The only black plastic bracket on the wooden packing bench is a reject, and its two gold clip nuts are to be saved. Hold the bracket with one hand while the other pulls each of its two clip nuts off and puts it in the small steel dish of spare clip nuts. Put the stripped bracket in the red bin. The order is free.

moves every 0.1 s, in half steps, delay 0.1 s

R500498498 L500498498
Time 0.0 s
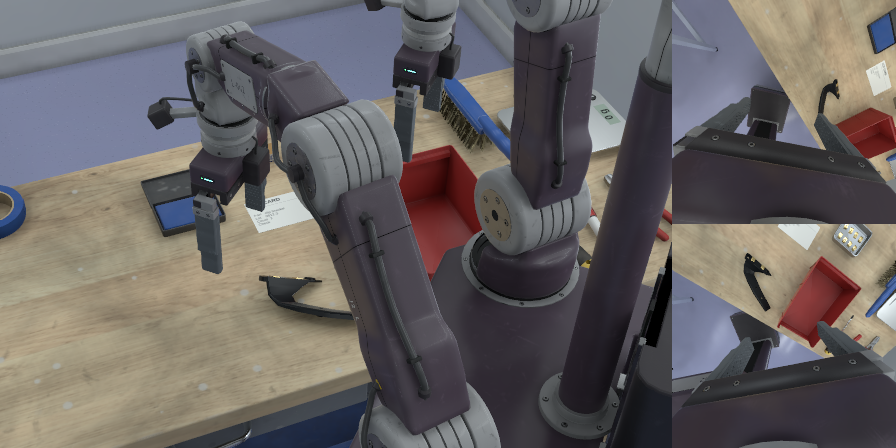C543 R538744550500600500538500593110e565651498 L479745499500600500538500593110e510666444

L502510502504500496500
L506528512510502490492
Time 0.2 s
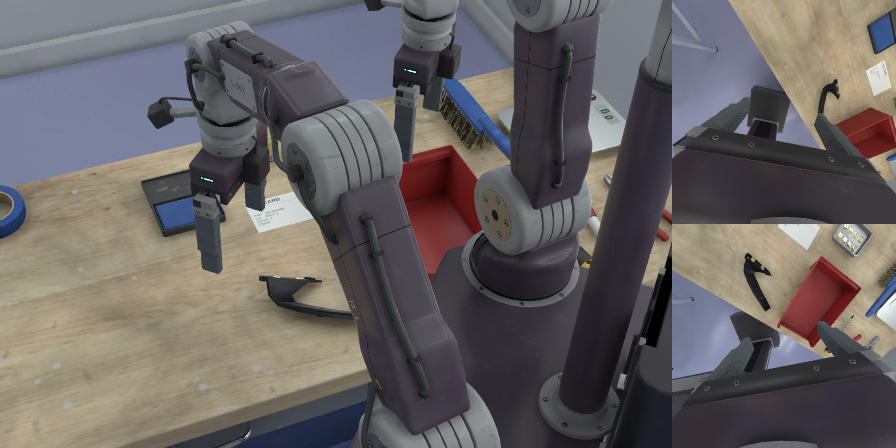C543 R538744550500600500538500593110e565651498 L479746499500600500538500593110e510666444

L508548520516502482500
L510562526520502478485
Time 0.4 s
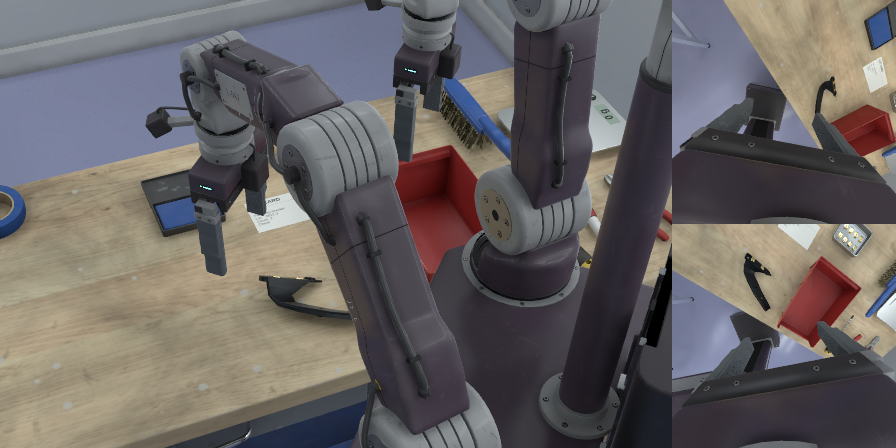C543 R538743550500600500538500593110e565651498 L480750501505600504539494592102e509667444

L510572530524502476500
L512574534526502476484
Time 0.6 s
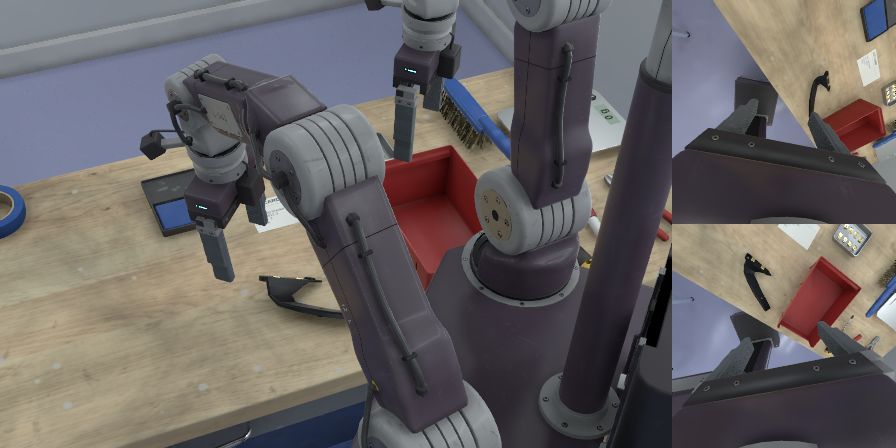C543 R538743550500600500538500593110e565651498 L481757504514598512538484591087e506669446

L514574534528502476500
L514576532530500478483
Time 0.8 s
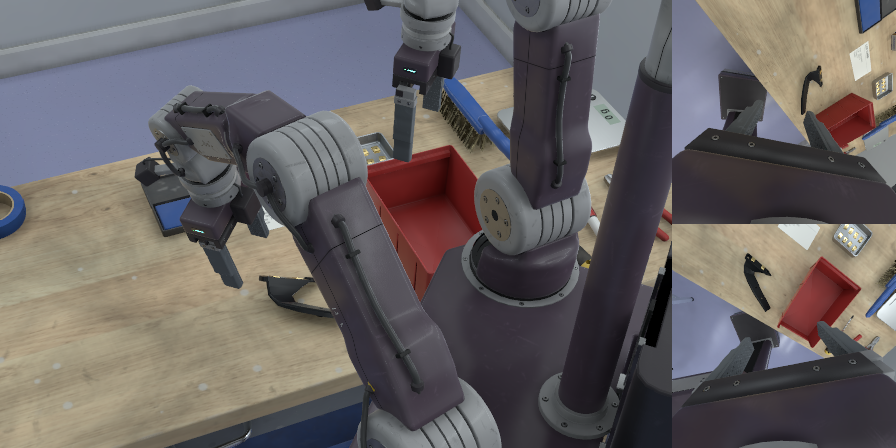C543 R538743550500600500538500593110e565651498 L482765508523595520537472589071e502672447

L512578532532498480500
R502498496 L512578532532496482482
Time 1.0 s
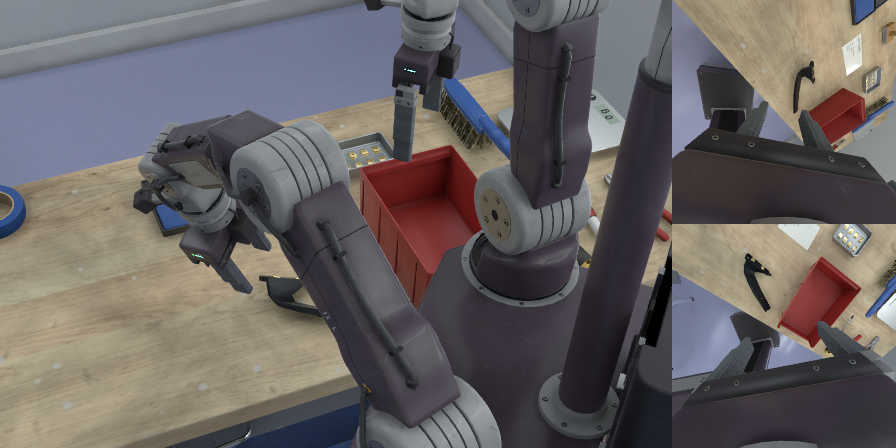C543 R538744550500600500538500593110e565651498 L484773511530591530534460585054e498677449

L514580532534494484500
L514582530534492486483
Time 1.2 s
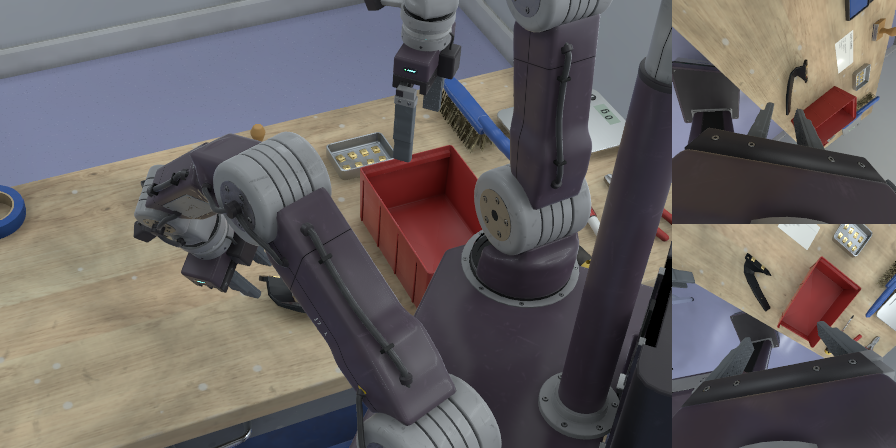C543 R538743550500600500538500593110e565651498 L485782515536584540530449581036e494682450

L514582530534488490500
L514584528534486494500
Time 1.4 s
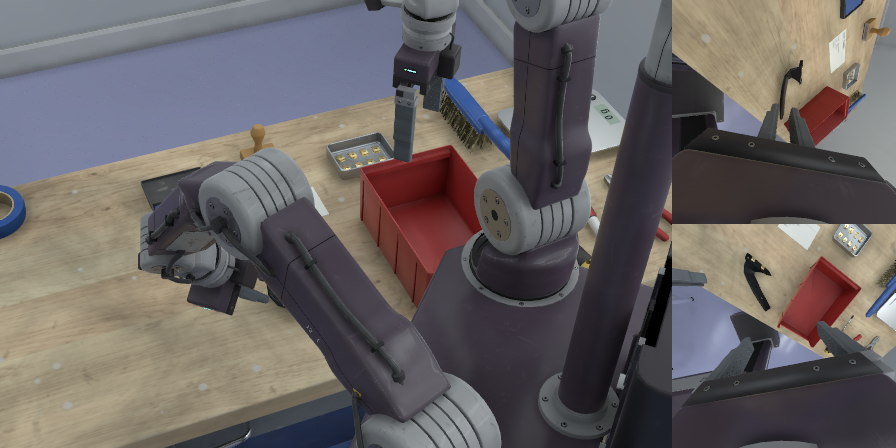C543 R538743550500600500538500593110e565651498 L487791519539577551525438575019e490689452

L516584530532486496500
L516580534528486500500
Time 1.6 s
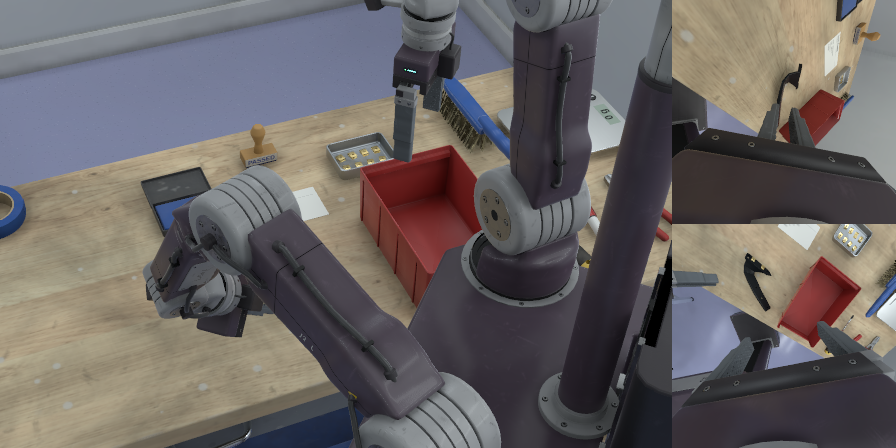C543 R538743550500600500538500593110e565651498 L488800522538570561520430568019e487696454

L518566538520488502500
L518548536
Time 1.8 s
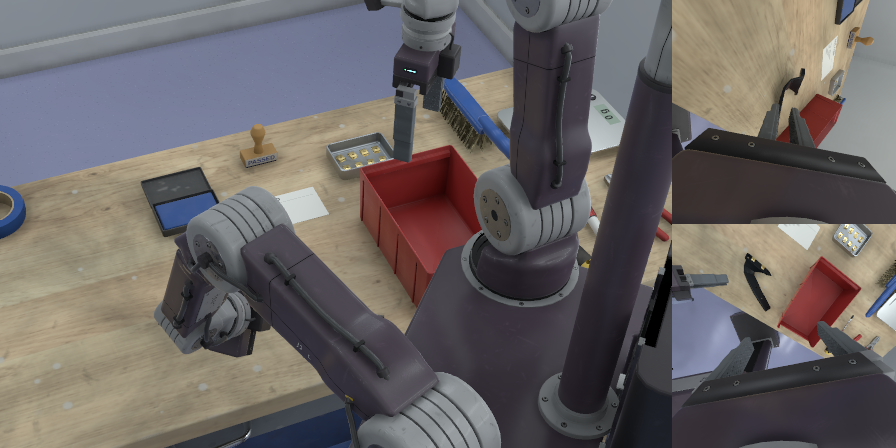C543 R538743550500600500538500593110e565651498 L490808526535564568517424563019e485706457

L514526526
L508508512
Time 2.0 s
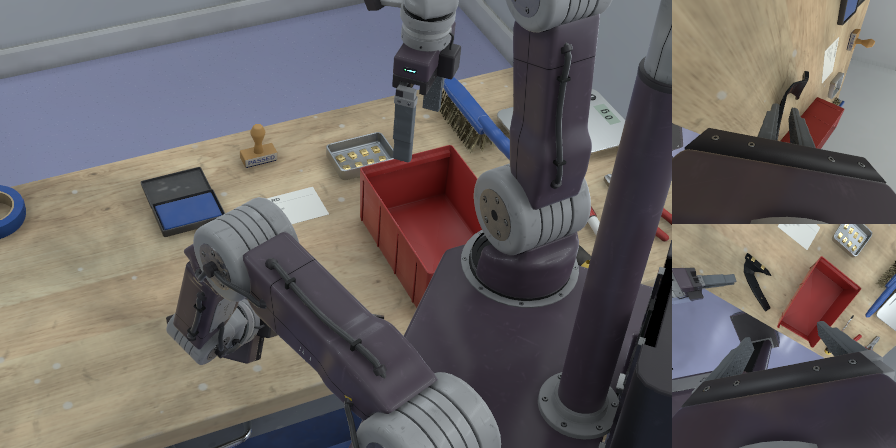C543 R538743550500600500538500593110e565651498 L492813530534563570516423561019e486712460

hold
R500498496
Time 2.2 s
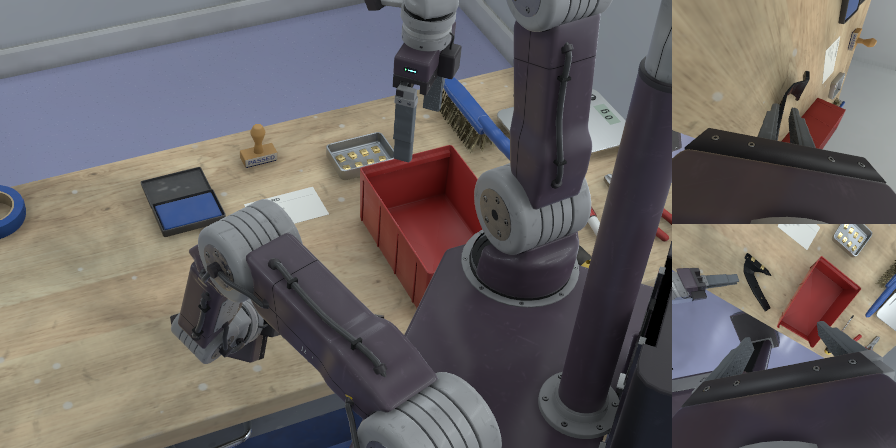C543 R538744550500600500538500593110e565651498 L492814531534563570516423561019e487714461

L500498498
hold
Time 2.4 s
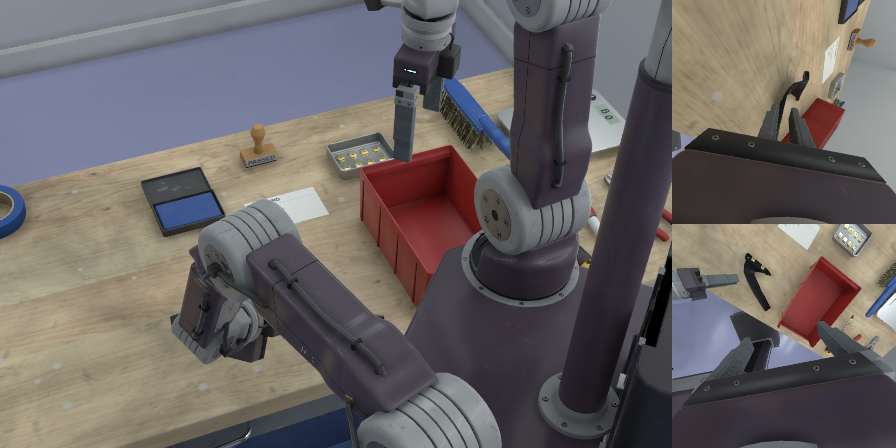C543 R538743550500600500538500593110e565651498 L492813530533562571516422561019e487713461

hold
hold
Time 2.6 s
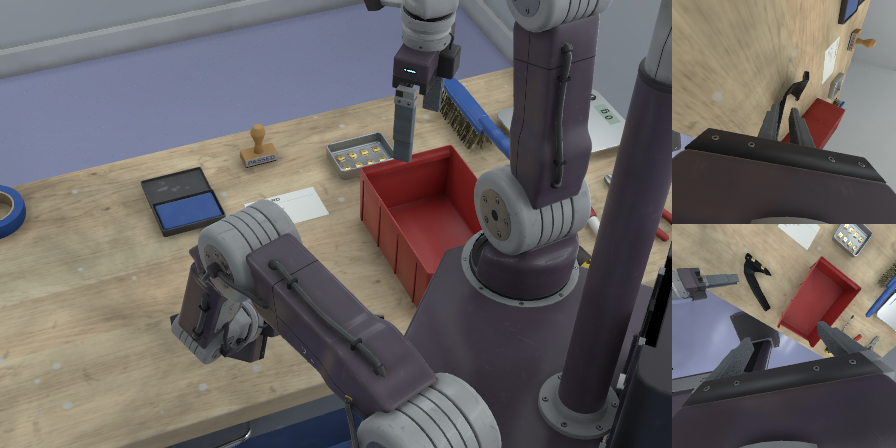C543 R538744550500600500538500593110e565651498 L492814530533563571516422561019e487714461

L500496496
hold
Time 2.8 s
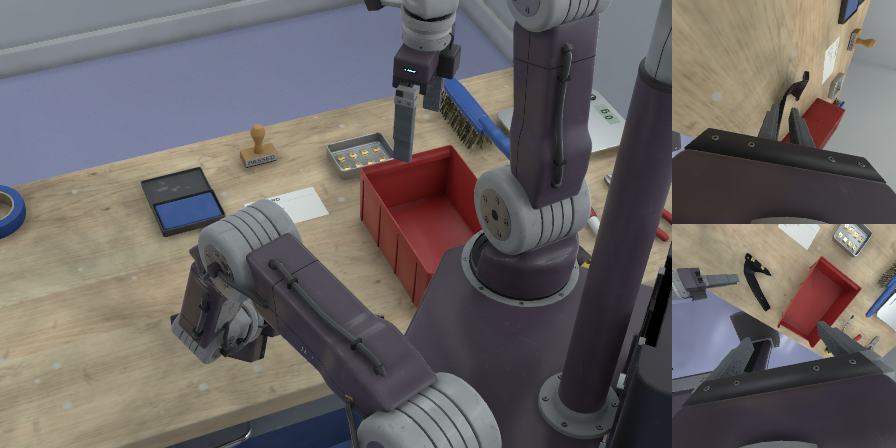C543 R538744550500600500538500593110e565651498 L492814531533563571516422561019e487714461

hold
L502500500
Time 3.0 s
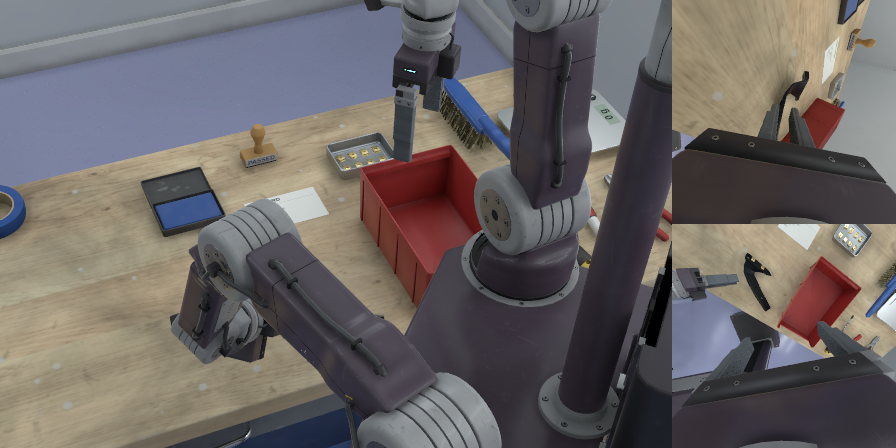C543 R538744550500600500538500593110e565651498 L492813530533562571516422561019e487713461

L508508510
L514518522
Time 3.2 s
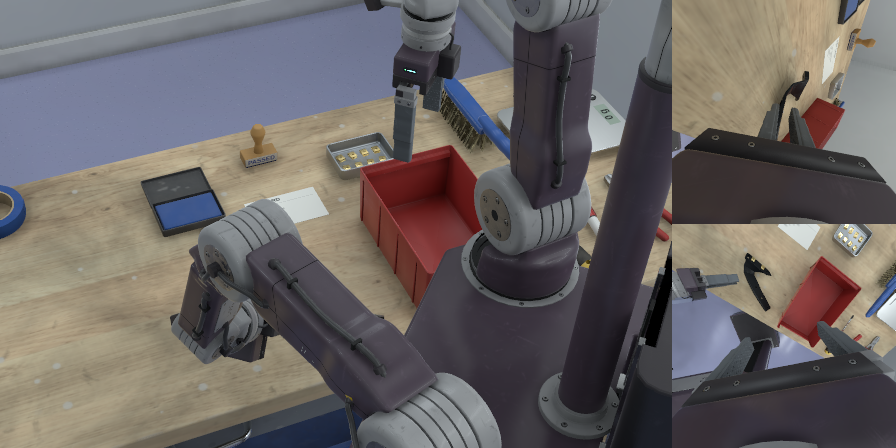C543 R538744550500600500538500593110e565651498 L492814531533562571516422561019e487713461

L516526528500500498500
L516526530
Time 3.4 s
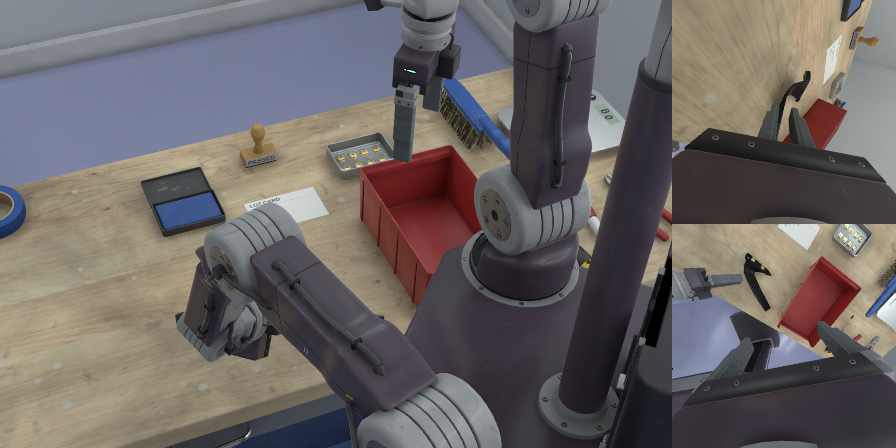C543 R538743550500600500538500593110e565651498 L494816534534563570516423561019e488716462

L514522524
L510514516
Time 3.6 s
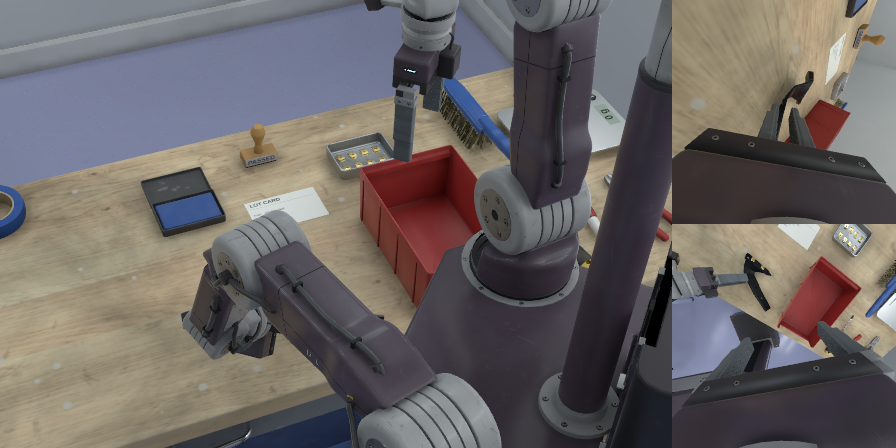C543 R538744550500600500538500593110e565651498 L496819537534562570515422561019e490720464

L508510512
L506508510
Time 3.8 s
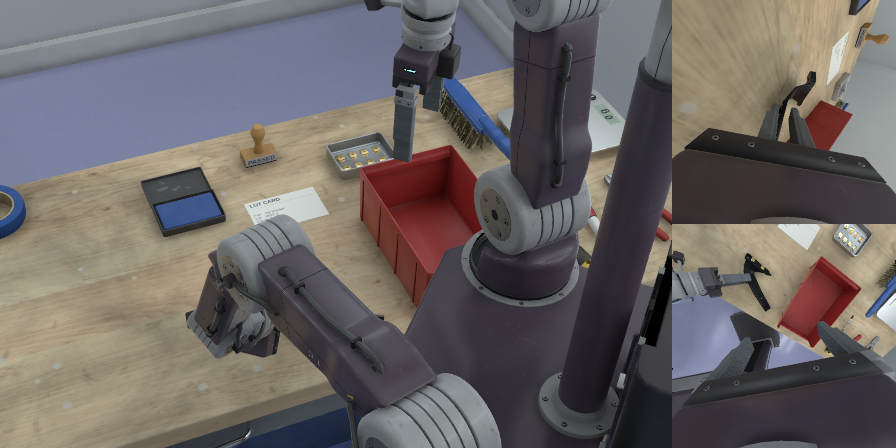C543 R538744550500600500538500593110e565651498 L497821539534562570515422561019e491722465

L504506504
hold
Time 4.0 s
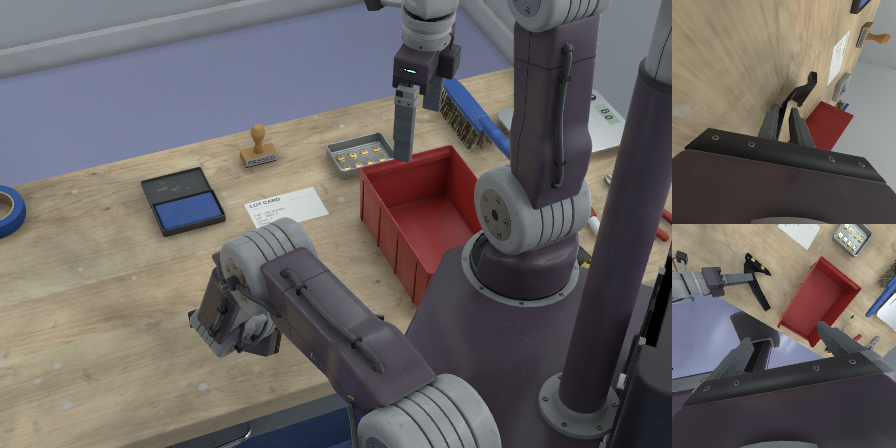C543 R538743550500600500538500593110e565651498 L497822540534562570515422561019e492724465

hold
L500498498502500500481
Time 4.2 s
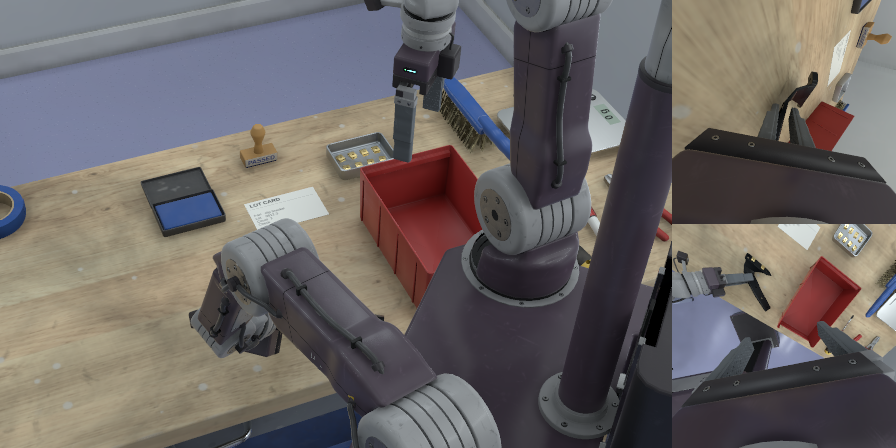C543 R538744550500600500538500593110e565651498 L497822540534562570515422561019e492724465

hold
hold
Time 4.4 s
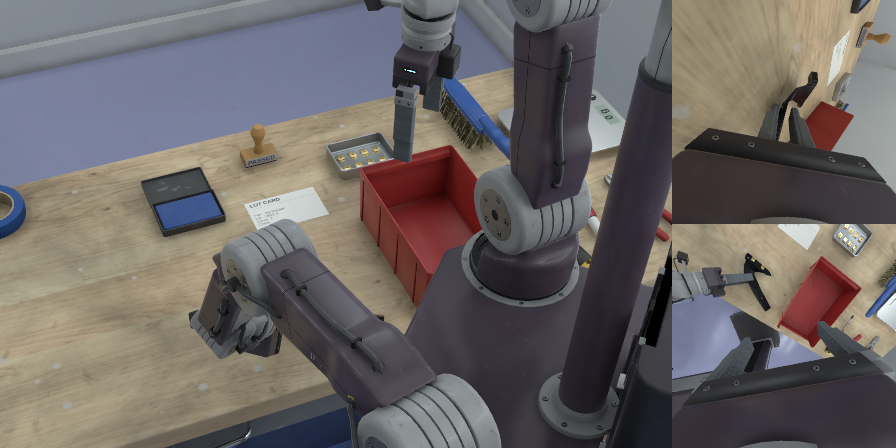C543 R538744550500600500538500593110e565651498 L497822540534562571515422561008e492725465

hold
hold
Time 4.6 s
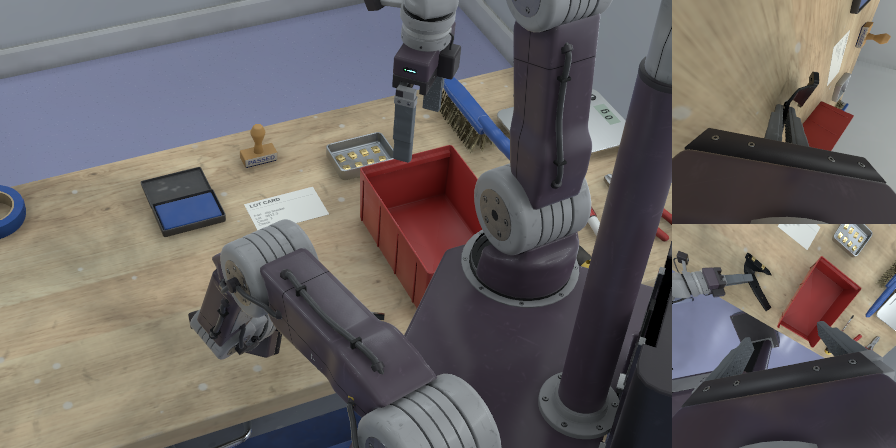C543 R538744550500600500538500593110e565651498 L497822540534562571515422561008e492725465

hold
R498500504498506500500 L500480496
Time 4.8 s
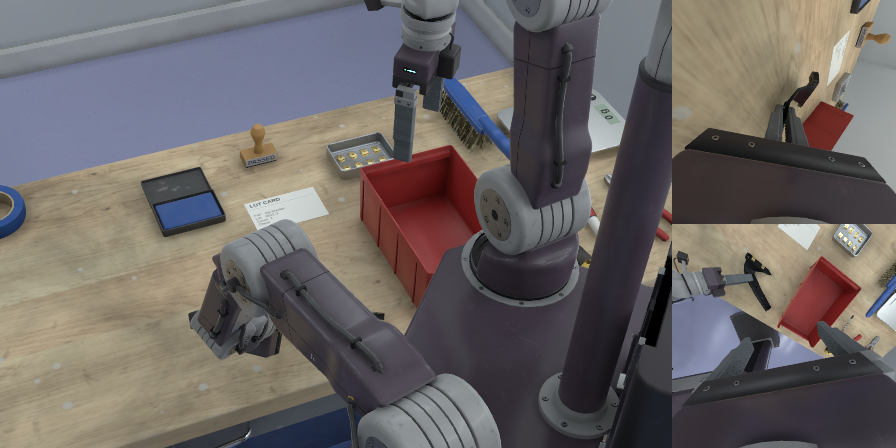C543 R538744550500600500538500593110e565651498 L497822540534562571515422561008e492725465

R494502510496512502500 L500460496502502502500
R492506518496518504500 L498438504506506506500
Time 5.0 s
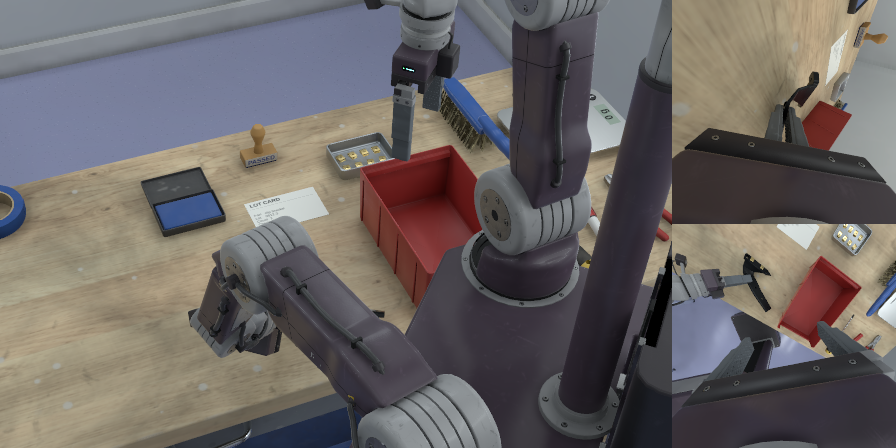C543 R538744551500600499540501591110e565651498 L497819540534562571515422560008e492723465

R490506522494522504496 L496426514512512512500
R488506524492524504500 L496428526518516518500
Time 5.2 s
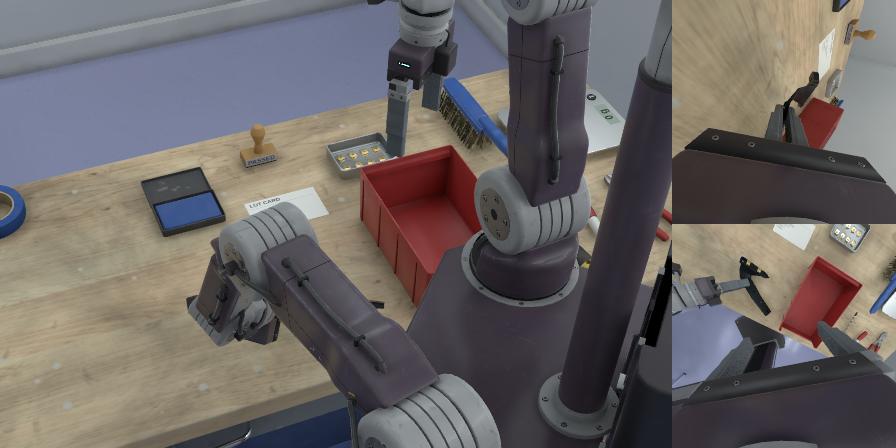C543 R537745553498600497547504588110e564652501 L497813541534561572519421558008e492718465

R486506524492526504487 L494438534522518520500
R486508526494526504500 L494442536524520522500
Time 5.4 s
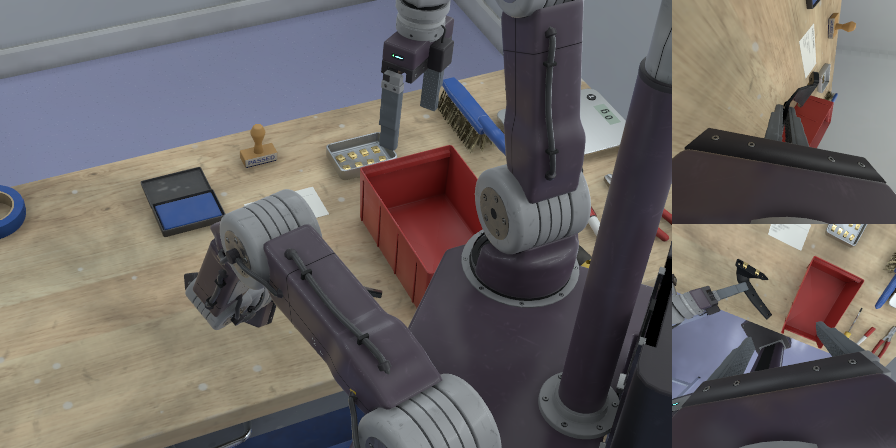C543 R535745556497600493555507583097e562652506 L496805544534558574529419551008e492713465

R486508526494524504492 L496444534524520524500
R488508526492524504500 L496446534522518526500
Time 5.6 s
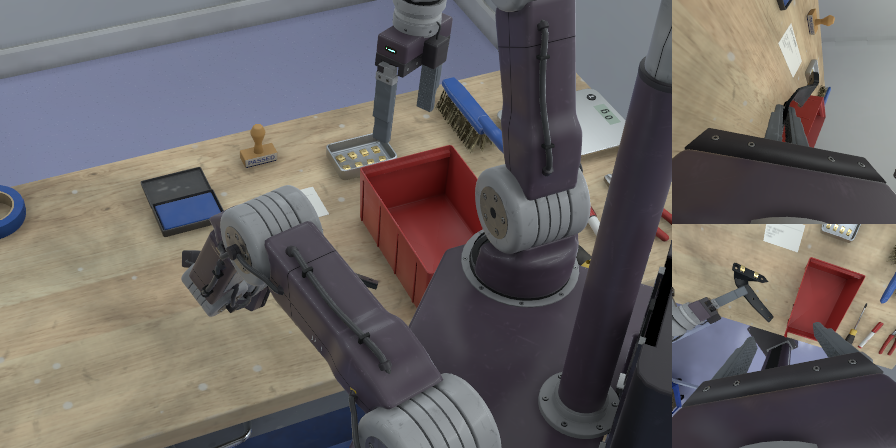C543 R534746559495599491562510578089e560653510 L495800548535555576539418541008e493711465

R488508526492526504491 L496448534522518526500
R488508526494526504500 L498452532522518526500
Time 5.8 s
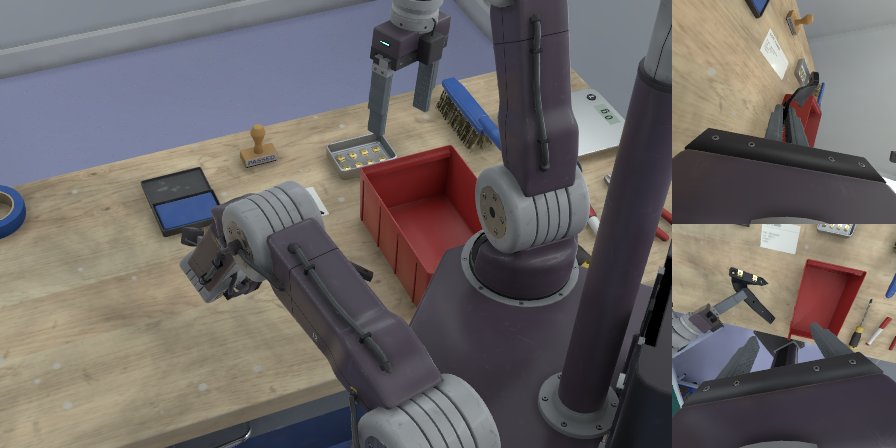C543 R532747562493599488569514571080e559655514 L495794552535552578550419532008e493710465

R486508526494526504492 L496452530522516528500
R486508526492526506500 L496454528522516528500
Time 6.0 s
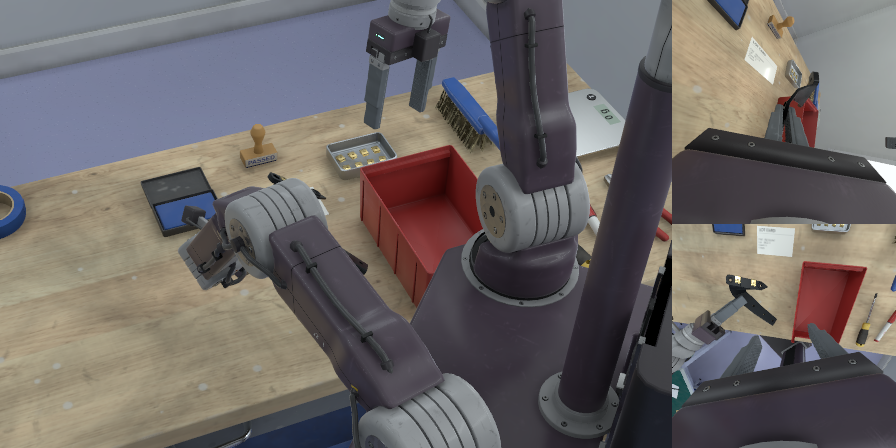C543 R531749565490599486575516564072e558656518 L494790556535549580559422522008e494709465

R486508526492526506492 L496458528522514528500
R488508526494524506500 L498462526520514528500
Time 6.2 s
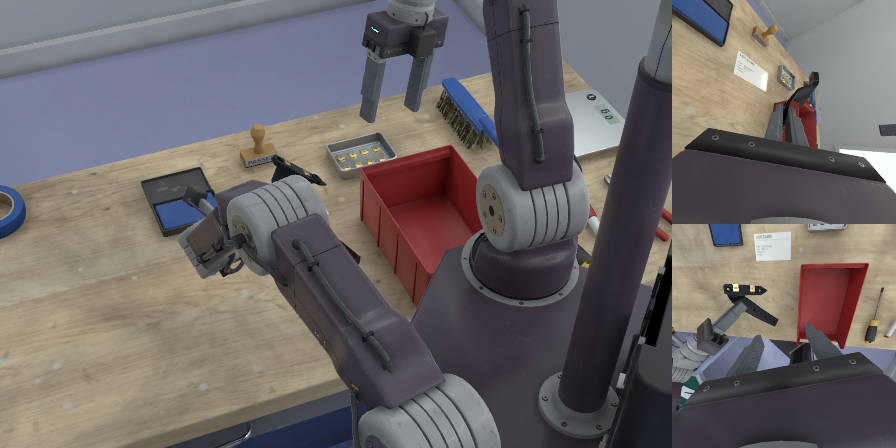C543 R529750569487598484581520555064e557658522 L494785559535547581568428512008e494708465

R486508528494524504491 L498464526520514530500
R486506528492526504500 L496466524520514530500
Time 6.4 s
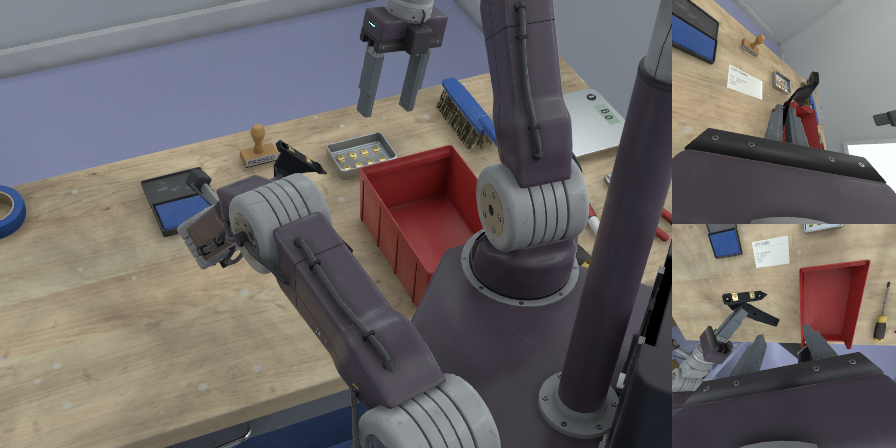C543 R527751572484597483585523548055e557660526 L493781562534544583576435504008e495708465

R486506526492526506492 L496470524520514530500
R486508526492526506500 L498474522518512530500
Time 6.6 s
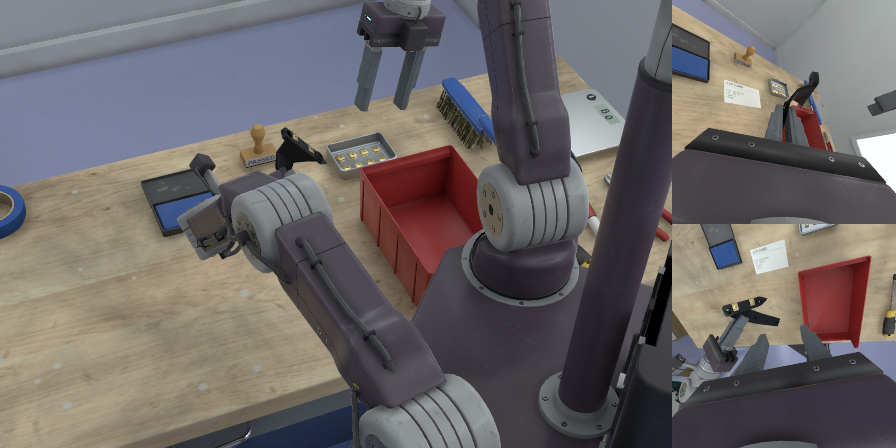C543 R526751575481596481589525538047e556662530 L493778565534542584583444495008e495708466

R488508528492524506492 L498476520516512532500
R488508528492524506500 L498478520516512534500
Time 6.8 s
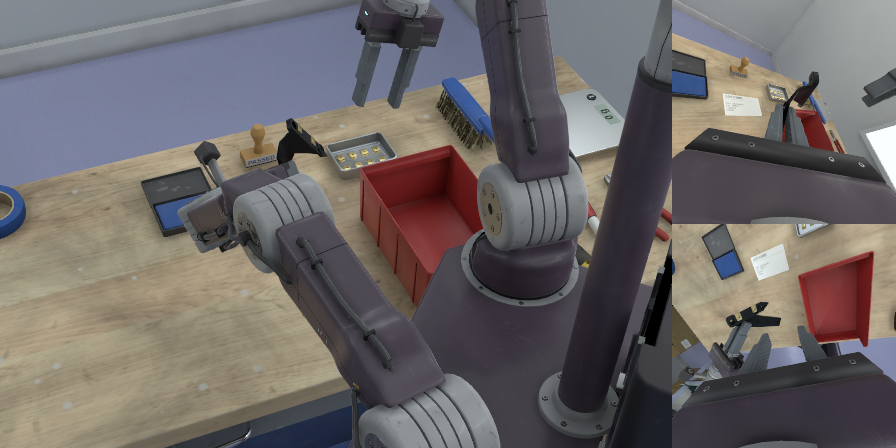C543 R524753578477595480591528529039e556665533 L493776567533541585588454488008e496708466

R486508528494526506492 L498482520516512532500
R486508528494526506500 L498484520516512532500
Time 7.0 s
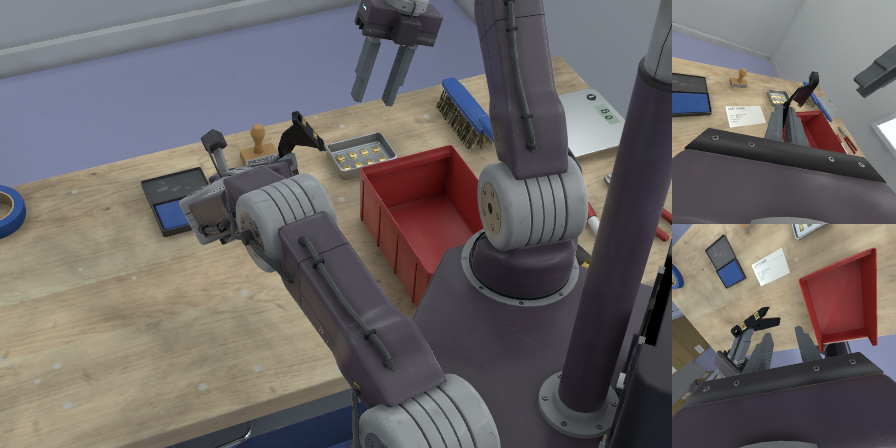C543 R522754582472594479593531517031e556668538 L492773571532540586593469479008e497709467

R486506528492526506491 L498486518516510534500
R488506528492524506500 L500490516516510534500
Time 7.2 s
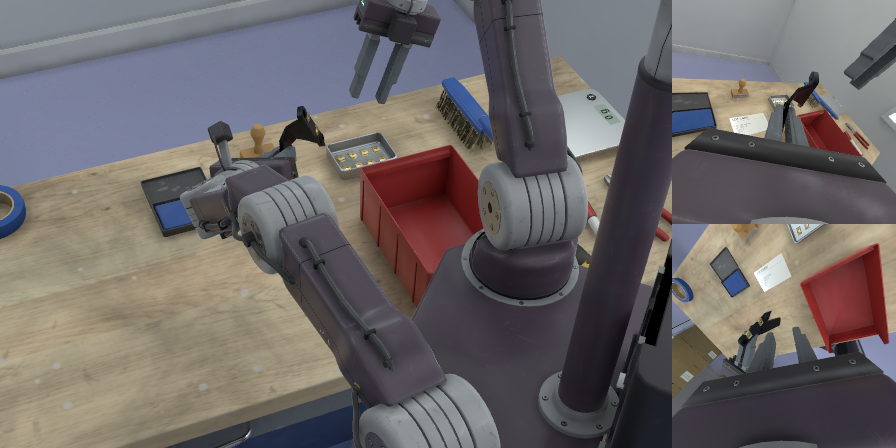C543 R521755586468593479594534507022e556671541 L492772573531539587595483474008e497710467

R488508528492524506492 L500492516514510534500
R488508528492526506500 L498494516514510534500
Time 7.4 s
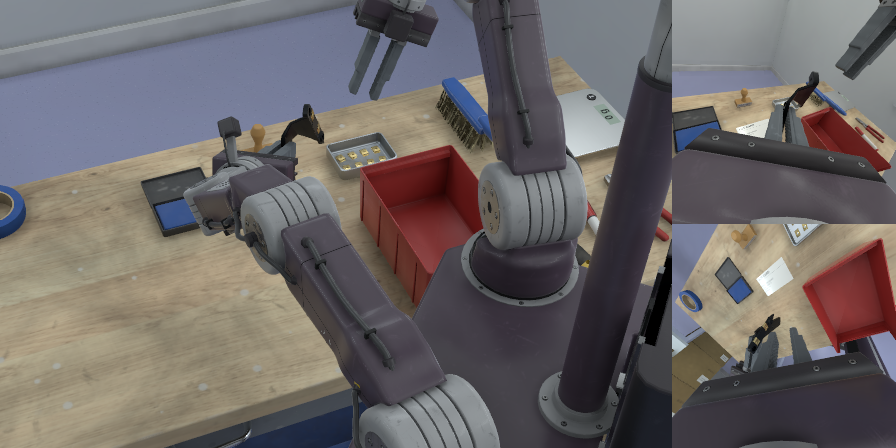C543 R519756589465591479593536498014e557674544 L492771575530538588595496470008e498711468

R486506530492526506500 L498496516514510534500
R486506530492526506500 L500496514514510534500
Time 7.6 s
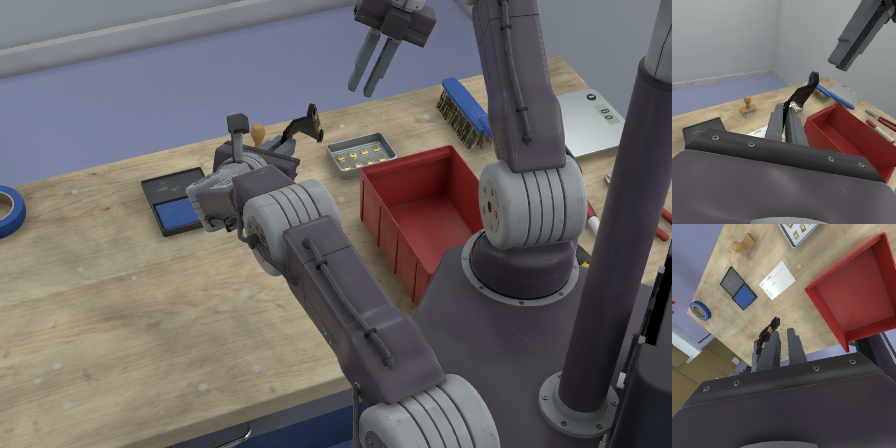C543 R518757592462590479592537490014e557675545 L491771577529537588594506467008e498712468

R486508528492524506500 L500498514512508534500
R482514520492522508500 L500498514512508534500
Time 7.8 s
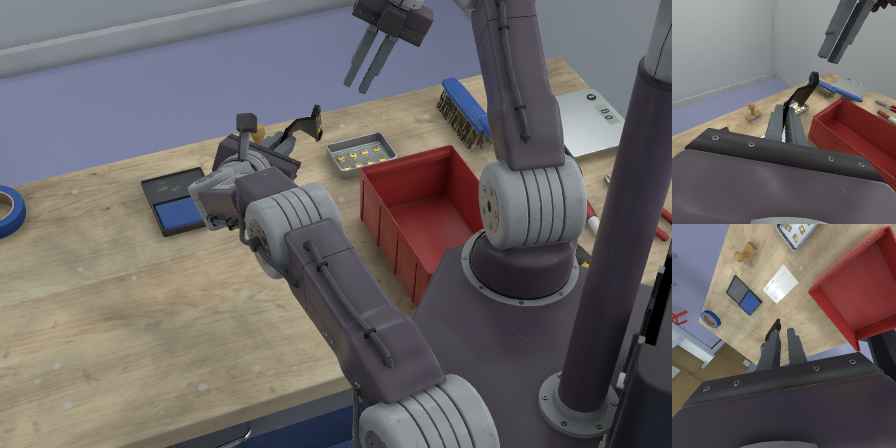C543 R517758595458589480590538480014e557678548 L491771578527536589591520464008e499714469

R478522510494520506500 L498498514512508534500
R478524498496514504500 L498498510510506528500
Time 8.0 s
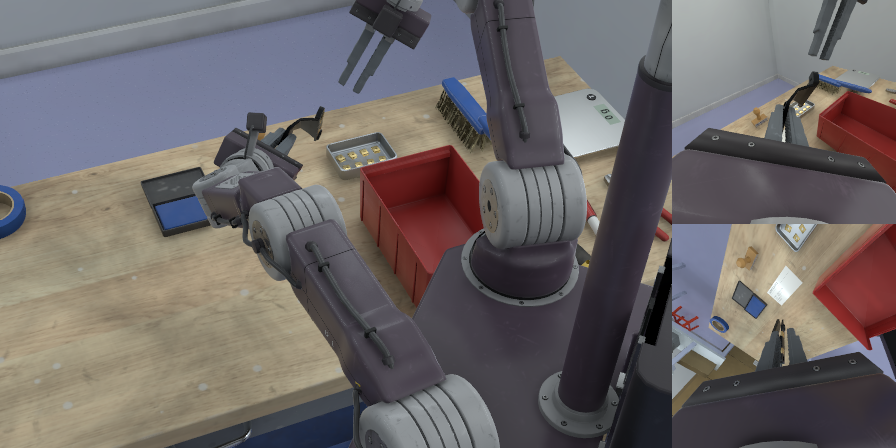C543 R515760597454587480587539472014e557681550 L491771580526536590587533462008e499715469

R482520488 L500498506508504522500
R490512488 L502498502
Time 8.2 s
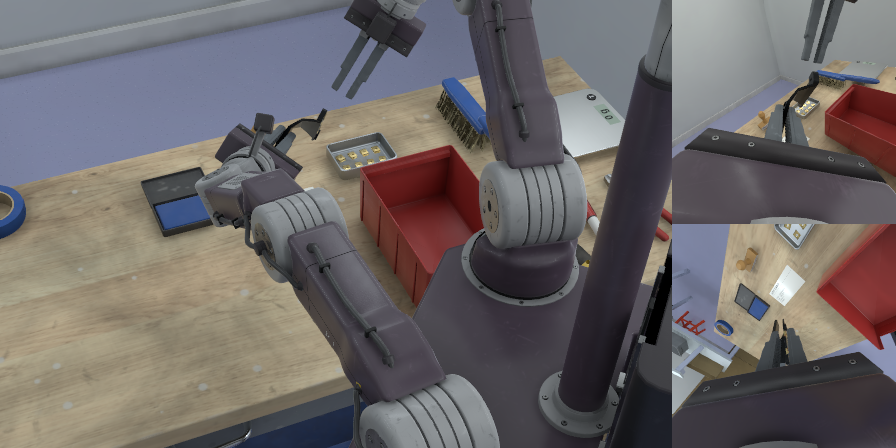C543 R512763597453586481586540468014e556682551 L491771582524535590582542462008e500716470

L502498498502502504500
hold
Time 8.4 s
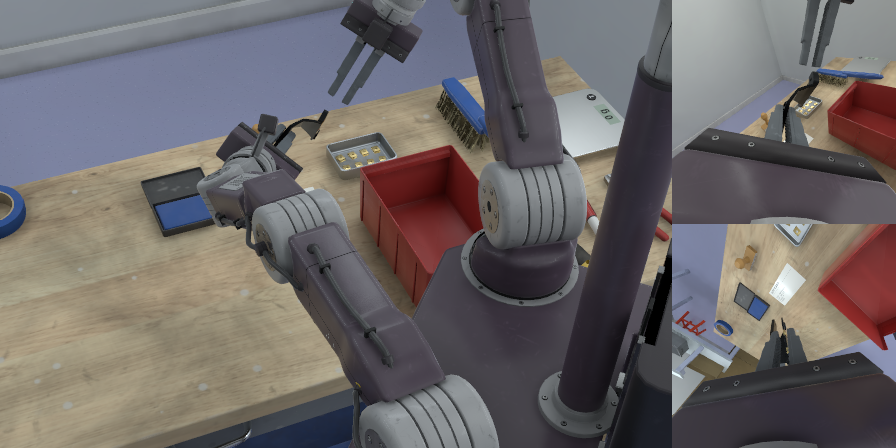C543 R511764596453586481586540468014e556682550 L491771582523535591580545462008e500717470

hold
hold
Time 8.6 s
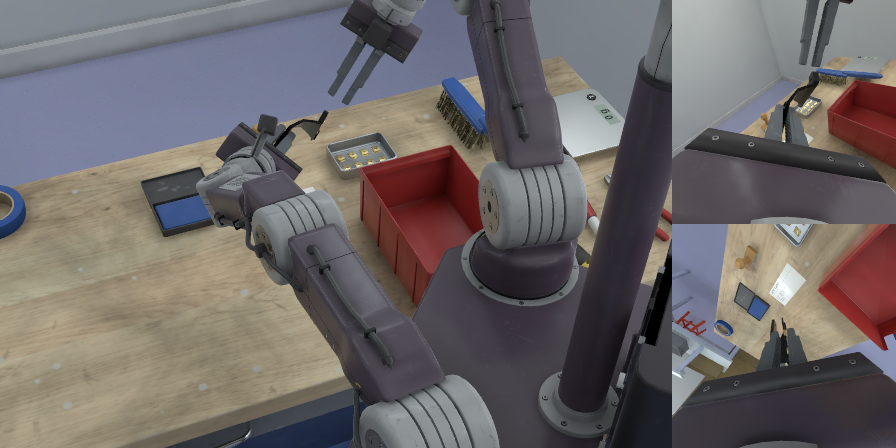C543 R511764596453586481586540468014e556682550 L491772582524535591580546461008e500717470

hold
R500496494 L502496496
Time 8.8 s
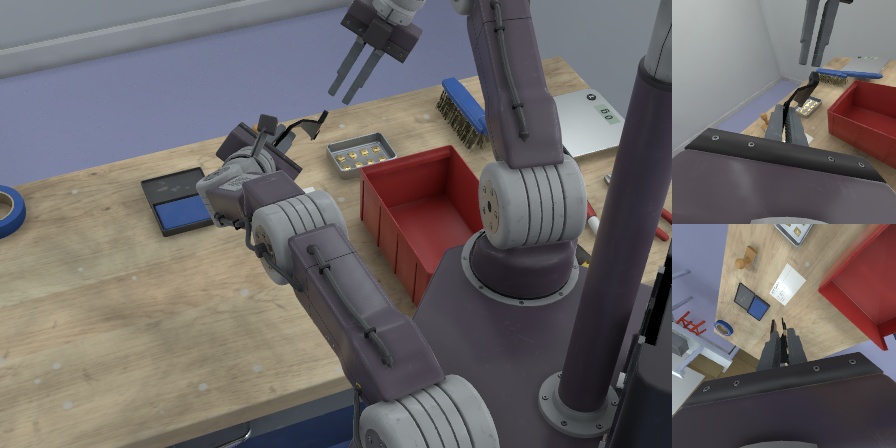C543 R511764596453586481586540468014e556682550 L491772582524535591580546461008e500717470

R502494492 L504496494
hold
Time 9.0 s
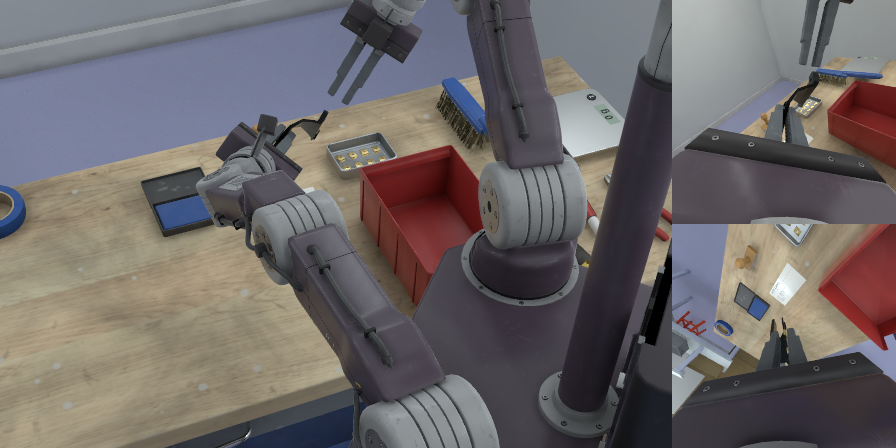C543 R511764596453586481586540468014e556682550 L491771582524535591580546461008e500717470

hold
hold
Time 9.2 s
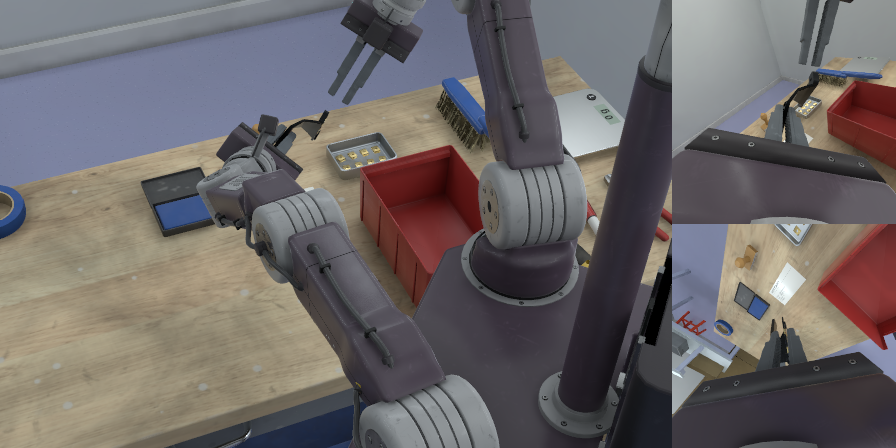C543 R511763596453586481586540468014e556681550 L491771582524535591580546461008e500717470

R490502480502500498500
R480506464504498498500
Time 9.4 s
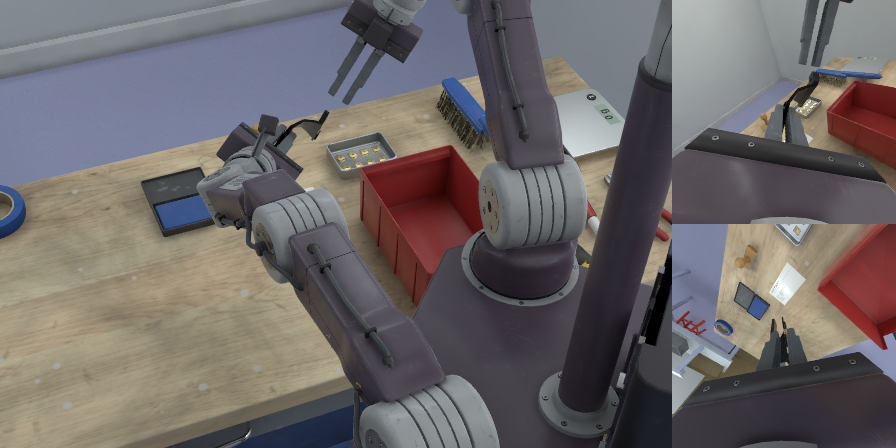C543 R511763595453586481586540468014e556681550 L491771582524535591580546461008e500717470

R478510462504498498500 L500496496
R482512468502498498500
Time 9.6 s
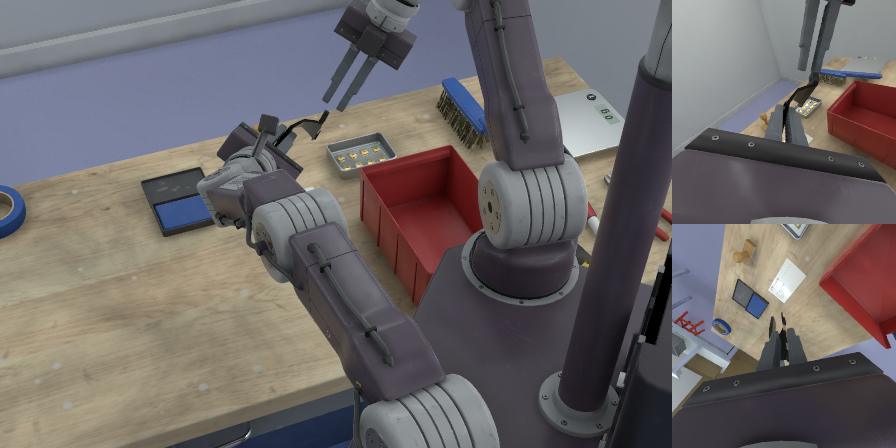C543 R508765591454587482586540469014e555678547 L491771582524535591580545461008e500717470

R488510476
R494506484
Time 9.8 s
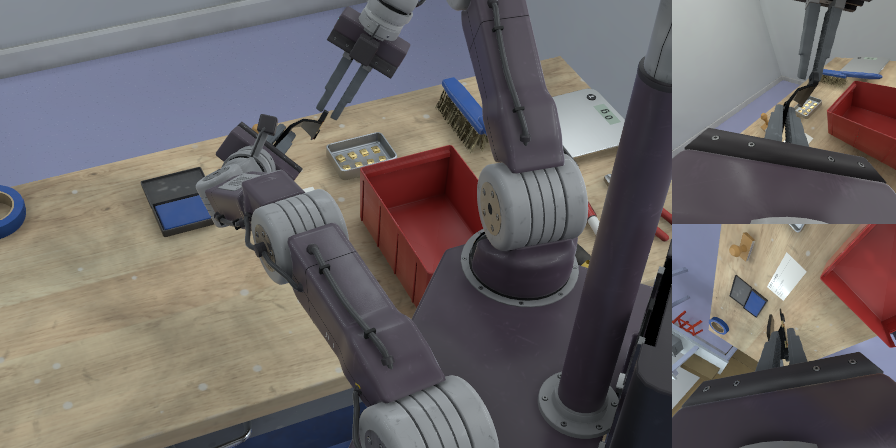C543 R507766589455587483587539470014e553677546 L491771582524535591580546461008e500717470

R498502490
hold
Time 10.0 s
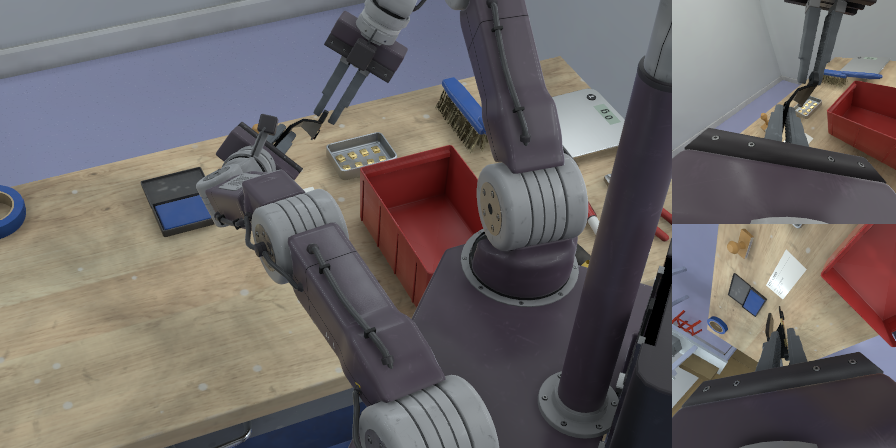C543 R506767587455587482587539470014e553676545 L491771582524535591580546461008e500717470

hold
R502498498500500500486
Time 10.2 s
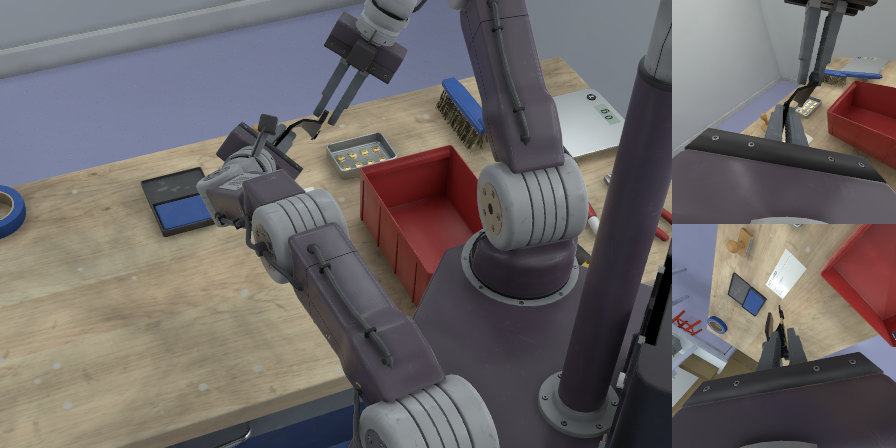C543 R506767587455587482587539470014e553676545 L491771582524535591580546461008e500717470

R502498498
hold
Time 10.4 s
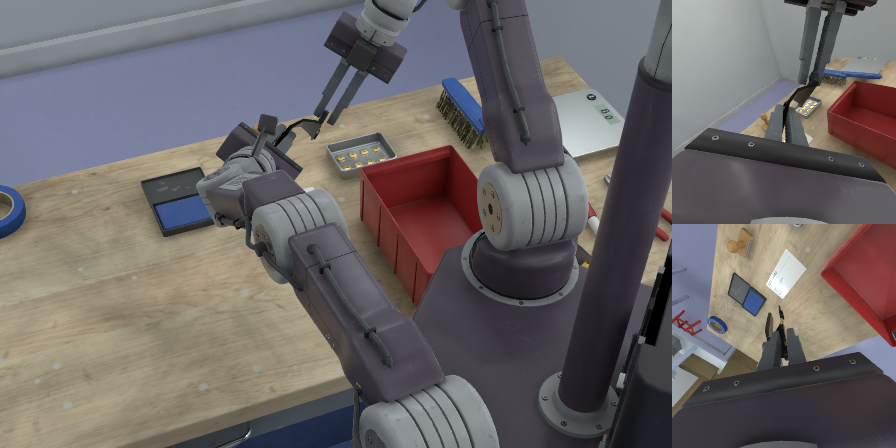C543 R506767587455587482587539470004e553676545 L491771582524535591580545461008e500717470

hold
hold
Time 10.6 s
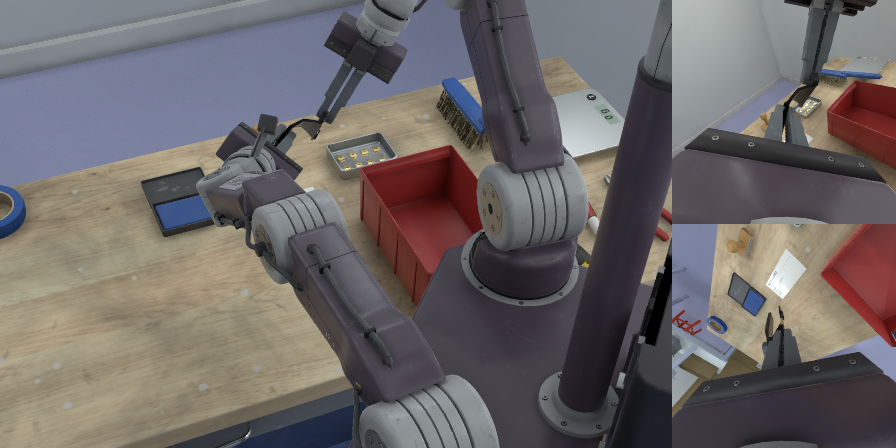C543 R506767587455587482587539470004e553676545 L491771582524535591580545461008e500717470

hold
R502494502500498500500
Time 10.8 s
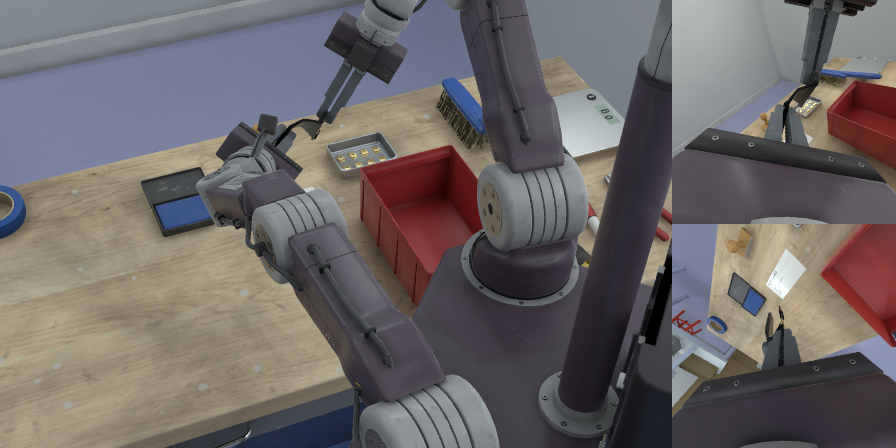C543 R506767587455587482587539470004e553676545 L491771582524535591580545461008e500717470

R504490508498494498500
R508488510498492498500
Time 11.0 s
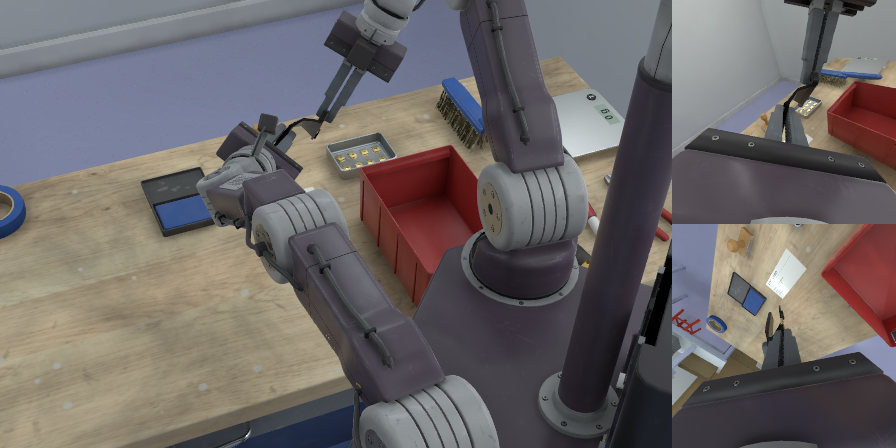C543 R506767588455587481587539471004e553677545 L491771582524535591580545462008e500717470

R508486512500494498500
R510484514500494498500
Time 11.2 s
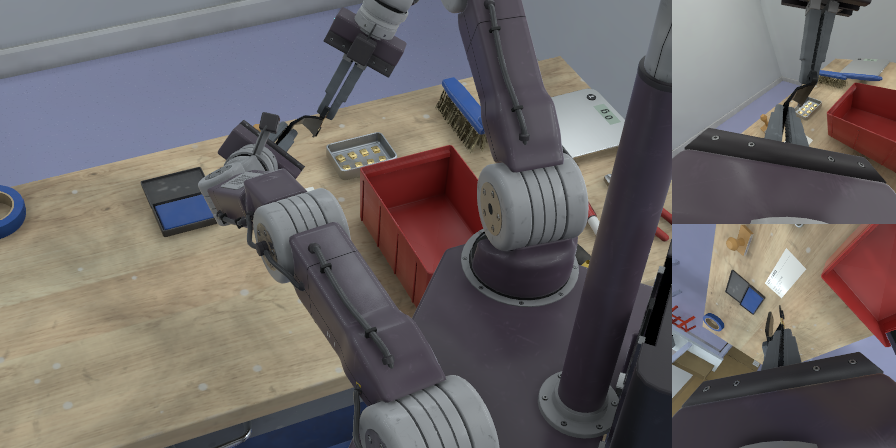C543 R506766589456587479589538473004e552679547 L492770583524534591581545462008e500717470

R512484514500494498500
R512484514500494500500
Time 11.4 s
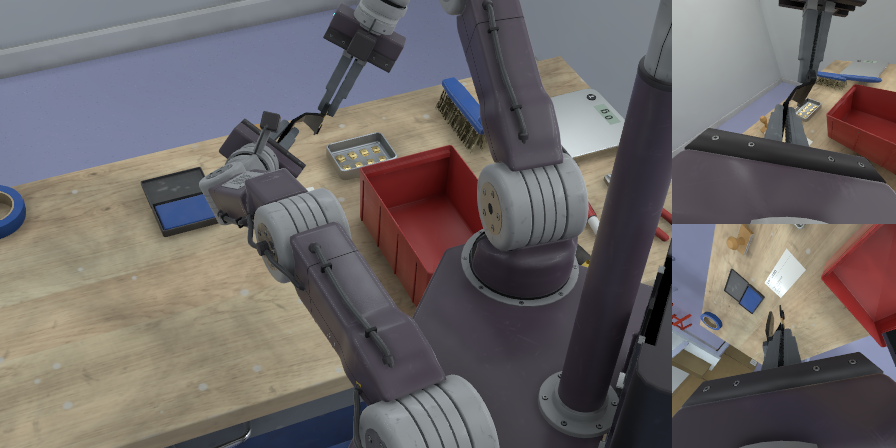C543 R506765590458587477590537475004e552680548 L492770583524533591581545462008e501717470

R512484512
R512484512502498498500
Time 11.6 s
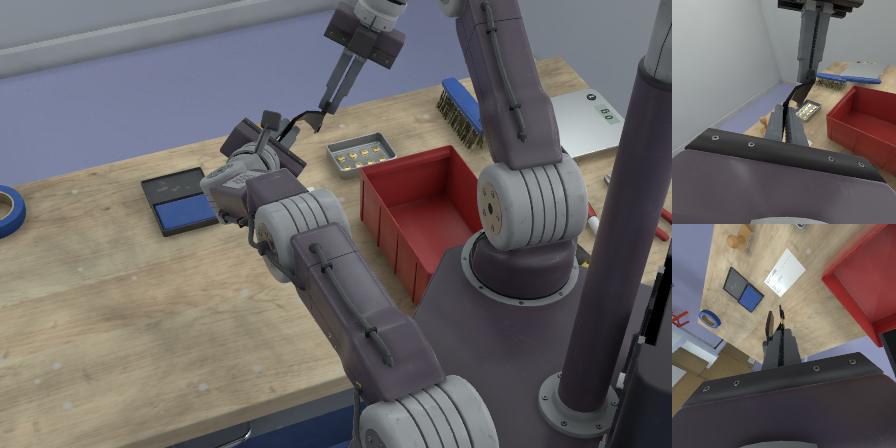C543 R507765590458587475590537477004e552682549 L493770583524533591581545462008e501717470

R512484512502498498500
R512484514
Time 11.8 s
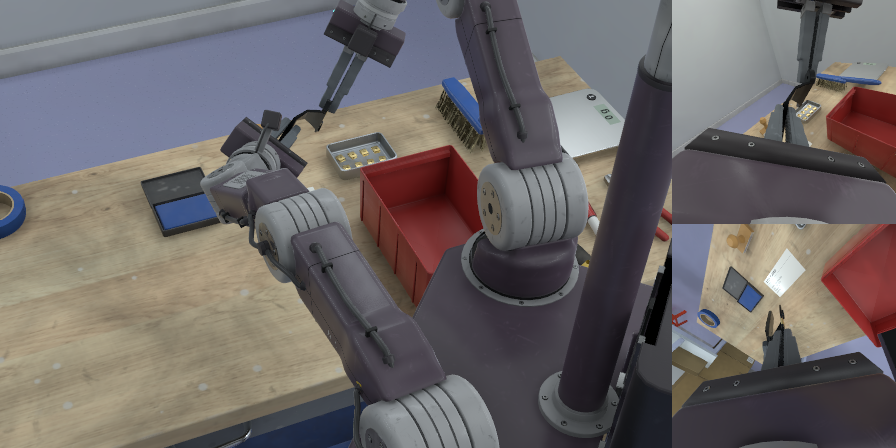C543 R507765590459587474590536477004e552682550 L493769584524533591581545462008e501717470

R514484516
R516482516
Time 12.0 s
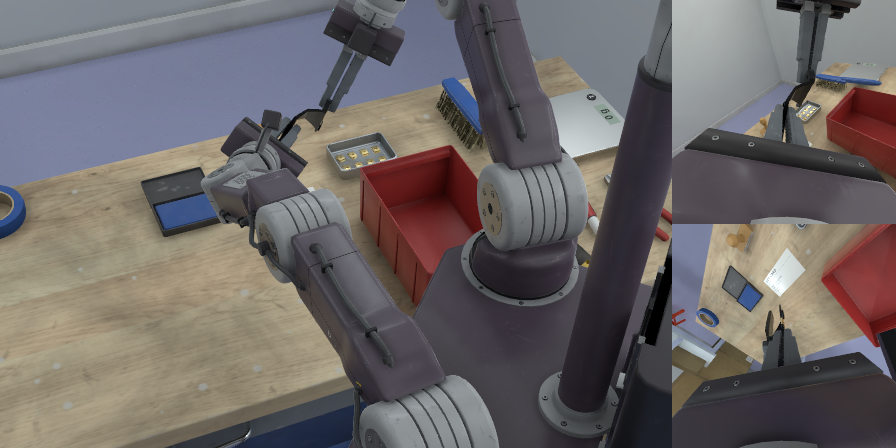C543 R507764591459587473591536478004e551684550 L493769584524533591581545462008e501717470

R516482516
hold
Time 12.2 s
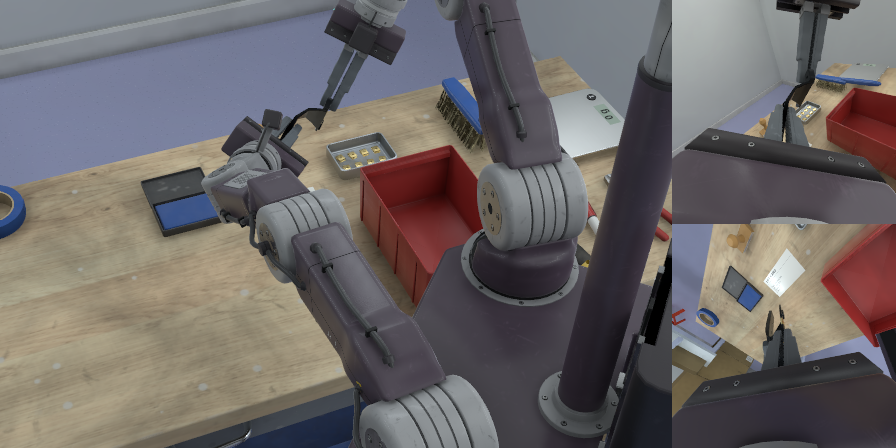C543 R507764591459587473591536478004e552684551 L493769584525532591581545462008e501717470

hold
hold
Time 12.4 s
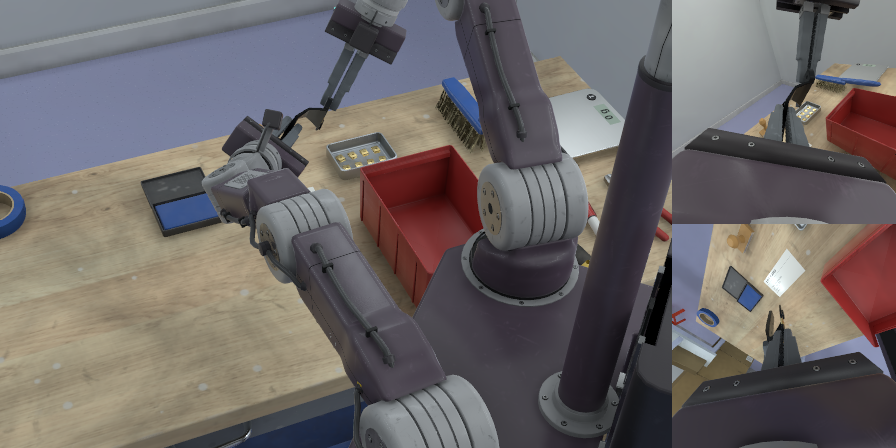C543 R507764591459587473591536478004e552684551 L493769584525532591581545462008e501717470

R512484516
hold
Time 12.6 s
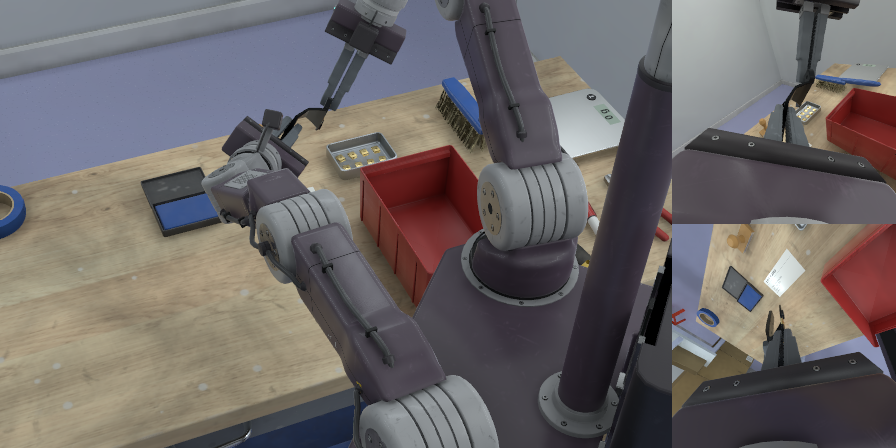C543 R507764591459587473591536478004e552684551 L493769584525532591581545462008e501717470

R514482516
R512484512
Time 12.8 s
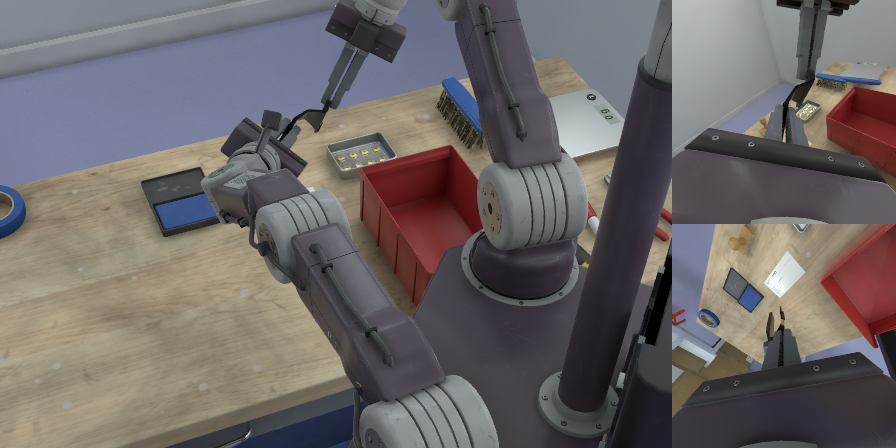C543 R508764592459588474591536478004e552684551 L493770584524533591581545462008e501717470

R510488508
R508488506
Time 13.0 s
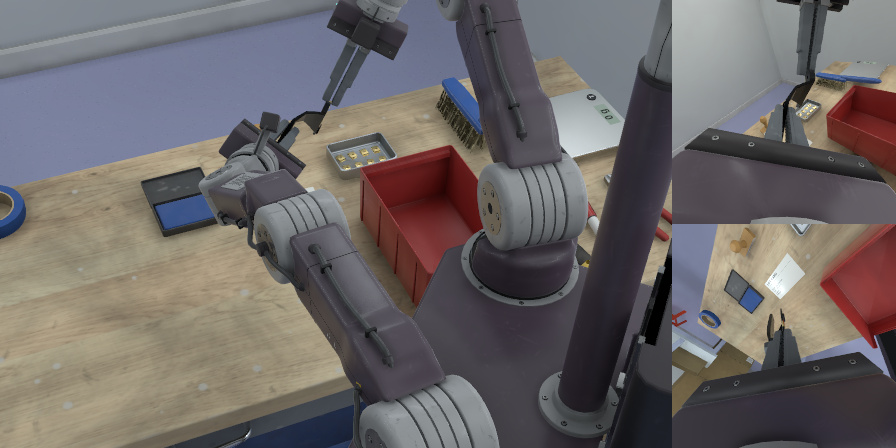C543 R508763593459588474591536478004e552684551 L492770583524533591581545462008e501717470

hold
hold
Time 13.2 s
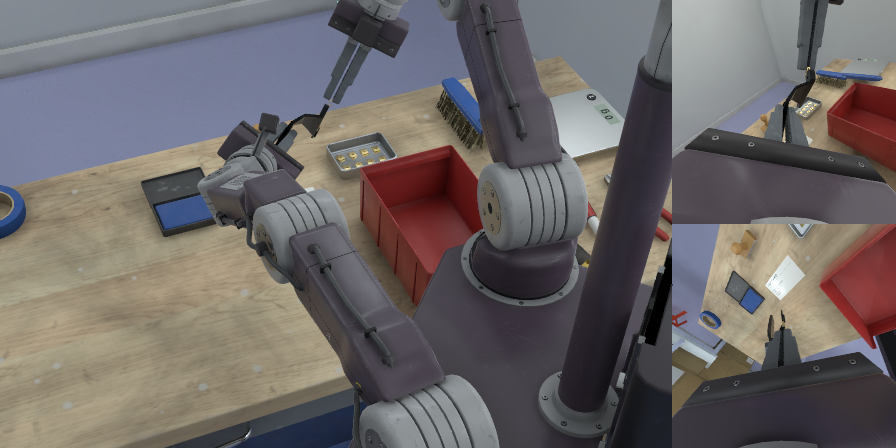C543 R509762594459588475591536478004e552684551 L491771582524535591580545462008e500717470

R502498498
hold
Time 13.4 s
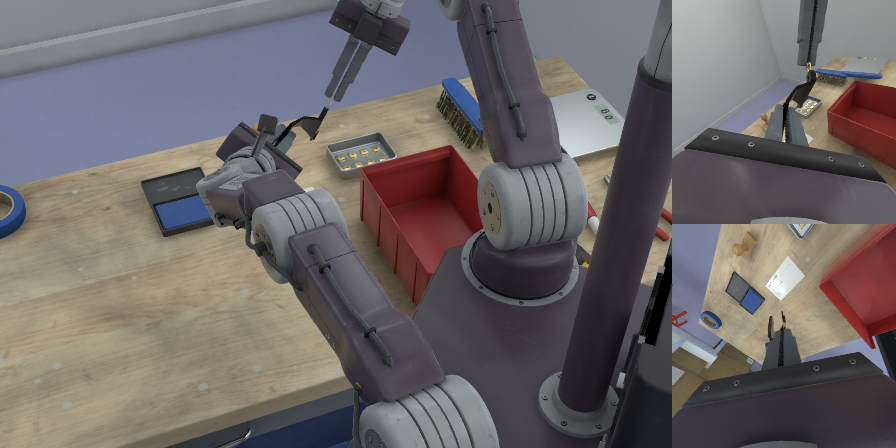C543 R509762594459588475591536478004e552684551 L491771582524535591580546461008e500717470

hold
R510508516504502500500
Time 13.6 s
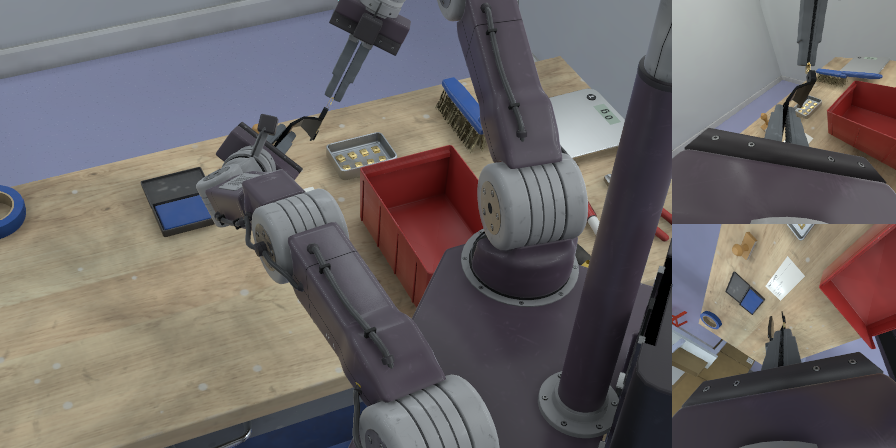C543 R509762594459588475591536478004e553684551 L491771582524535591580546461008e500717470

R518522536510504498500
R523546552516508496500
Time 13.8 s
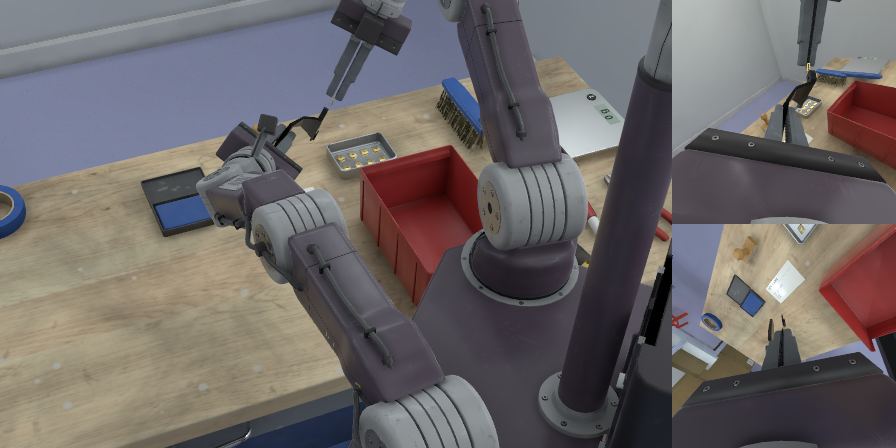C543 R510764597459588477591536478004e553685552 L491771582524535591580546461008e500717470

R523566560520510494500
R523574566524512494500
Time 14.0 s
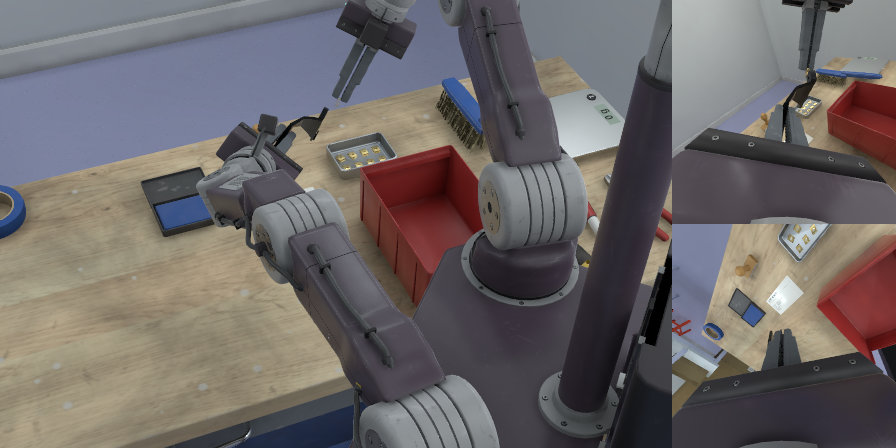C543 R512769603460590483590536477004e553688554 L491771582524535591580546461008e500717470

R525576568526512496500
R527576568526512496500
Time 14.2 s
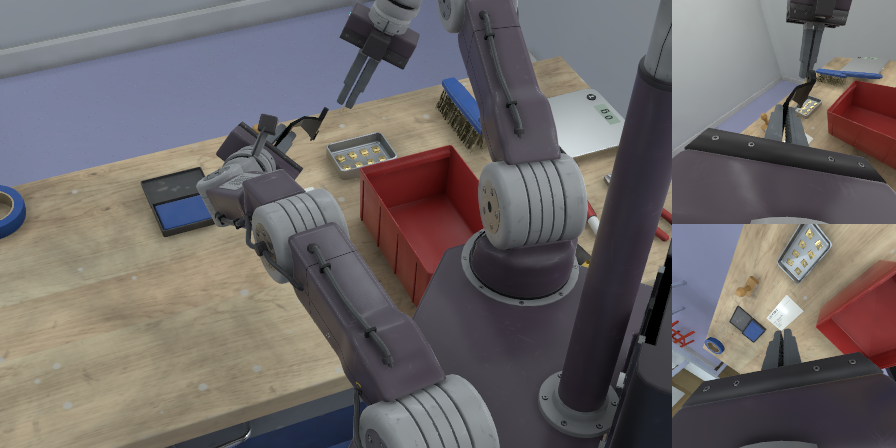C543 R515778610461592492590536476004e554692556 L491771582524535591580545461008e500717470

R527576568528514494500
R527576568528514494500
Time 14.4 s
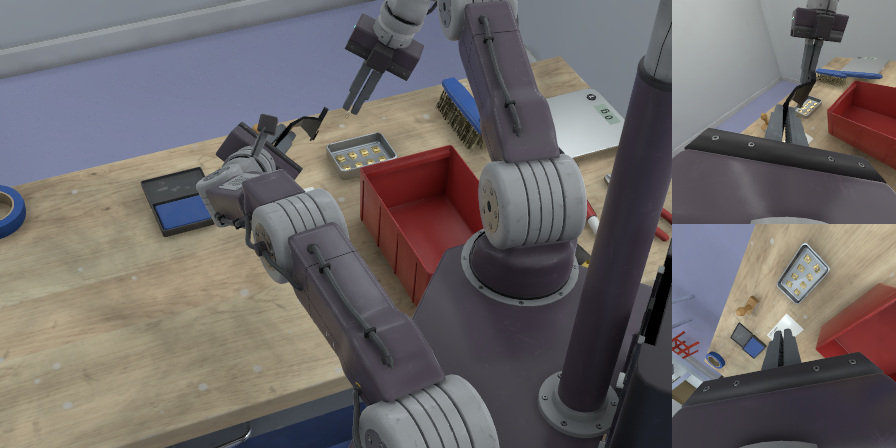C543 R517786617462593501590537476004e555696558 L491771582524535591580546461008e500717470

R527576566528514494500
R527574564530514494500
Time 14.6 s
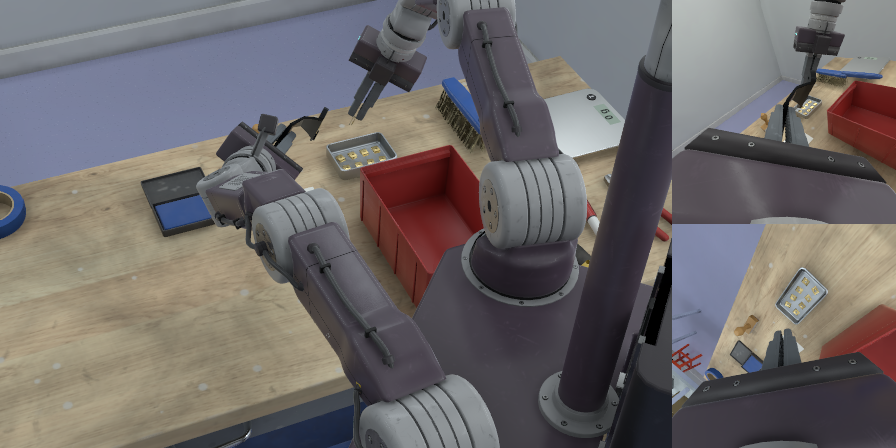C543 R520795625465593511589537475004e555701560 L491771582524535591580546461008e500717470

R525572558528514494500
R518564538520510496500
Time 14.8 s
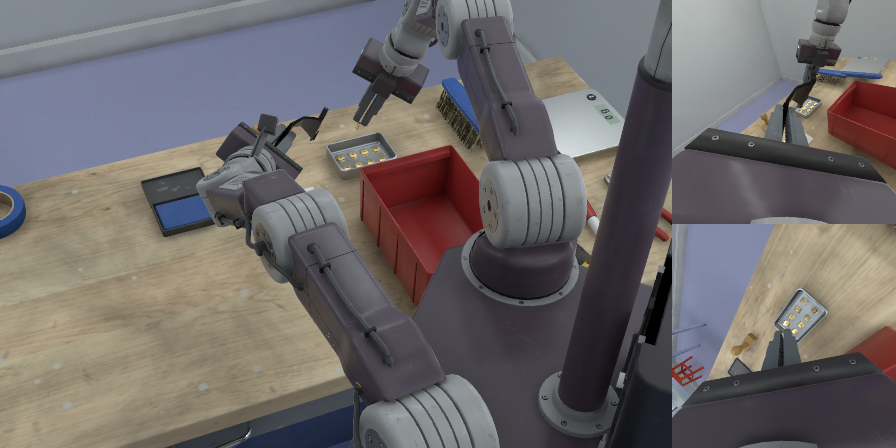C543 R522803631467592522589538474004e555706561 L491771582524535591580545461008e500717470

R510550516512504498500
R504526504
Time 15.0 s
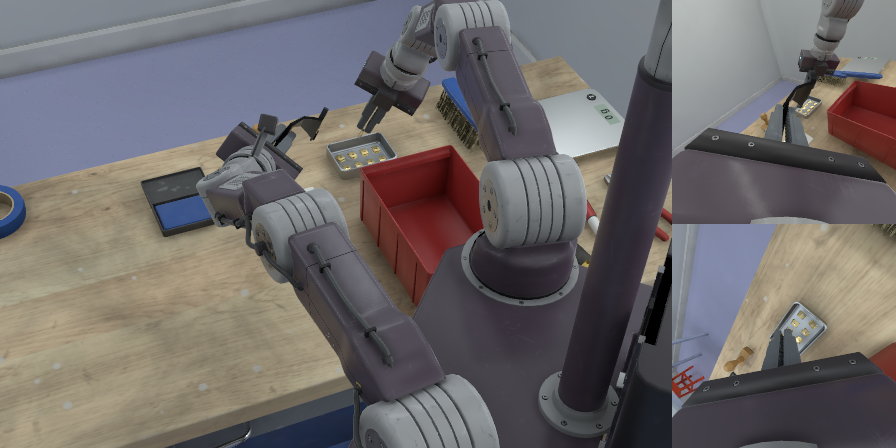C543 R524810635469591528589538474004e555712562 L491771582524535591580545461008e500717470

R502508498
hold
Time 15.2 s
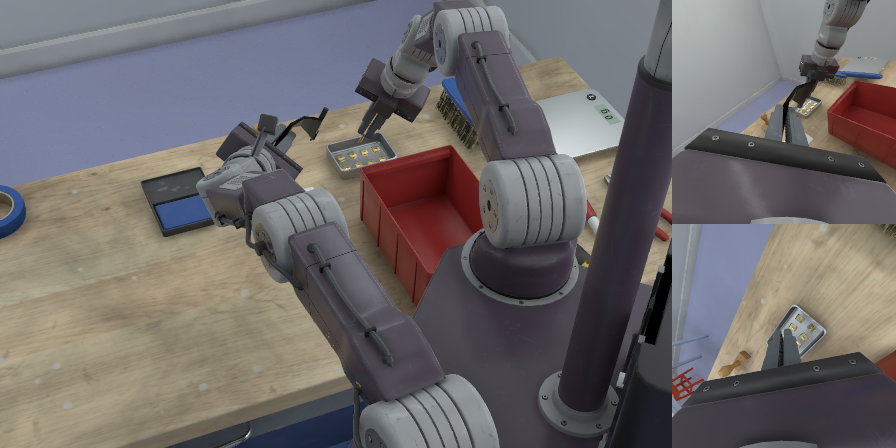C543 R524812636469591529589538474004e555714563 L491771582524535591580545461008e500717470

hold
R500514496
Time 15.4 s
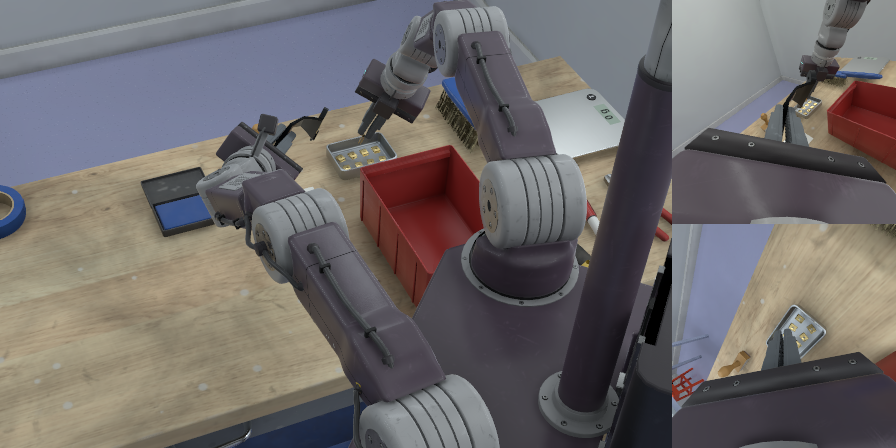C543 R524812635470591530589538474004e555714563 L491771582524535591580546461008e500717470

R500528496
R500532496 L502498496
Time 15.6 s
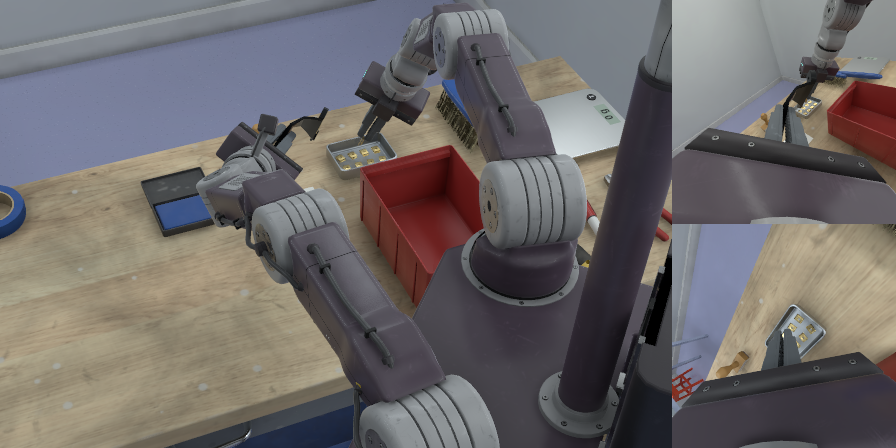C543 R524815635470591529589538474004e555717563 L491771582524535591580546461008e500717470

R502524496500500500510
R502512496
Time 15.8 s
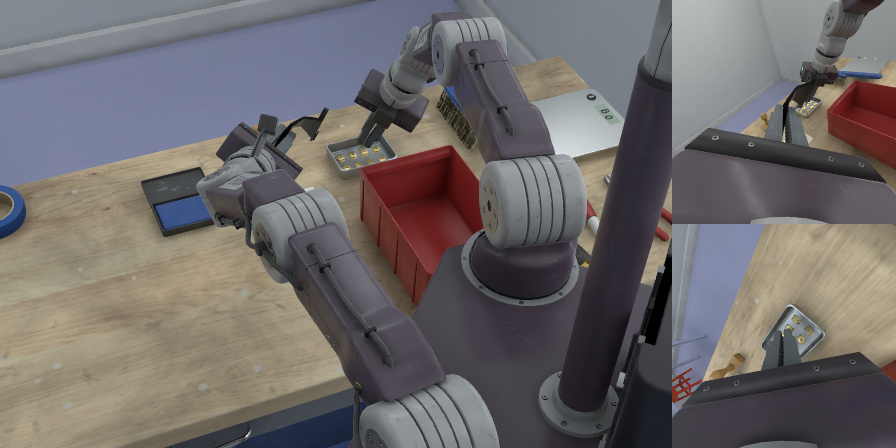C543 R524818635470591529589538474004e555719563 L491771582524535591580545461008e500717470

hold
hold
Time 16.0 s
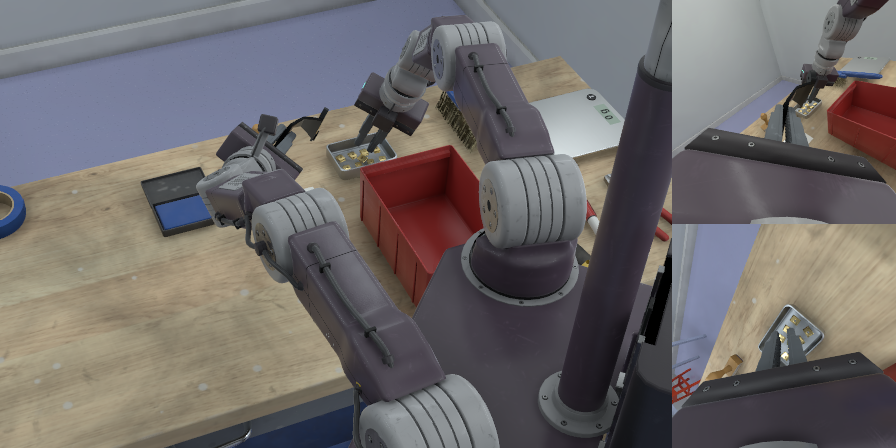C543 R524819635470591529589538474014e555721563 L491771582524535591580545461008e500717470

hold
hold
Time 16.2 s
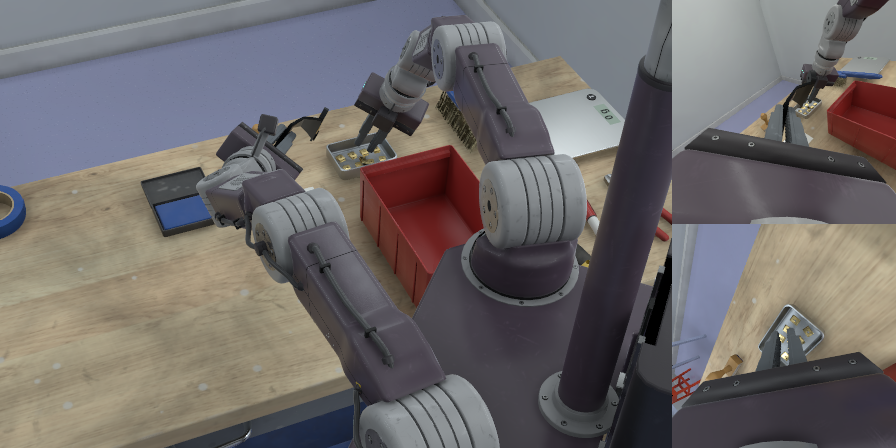C543 R524819635470591529589538474014e555721563 L491771582524535591580545461008e500717470

R500468494
R498438488498498502500
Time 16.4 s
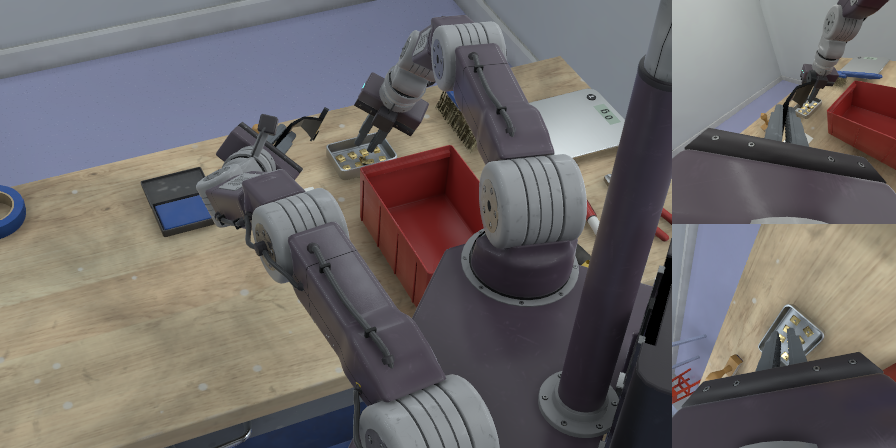C543 R524819635470591529589538474014e555721563 L491771582524535591580545461008e500717470

R488418472488496504500
R479414452478492506500
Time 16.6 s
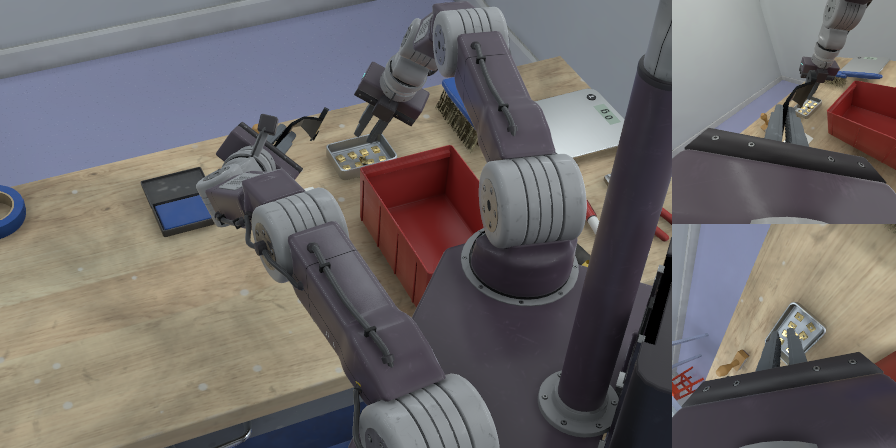C543 R523811634468591528589539474014e555715563 L491771582524535591580545461008e500717470

R471414438470488508500
R465416428466486510500
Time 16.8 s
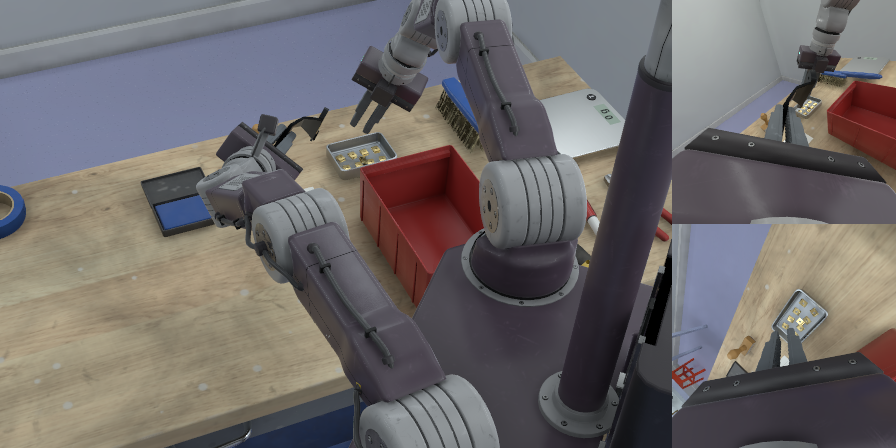C543 R521802629466592519588538474014e555708562 L491771582524535591580546461008e500717470

R465416424464486510500
R465416420464488510500
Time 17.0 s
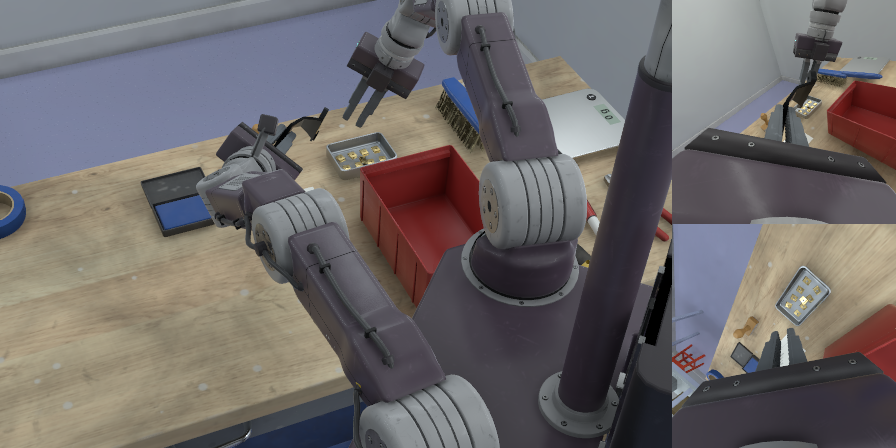C543 R517794621462592506588538473014e555704561 L491771582524535591580545461008e500717470

R467414420466488508500
R467416422468488508500
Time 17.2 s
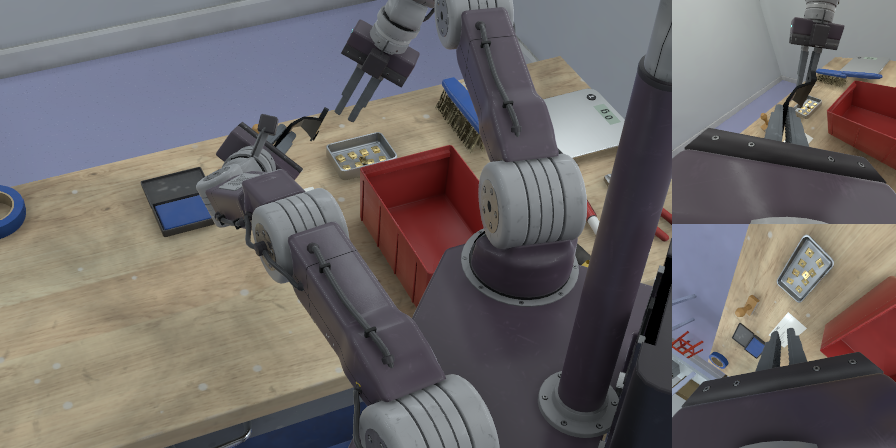C543 R514785614459591493588538472014e554701560 L491771582524535591580546461008e500717470

R473430434472488508500
R481448450478492506500
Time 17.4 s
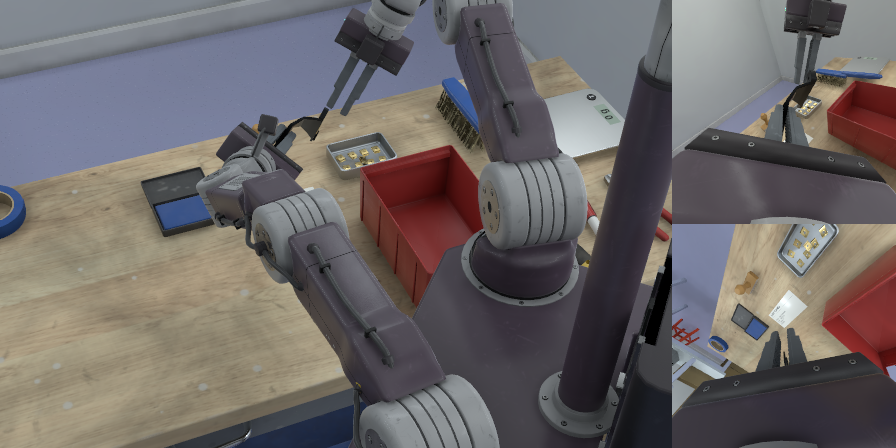C543 R510775605457588480588537472014e553698558 L491771582524535591580546461008e500717470

R492470470488496504500
hold
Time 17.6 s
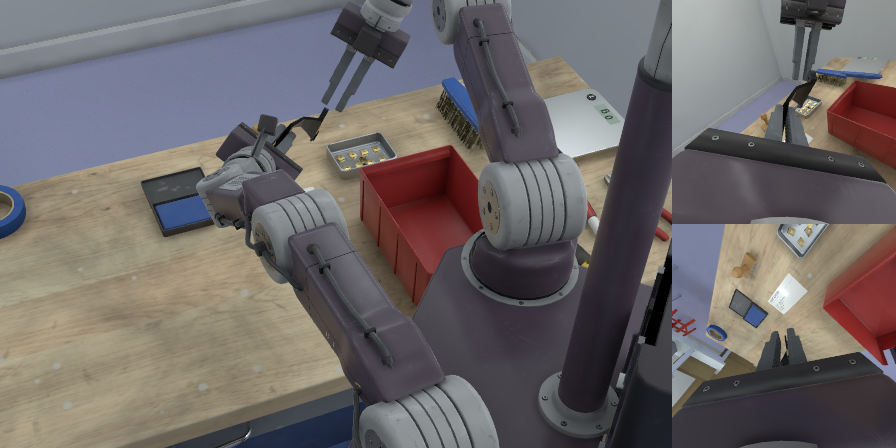C543 R508772602456587476588537471014e553698558 L491771582524535591580545461008e500717470

hold
R502498496498498500500
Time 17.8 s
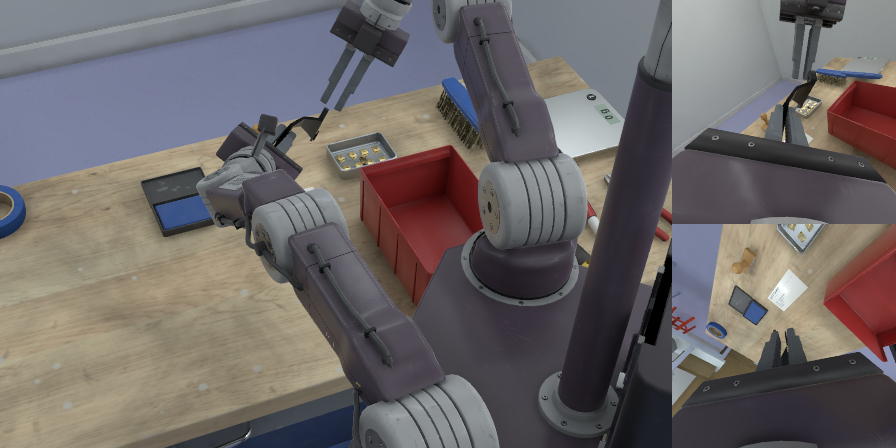C543 R508772602456586475588537471014e553697558 L491771582524535591580545461008e500717470

R500496496
hold
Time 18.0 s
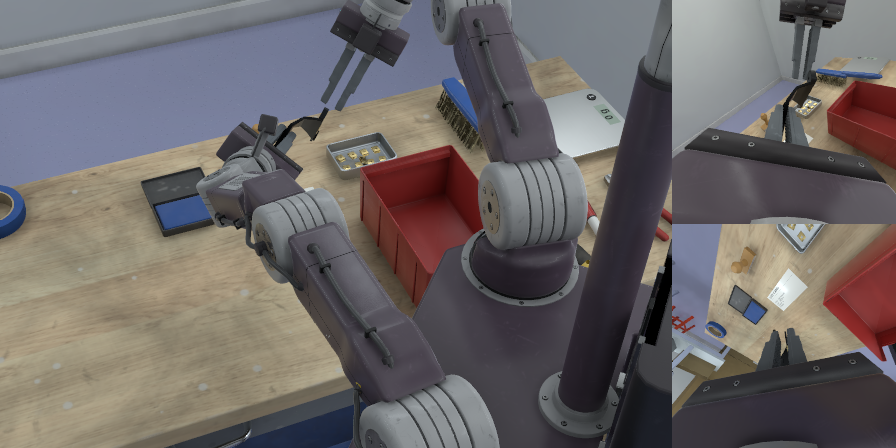C543 R508772602456586474589537472014e553698558 L491771582524535591580546461008e500717470

R500498492
R492504480
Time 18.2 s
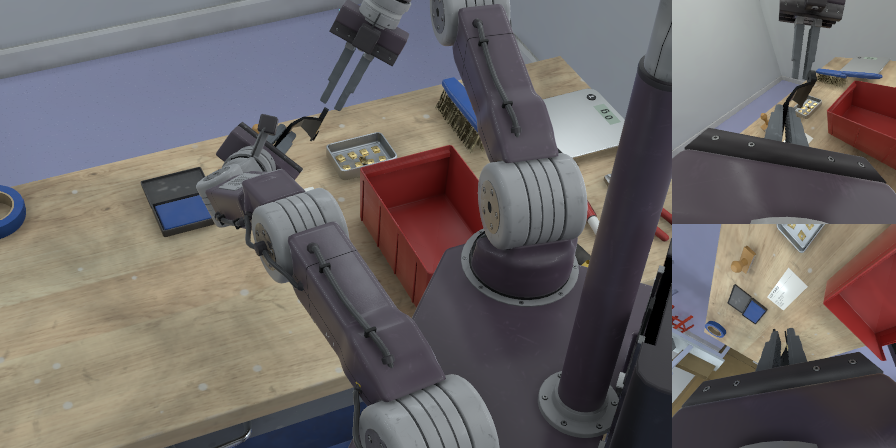C543 R508772602456586474589537472014e552698558 L491771582524535591580545461008e500717470

R484508466
R482510460
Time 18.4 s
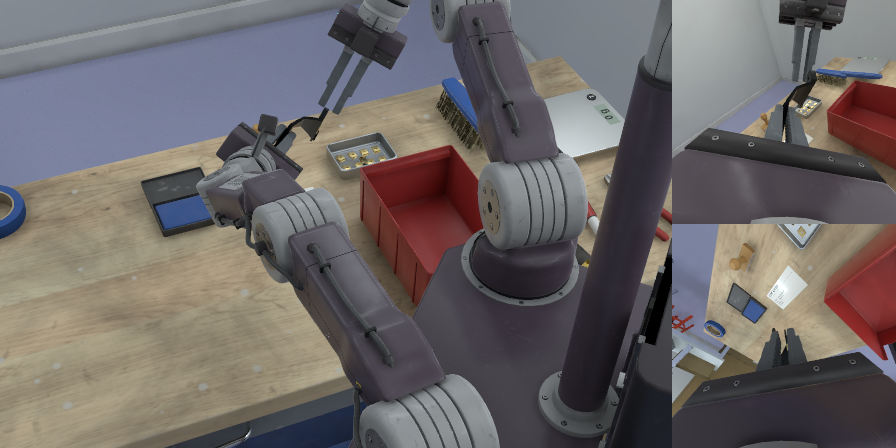C543 R507773600456586474589537472014e552697558 L491771582524535591580546461008e500717470

R484512462
R488510472
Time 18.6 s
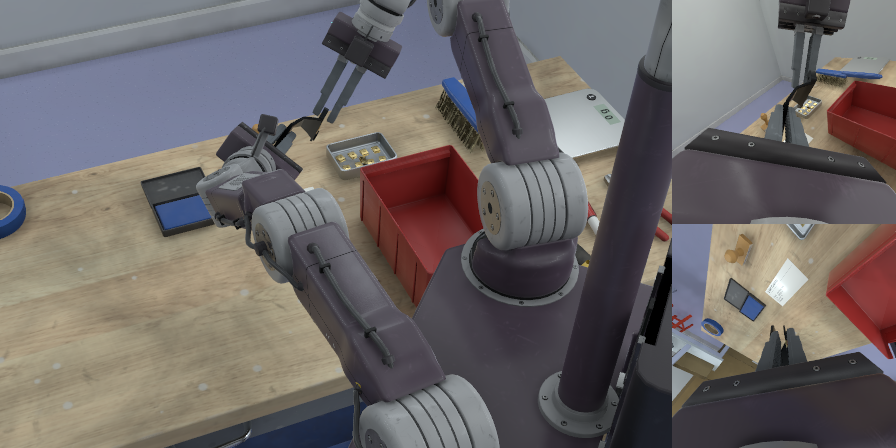C543 R505774596456586474589537472014e551693556 L491771582524535591580545461008e500717470

R492506482
R498502490
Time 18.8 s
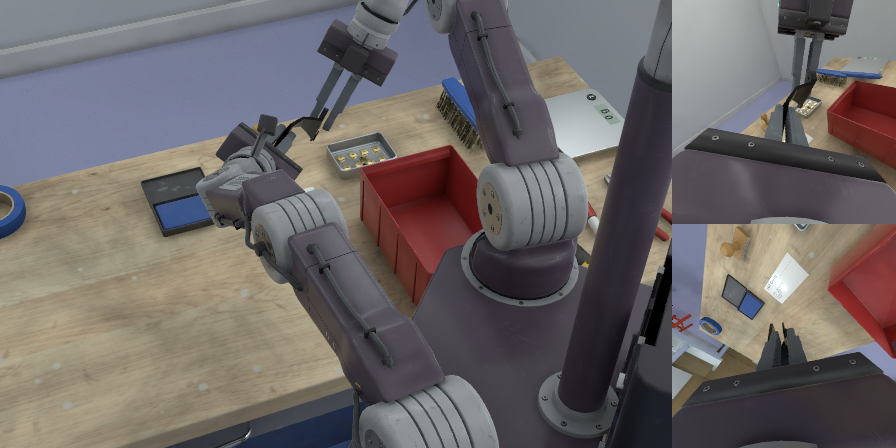C543 R504775593456586474589537472014e550691555 L491771582524535591580546461008e500717470

hold
hold
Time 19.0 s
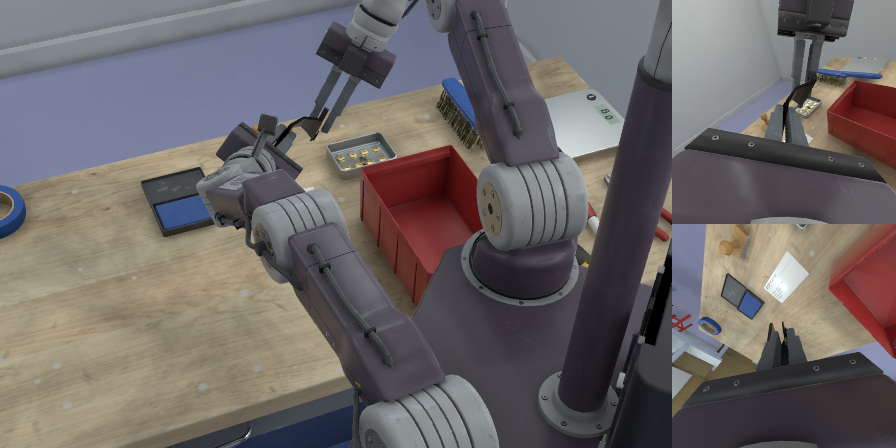C543 R503776593456586474589537472014e550691554 L491771582524535591580546461008e500717470

R502496496500500500486
hold
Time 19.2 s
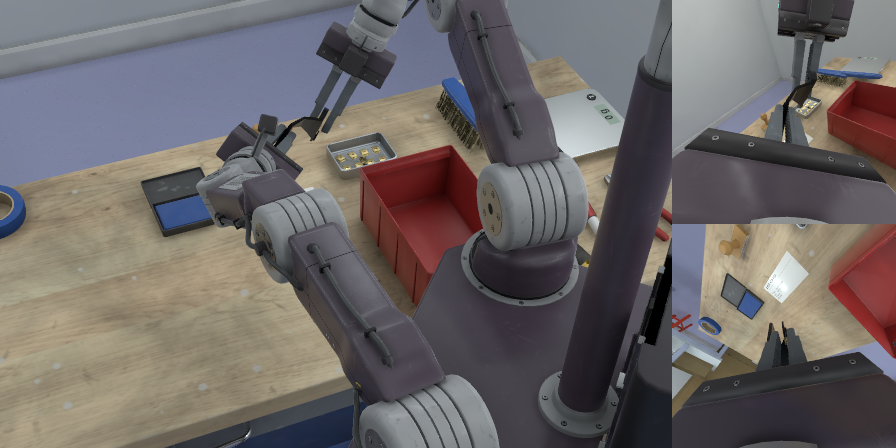C543 R503776593456586474589537472014e550691554 L491771582524535591580545461008e500717470

hold
hold
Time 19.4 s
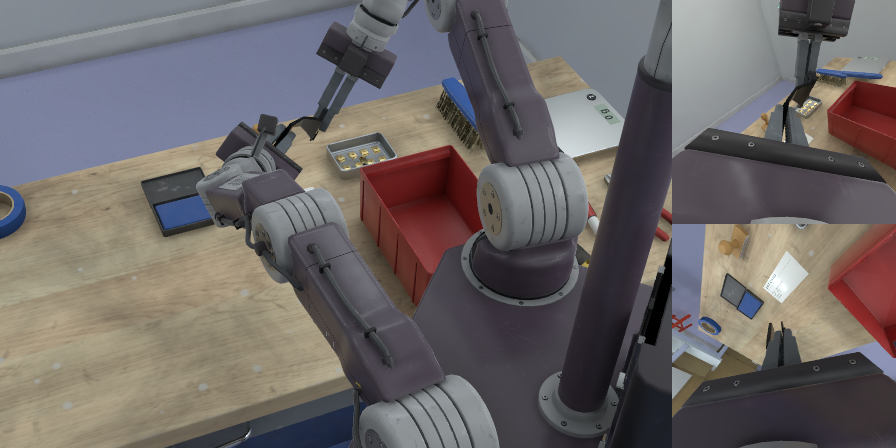C543 R503776593456586474589536472004e550691554 L491771582524535591580546462008e500717470

hold
hold
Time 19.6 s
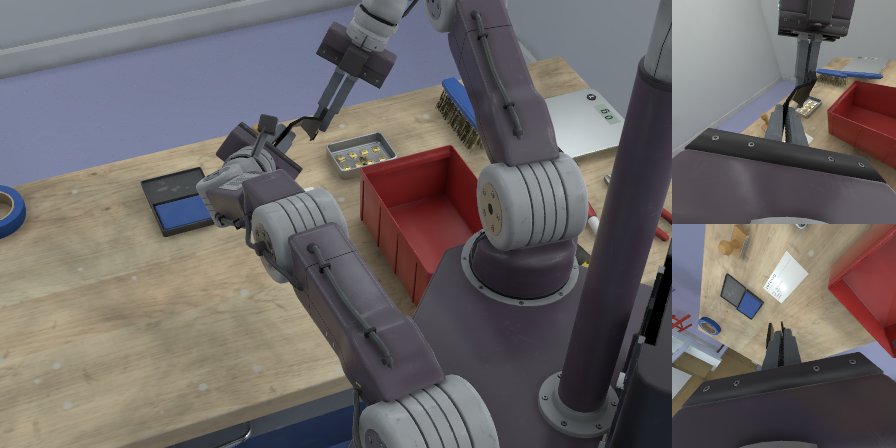C543 R503776593456586474589536472004e550691554 L491771582524535591580546462008e500717470

R502494502502498500500
R504492508504496500500
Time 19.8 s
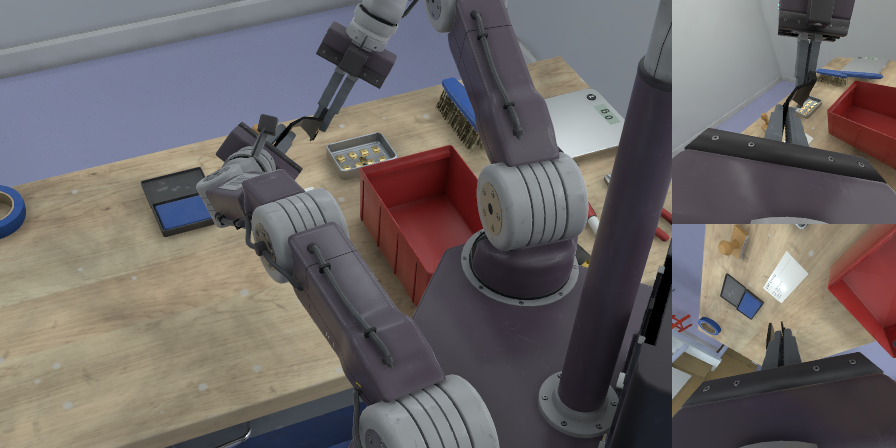C543 R503776593457586474589536472004e550691554 L491771582524535591580546462008e500717470

R506490512504496498500
R508488516504496498500
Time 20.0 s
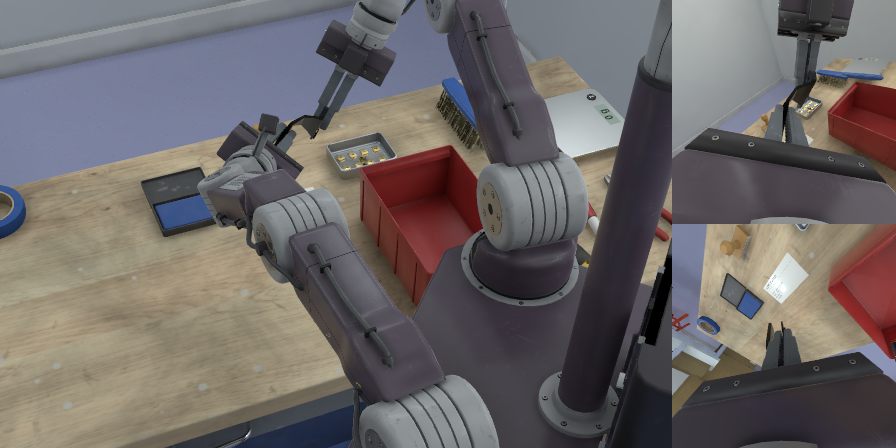C543 R504775593457587474590536474004e550691554 L491771583523534591581546462008e500717470

R508486518506494498500
R508486520506496498500
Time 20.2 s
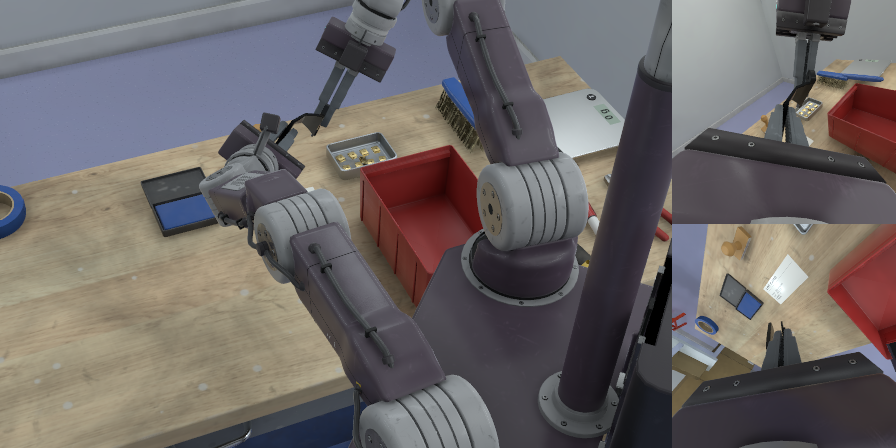C543 R504774594459587473590535476004e549692555 L492770583523534591581546463008e501717470

R510488518506498498500
R510488518506498498500
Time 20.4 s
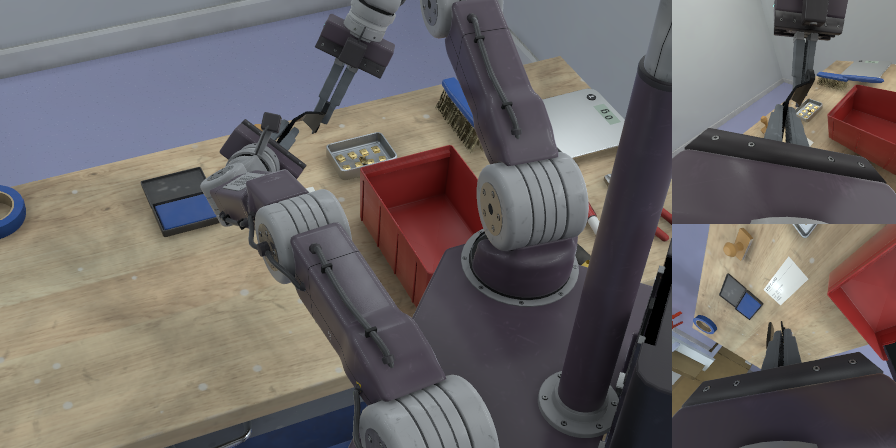C543 R504774595460588473591535478004e549693555 L492770584523533591581545463008e501717470

R510488518
R510488518506500500500
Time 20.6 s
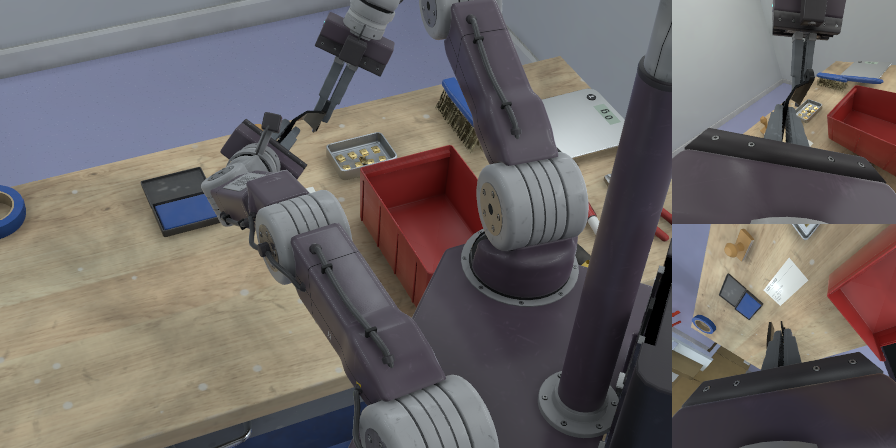C543 R504774596461588472592534479004e549694556 L492770584524533592581545463009e501718470

R512488518506500500500
R514488520
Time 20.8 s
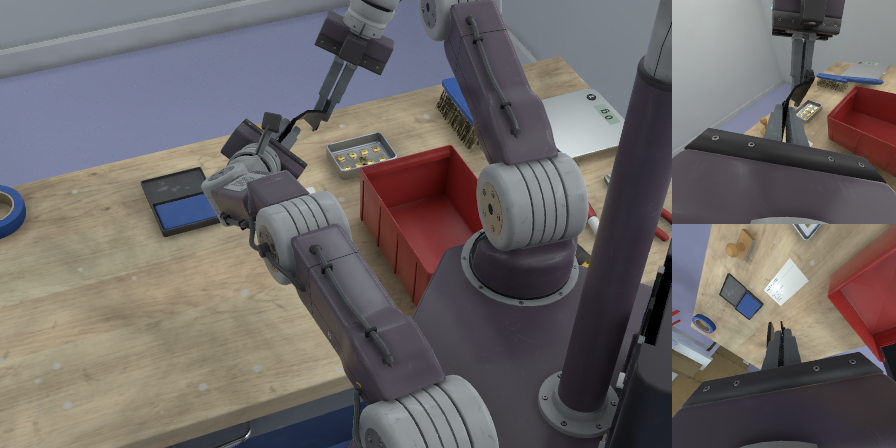C543 R504773596461588472592535480004e549695556 L493770584524532592581545463009e501718470

R514488522
R514488522
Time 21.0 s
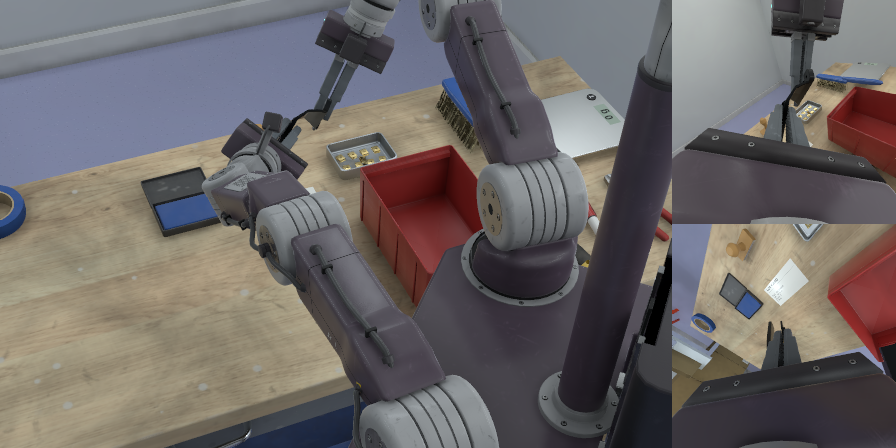C543 R504773597461588472592535480004e549696556 L493770584524532592581545463009e501718470

hold
hold
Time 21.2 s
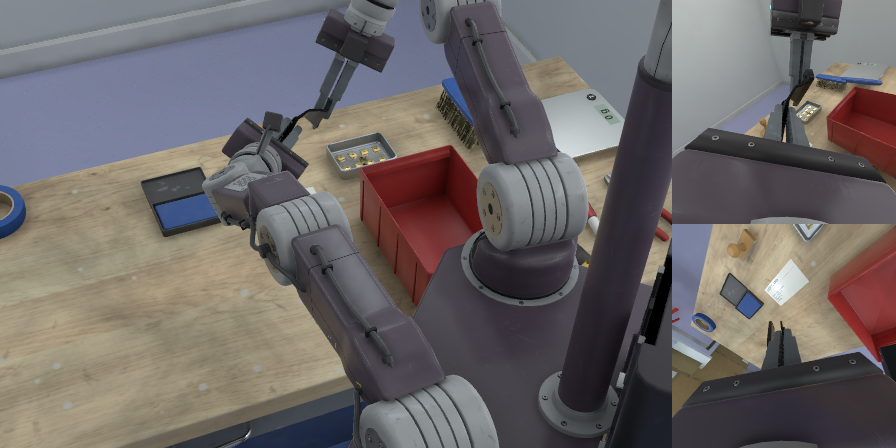C543 R504773597461587472592535480004e549697557 L493770584524532592581545463009e501718470

R514490518
hold
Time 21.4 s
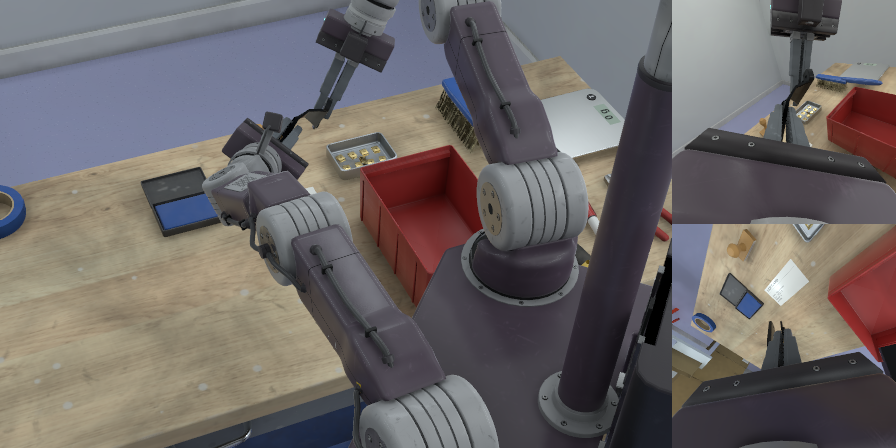C543 R504773597461587472592535480004e549697557 L493770584524532592581545463009e501718470

hold
hold
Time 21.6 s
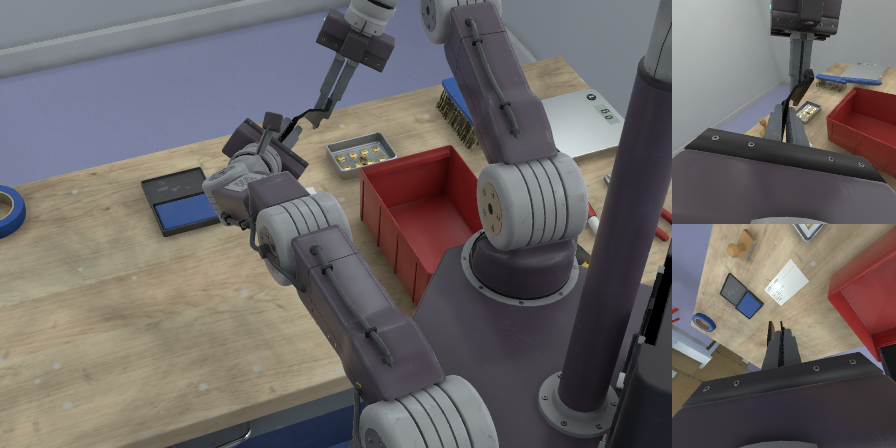C543 R504773597461587472592535480004e549697557 L493770584524532592581545463009e501718470

R514488520
hold
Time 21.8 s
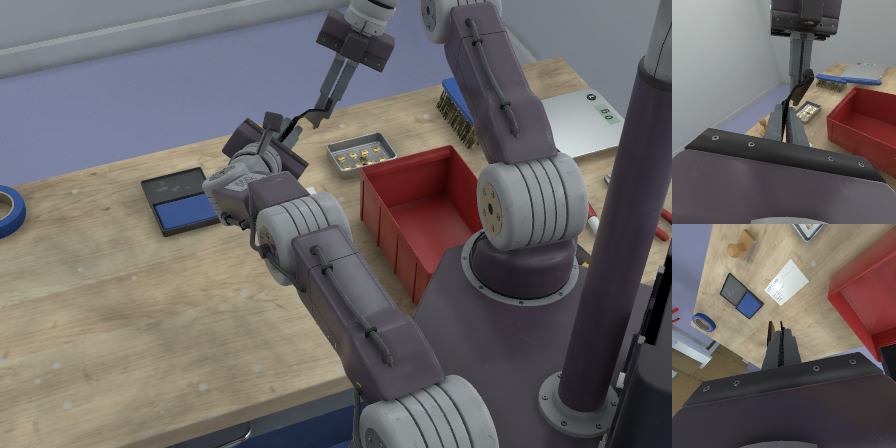C543 R504773597461587471592535480004e549697557 L493770584525532592581545463009e501719470

R514488522
hold
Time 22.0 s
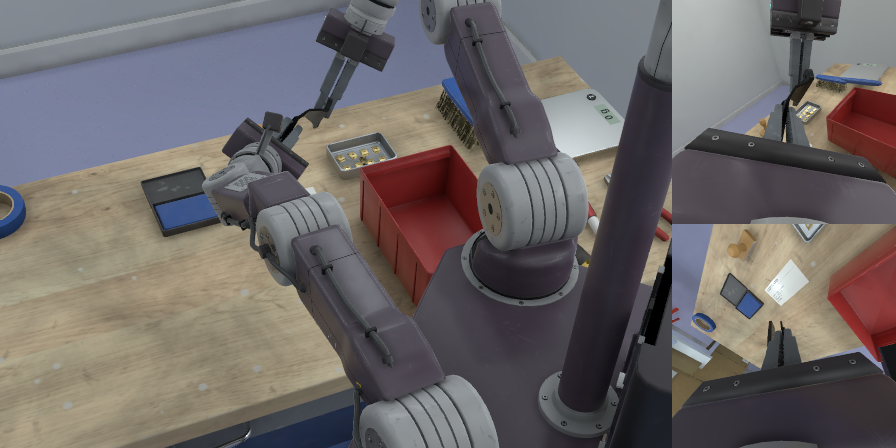C543 R504773597461587471592535480004e549697557 L493770584525532592581545463009e501719470

R516488520
R512490514
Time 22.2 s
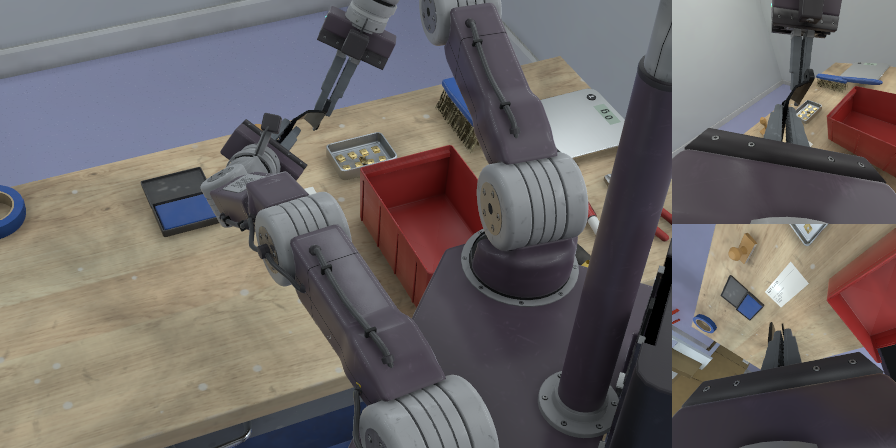C543 R505772599461588473592535480000e549698557 L492771583524533591581545463008e501718470

hold
hold
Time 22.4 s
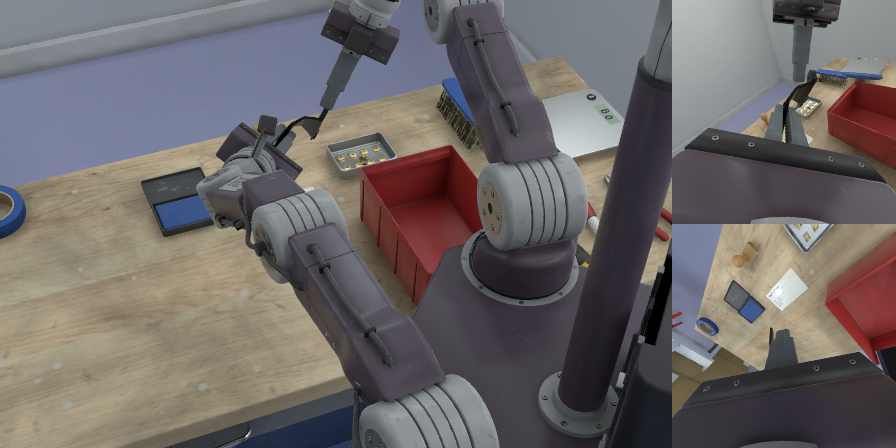C543 R506771600461588474592535480000e550697557 L491771582524535591580546462008e500717470

L502498496498500500500
hold
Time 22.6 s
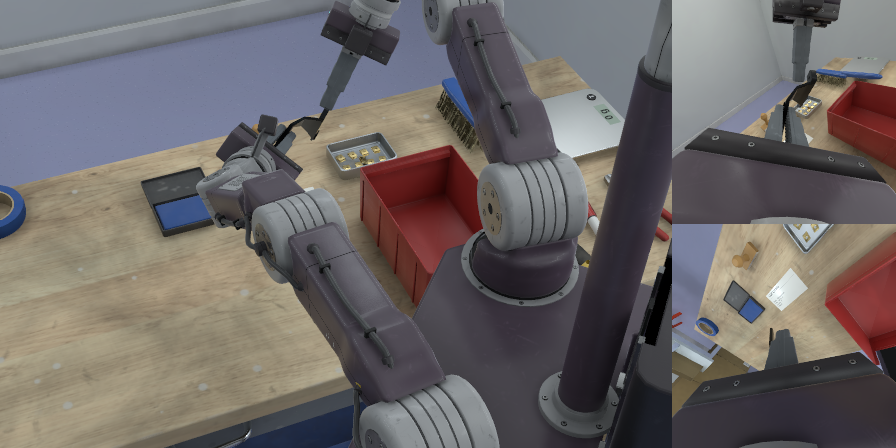C543 R506772600461588475592535480000e550697557 L491771582524535590580545461008e500717470

hold
R504494502500500500514
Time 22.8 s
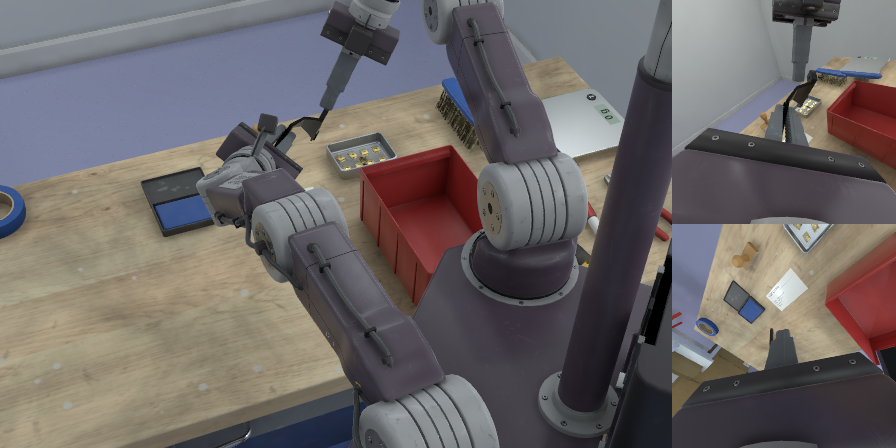C543 R506772600461589475592535480000e550697557 L491771582524536590580545461008e500716470

R508492508
R506494506
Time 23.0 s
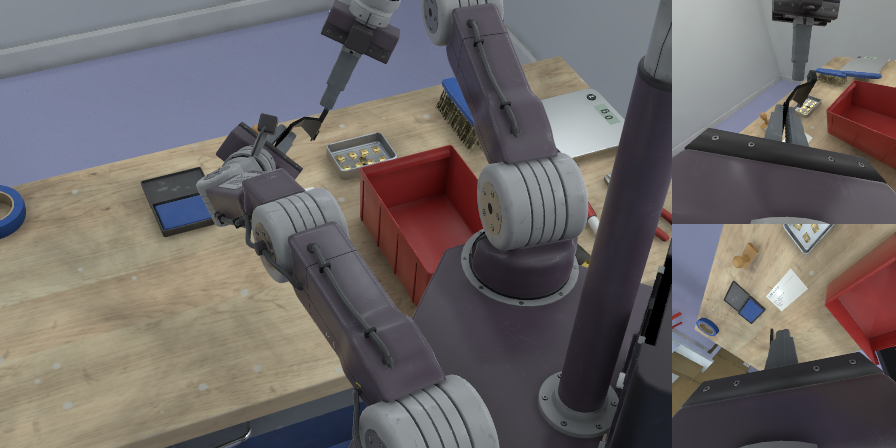C543 R507771601461589474592535480000e550698558 L491771582524536590580545461008e500716470

hold
hold
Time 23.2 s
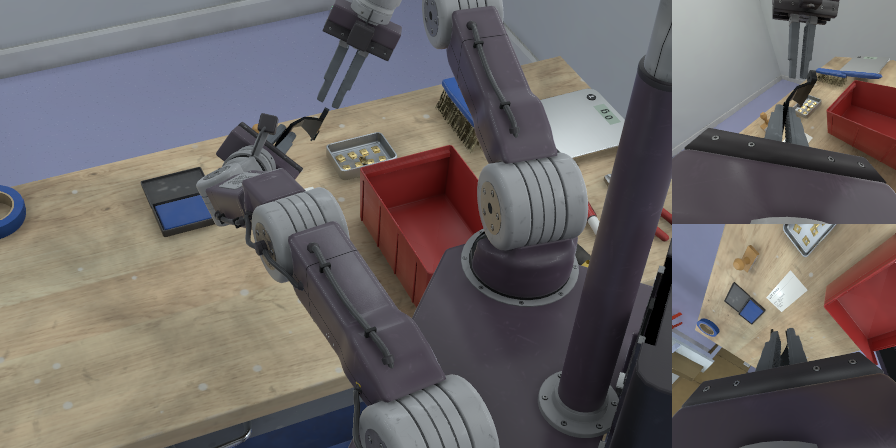C543 R507771602461588474592534480014e550700558 L491771582524536590580545461008e500716470

R502498496
hold
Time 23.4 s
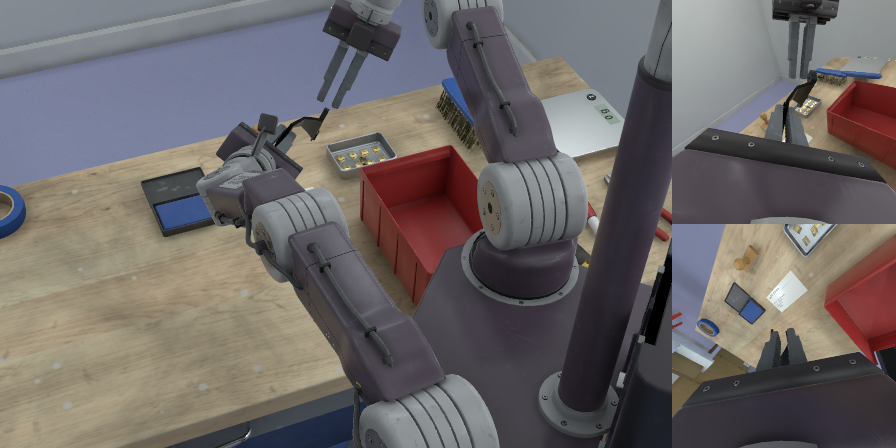C543 R507771602461588474592534480014e550700558 L491771582524536590580545461008e500716470

hold
hold
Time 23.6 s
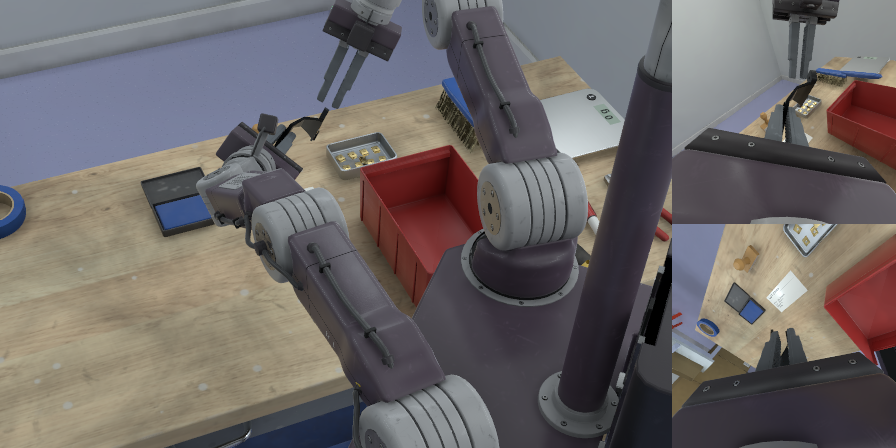C543 R507771602461588474592535480014e550700558 L491771582524536590580545461008e500716470

hold
R494506478498506504500
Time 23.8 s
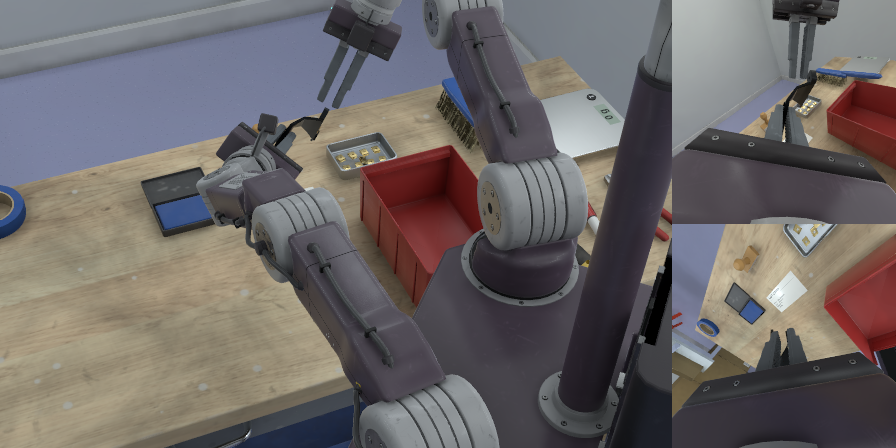C543 R507771602461588474592535480014e550700558 L491771582524536590580545461008e500716470

R490516462494512506500
R489516456494512506500
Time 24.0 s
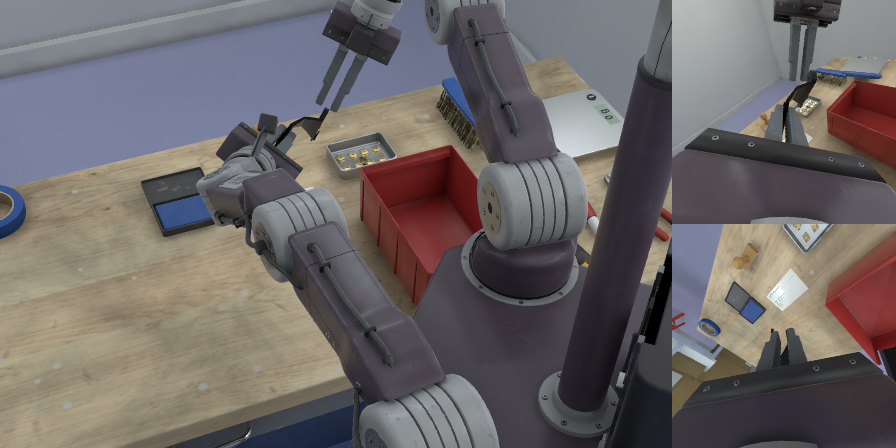C543 R506772600459587474590536477014e550698558 L491771582524536590580545461008e500716470

R490512462496508504500
R490508470
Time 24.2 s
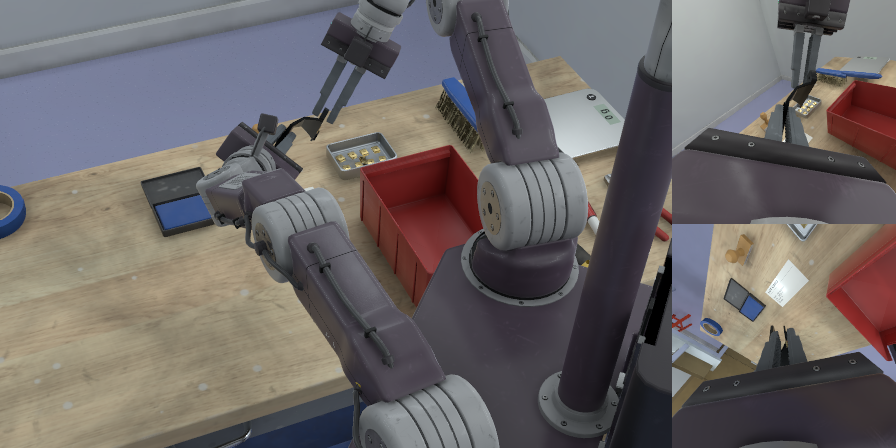C543 R505775595456586474588537472014e551692555 L491771582524535590580545461008e500716470

R492506478
hold
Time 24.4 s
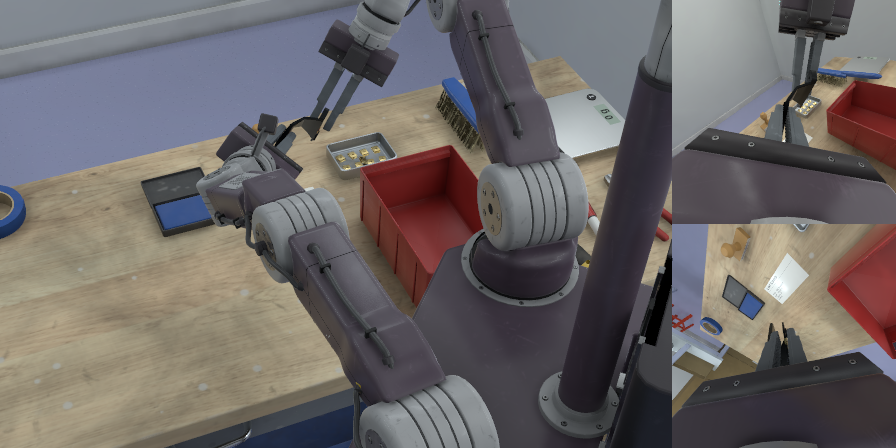C543 R504775593456586474588537472014e550691554 L491771582524536590580545461008e500716470

hold
hold
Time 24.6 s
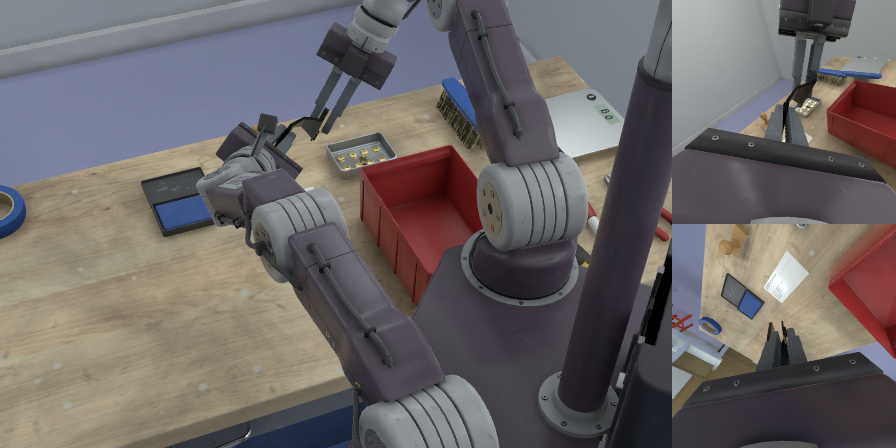C543 R503776592456586474588537472014e550690554 L491771582524536590580545461008e500716470

R502498496500500500486
hold
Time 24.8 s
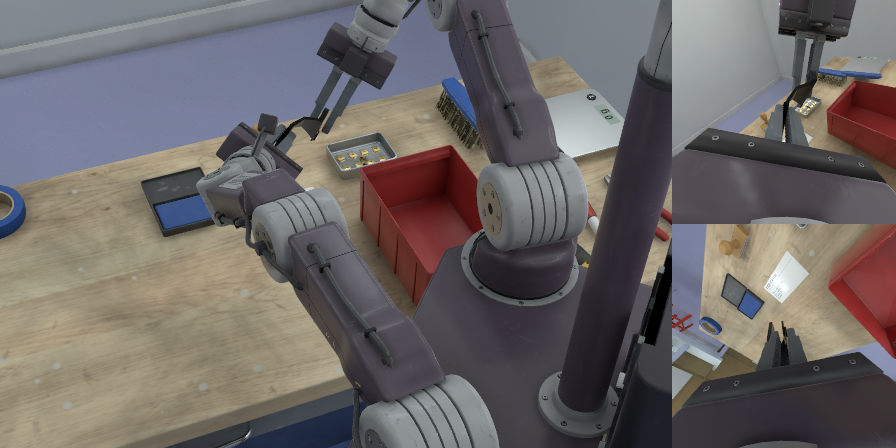C543 R503776592456586474588537472014e550690554 L491771582524536590580545461008e500716470

hold
hold
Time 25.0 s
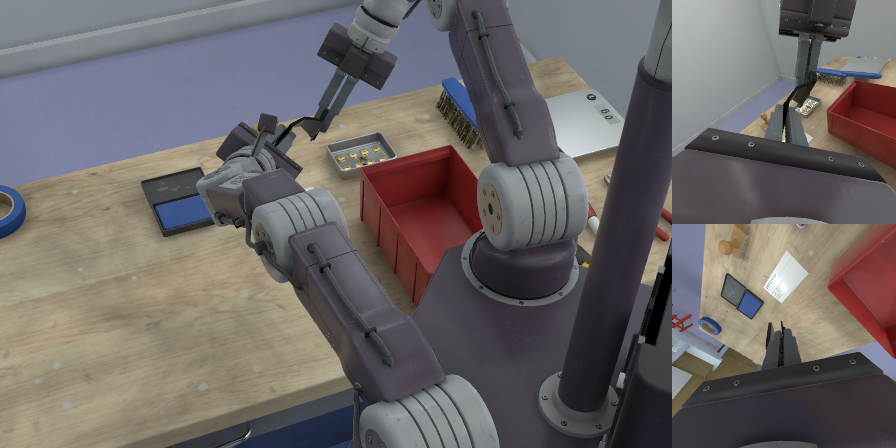C543 R504776592456586474588537471004e550690554 L491771582524536590580545461008e500716470

hold
hold
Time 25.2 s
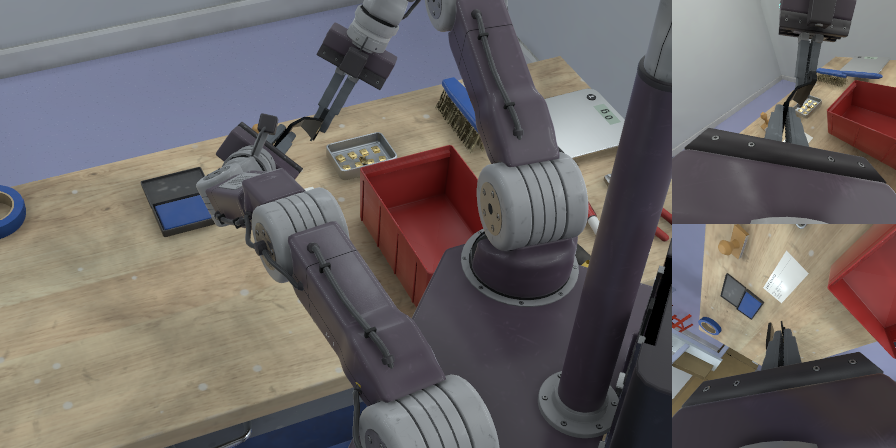C543 R503776592456586474589537472004e550690554 L491771582524535590580545461008e500716470

R502494504502498500500
R504490510504496498500
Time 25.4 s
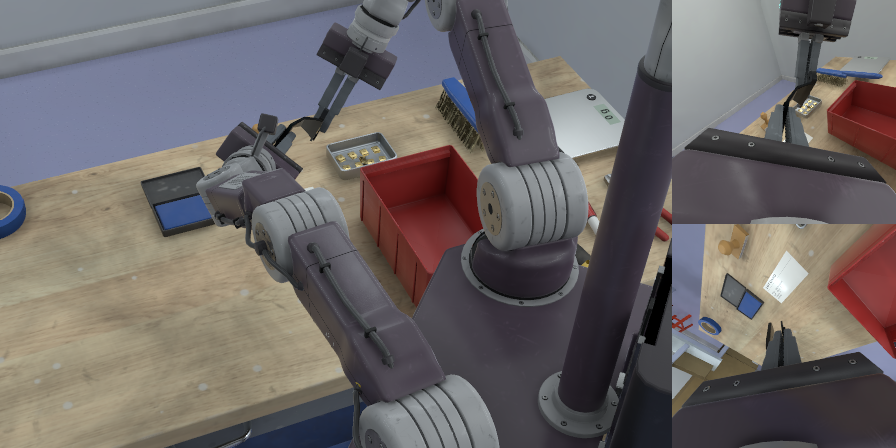C543 R504776592456586474589537472004e550690554 L491771582524535590580545461008e500716470

R506490514504496498500
R508488514506496498500
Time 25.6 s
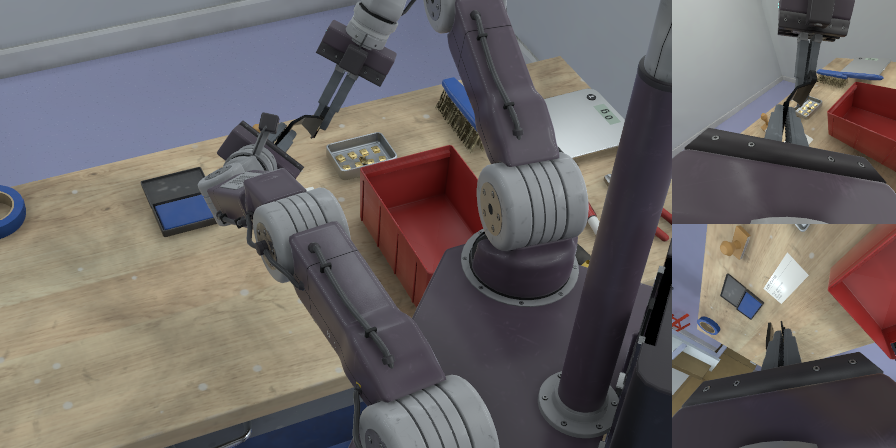C543 R504775593457587474590536474004e550691554 L491771583523535591581545462008e500717470

R510488516506496498500
R510486518506496498500
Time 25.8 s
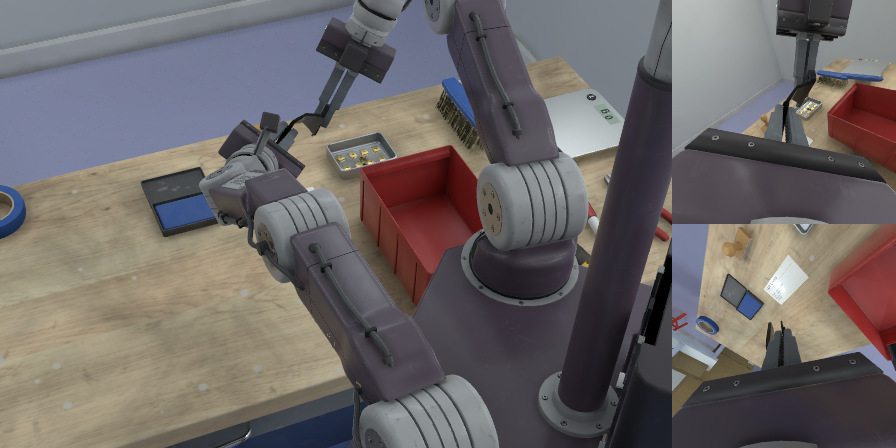C543 R504775594458587474590536476004e549692555 L492771583523534591581545462008e501717470

R510488520506496498500
R510488518
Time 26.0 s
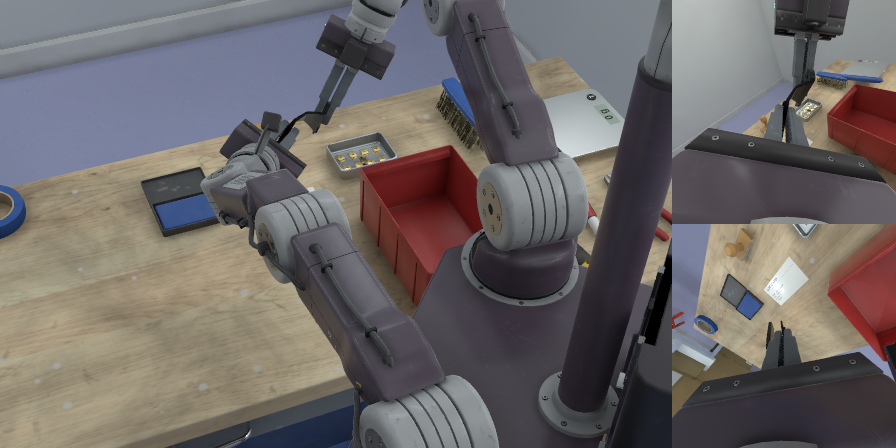C543 R504774595460588473591535478004e549692555 L492770583524534591581545462008e501717470

R510488518506500498500
R512488518506500498500
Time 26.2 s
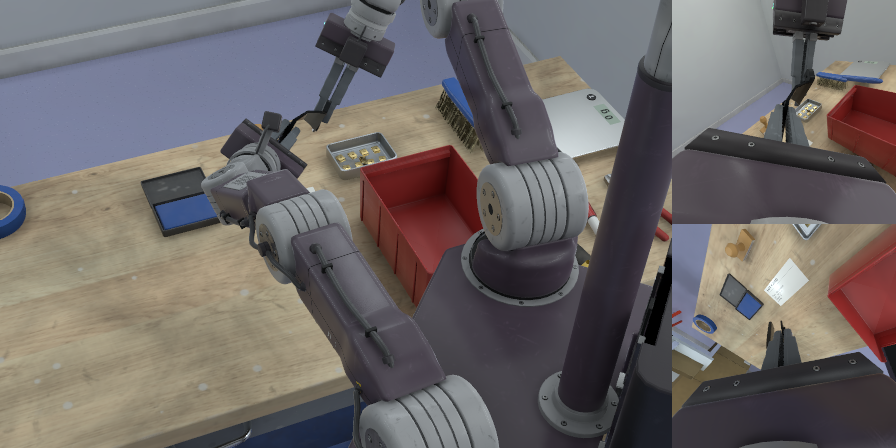C543 R504774596460588473591535479004e549694555 L493770584524533591581545463009e501718470

R512488518
R514488520
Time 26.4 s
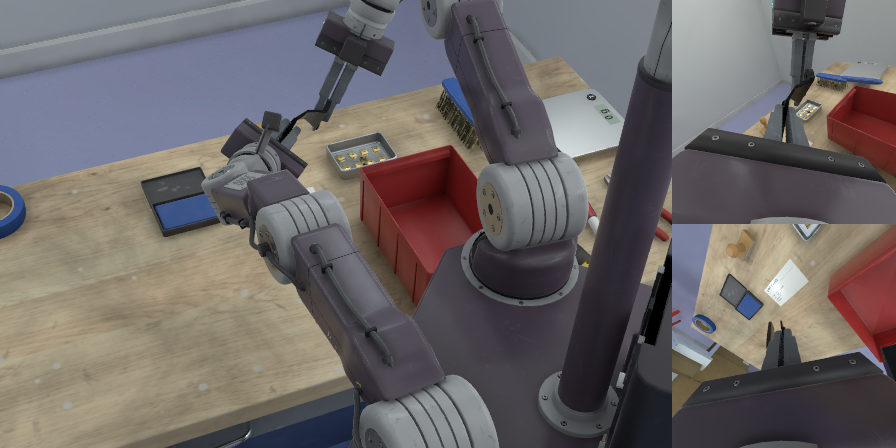C543 R504773596461588473592535480004e549694556 L493770584524533591581545463009e501718470

R516488522
R516488522
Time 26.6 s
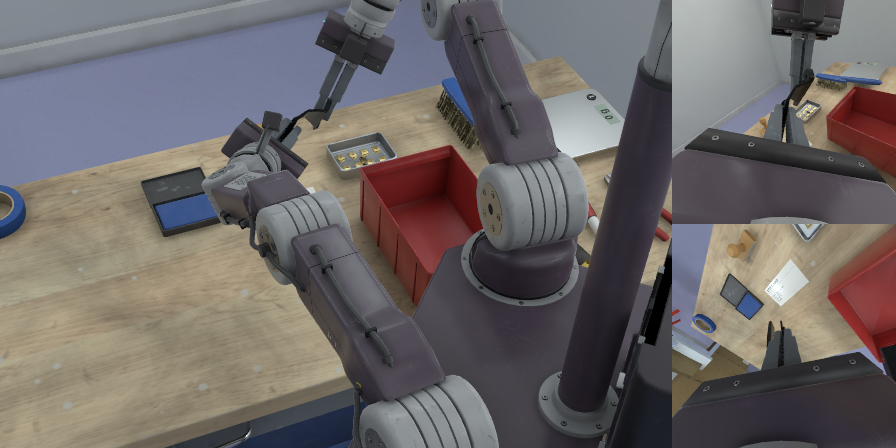C543 R504773596461588473592535480004e549695556 L493770584524533591581545462009e501718470

hold
hold
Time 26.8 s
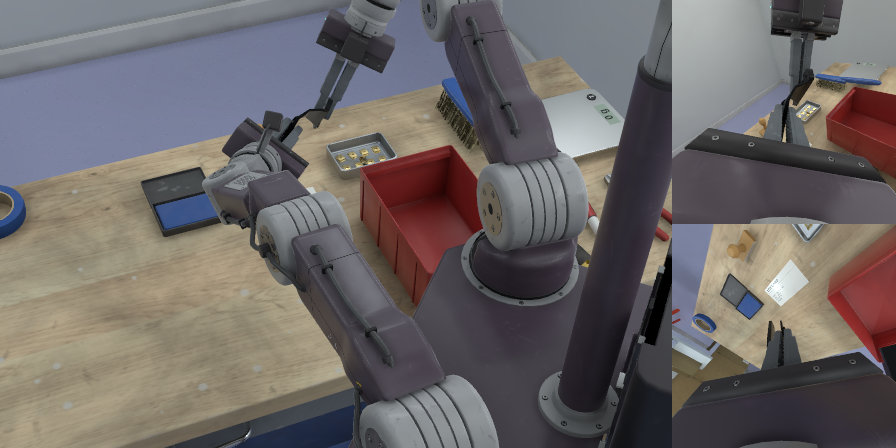C543 R505773597461588472592535480004e549696556 L493770584525532591581545462009e501718470

hold
hold
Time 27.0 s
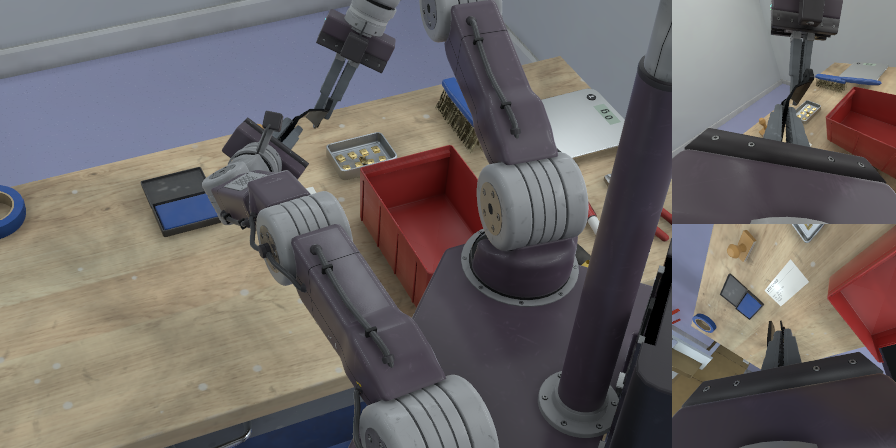C543 R505773597461588472592535480004e549696556 L493770584525532591581545462009e501718470

R514488518
R514488518
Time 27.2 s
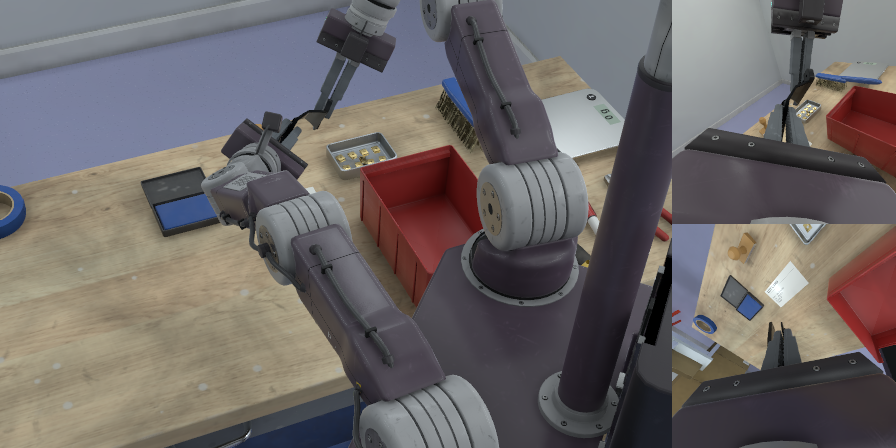C543 R505773598461588473592535480004e549696556 L493770584524533591581545462009e501718470

hold
R504494502
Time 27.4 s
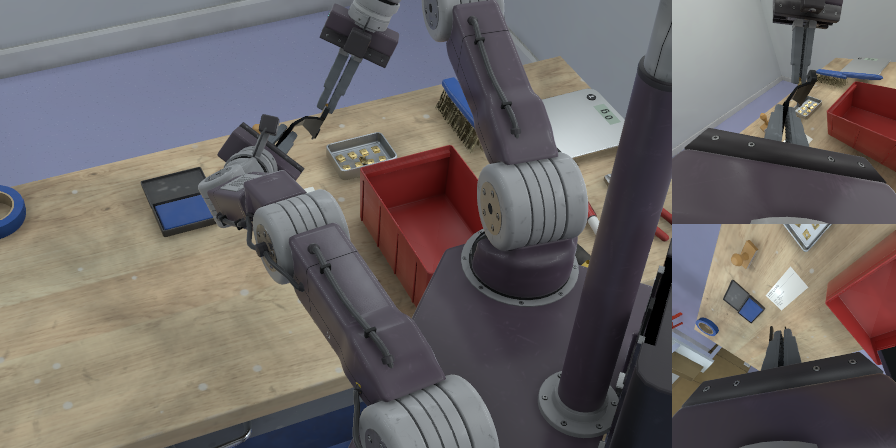C543 R506772600461589475592535480004e550696557 L491771582524535591581545462008e500717470

R502496498
hold
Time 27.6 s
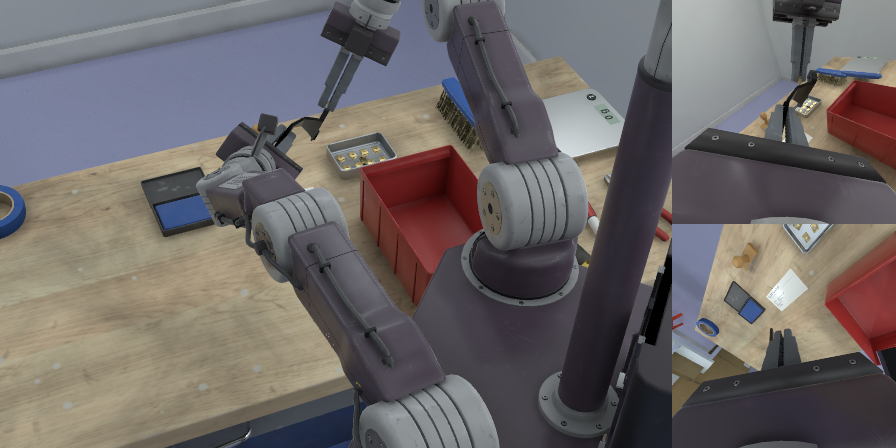C543 R506772600461589475592535480004e550696557 L491771582524536590580545461008e500716470

hold
R512510516506500498500
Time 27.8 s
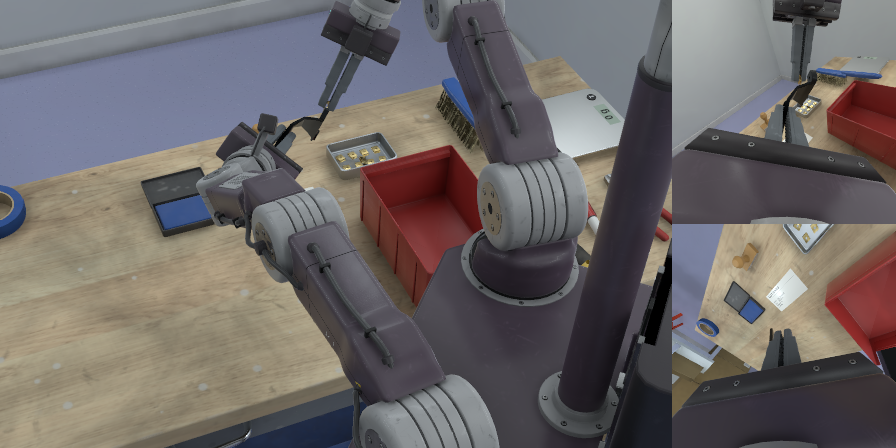C543 R506772600461589475592535480004e550696557 L491771582524536590580545461008e500716470

R524528540514500496500
R533550558522502494500
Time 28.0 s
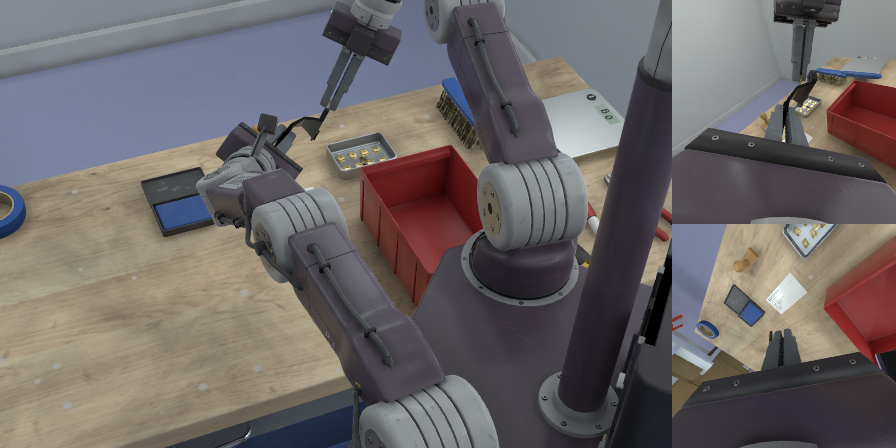C543 R508773603462590478592534481004e550697557 L491771582524536590580545461008e500716470

R539568568528502492500
R543576572532504490500
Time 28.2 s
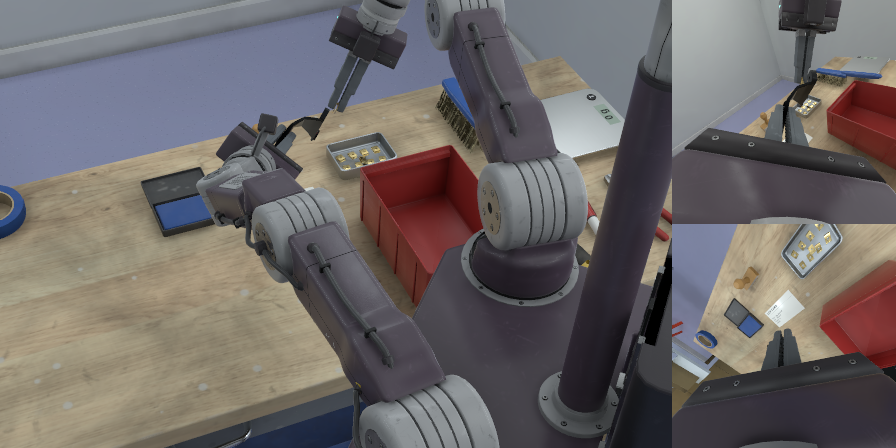C543 R511779610464592485593534483004e551701559 L491771582524536590580545461008e500716470

R543576572534504490500
R543576572536502490500
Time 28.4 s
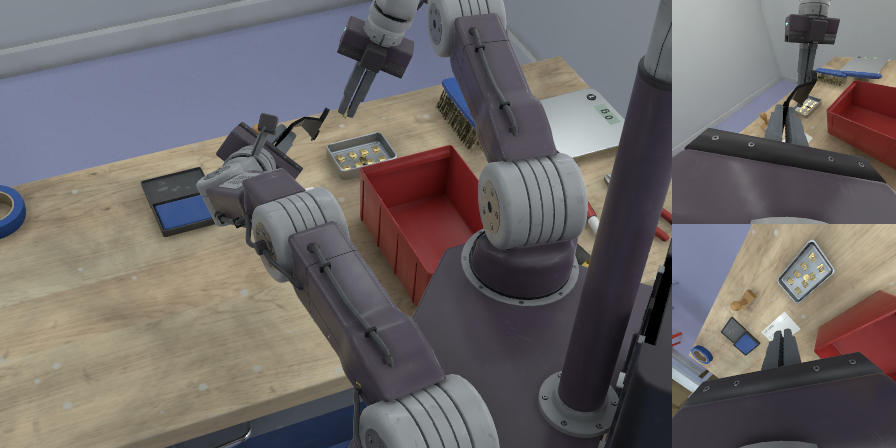C543 R516788617467594495594532486004e552704560 L491771582524536590580545461008e500716470

R543576572538502490500
R545574569538504490500
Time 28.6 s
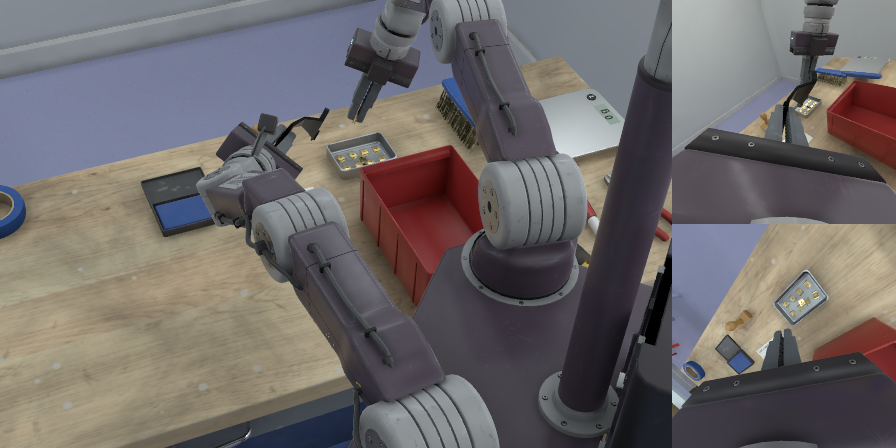C543 R520796625470595507595531489004e553708561 L491771582524536590580545461008e500716470

R541572564534504490500
R528566542524502492500
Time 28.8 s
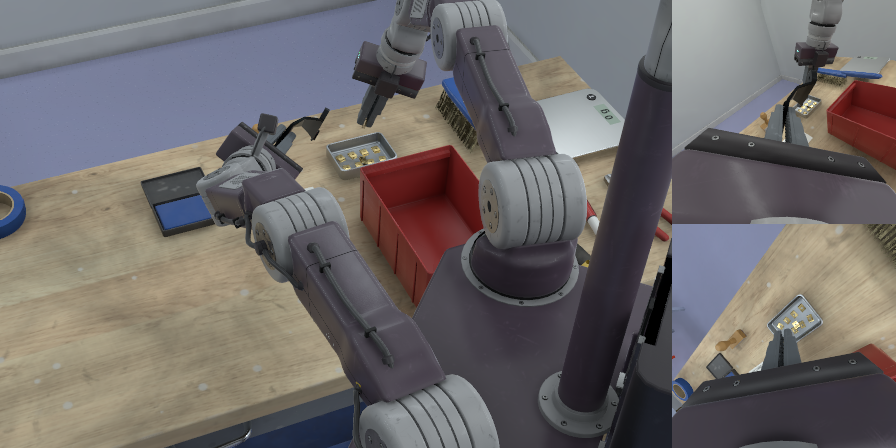C543 R524804632473595519595528492004e554711562 L491771582524536590580545461008e500716470

R514554520514502496500
R506530506
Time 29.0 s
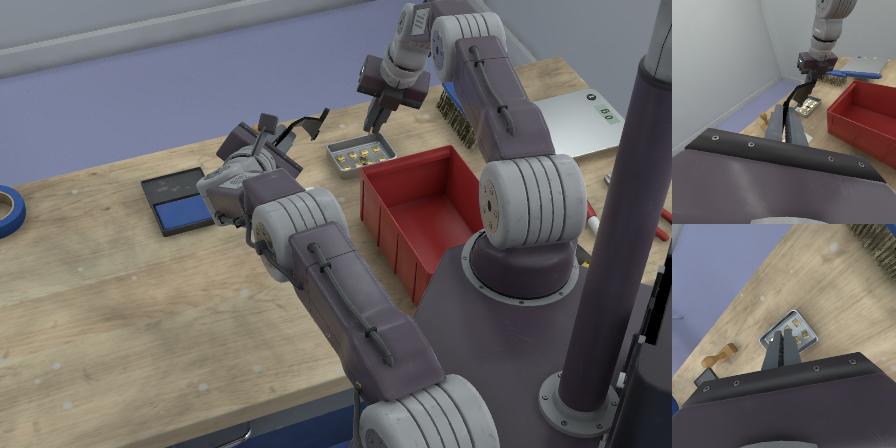C543 R527812636476594525596527493004e554717563 L491771582524536590580545461008e500716470

hold
R502498496502500500500
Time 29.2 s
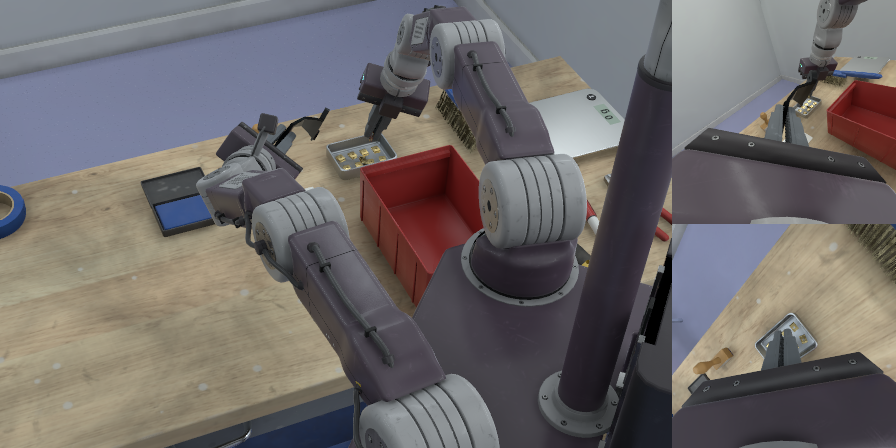C543 R527814637476593527596527493004e554720563 L491771582524536590580545461008e500716470

hold
hold
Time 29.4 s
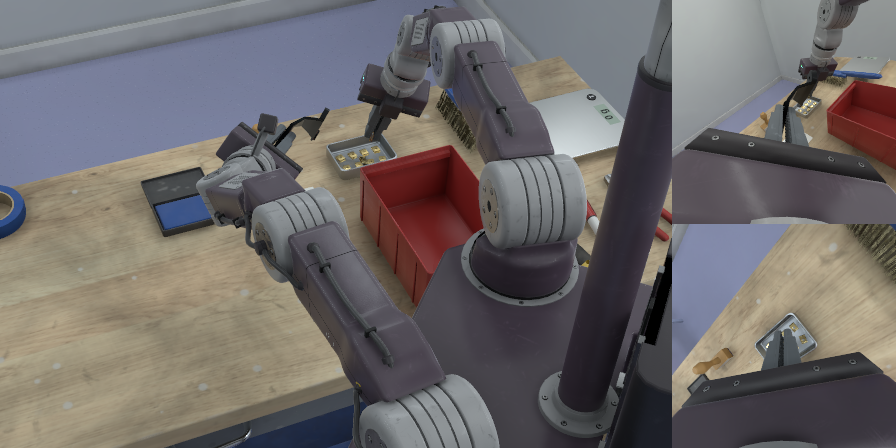C543 R527814637476593528596527493004e554719563 L491771582524536590580545461008e500716470

R500514496
R500530496
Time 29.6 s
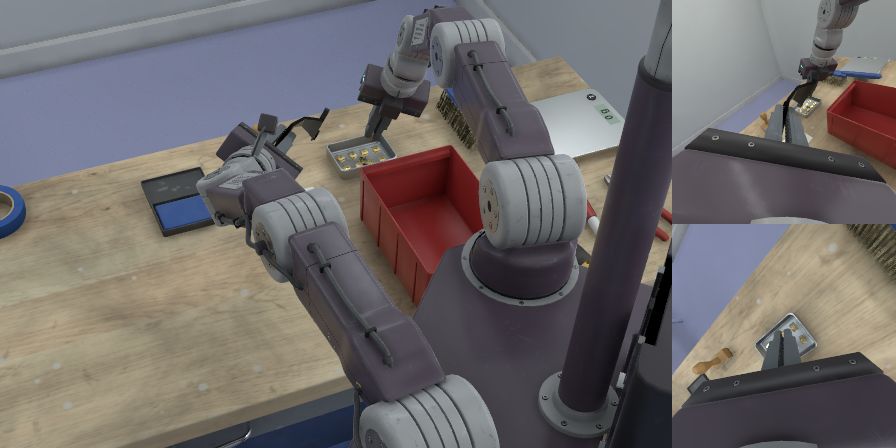C543 R527815637476593528596527493004e554719563 L491771582524536590580545461008e500716470

R502532496
R502522498500500500510
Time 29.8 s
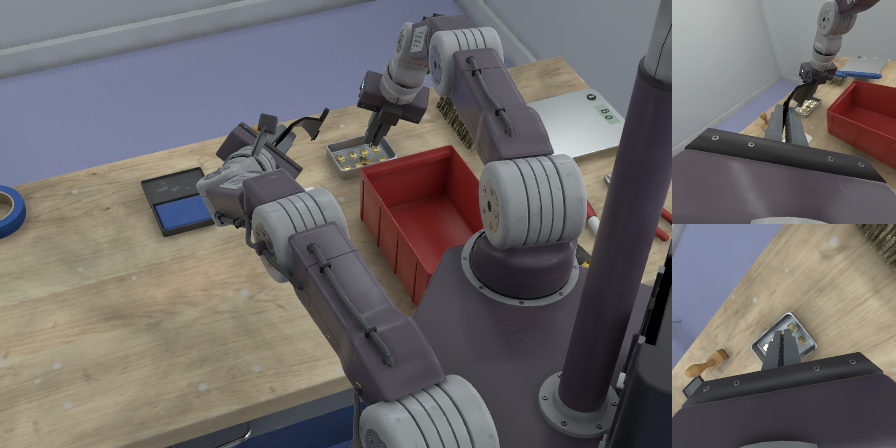C543 R527819637476593527596526493004e554723563 L491771582524536590580545461008e500716470

R502510498
R502502496
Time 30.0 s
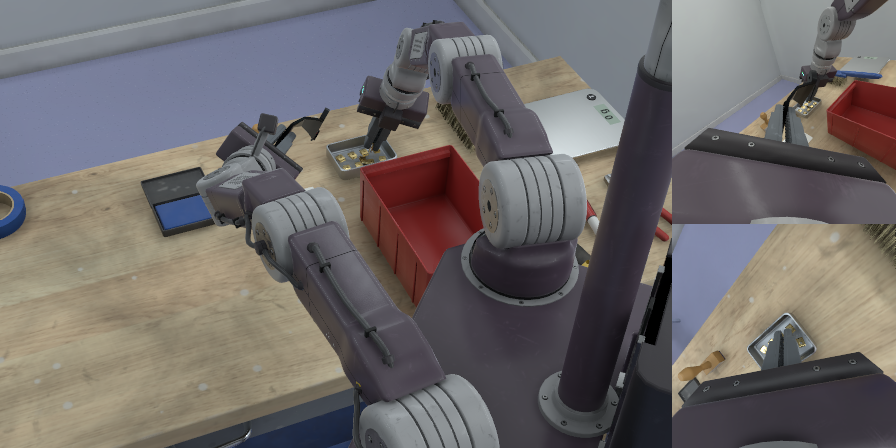C543 R527821637476593527596526493014e554726563 L491771582524536590580545461008e500716470

hold
hold
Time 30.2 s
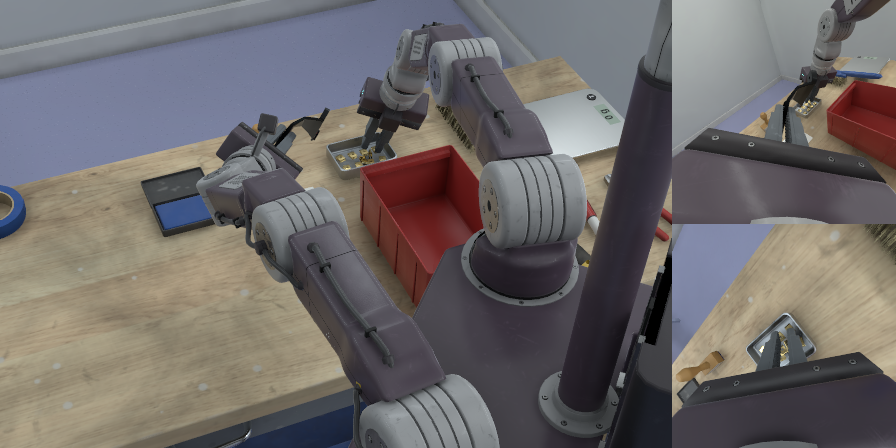C543 R527821637476593527596526493014e554727563 L491771582524536590580545461008e500716470

hold
hold
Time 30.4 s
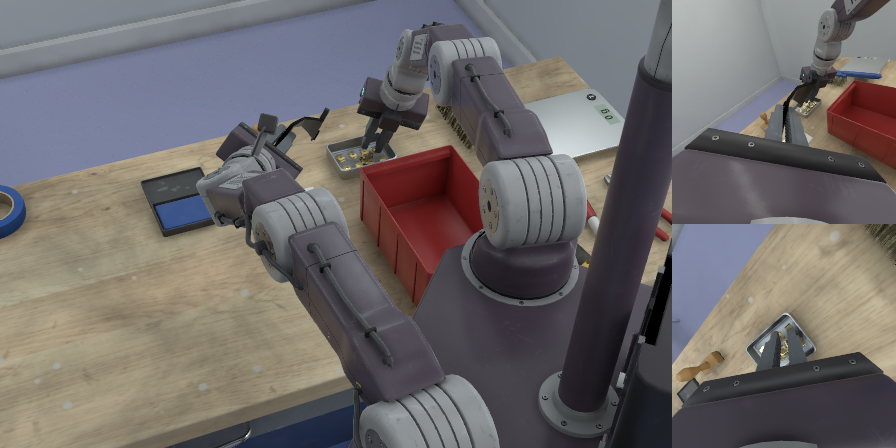C543 R527821637476593527596526493014e554727563 L491771582524536590580545461008e500716470

hold
hold
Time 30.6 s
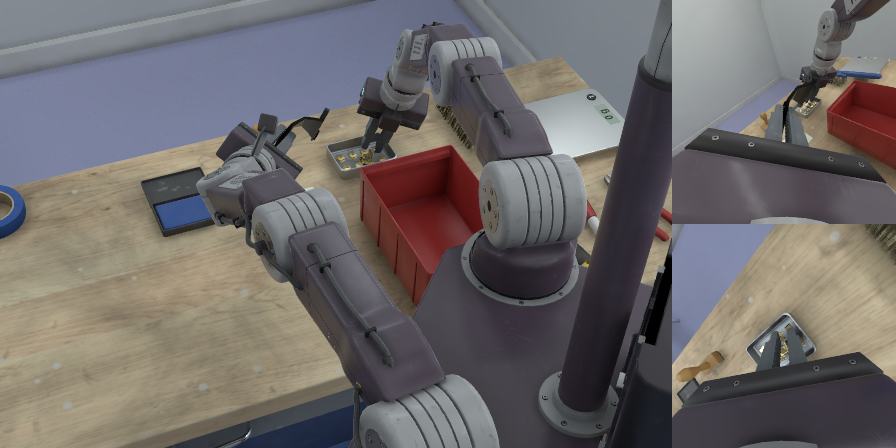C543 R527821637476593527596526493014e554727563 L491771582524536590580545461008e500716470

hold
hold
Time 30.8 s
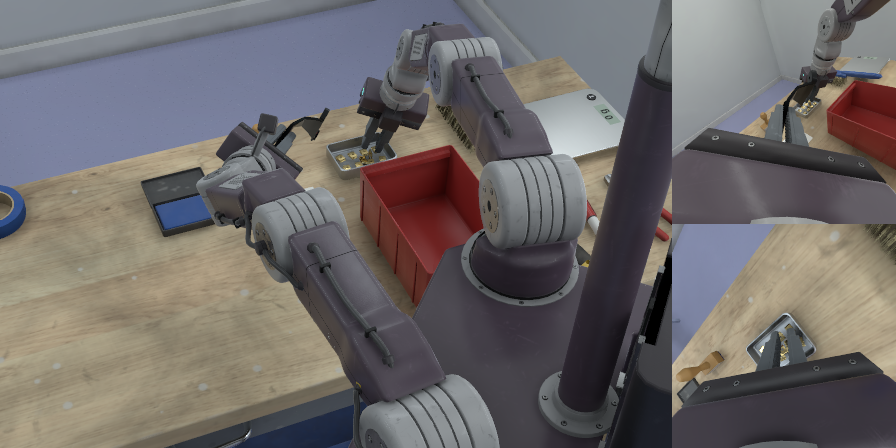C543 R527821637476593527596526493014e554727563 L491771582524536590580545461008e500716470

R500476496 L520496494500508506500
R500450496 L542494494500516512500
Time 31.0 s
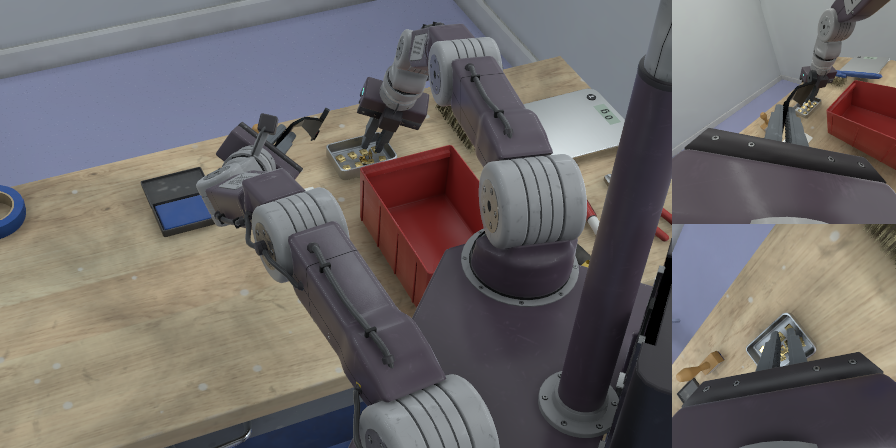C543 R527821637476593527596526493014e554727563 L491771582524536590580545461008e500716470

R500426498 L562492495500522516500
R498414502500500502500 L572492497500526520500
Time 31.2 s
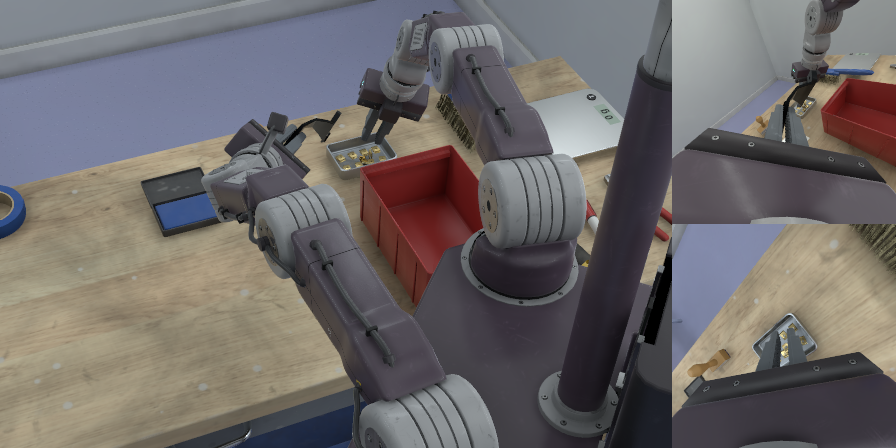C543 R527815637476593528596526493014e554722563 L497771582529537588575549455008e501715470

R496410510502500502500 L578494497500530522500
R494416518504500502500 L578494497502530522500
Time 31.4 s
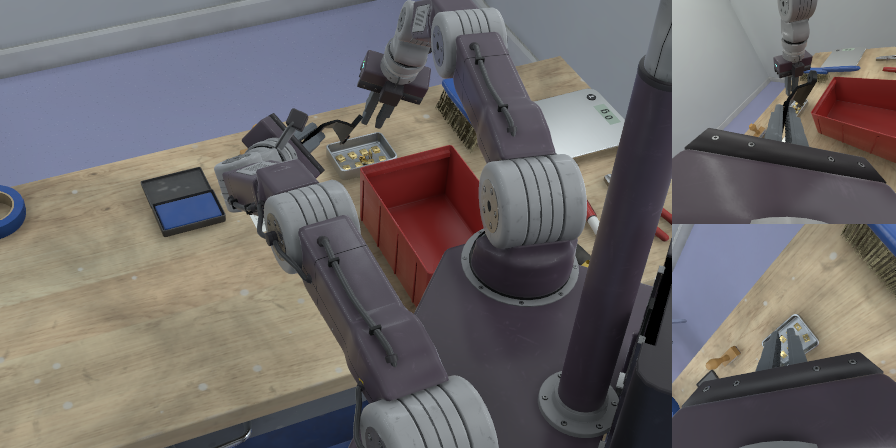C543 R527806638476593528596527493014e554715563 L504770582534540585566555448008e503714471

R494430518506498502500 L580494497502530522500
R494446512 L578494497502528522500
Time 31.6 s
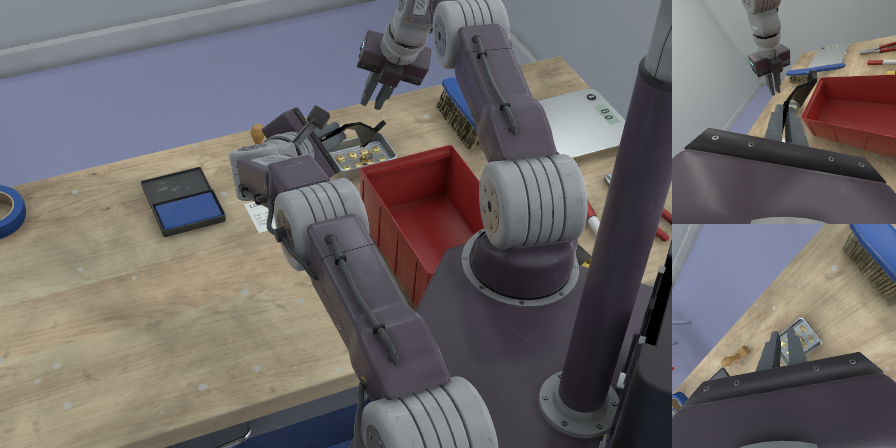C543 R526797641475592530596528494014e554710562 L513770582540542581555560442008e506714472

R498470502502500502500 L582496495502528522500
L584494493504530524500
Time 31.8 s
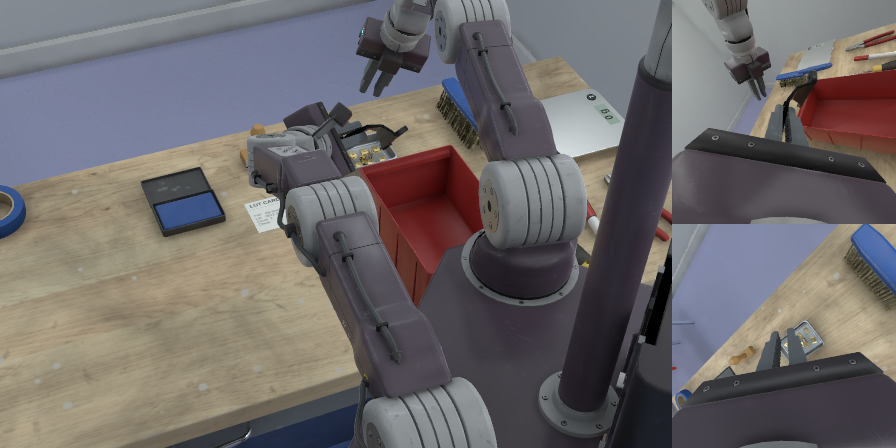C543 R525792642474592531596529495014e554708561 L523770582546546576540566436008e510714474

L584496491504530524500
L588498489502528522500
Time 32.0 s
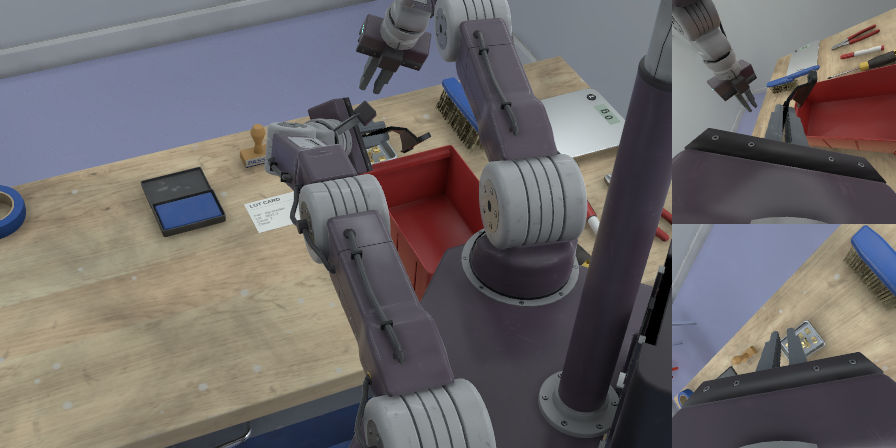C543 R525792642474591531596529495014e554707561 L530769582549548573530569434008e512714474

L592502485502528520500
L594504483502528520500
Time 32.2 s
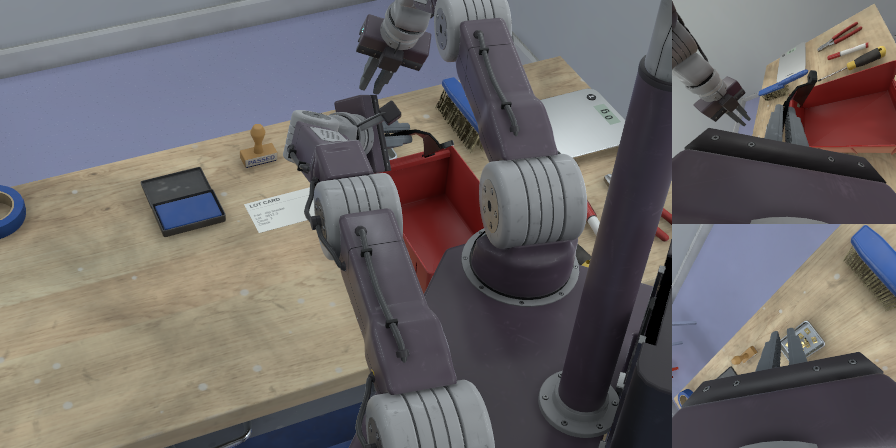C543 R525792642474592531596529495014e554707561 L539770581552552568518571432008e516714475

L582506483502524518500
L564504485500518512500
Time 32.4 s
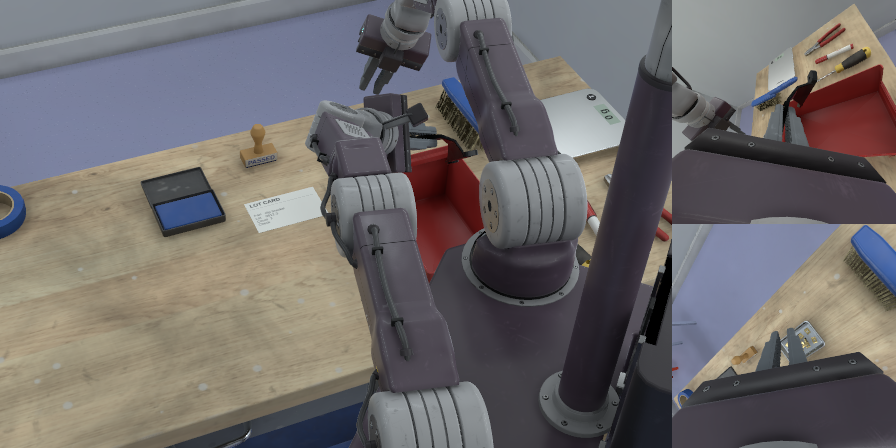C543 R525792642474592531596529495014e554707561 L549771580555556563505572431008e520715476

L536502490500510506500
hold
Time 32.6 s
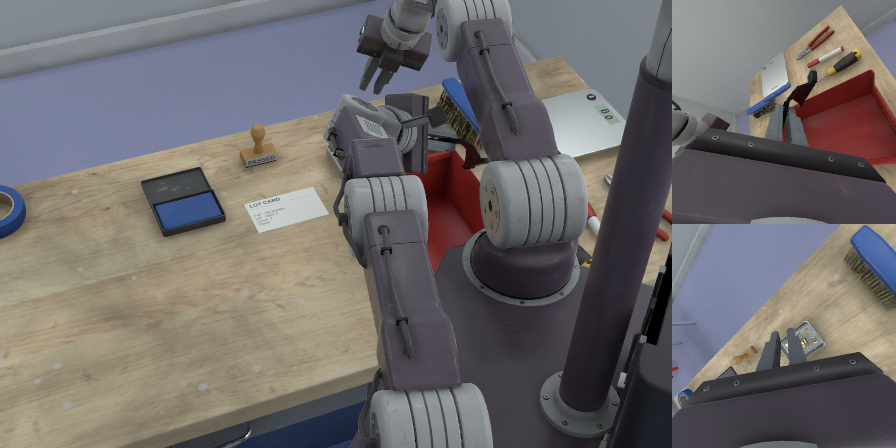C543 R525792642474591531596529495014e554707561 L555771579556558559498572431008e523716477

hold
hold
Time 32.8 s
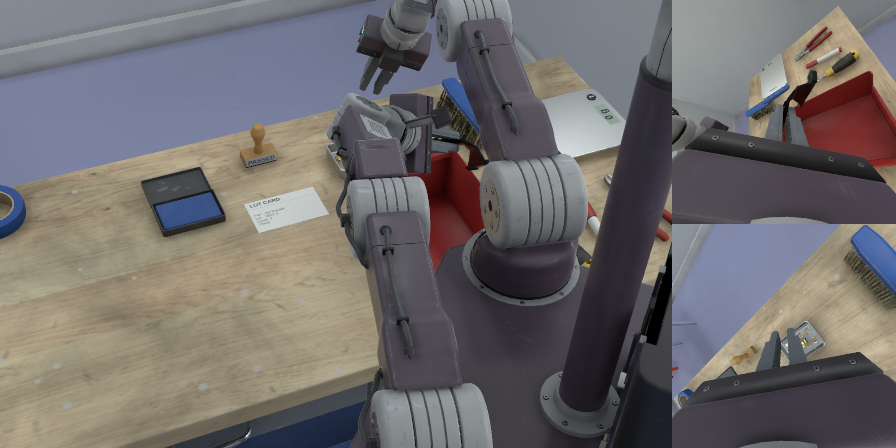C543 R525792642474592531596529495014e554707561 L555771579556558559498572431008e524716477

hold
L504518488498502502500
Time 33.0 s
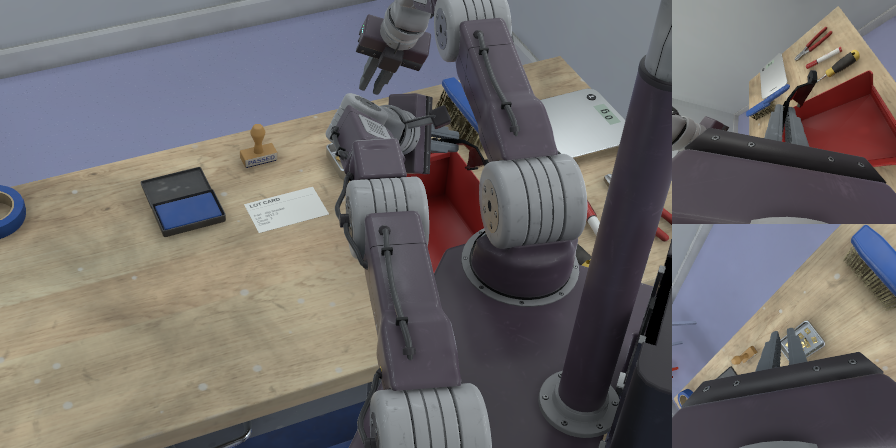C543 R525792642474592531596529495014e554707561 L555771579556558559498572431008e524716477

L506540480498506504500
L508556474496508506500
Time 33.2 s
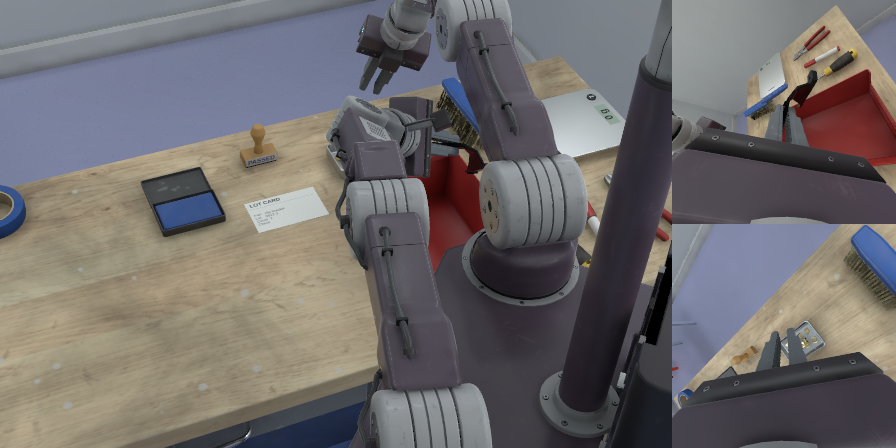C543 R525792642474592531596529495014e554707561 L555774578556559558496572431008e524717477

L508562472496508508500
L508566470496508510500
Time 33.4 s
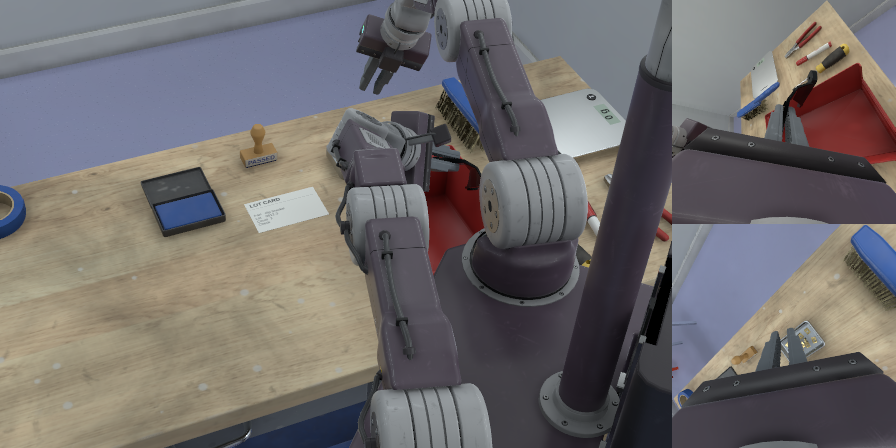C543 R525792642474592531596529495014e554707561 L556781576557561555493571430008e524719477

L506566468496508508500
L506566466494510508500
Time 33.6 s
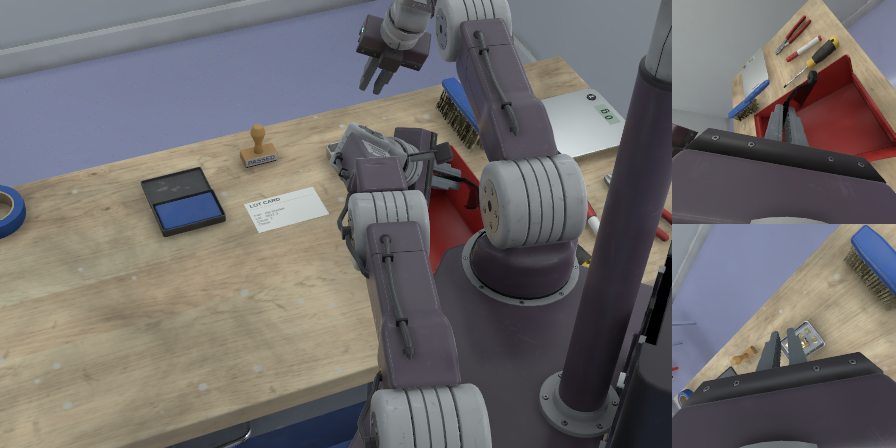C543 R525792642474592531596529495014e554707561 L557788574556564553488569429008e525721477

L506562466494510508500
L506552468496508506500
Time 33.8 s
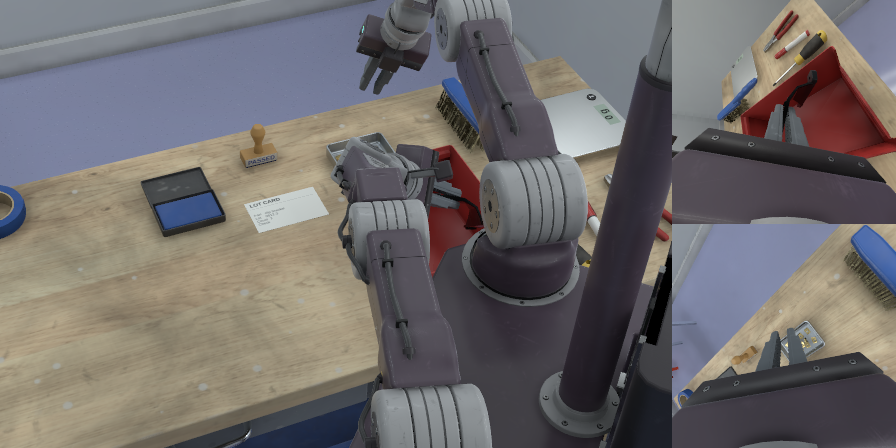C543 R525792642474592531596529495014e554707561 L557795570556566549483567428008e525725477

L506542472496506504500
L504530478498504504500
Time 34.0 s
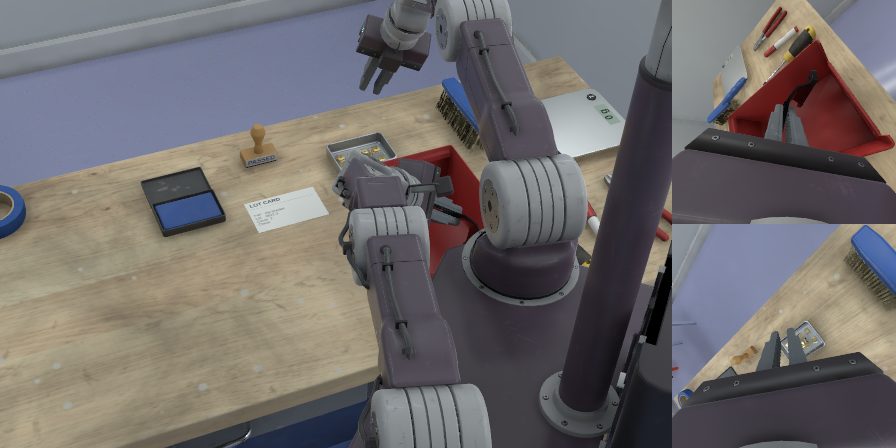C543 R525792642474592531596529495014e554707561 L558801568556568547480566428008e525728477

L504520484498504502523
L502508490
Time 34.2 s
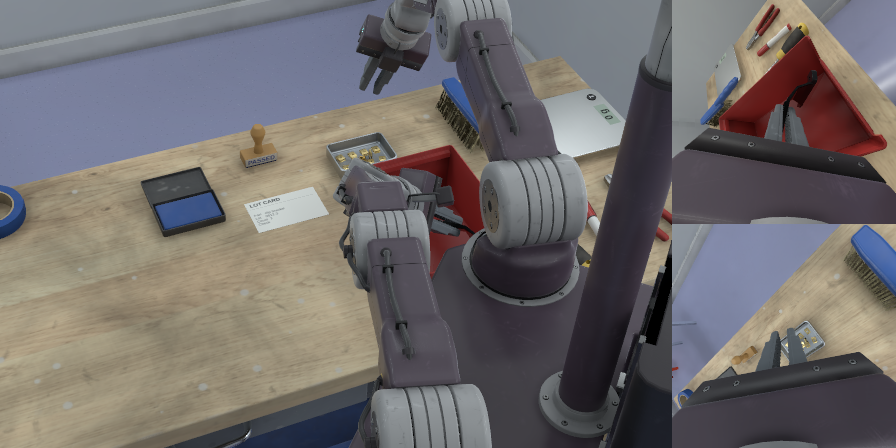C543 R525792642474592531596529495014e554707561 L558804566556569546479565427008e525729477

hold
hold
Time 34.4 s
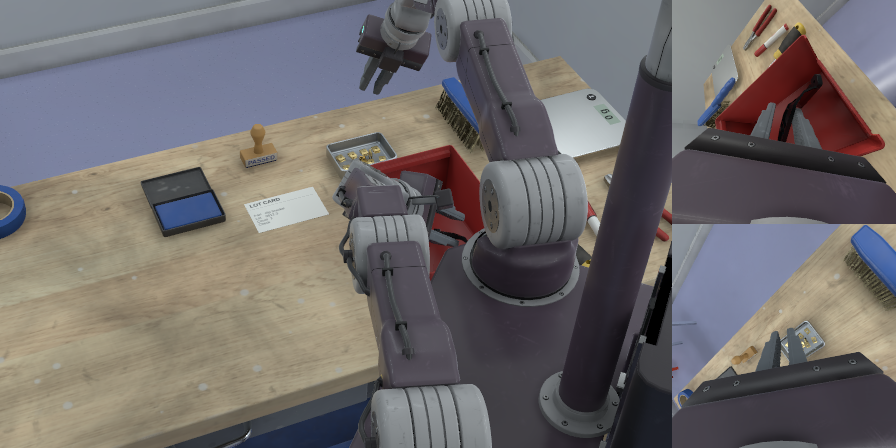C543 R525792642474592531596529495014e554707561 L558805566557569545478565427031e525731477

hold
hold
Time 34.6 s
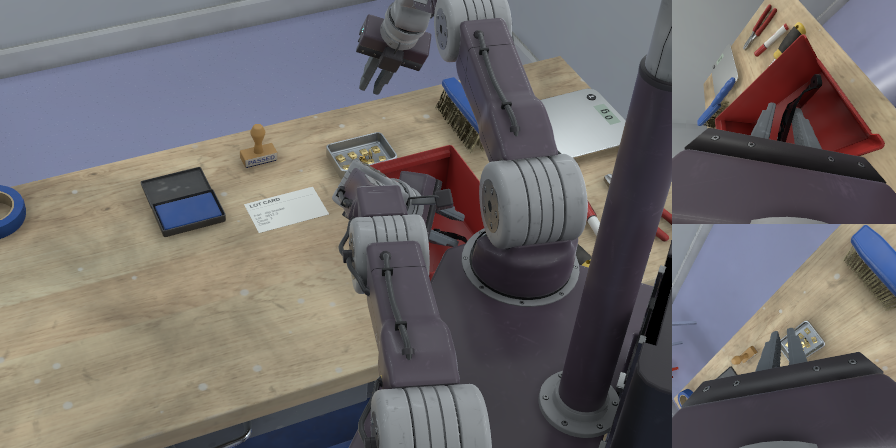C543 R525792642474592531596529495014e554707561 L558805566557569545478565427031e525731477

L500484500502498500500
L500468508502496498500
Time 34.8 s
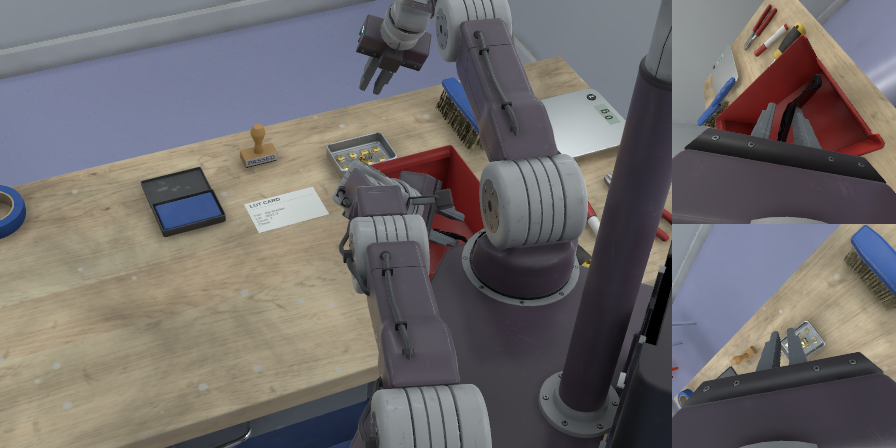C543 R525792642474592531596529495014e554707561 L558804566556569545478565427031e525731477

L498456514502494496500
L496448520504492496500
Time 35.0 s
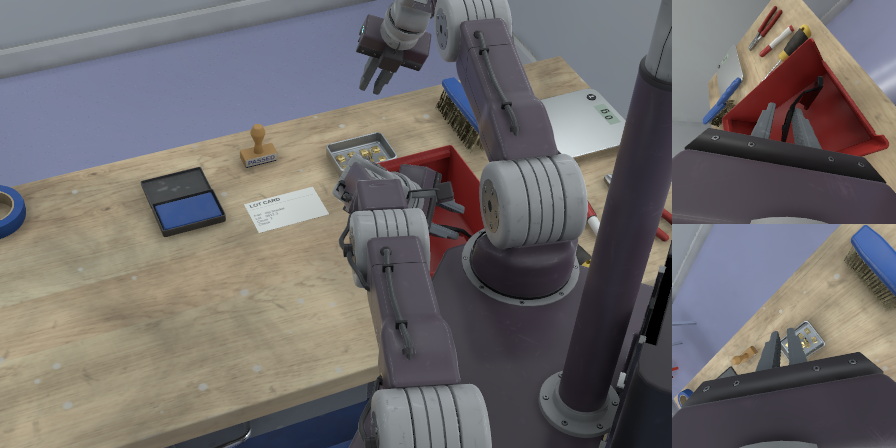C543 R525792642474592531596529495014e554707561 L558801567556568546480566427031e525728477

L494432528506490494500
L494416532508488492500
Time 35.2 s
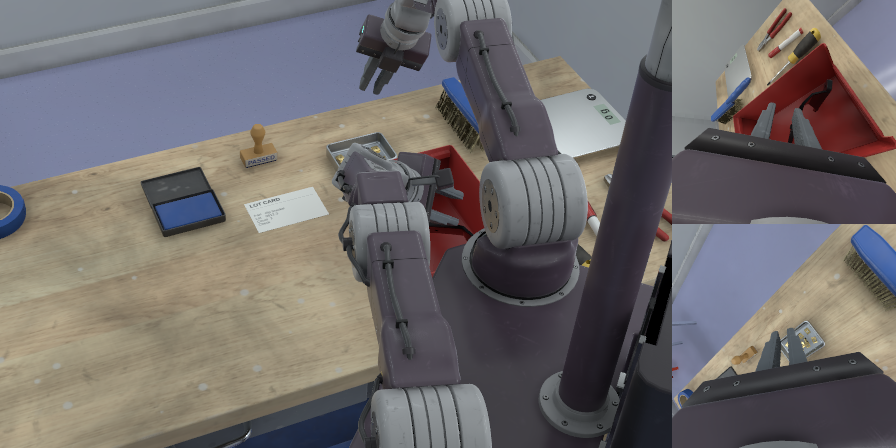C543 R525792642474592531596529495014e554707561 L557795570556567549484567428031e525726477

L492408532508488490500
L494410528508488490500
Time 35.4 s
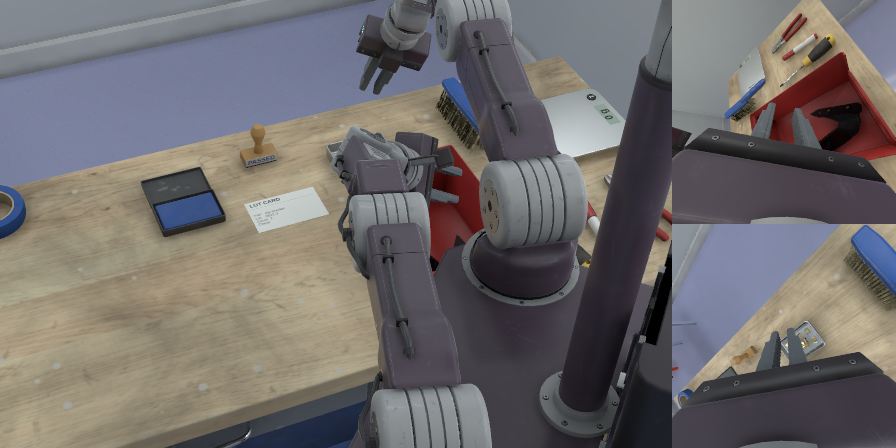C543 R525792642474592531596529495014e554707561 L556786574556563554489570429031e525722477

L494426522506490492500
L496444514504494494500
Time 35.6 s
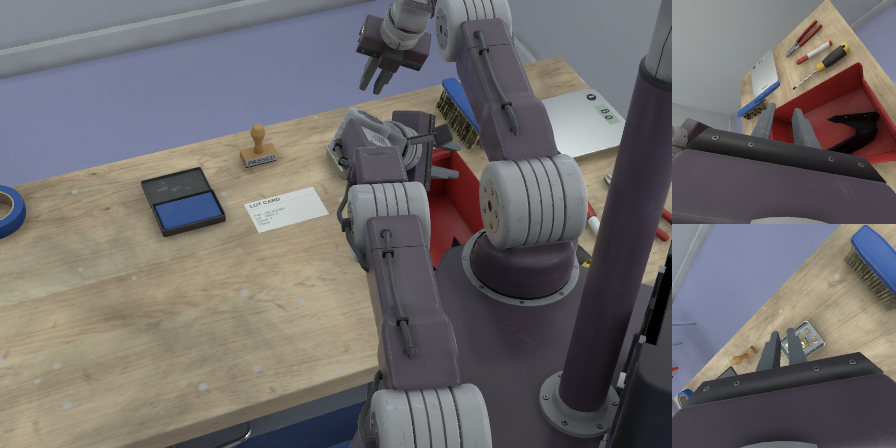C543 R525792642474591531596529495014e554707561 L555775578555560558496572430031e524717477

L500468506502496496500
L502488498
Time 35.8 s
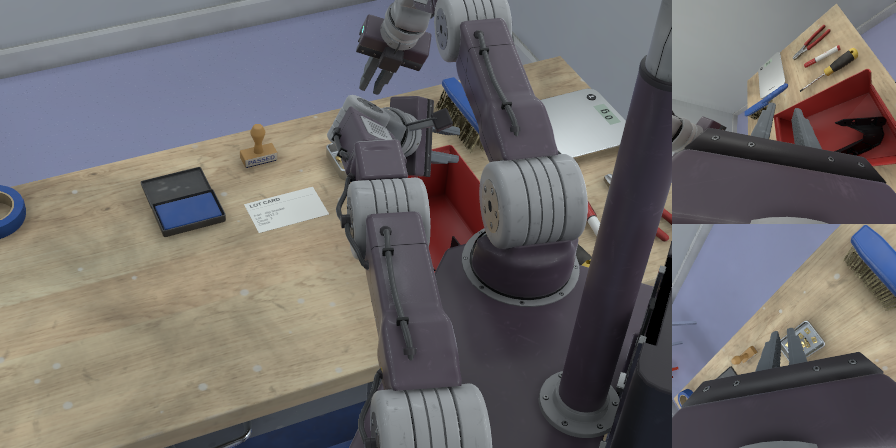C543 R525792642474591531596529495014e554707561 L555772579555559559497572431031e524717477

hold
hold
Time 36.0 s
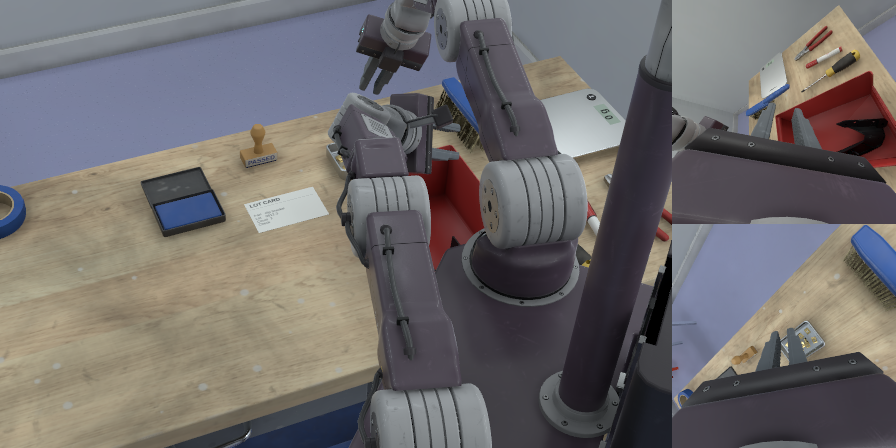C543 R525792642474592531596529495014e554707561 L555771579555558559498572431031e524716477

hold
hold
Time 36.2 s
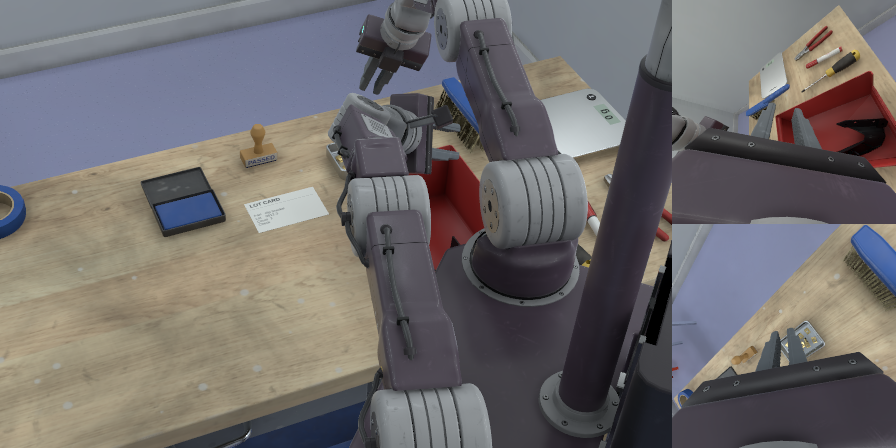C543 R525792642474592531596529495014e554707561 L555771579555558559498572431031e524716477

hold
L500498494
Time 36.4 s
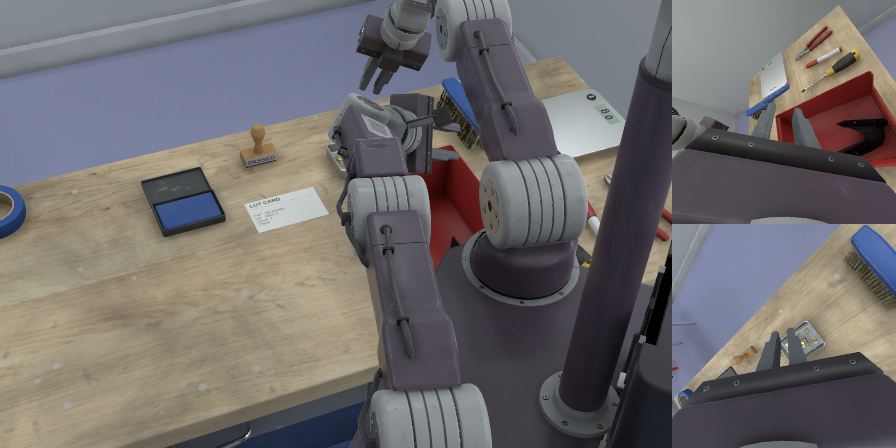C543 R525792642474592531596529495014e554707561 L555771579555558559498572431031e524716477

hold
hold
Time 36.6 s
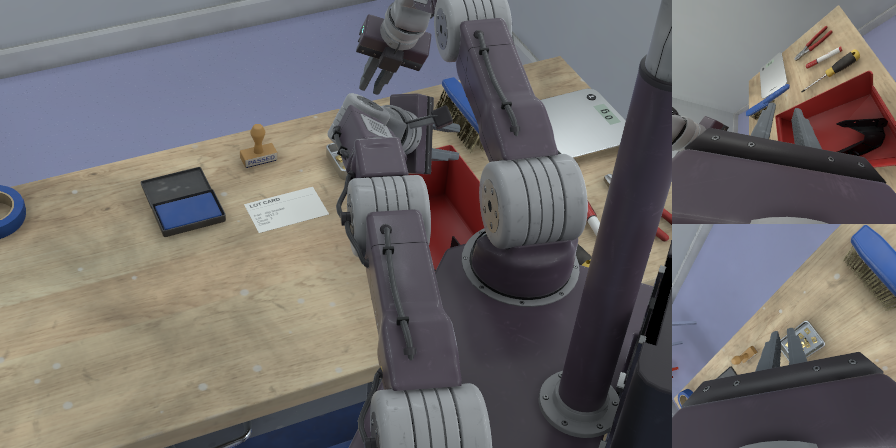C543 R525792642474592531596529495014e554707561 L555771579555558559498572431031e524715477

hold
hold
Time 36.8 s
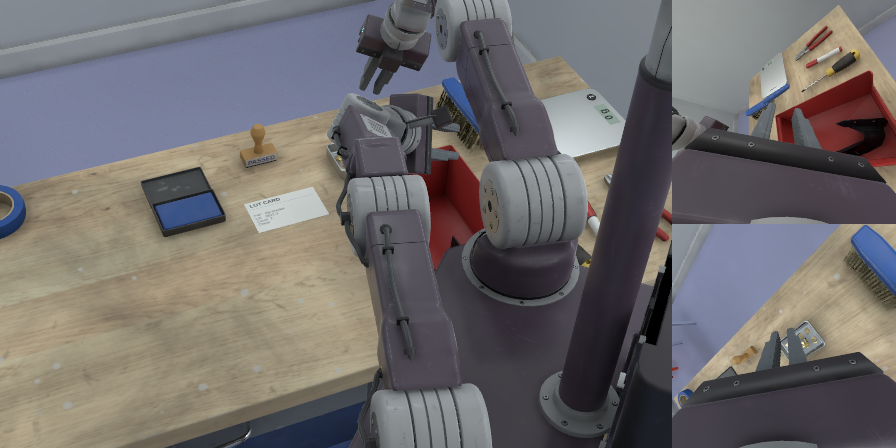C543 R525792642474592531596529495014e554707561 L555771579555558559498572431031e524715477

hold
hold
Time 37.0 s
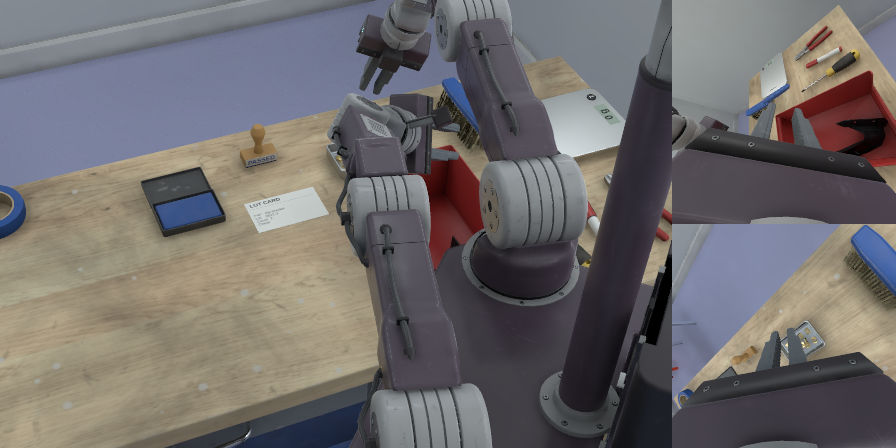C543 R525792642474592531596529495014e554707561 L555771579555558559498572431031e524715477

hold
hold
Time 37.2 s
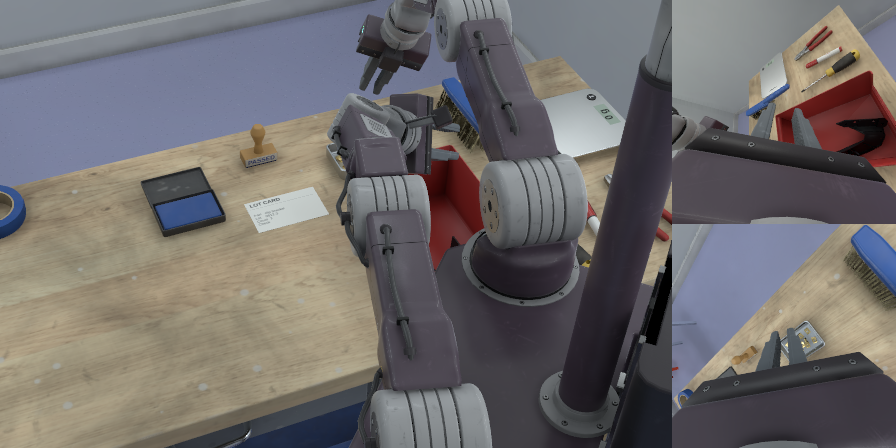C543 R525792642474592531596529495014e554707561 L555771579555558559498572431031e524715477

hold
hold
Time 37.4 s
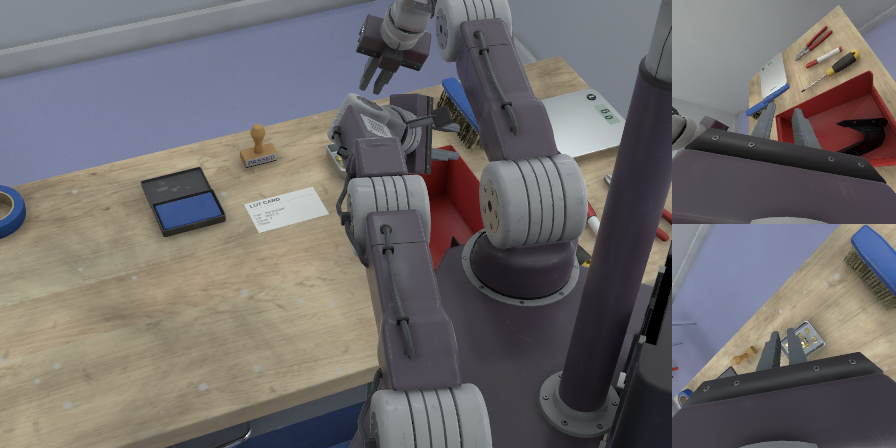C543 R525792642474592531596529495014e554707561 L555771579555558559498572431031e524715477

hold
hold
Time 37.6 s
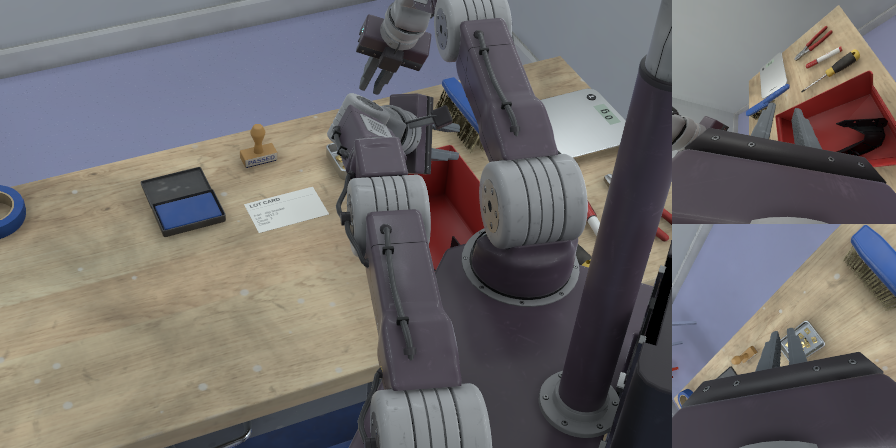C543 R525792642474592531596529495014e554707561 L555771579555558559498572431031e524715477

hold
hold
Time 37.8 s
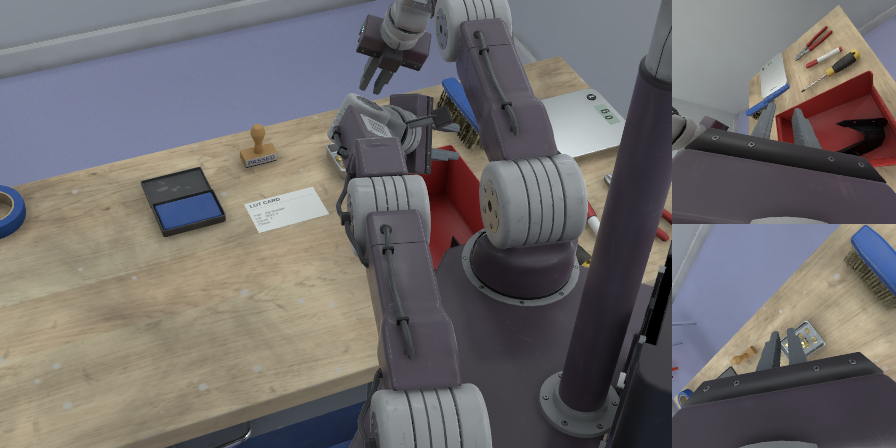C543 R525792642474592531596529495014e554707561 L555771579555558559498572431031e524715477

hold
hold
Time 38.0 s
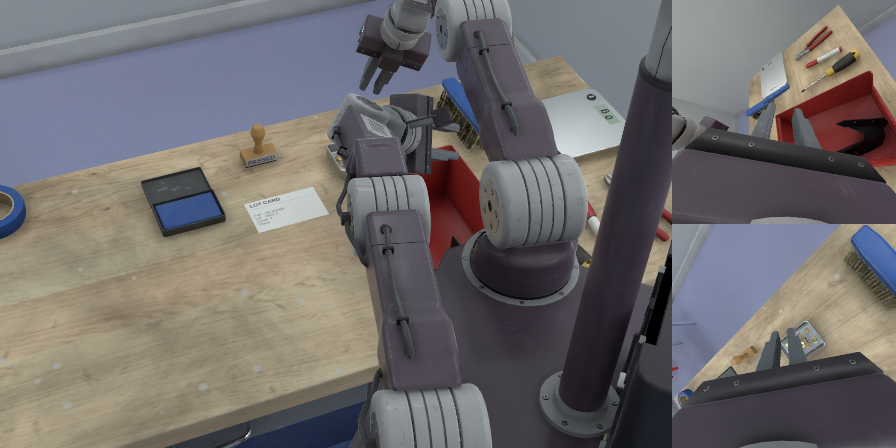C543 R525792642474592531596529495014e554707561 L555771579555558559498572431031e524715477

done
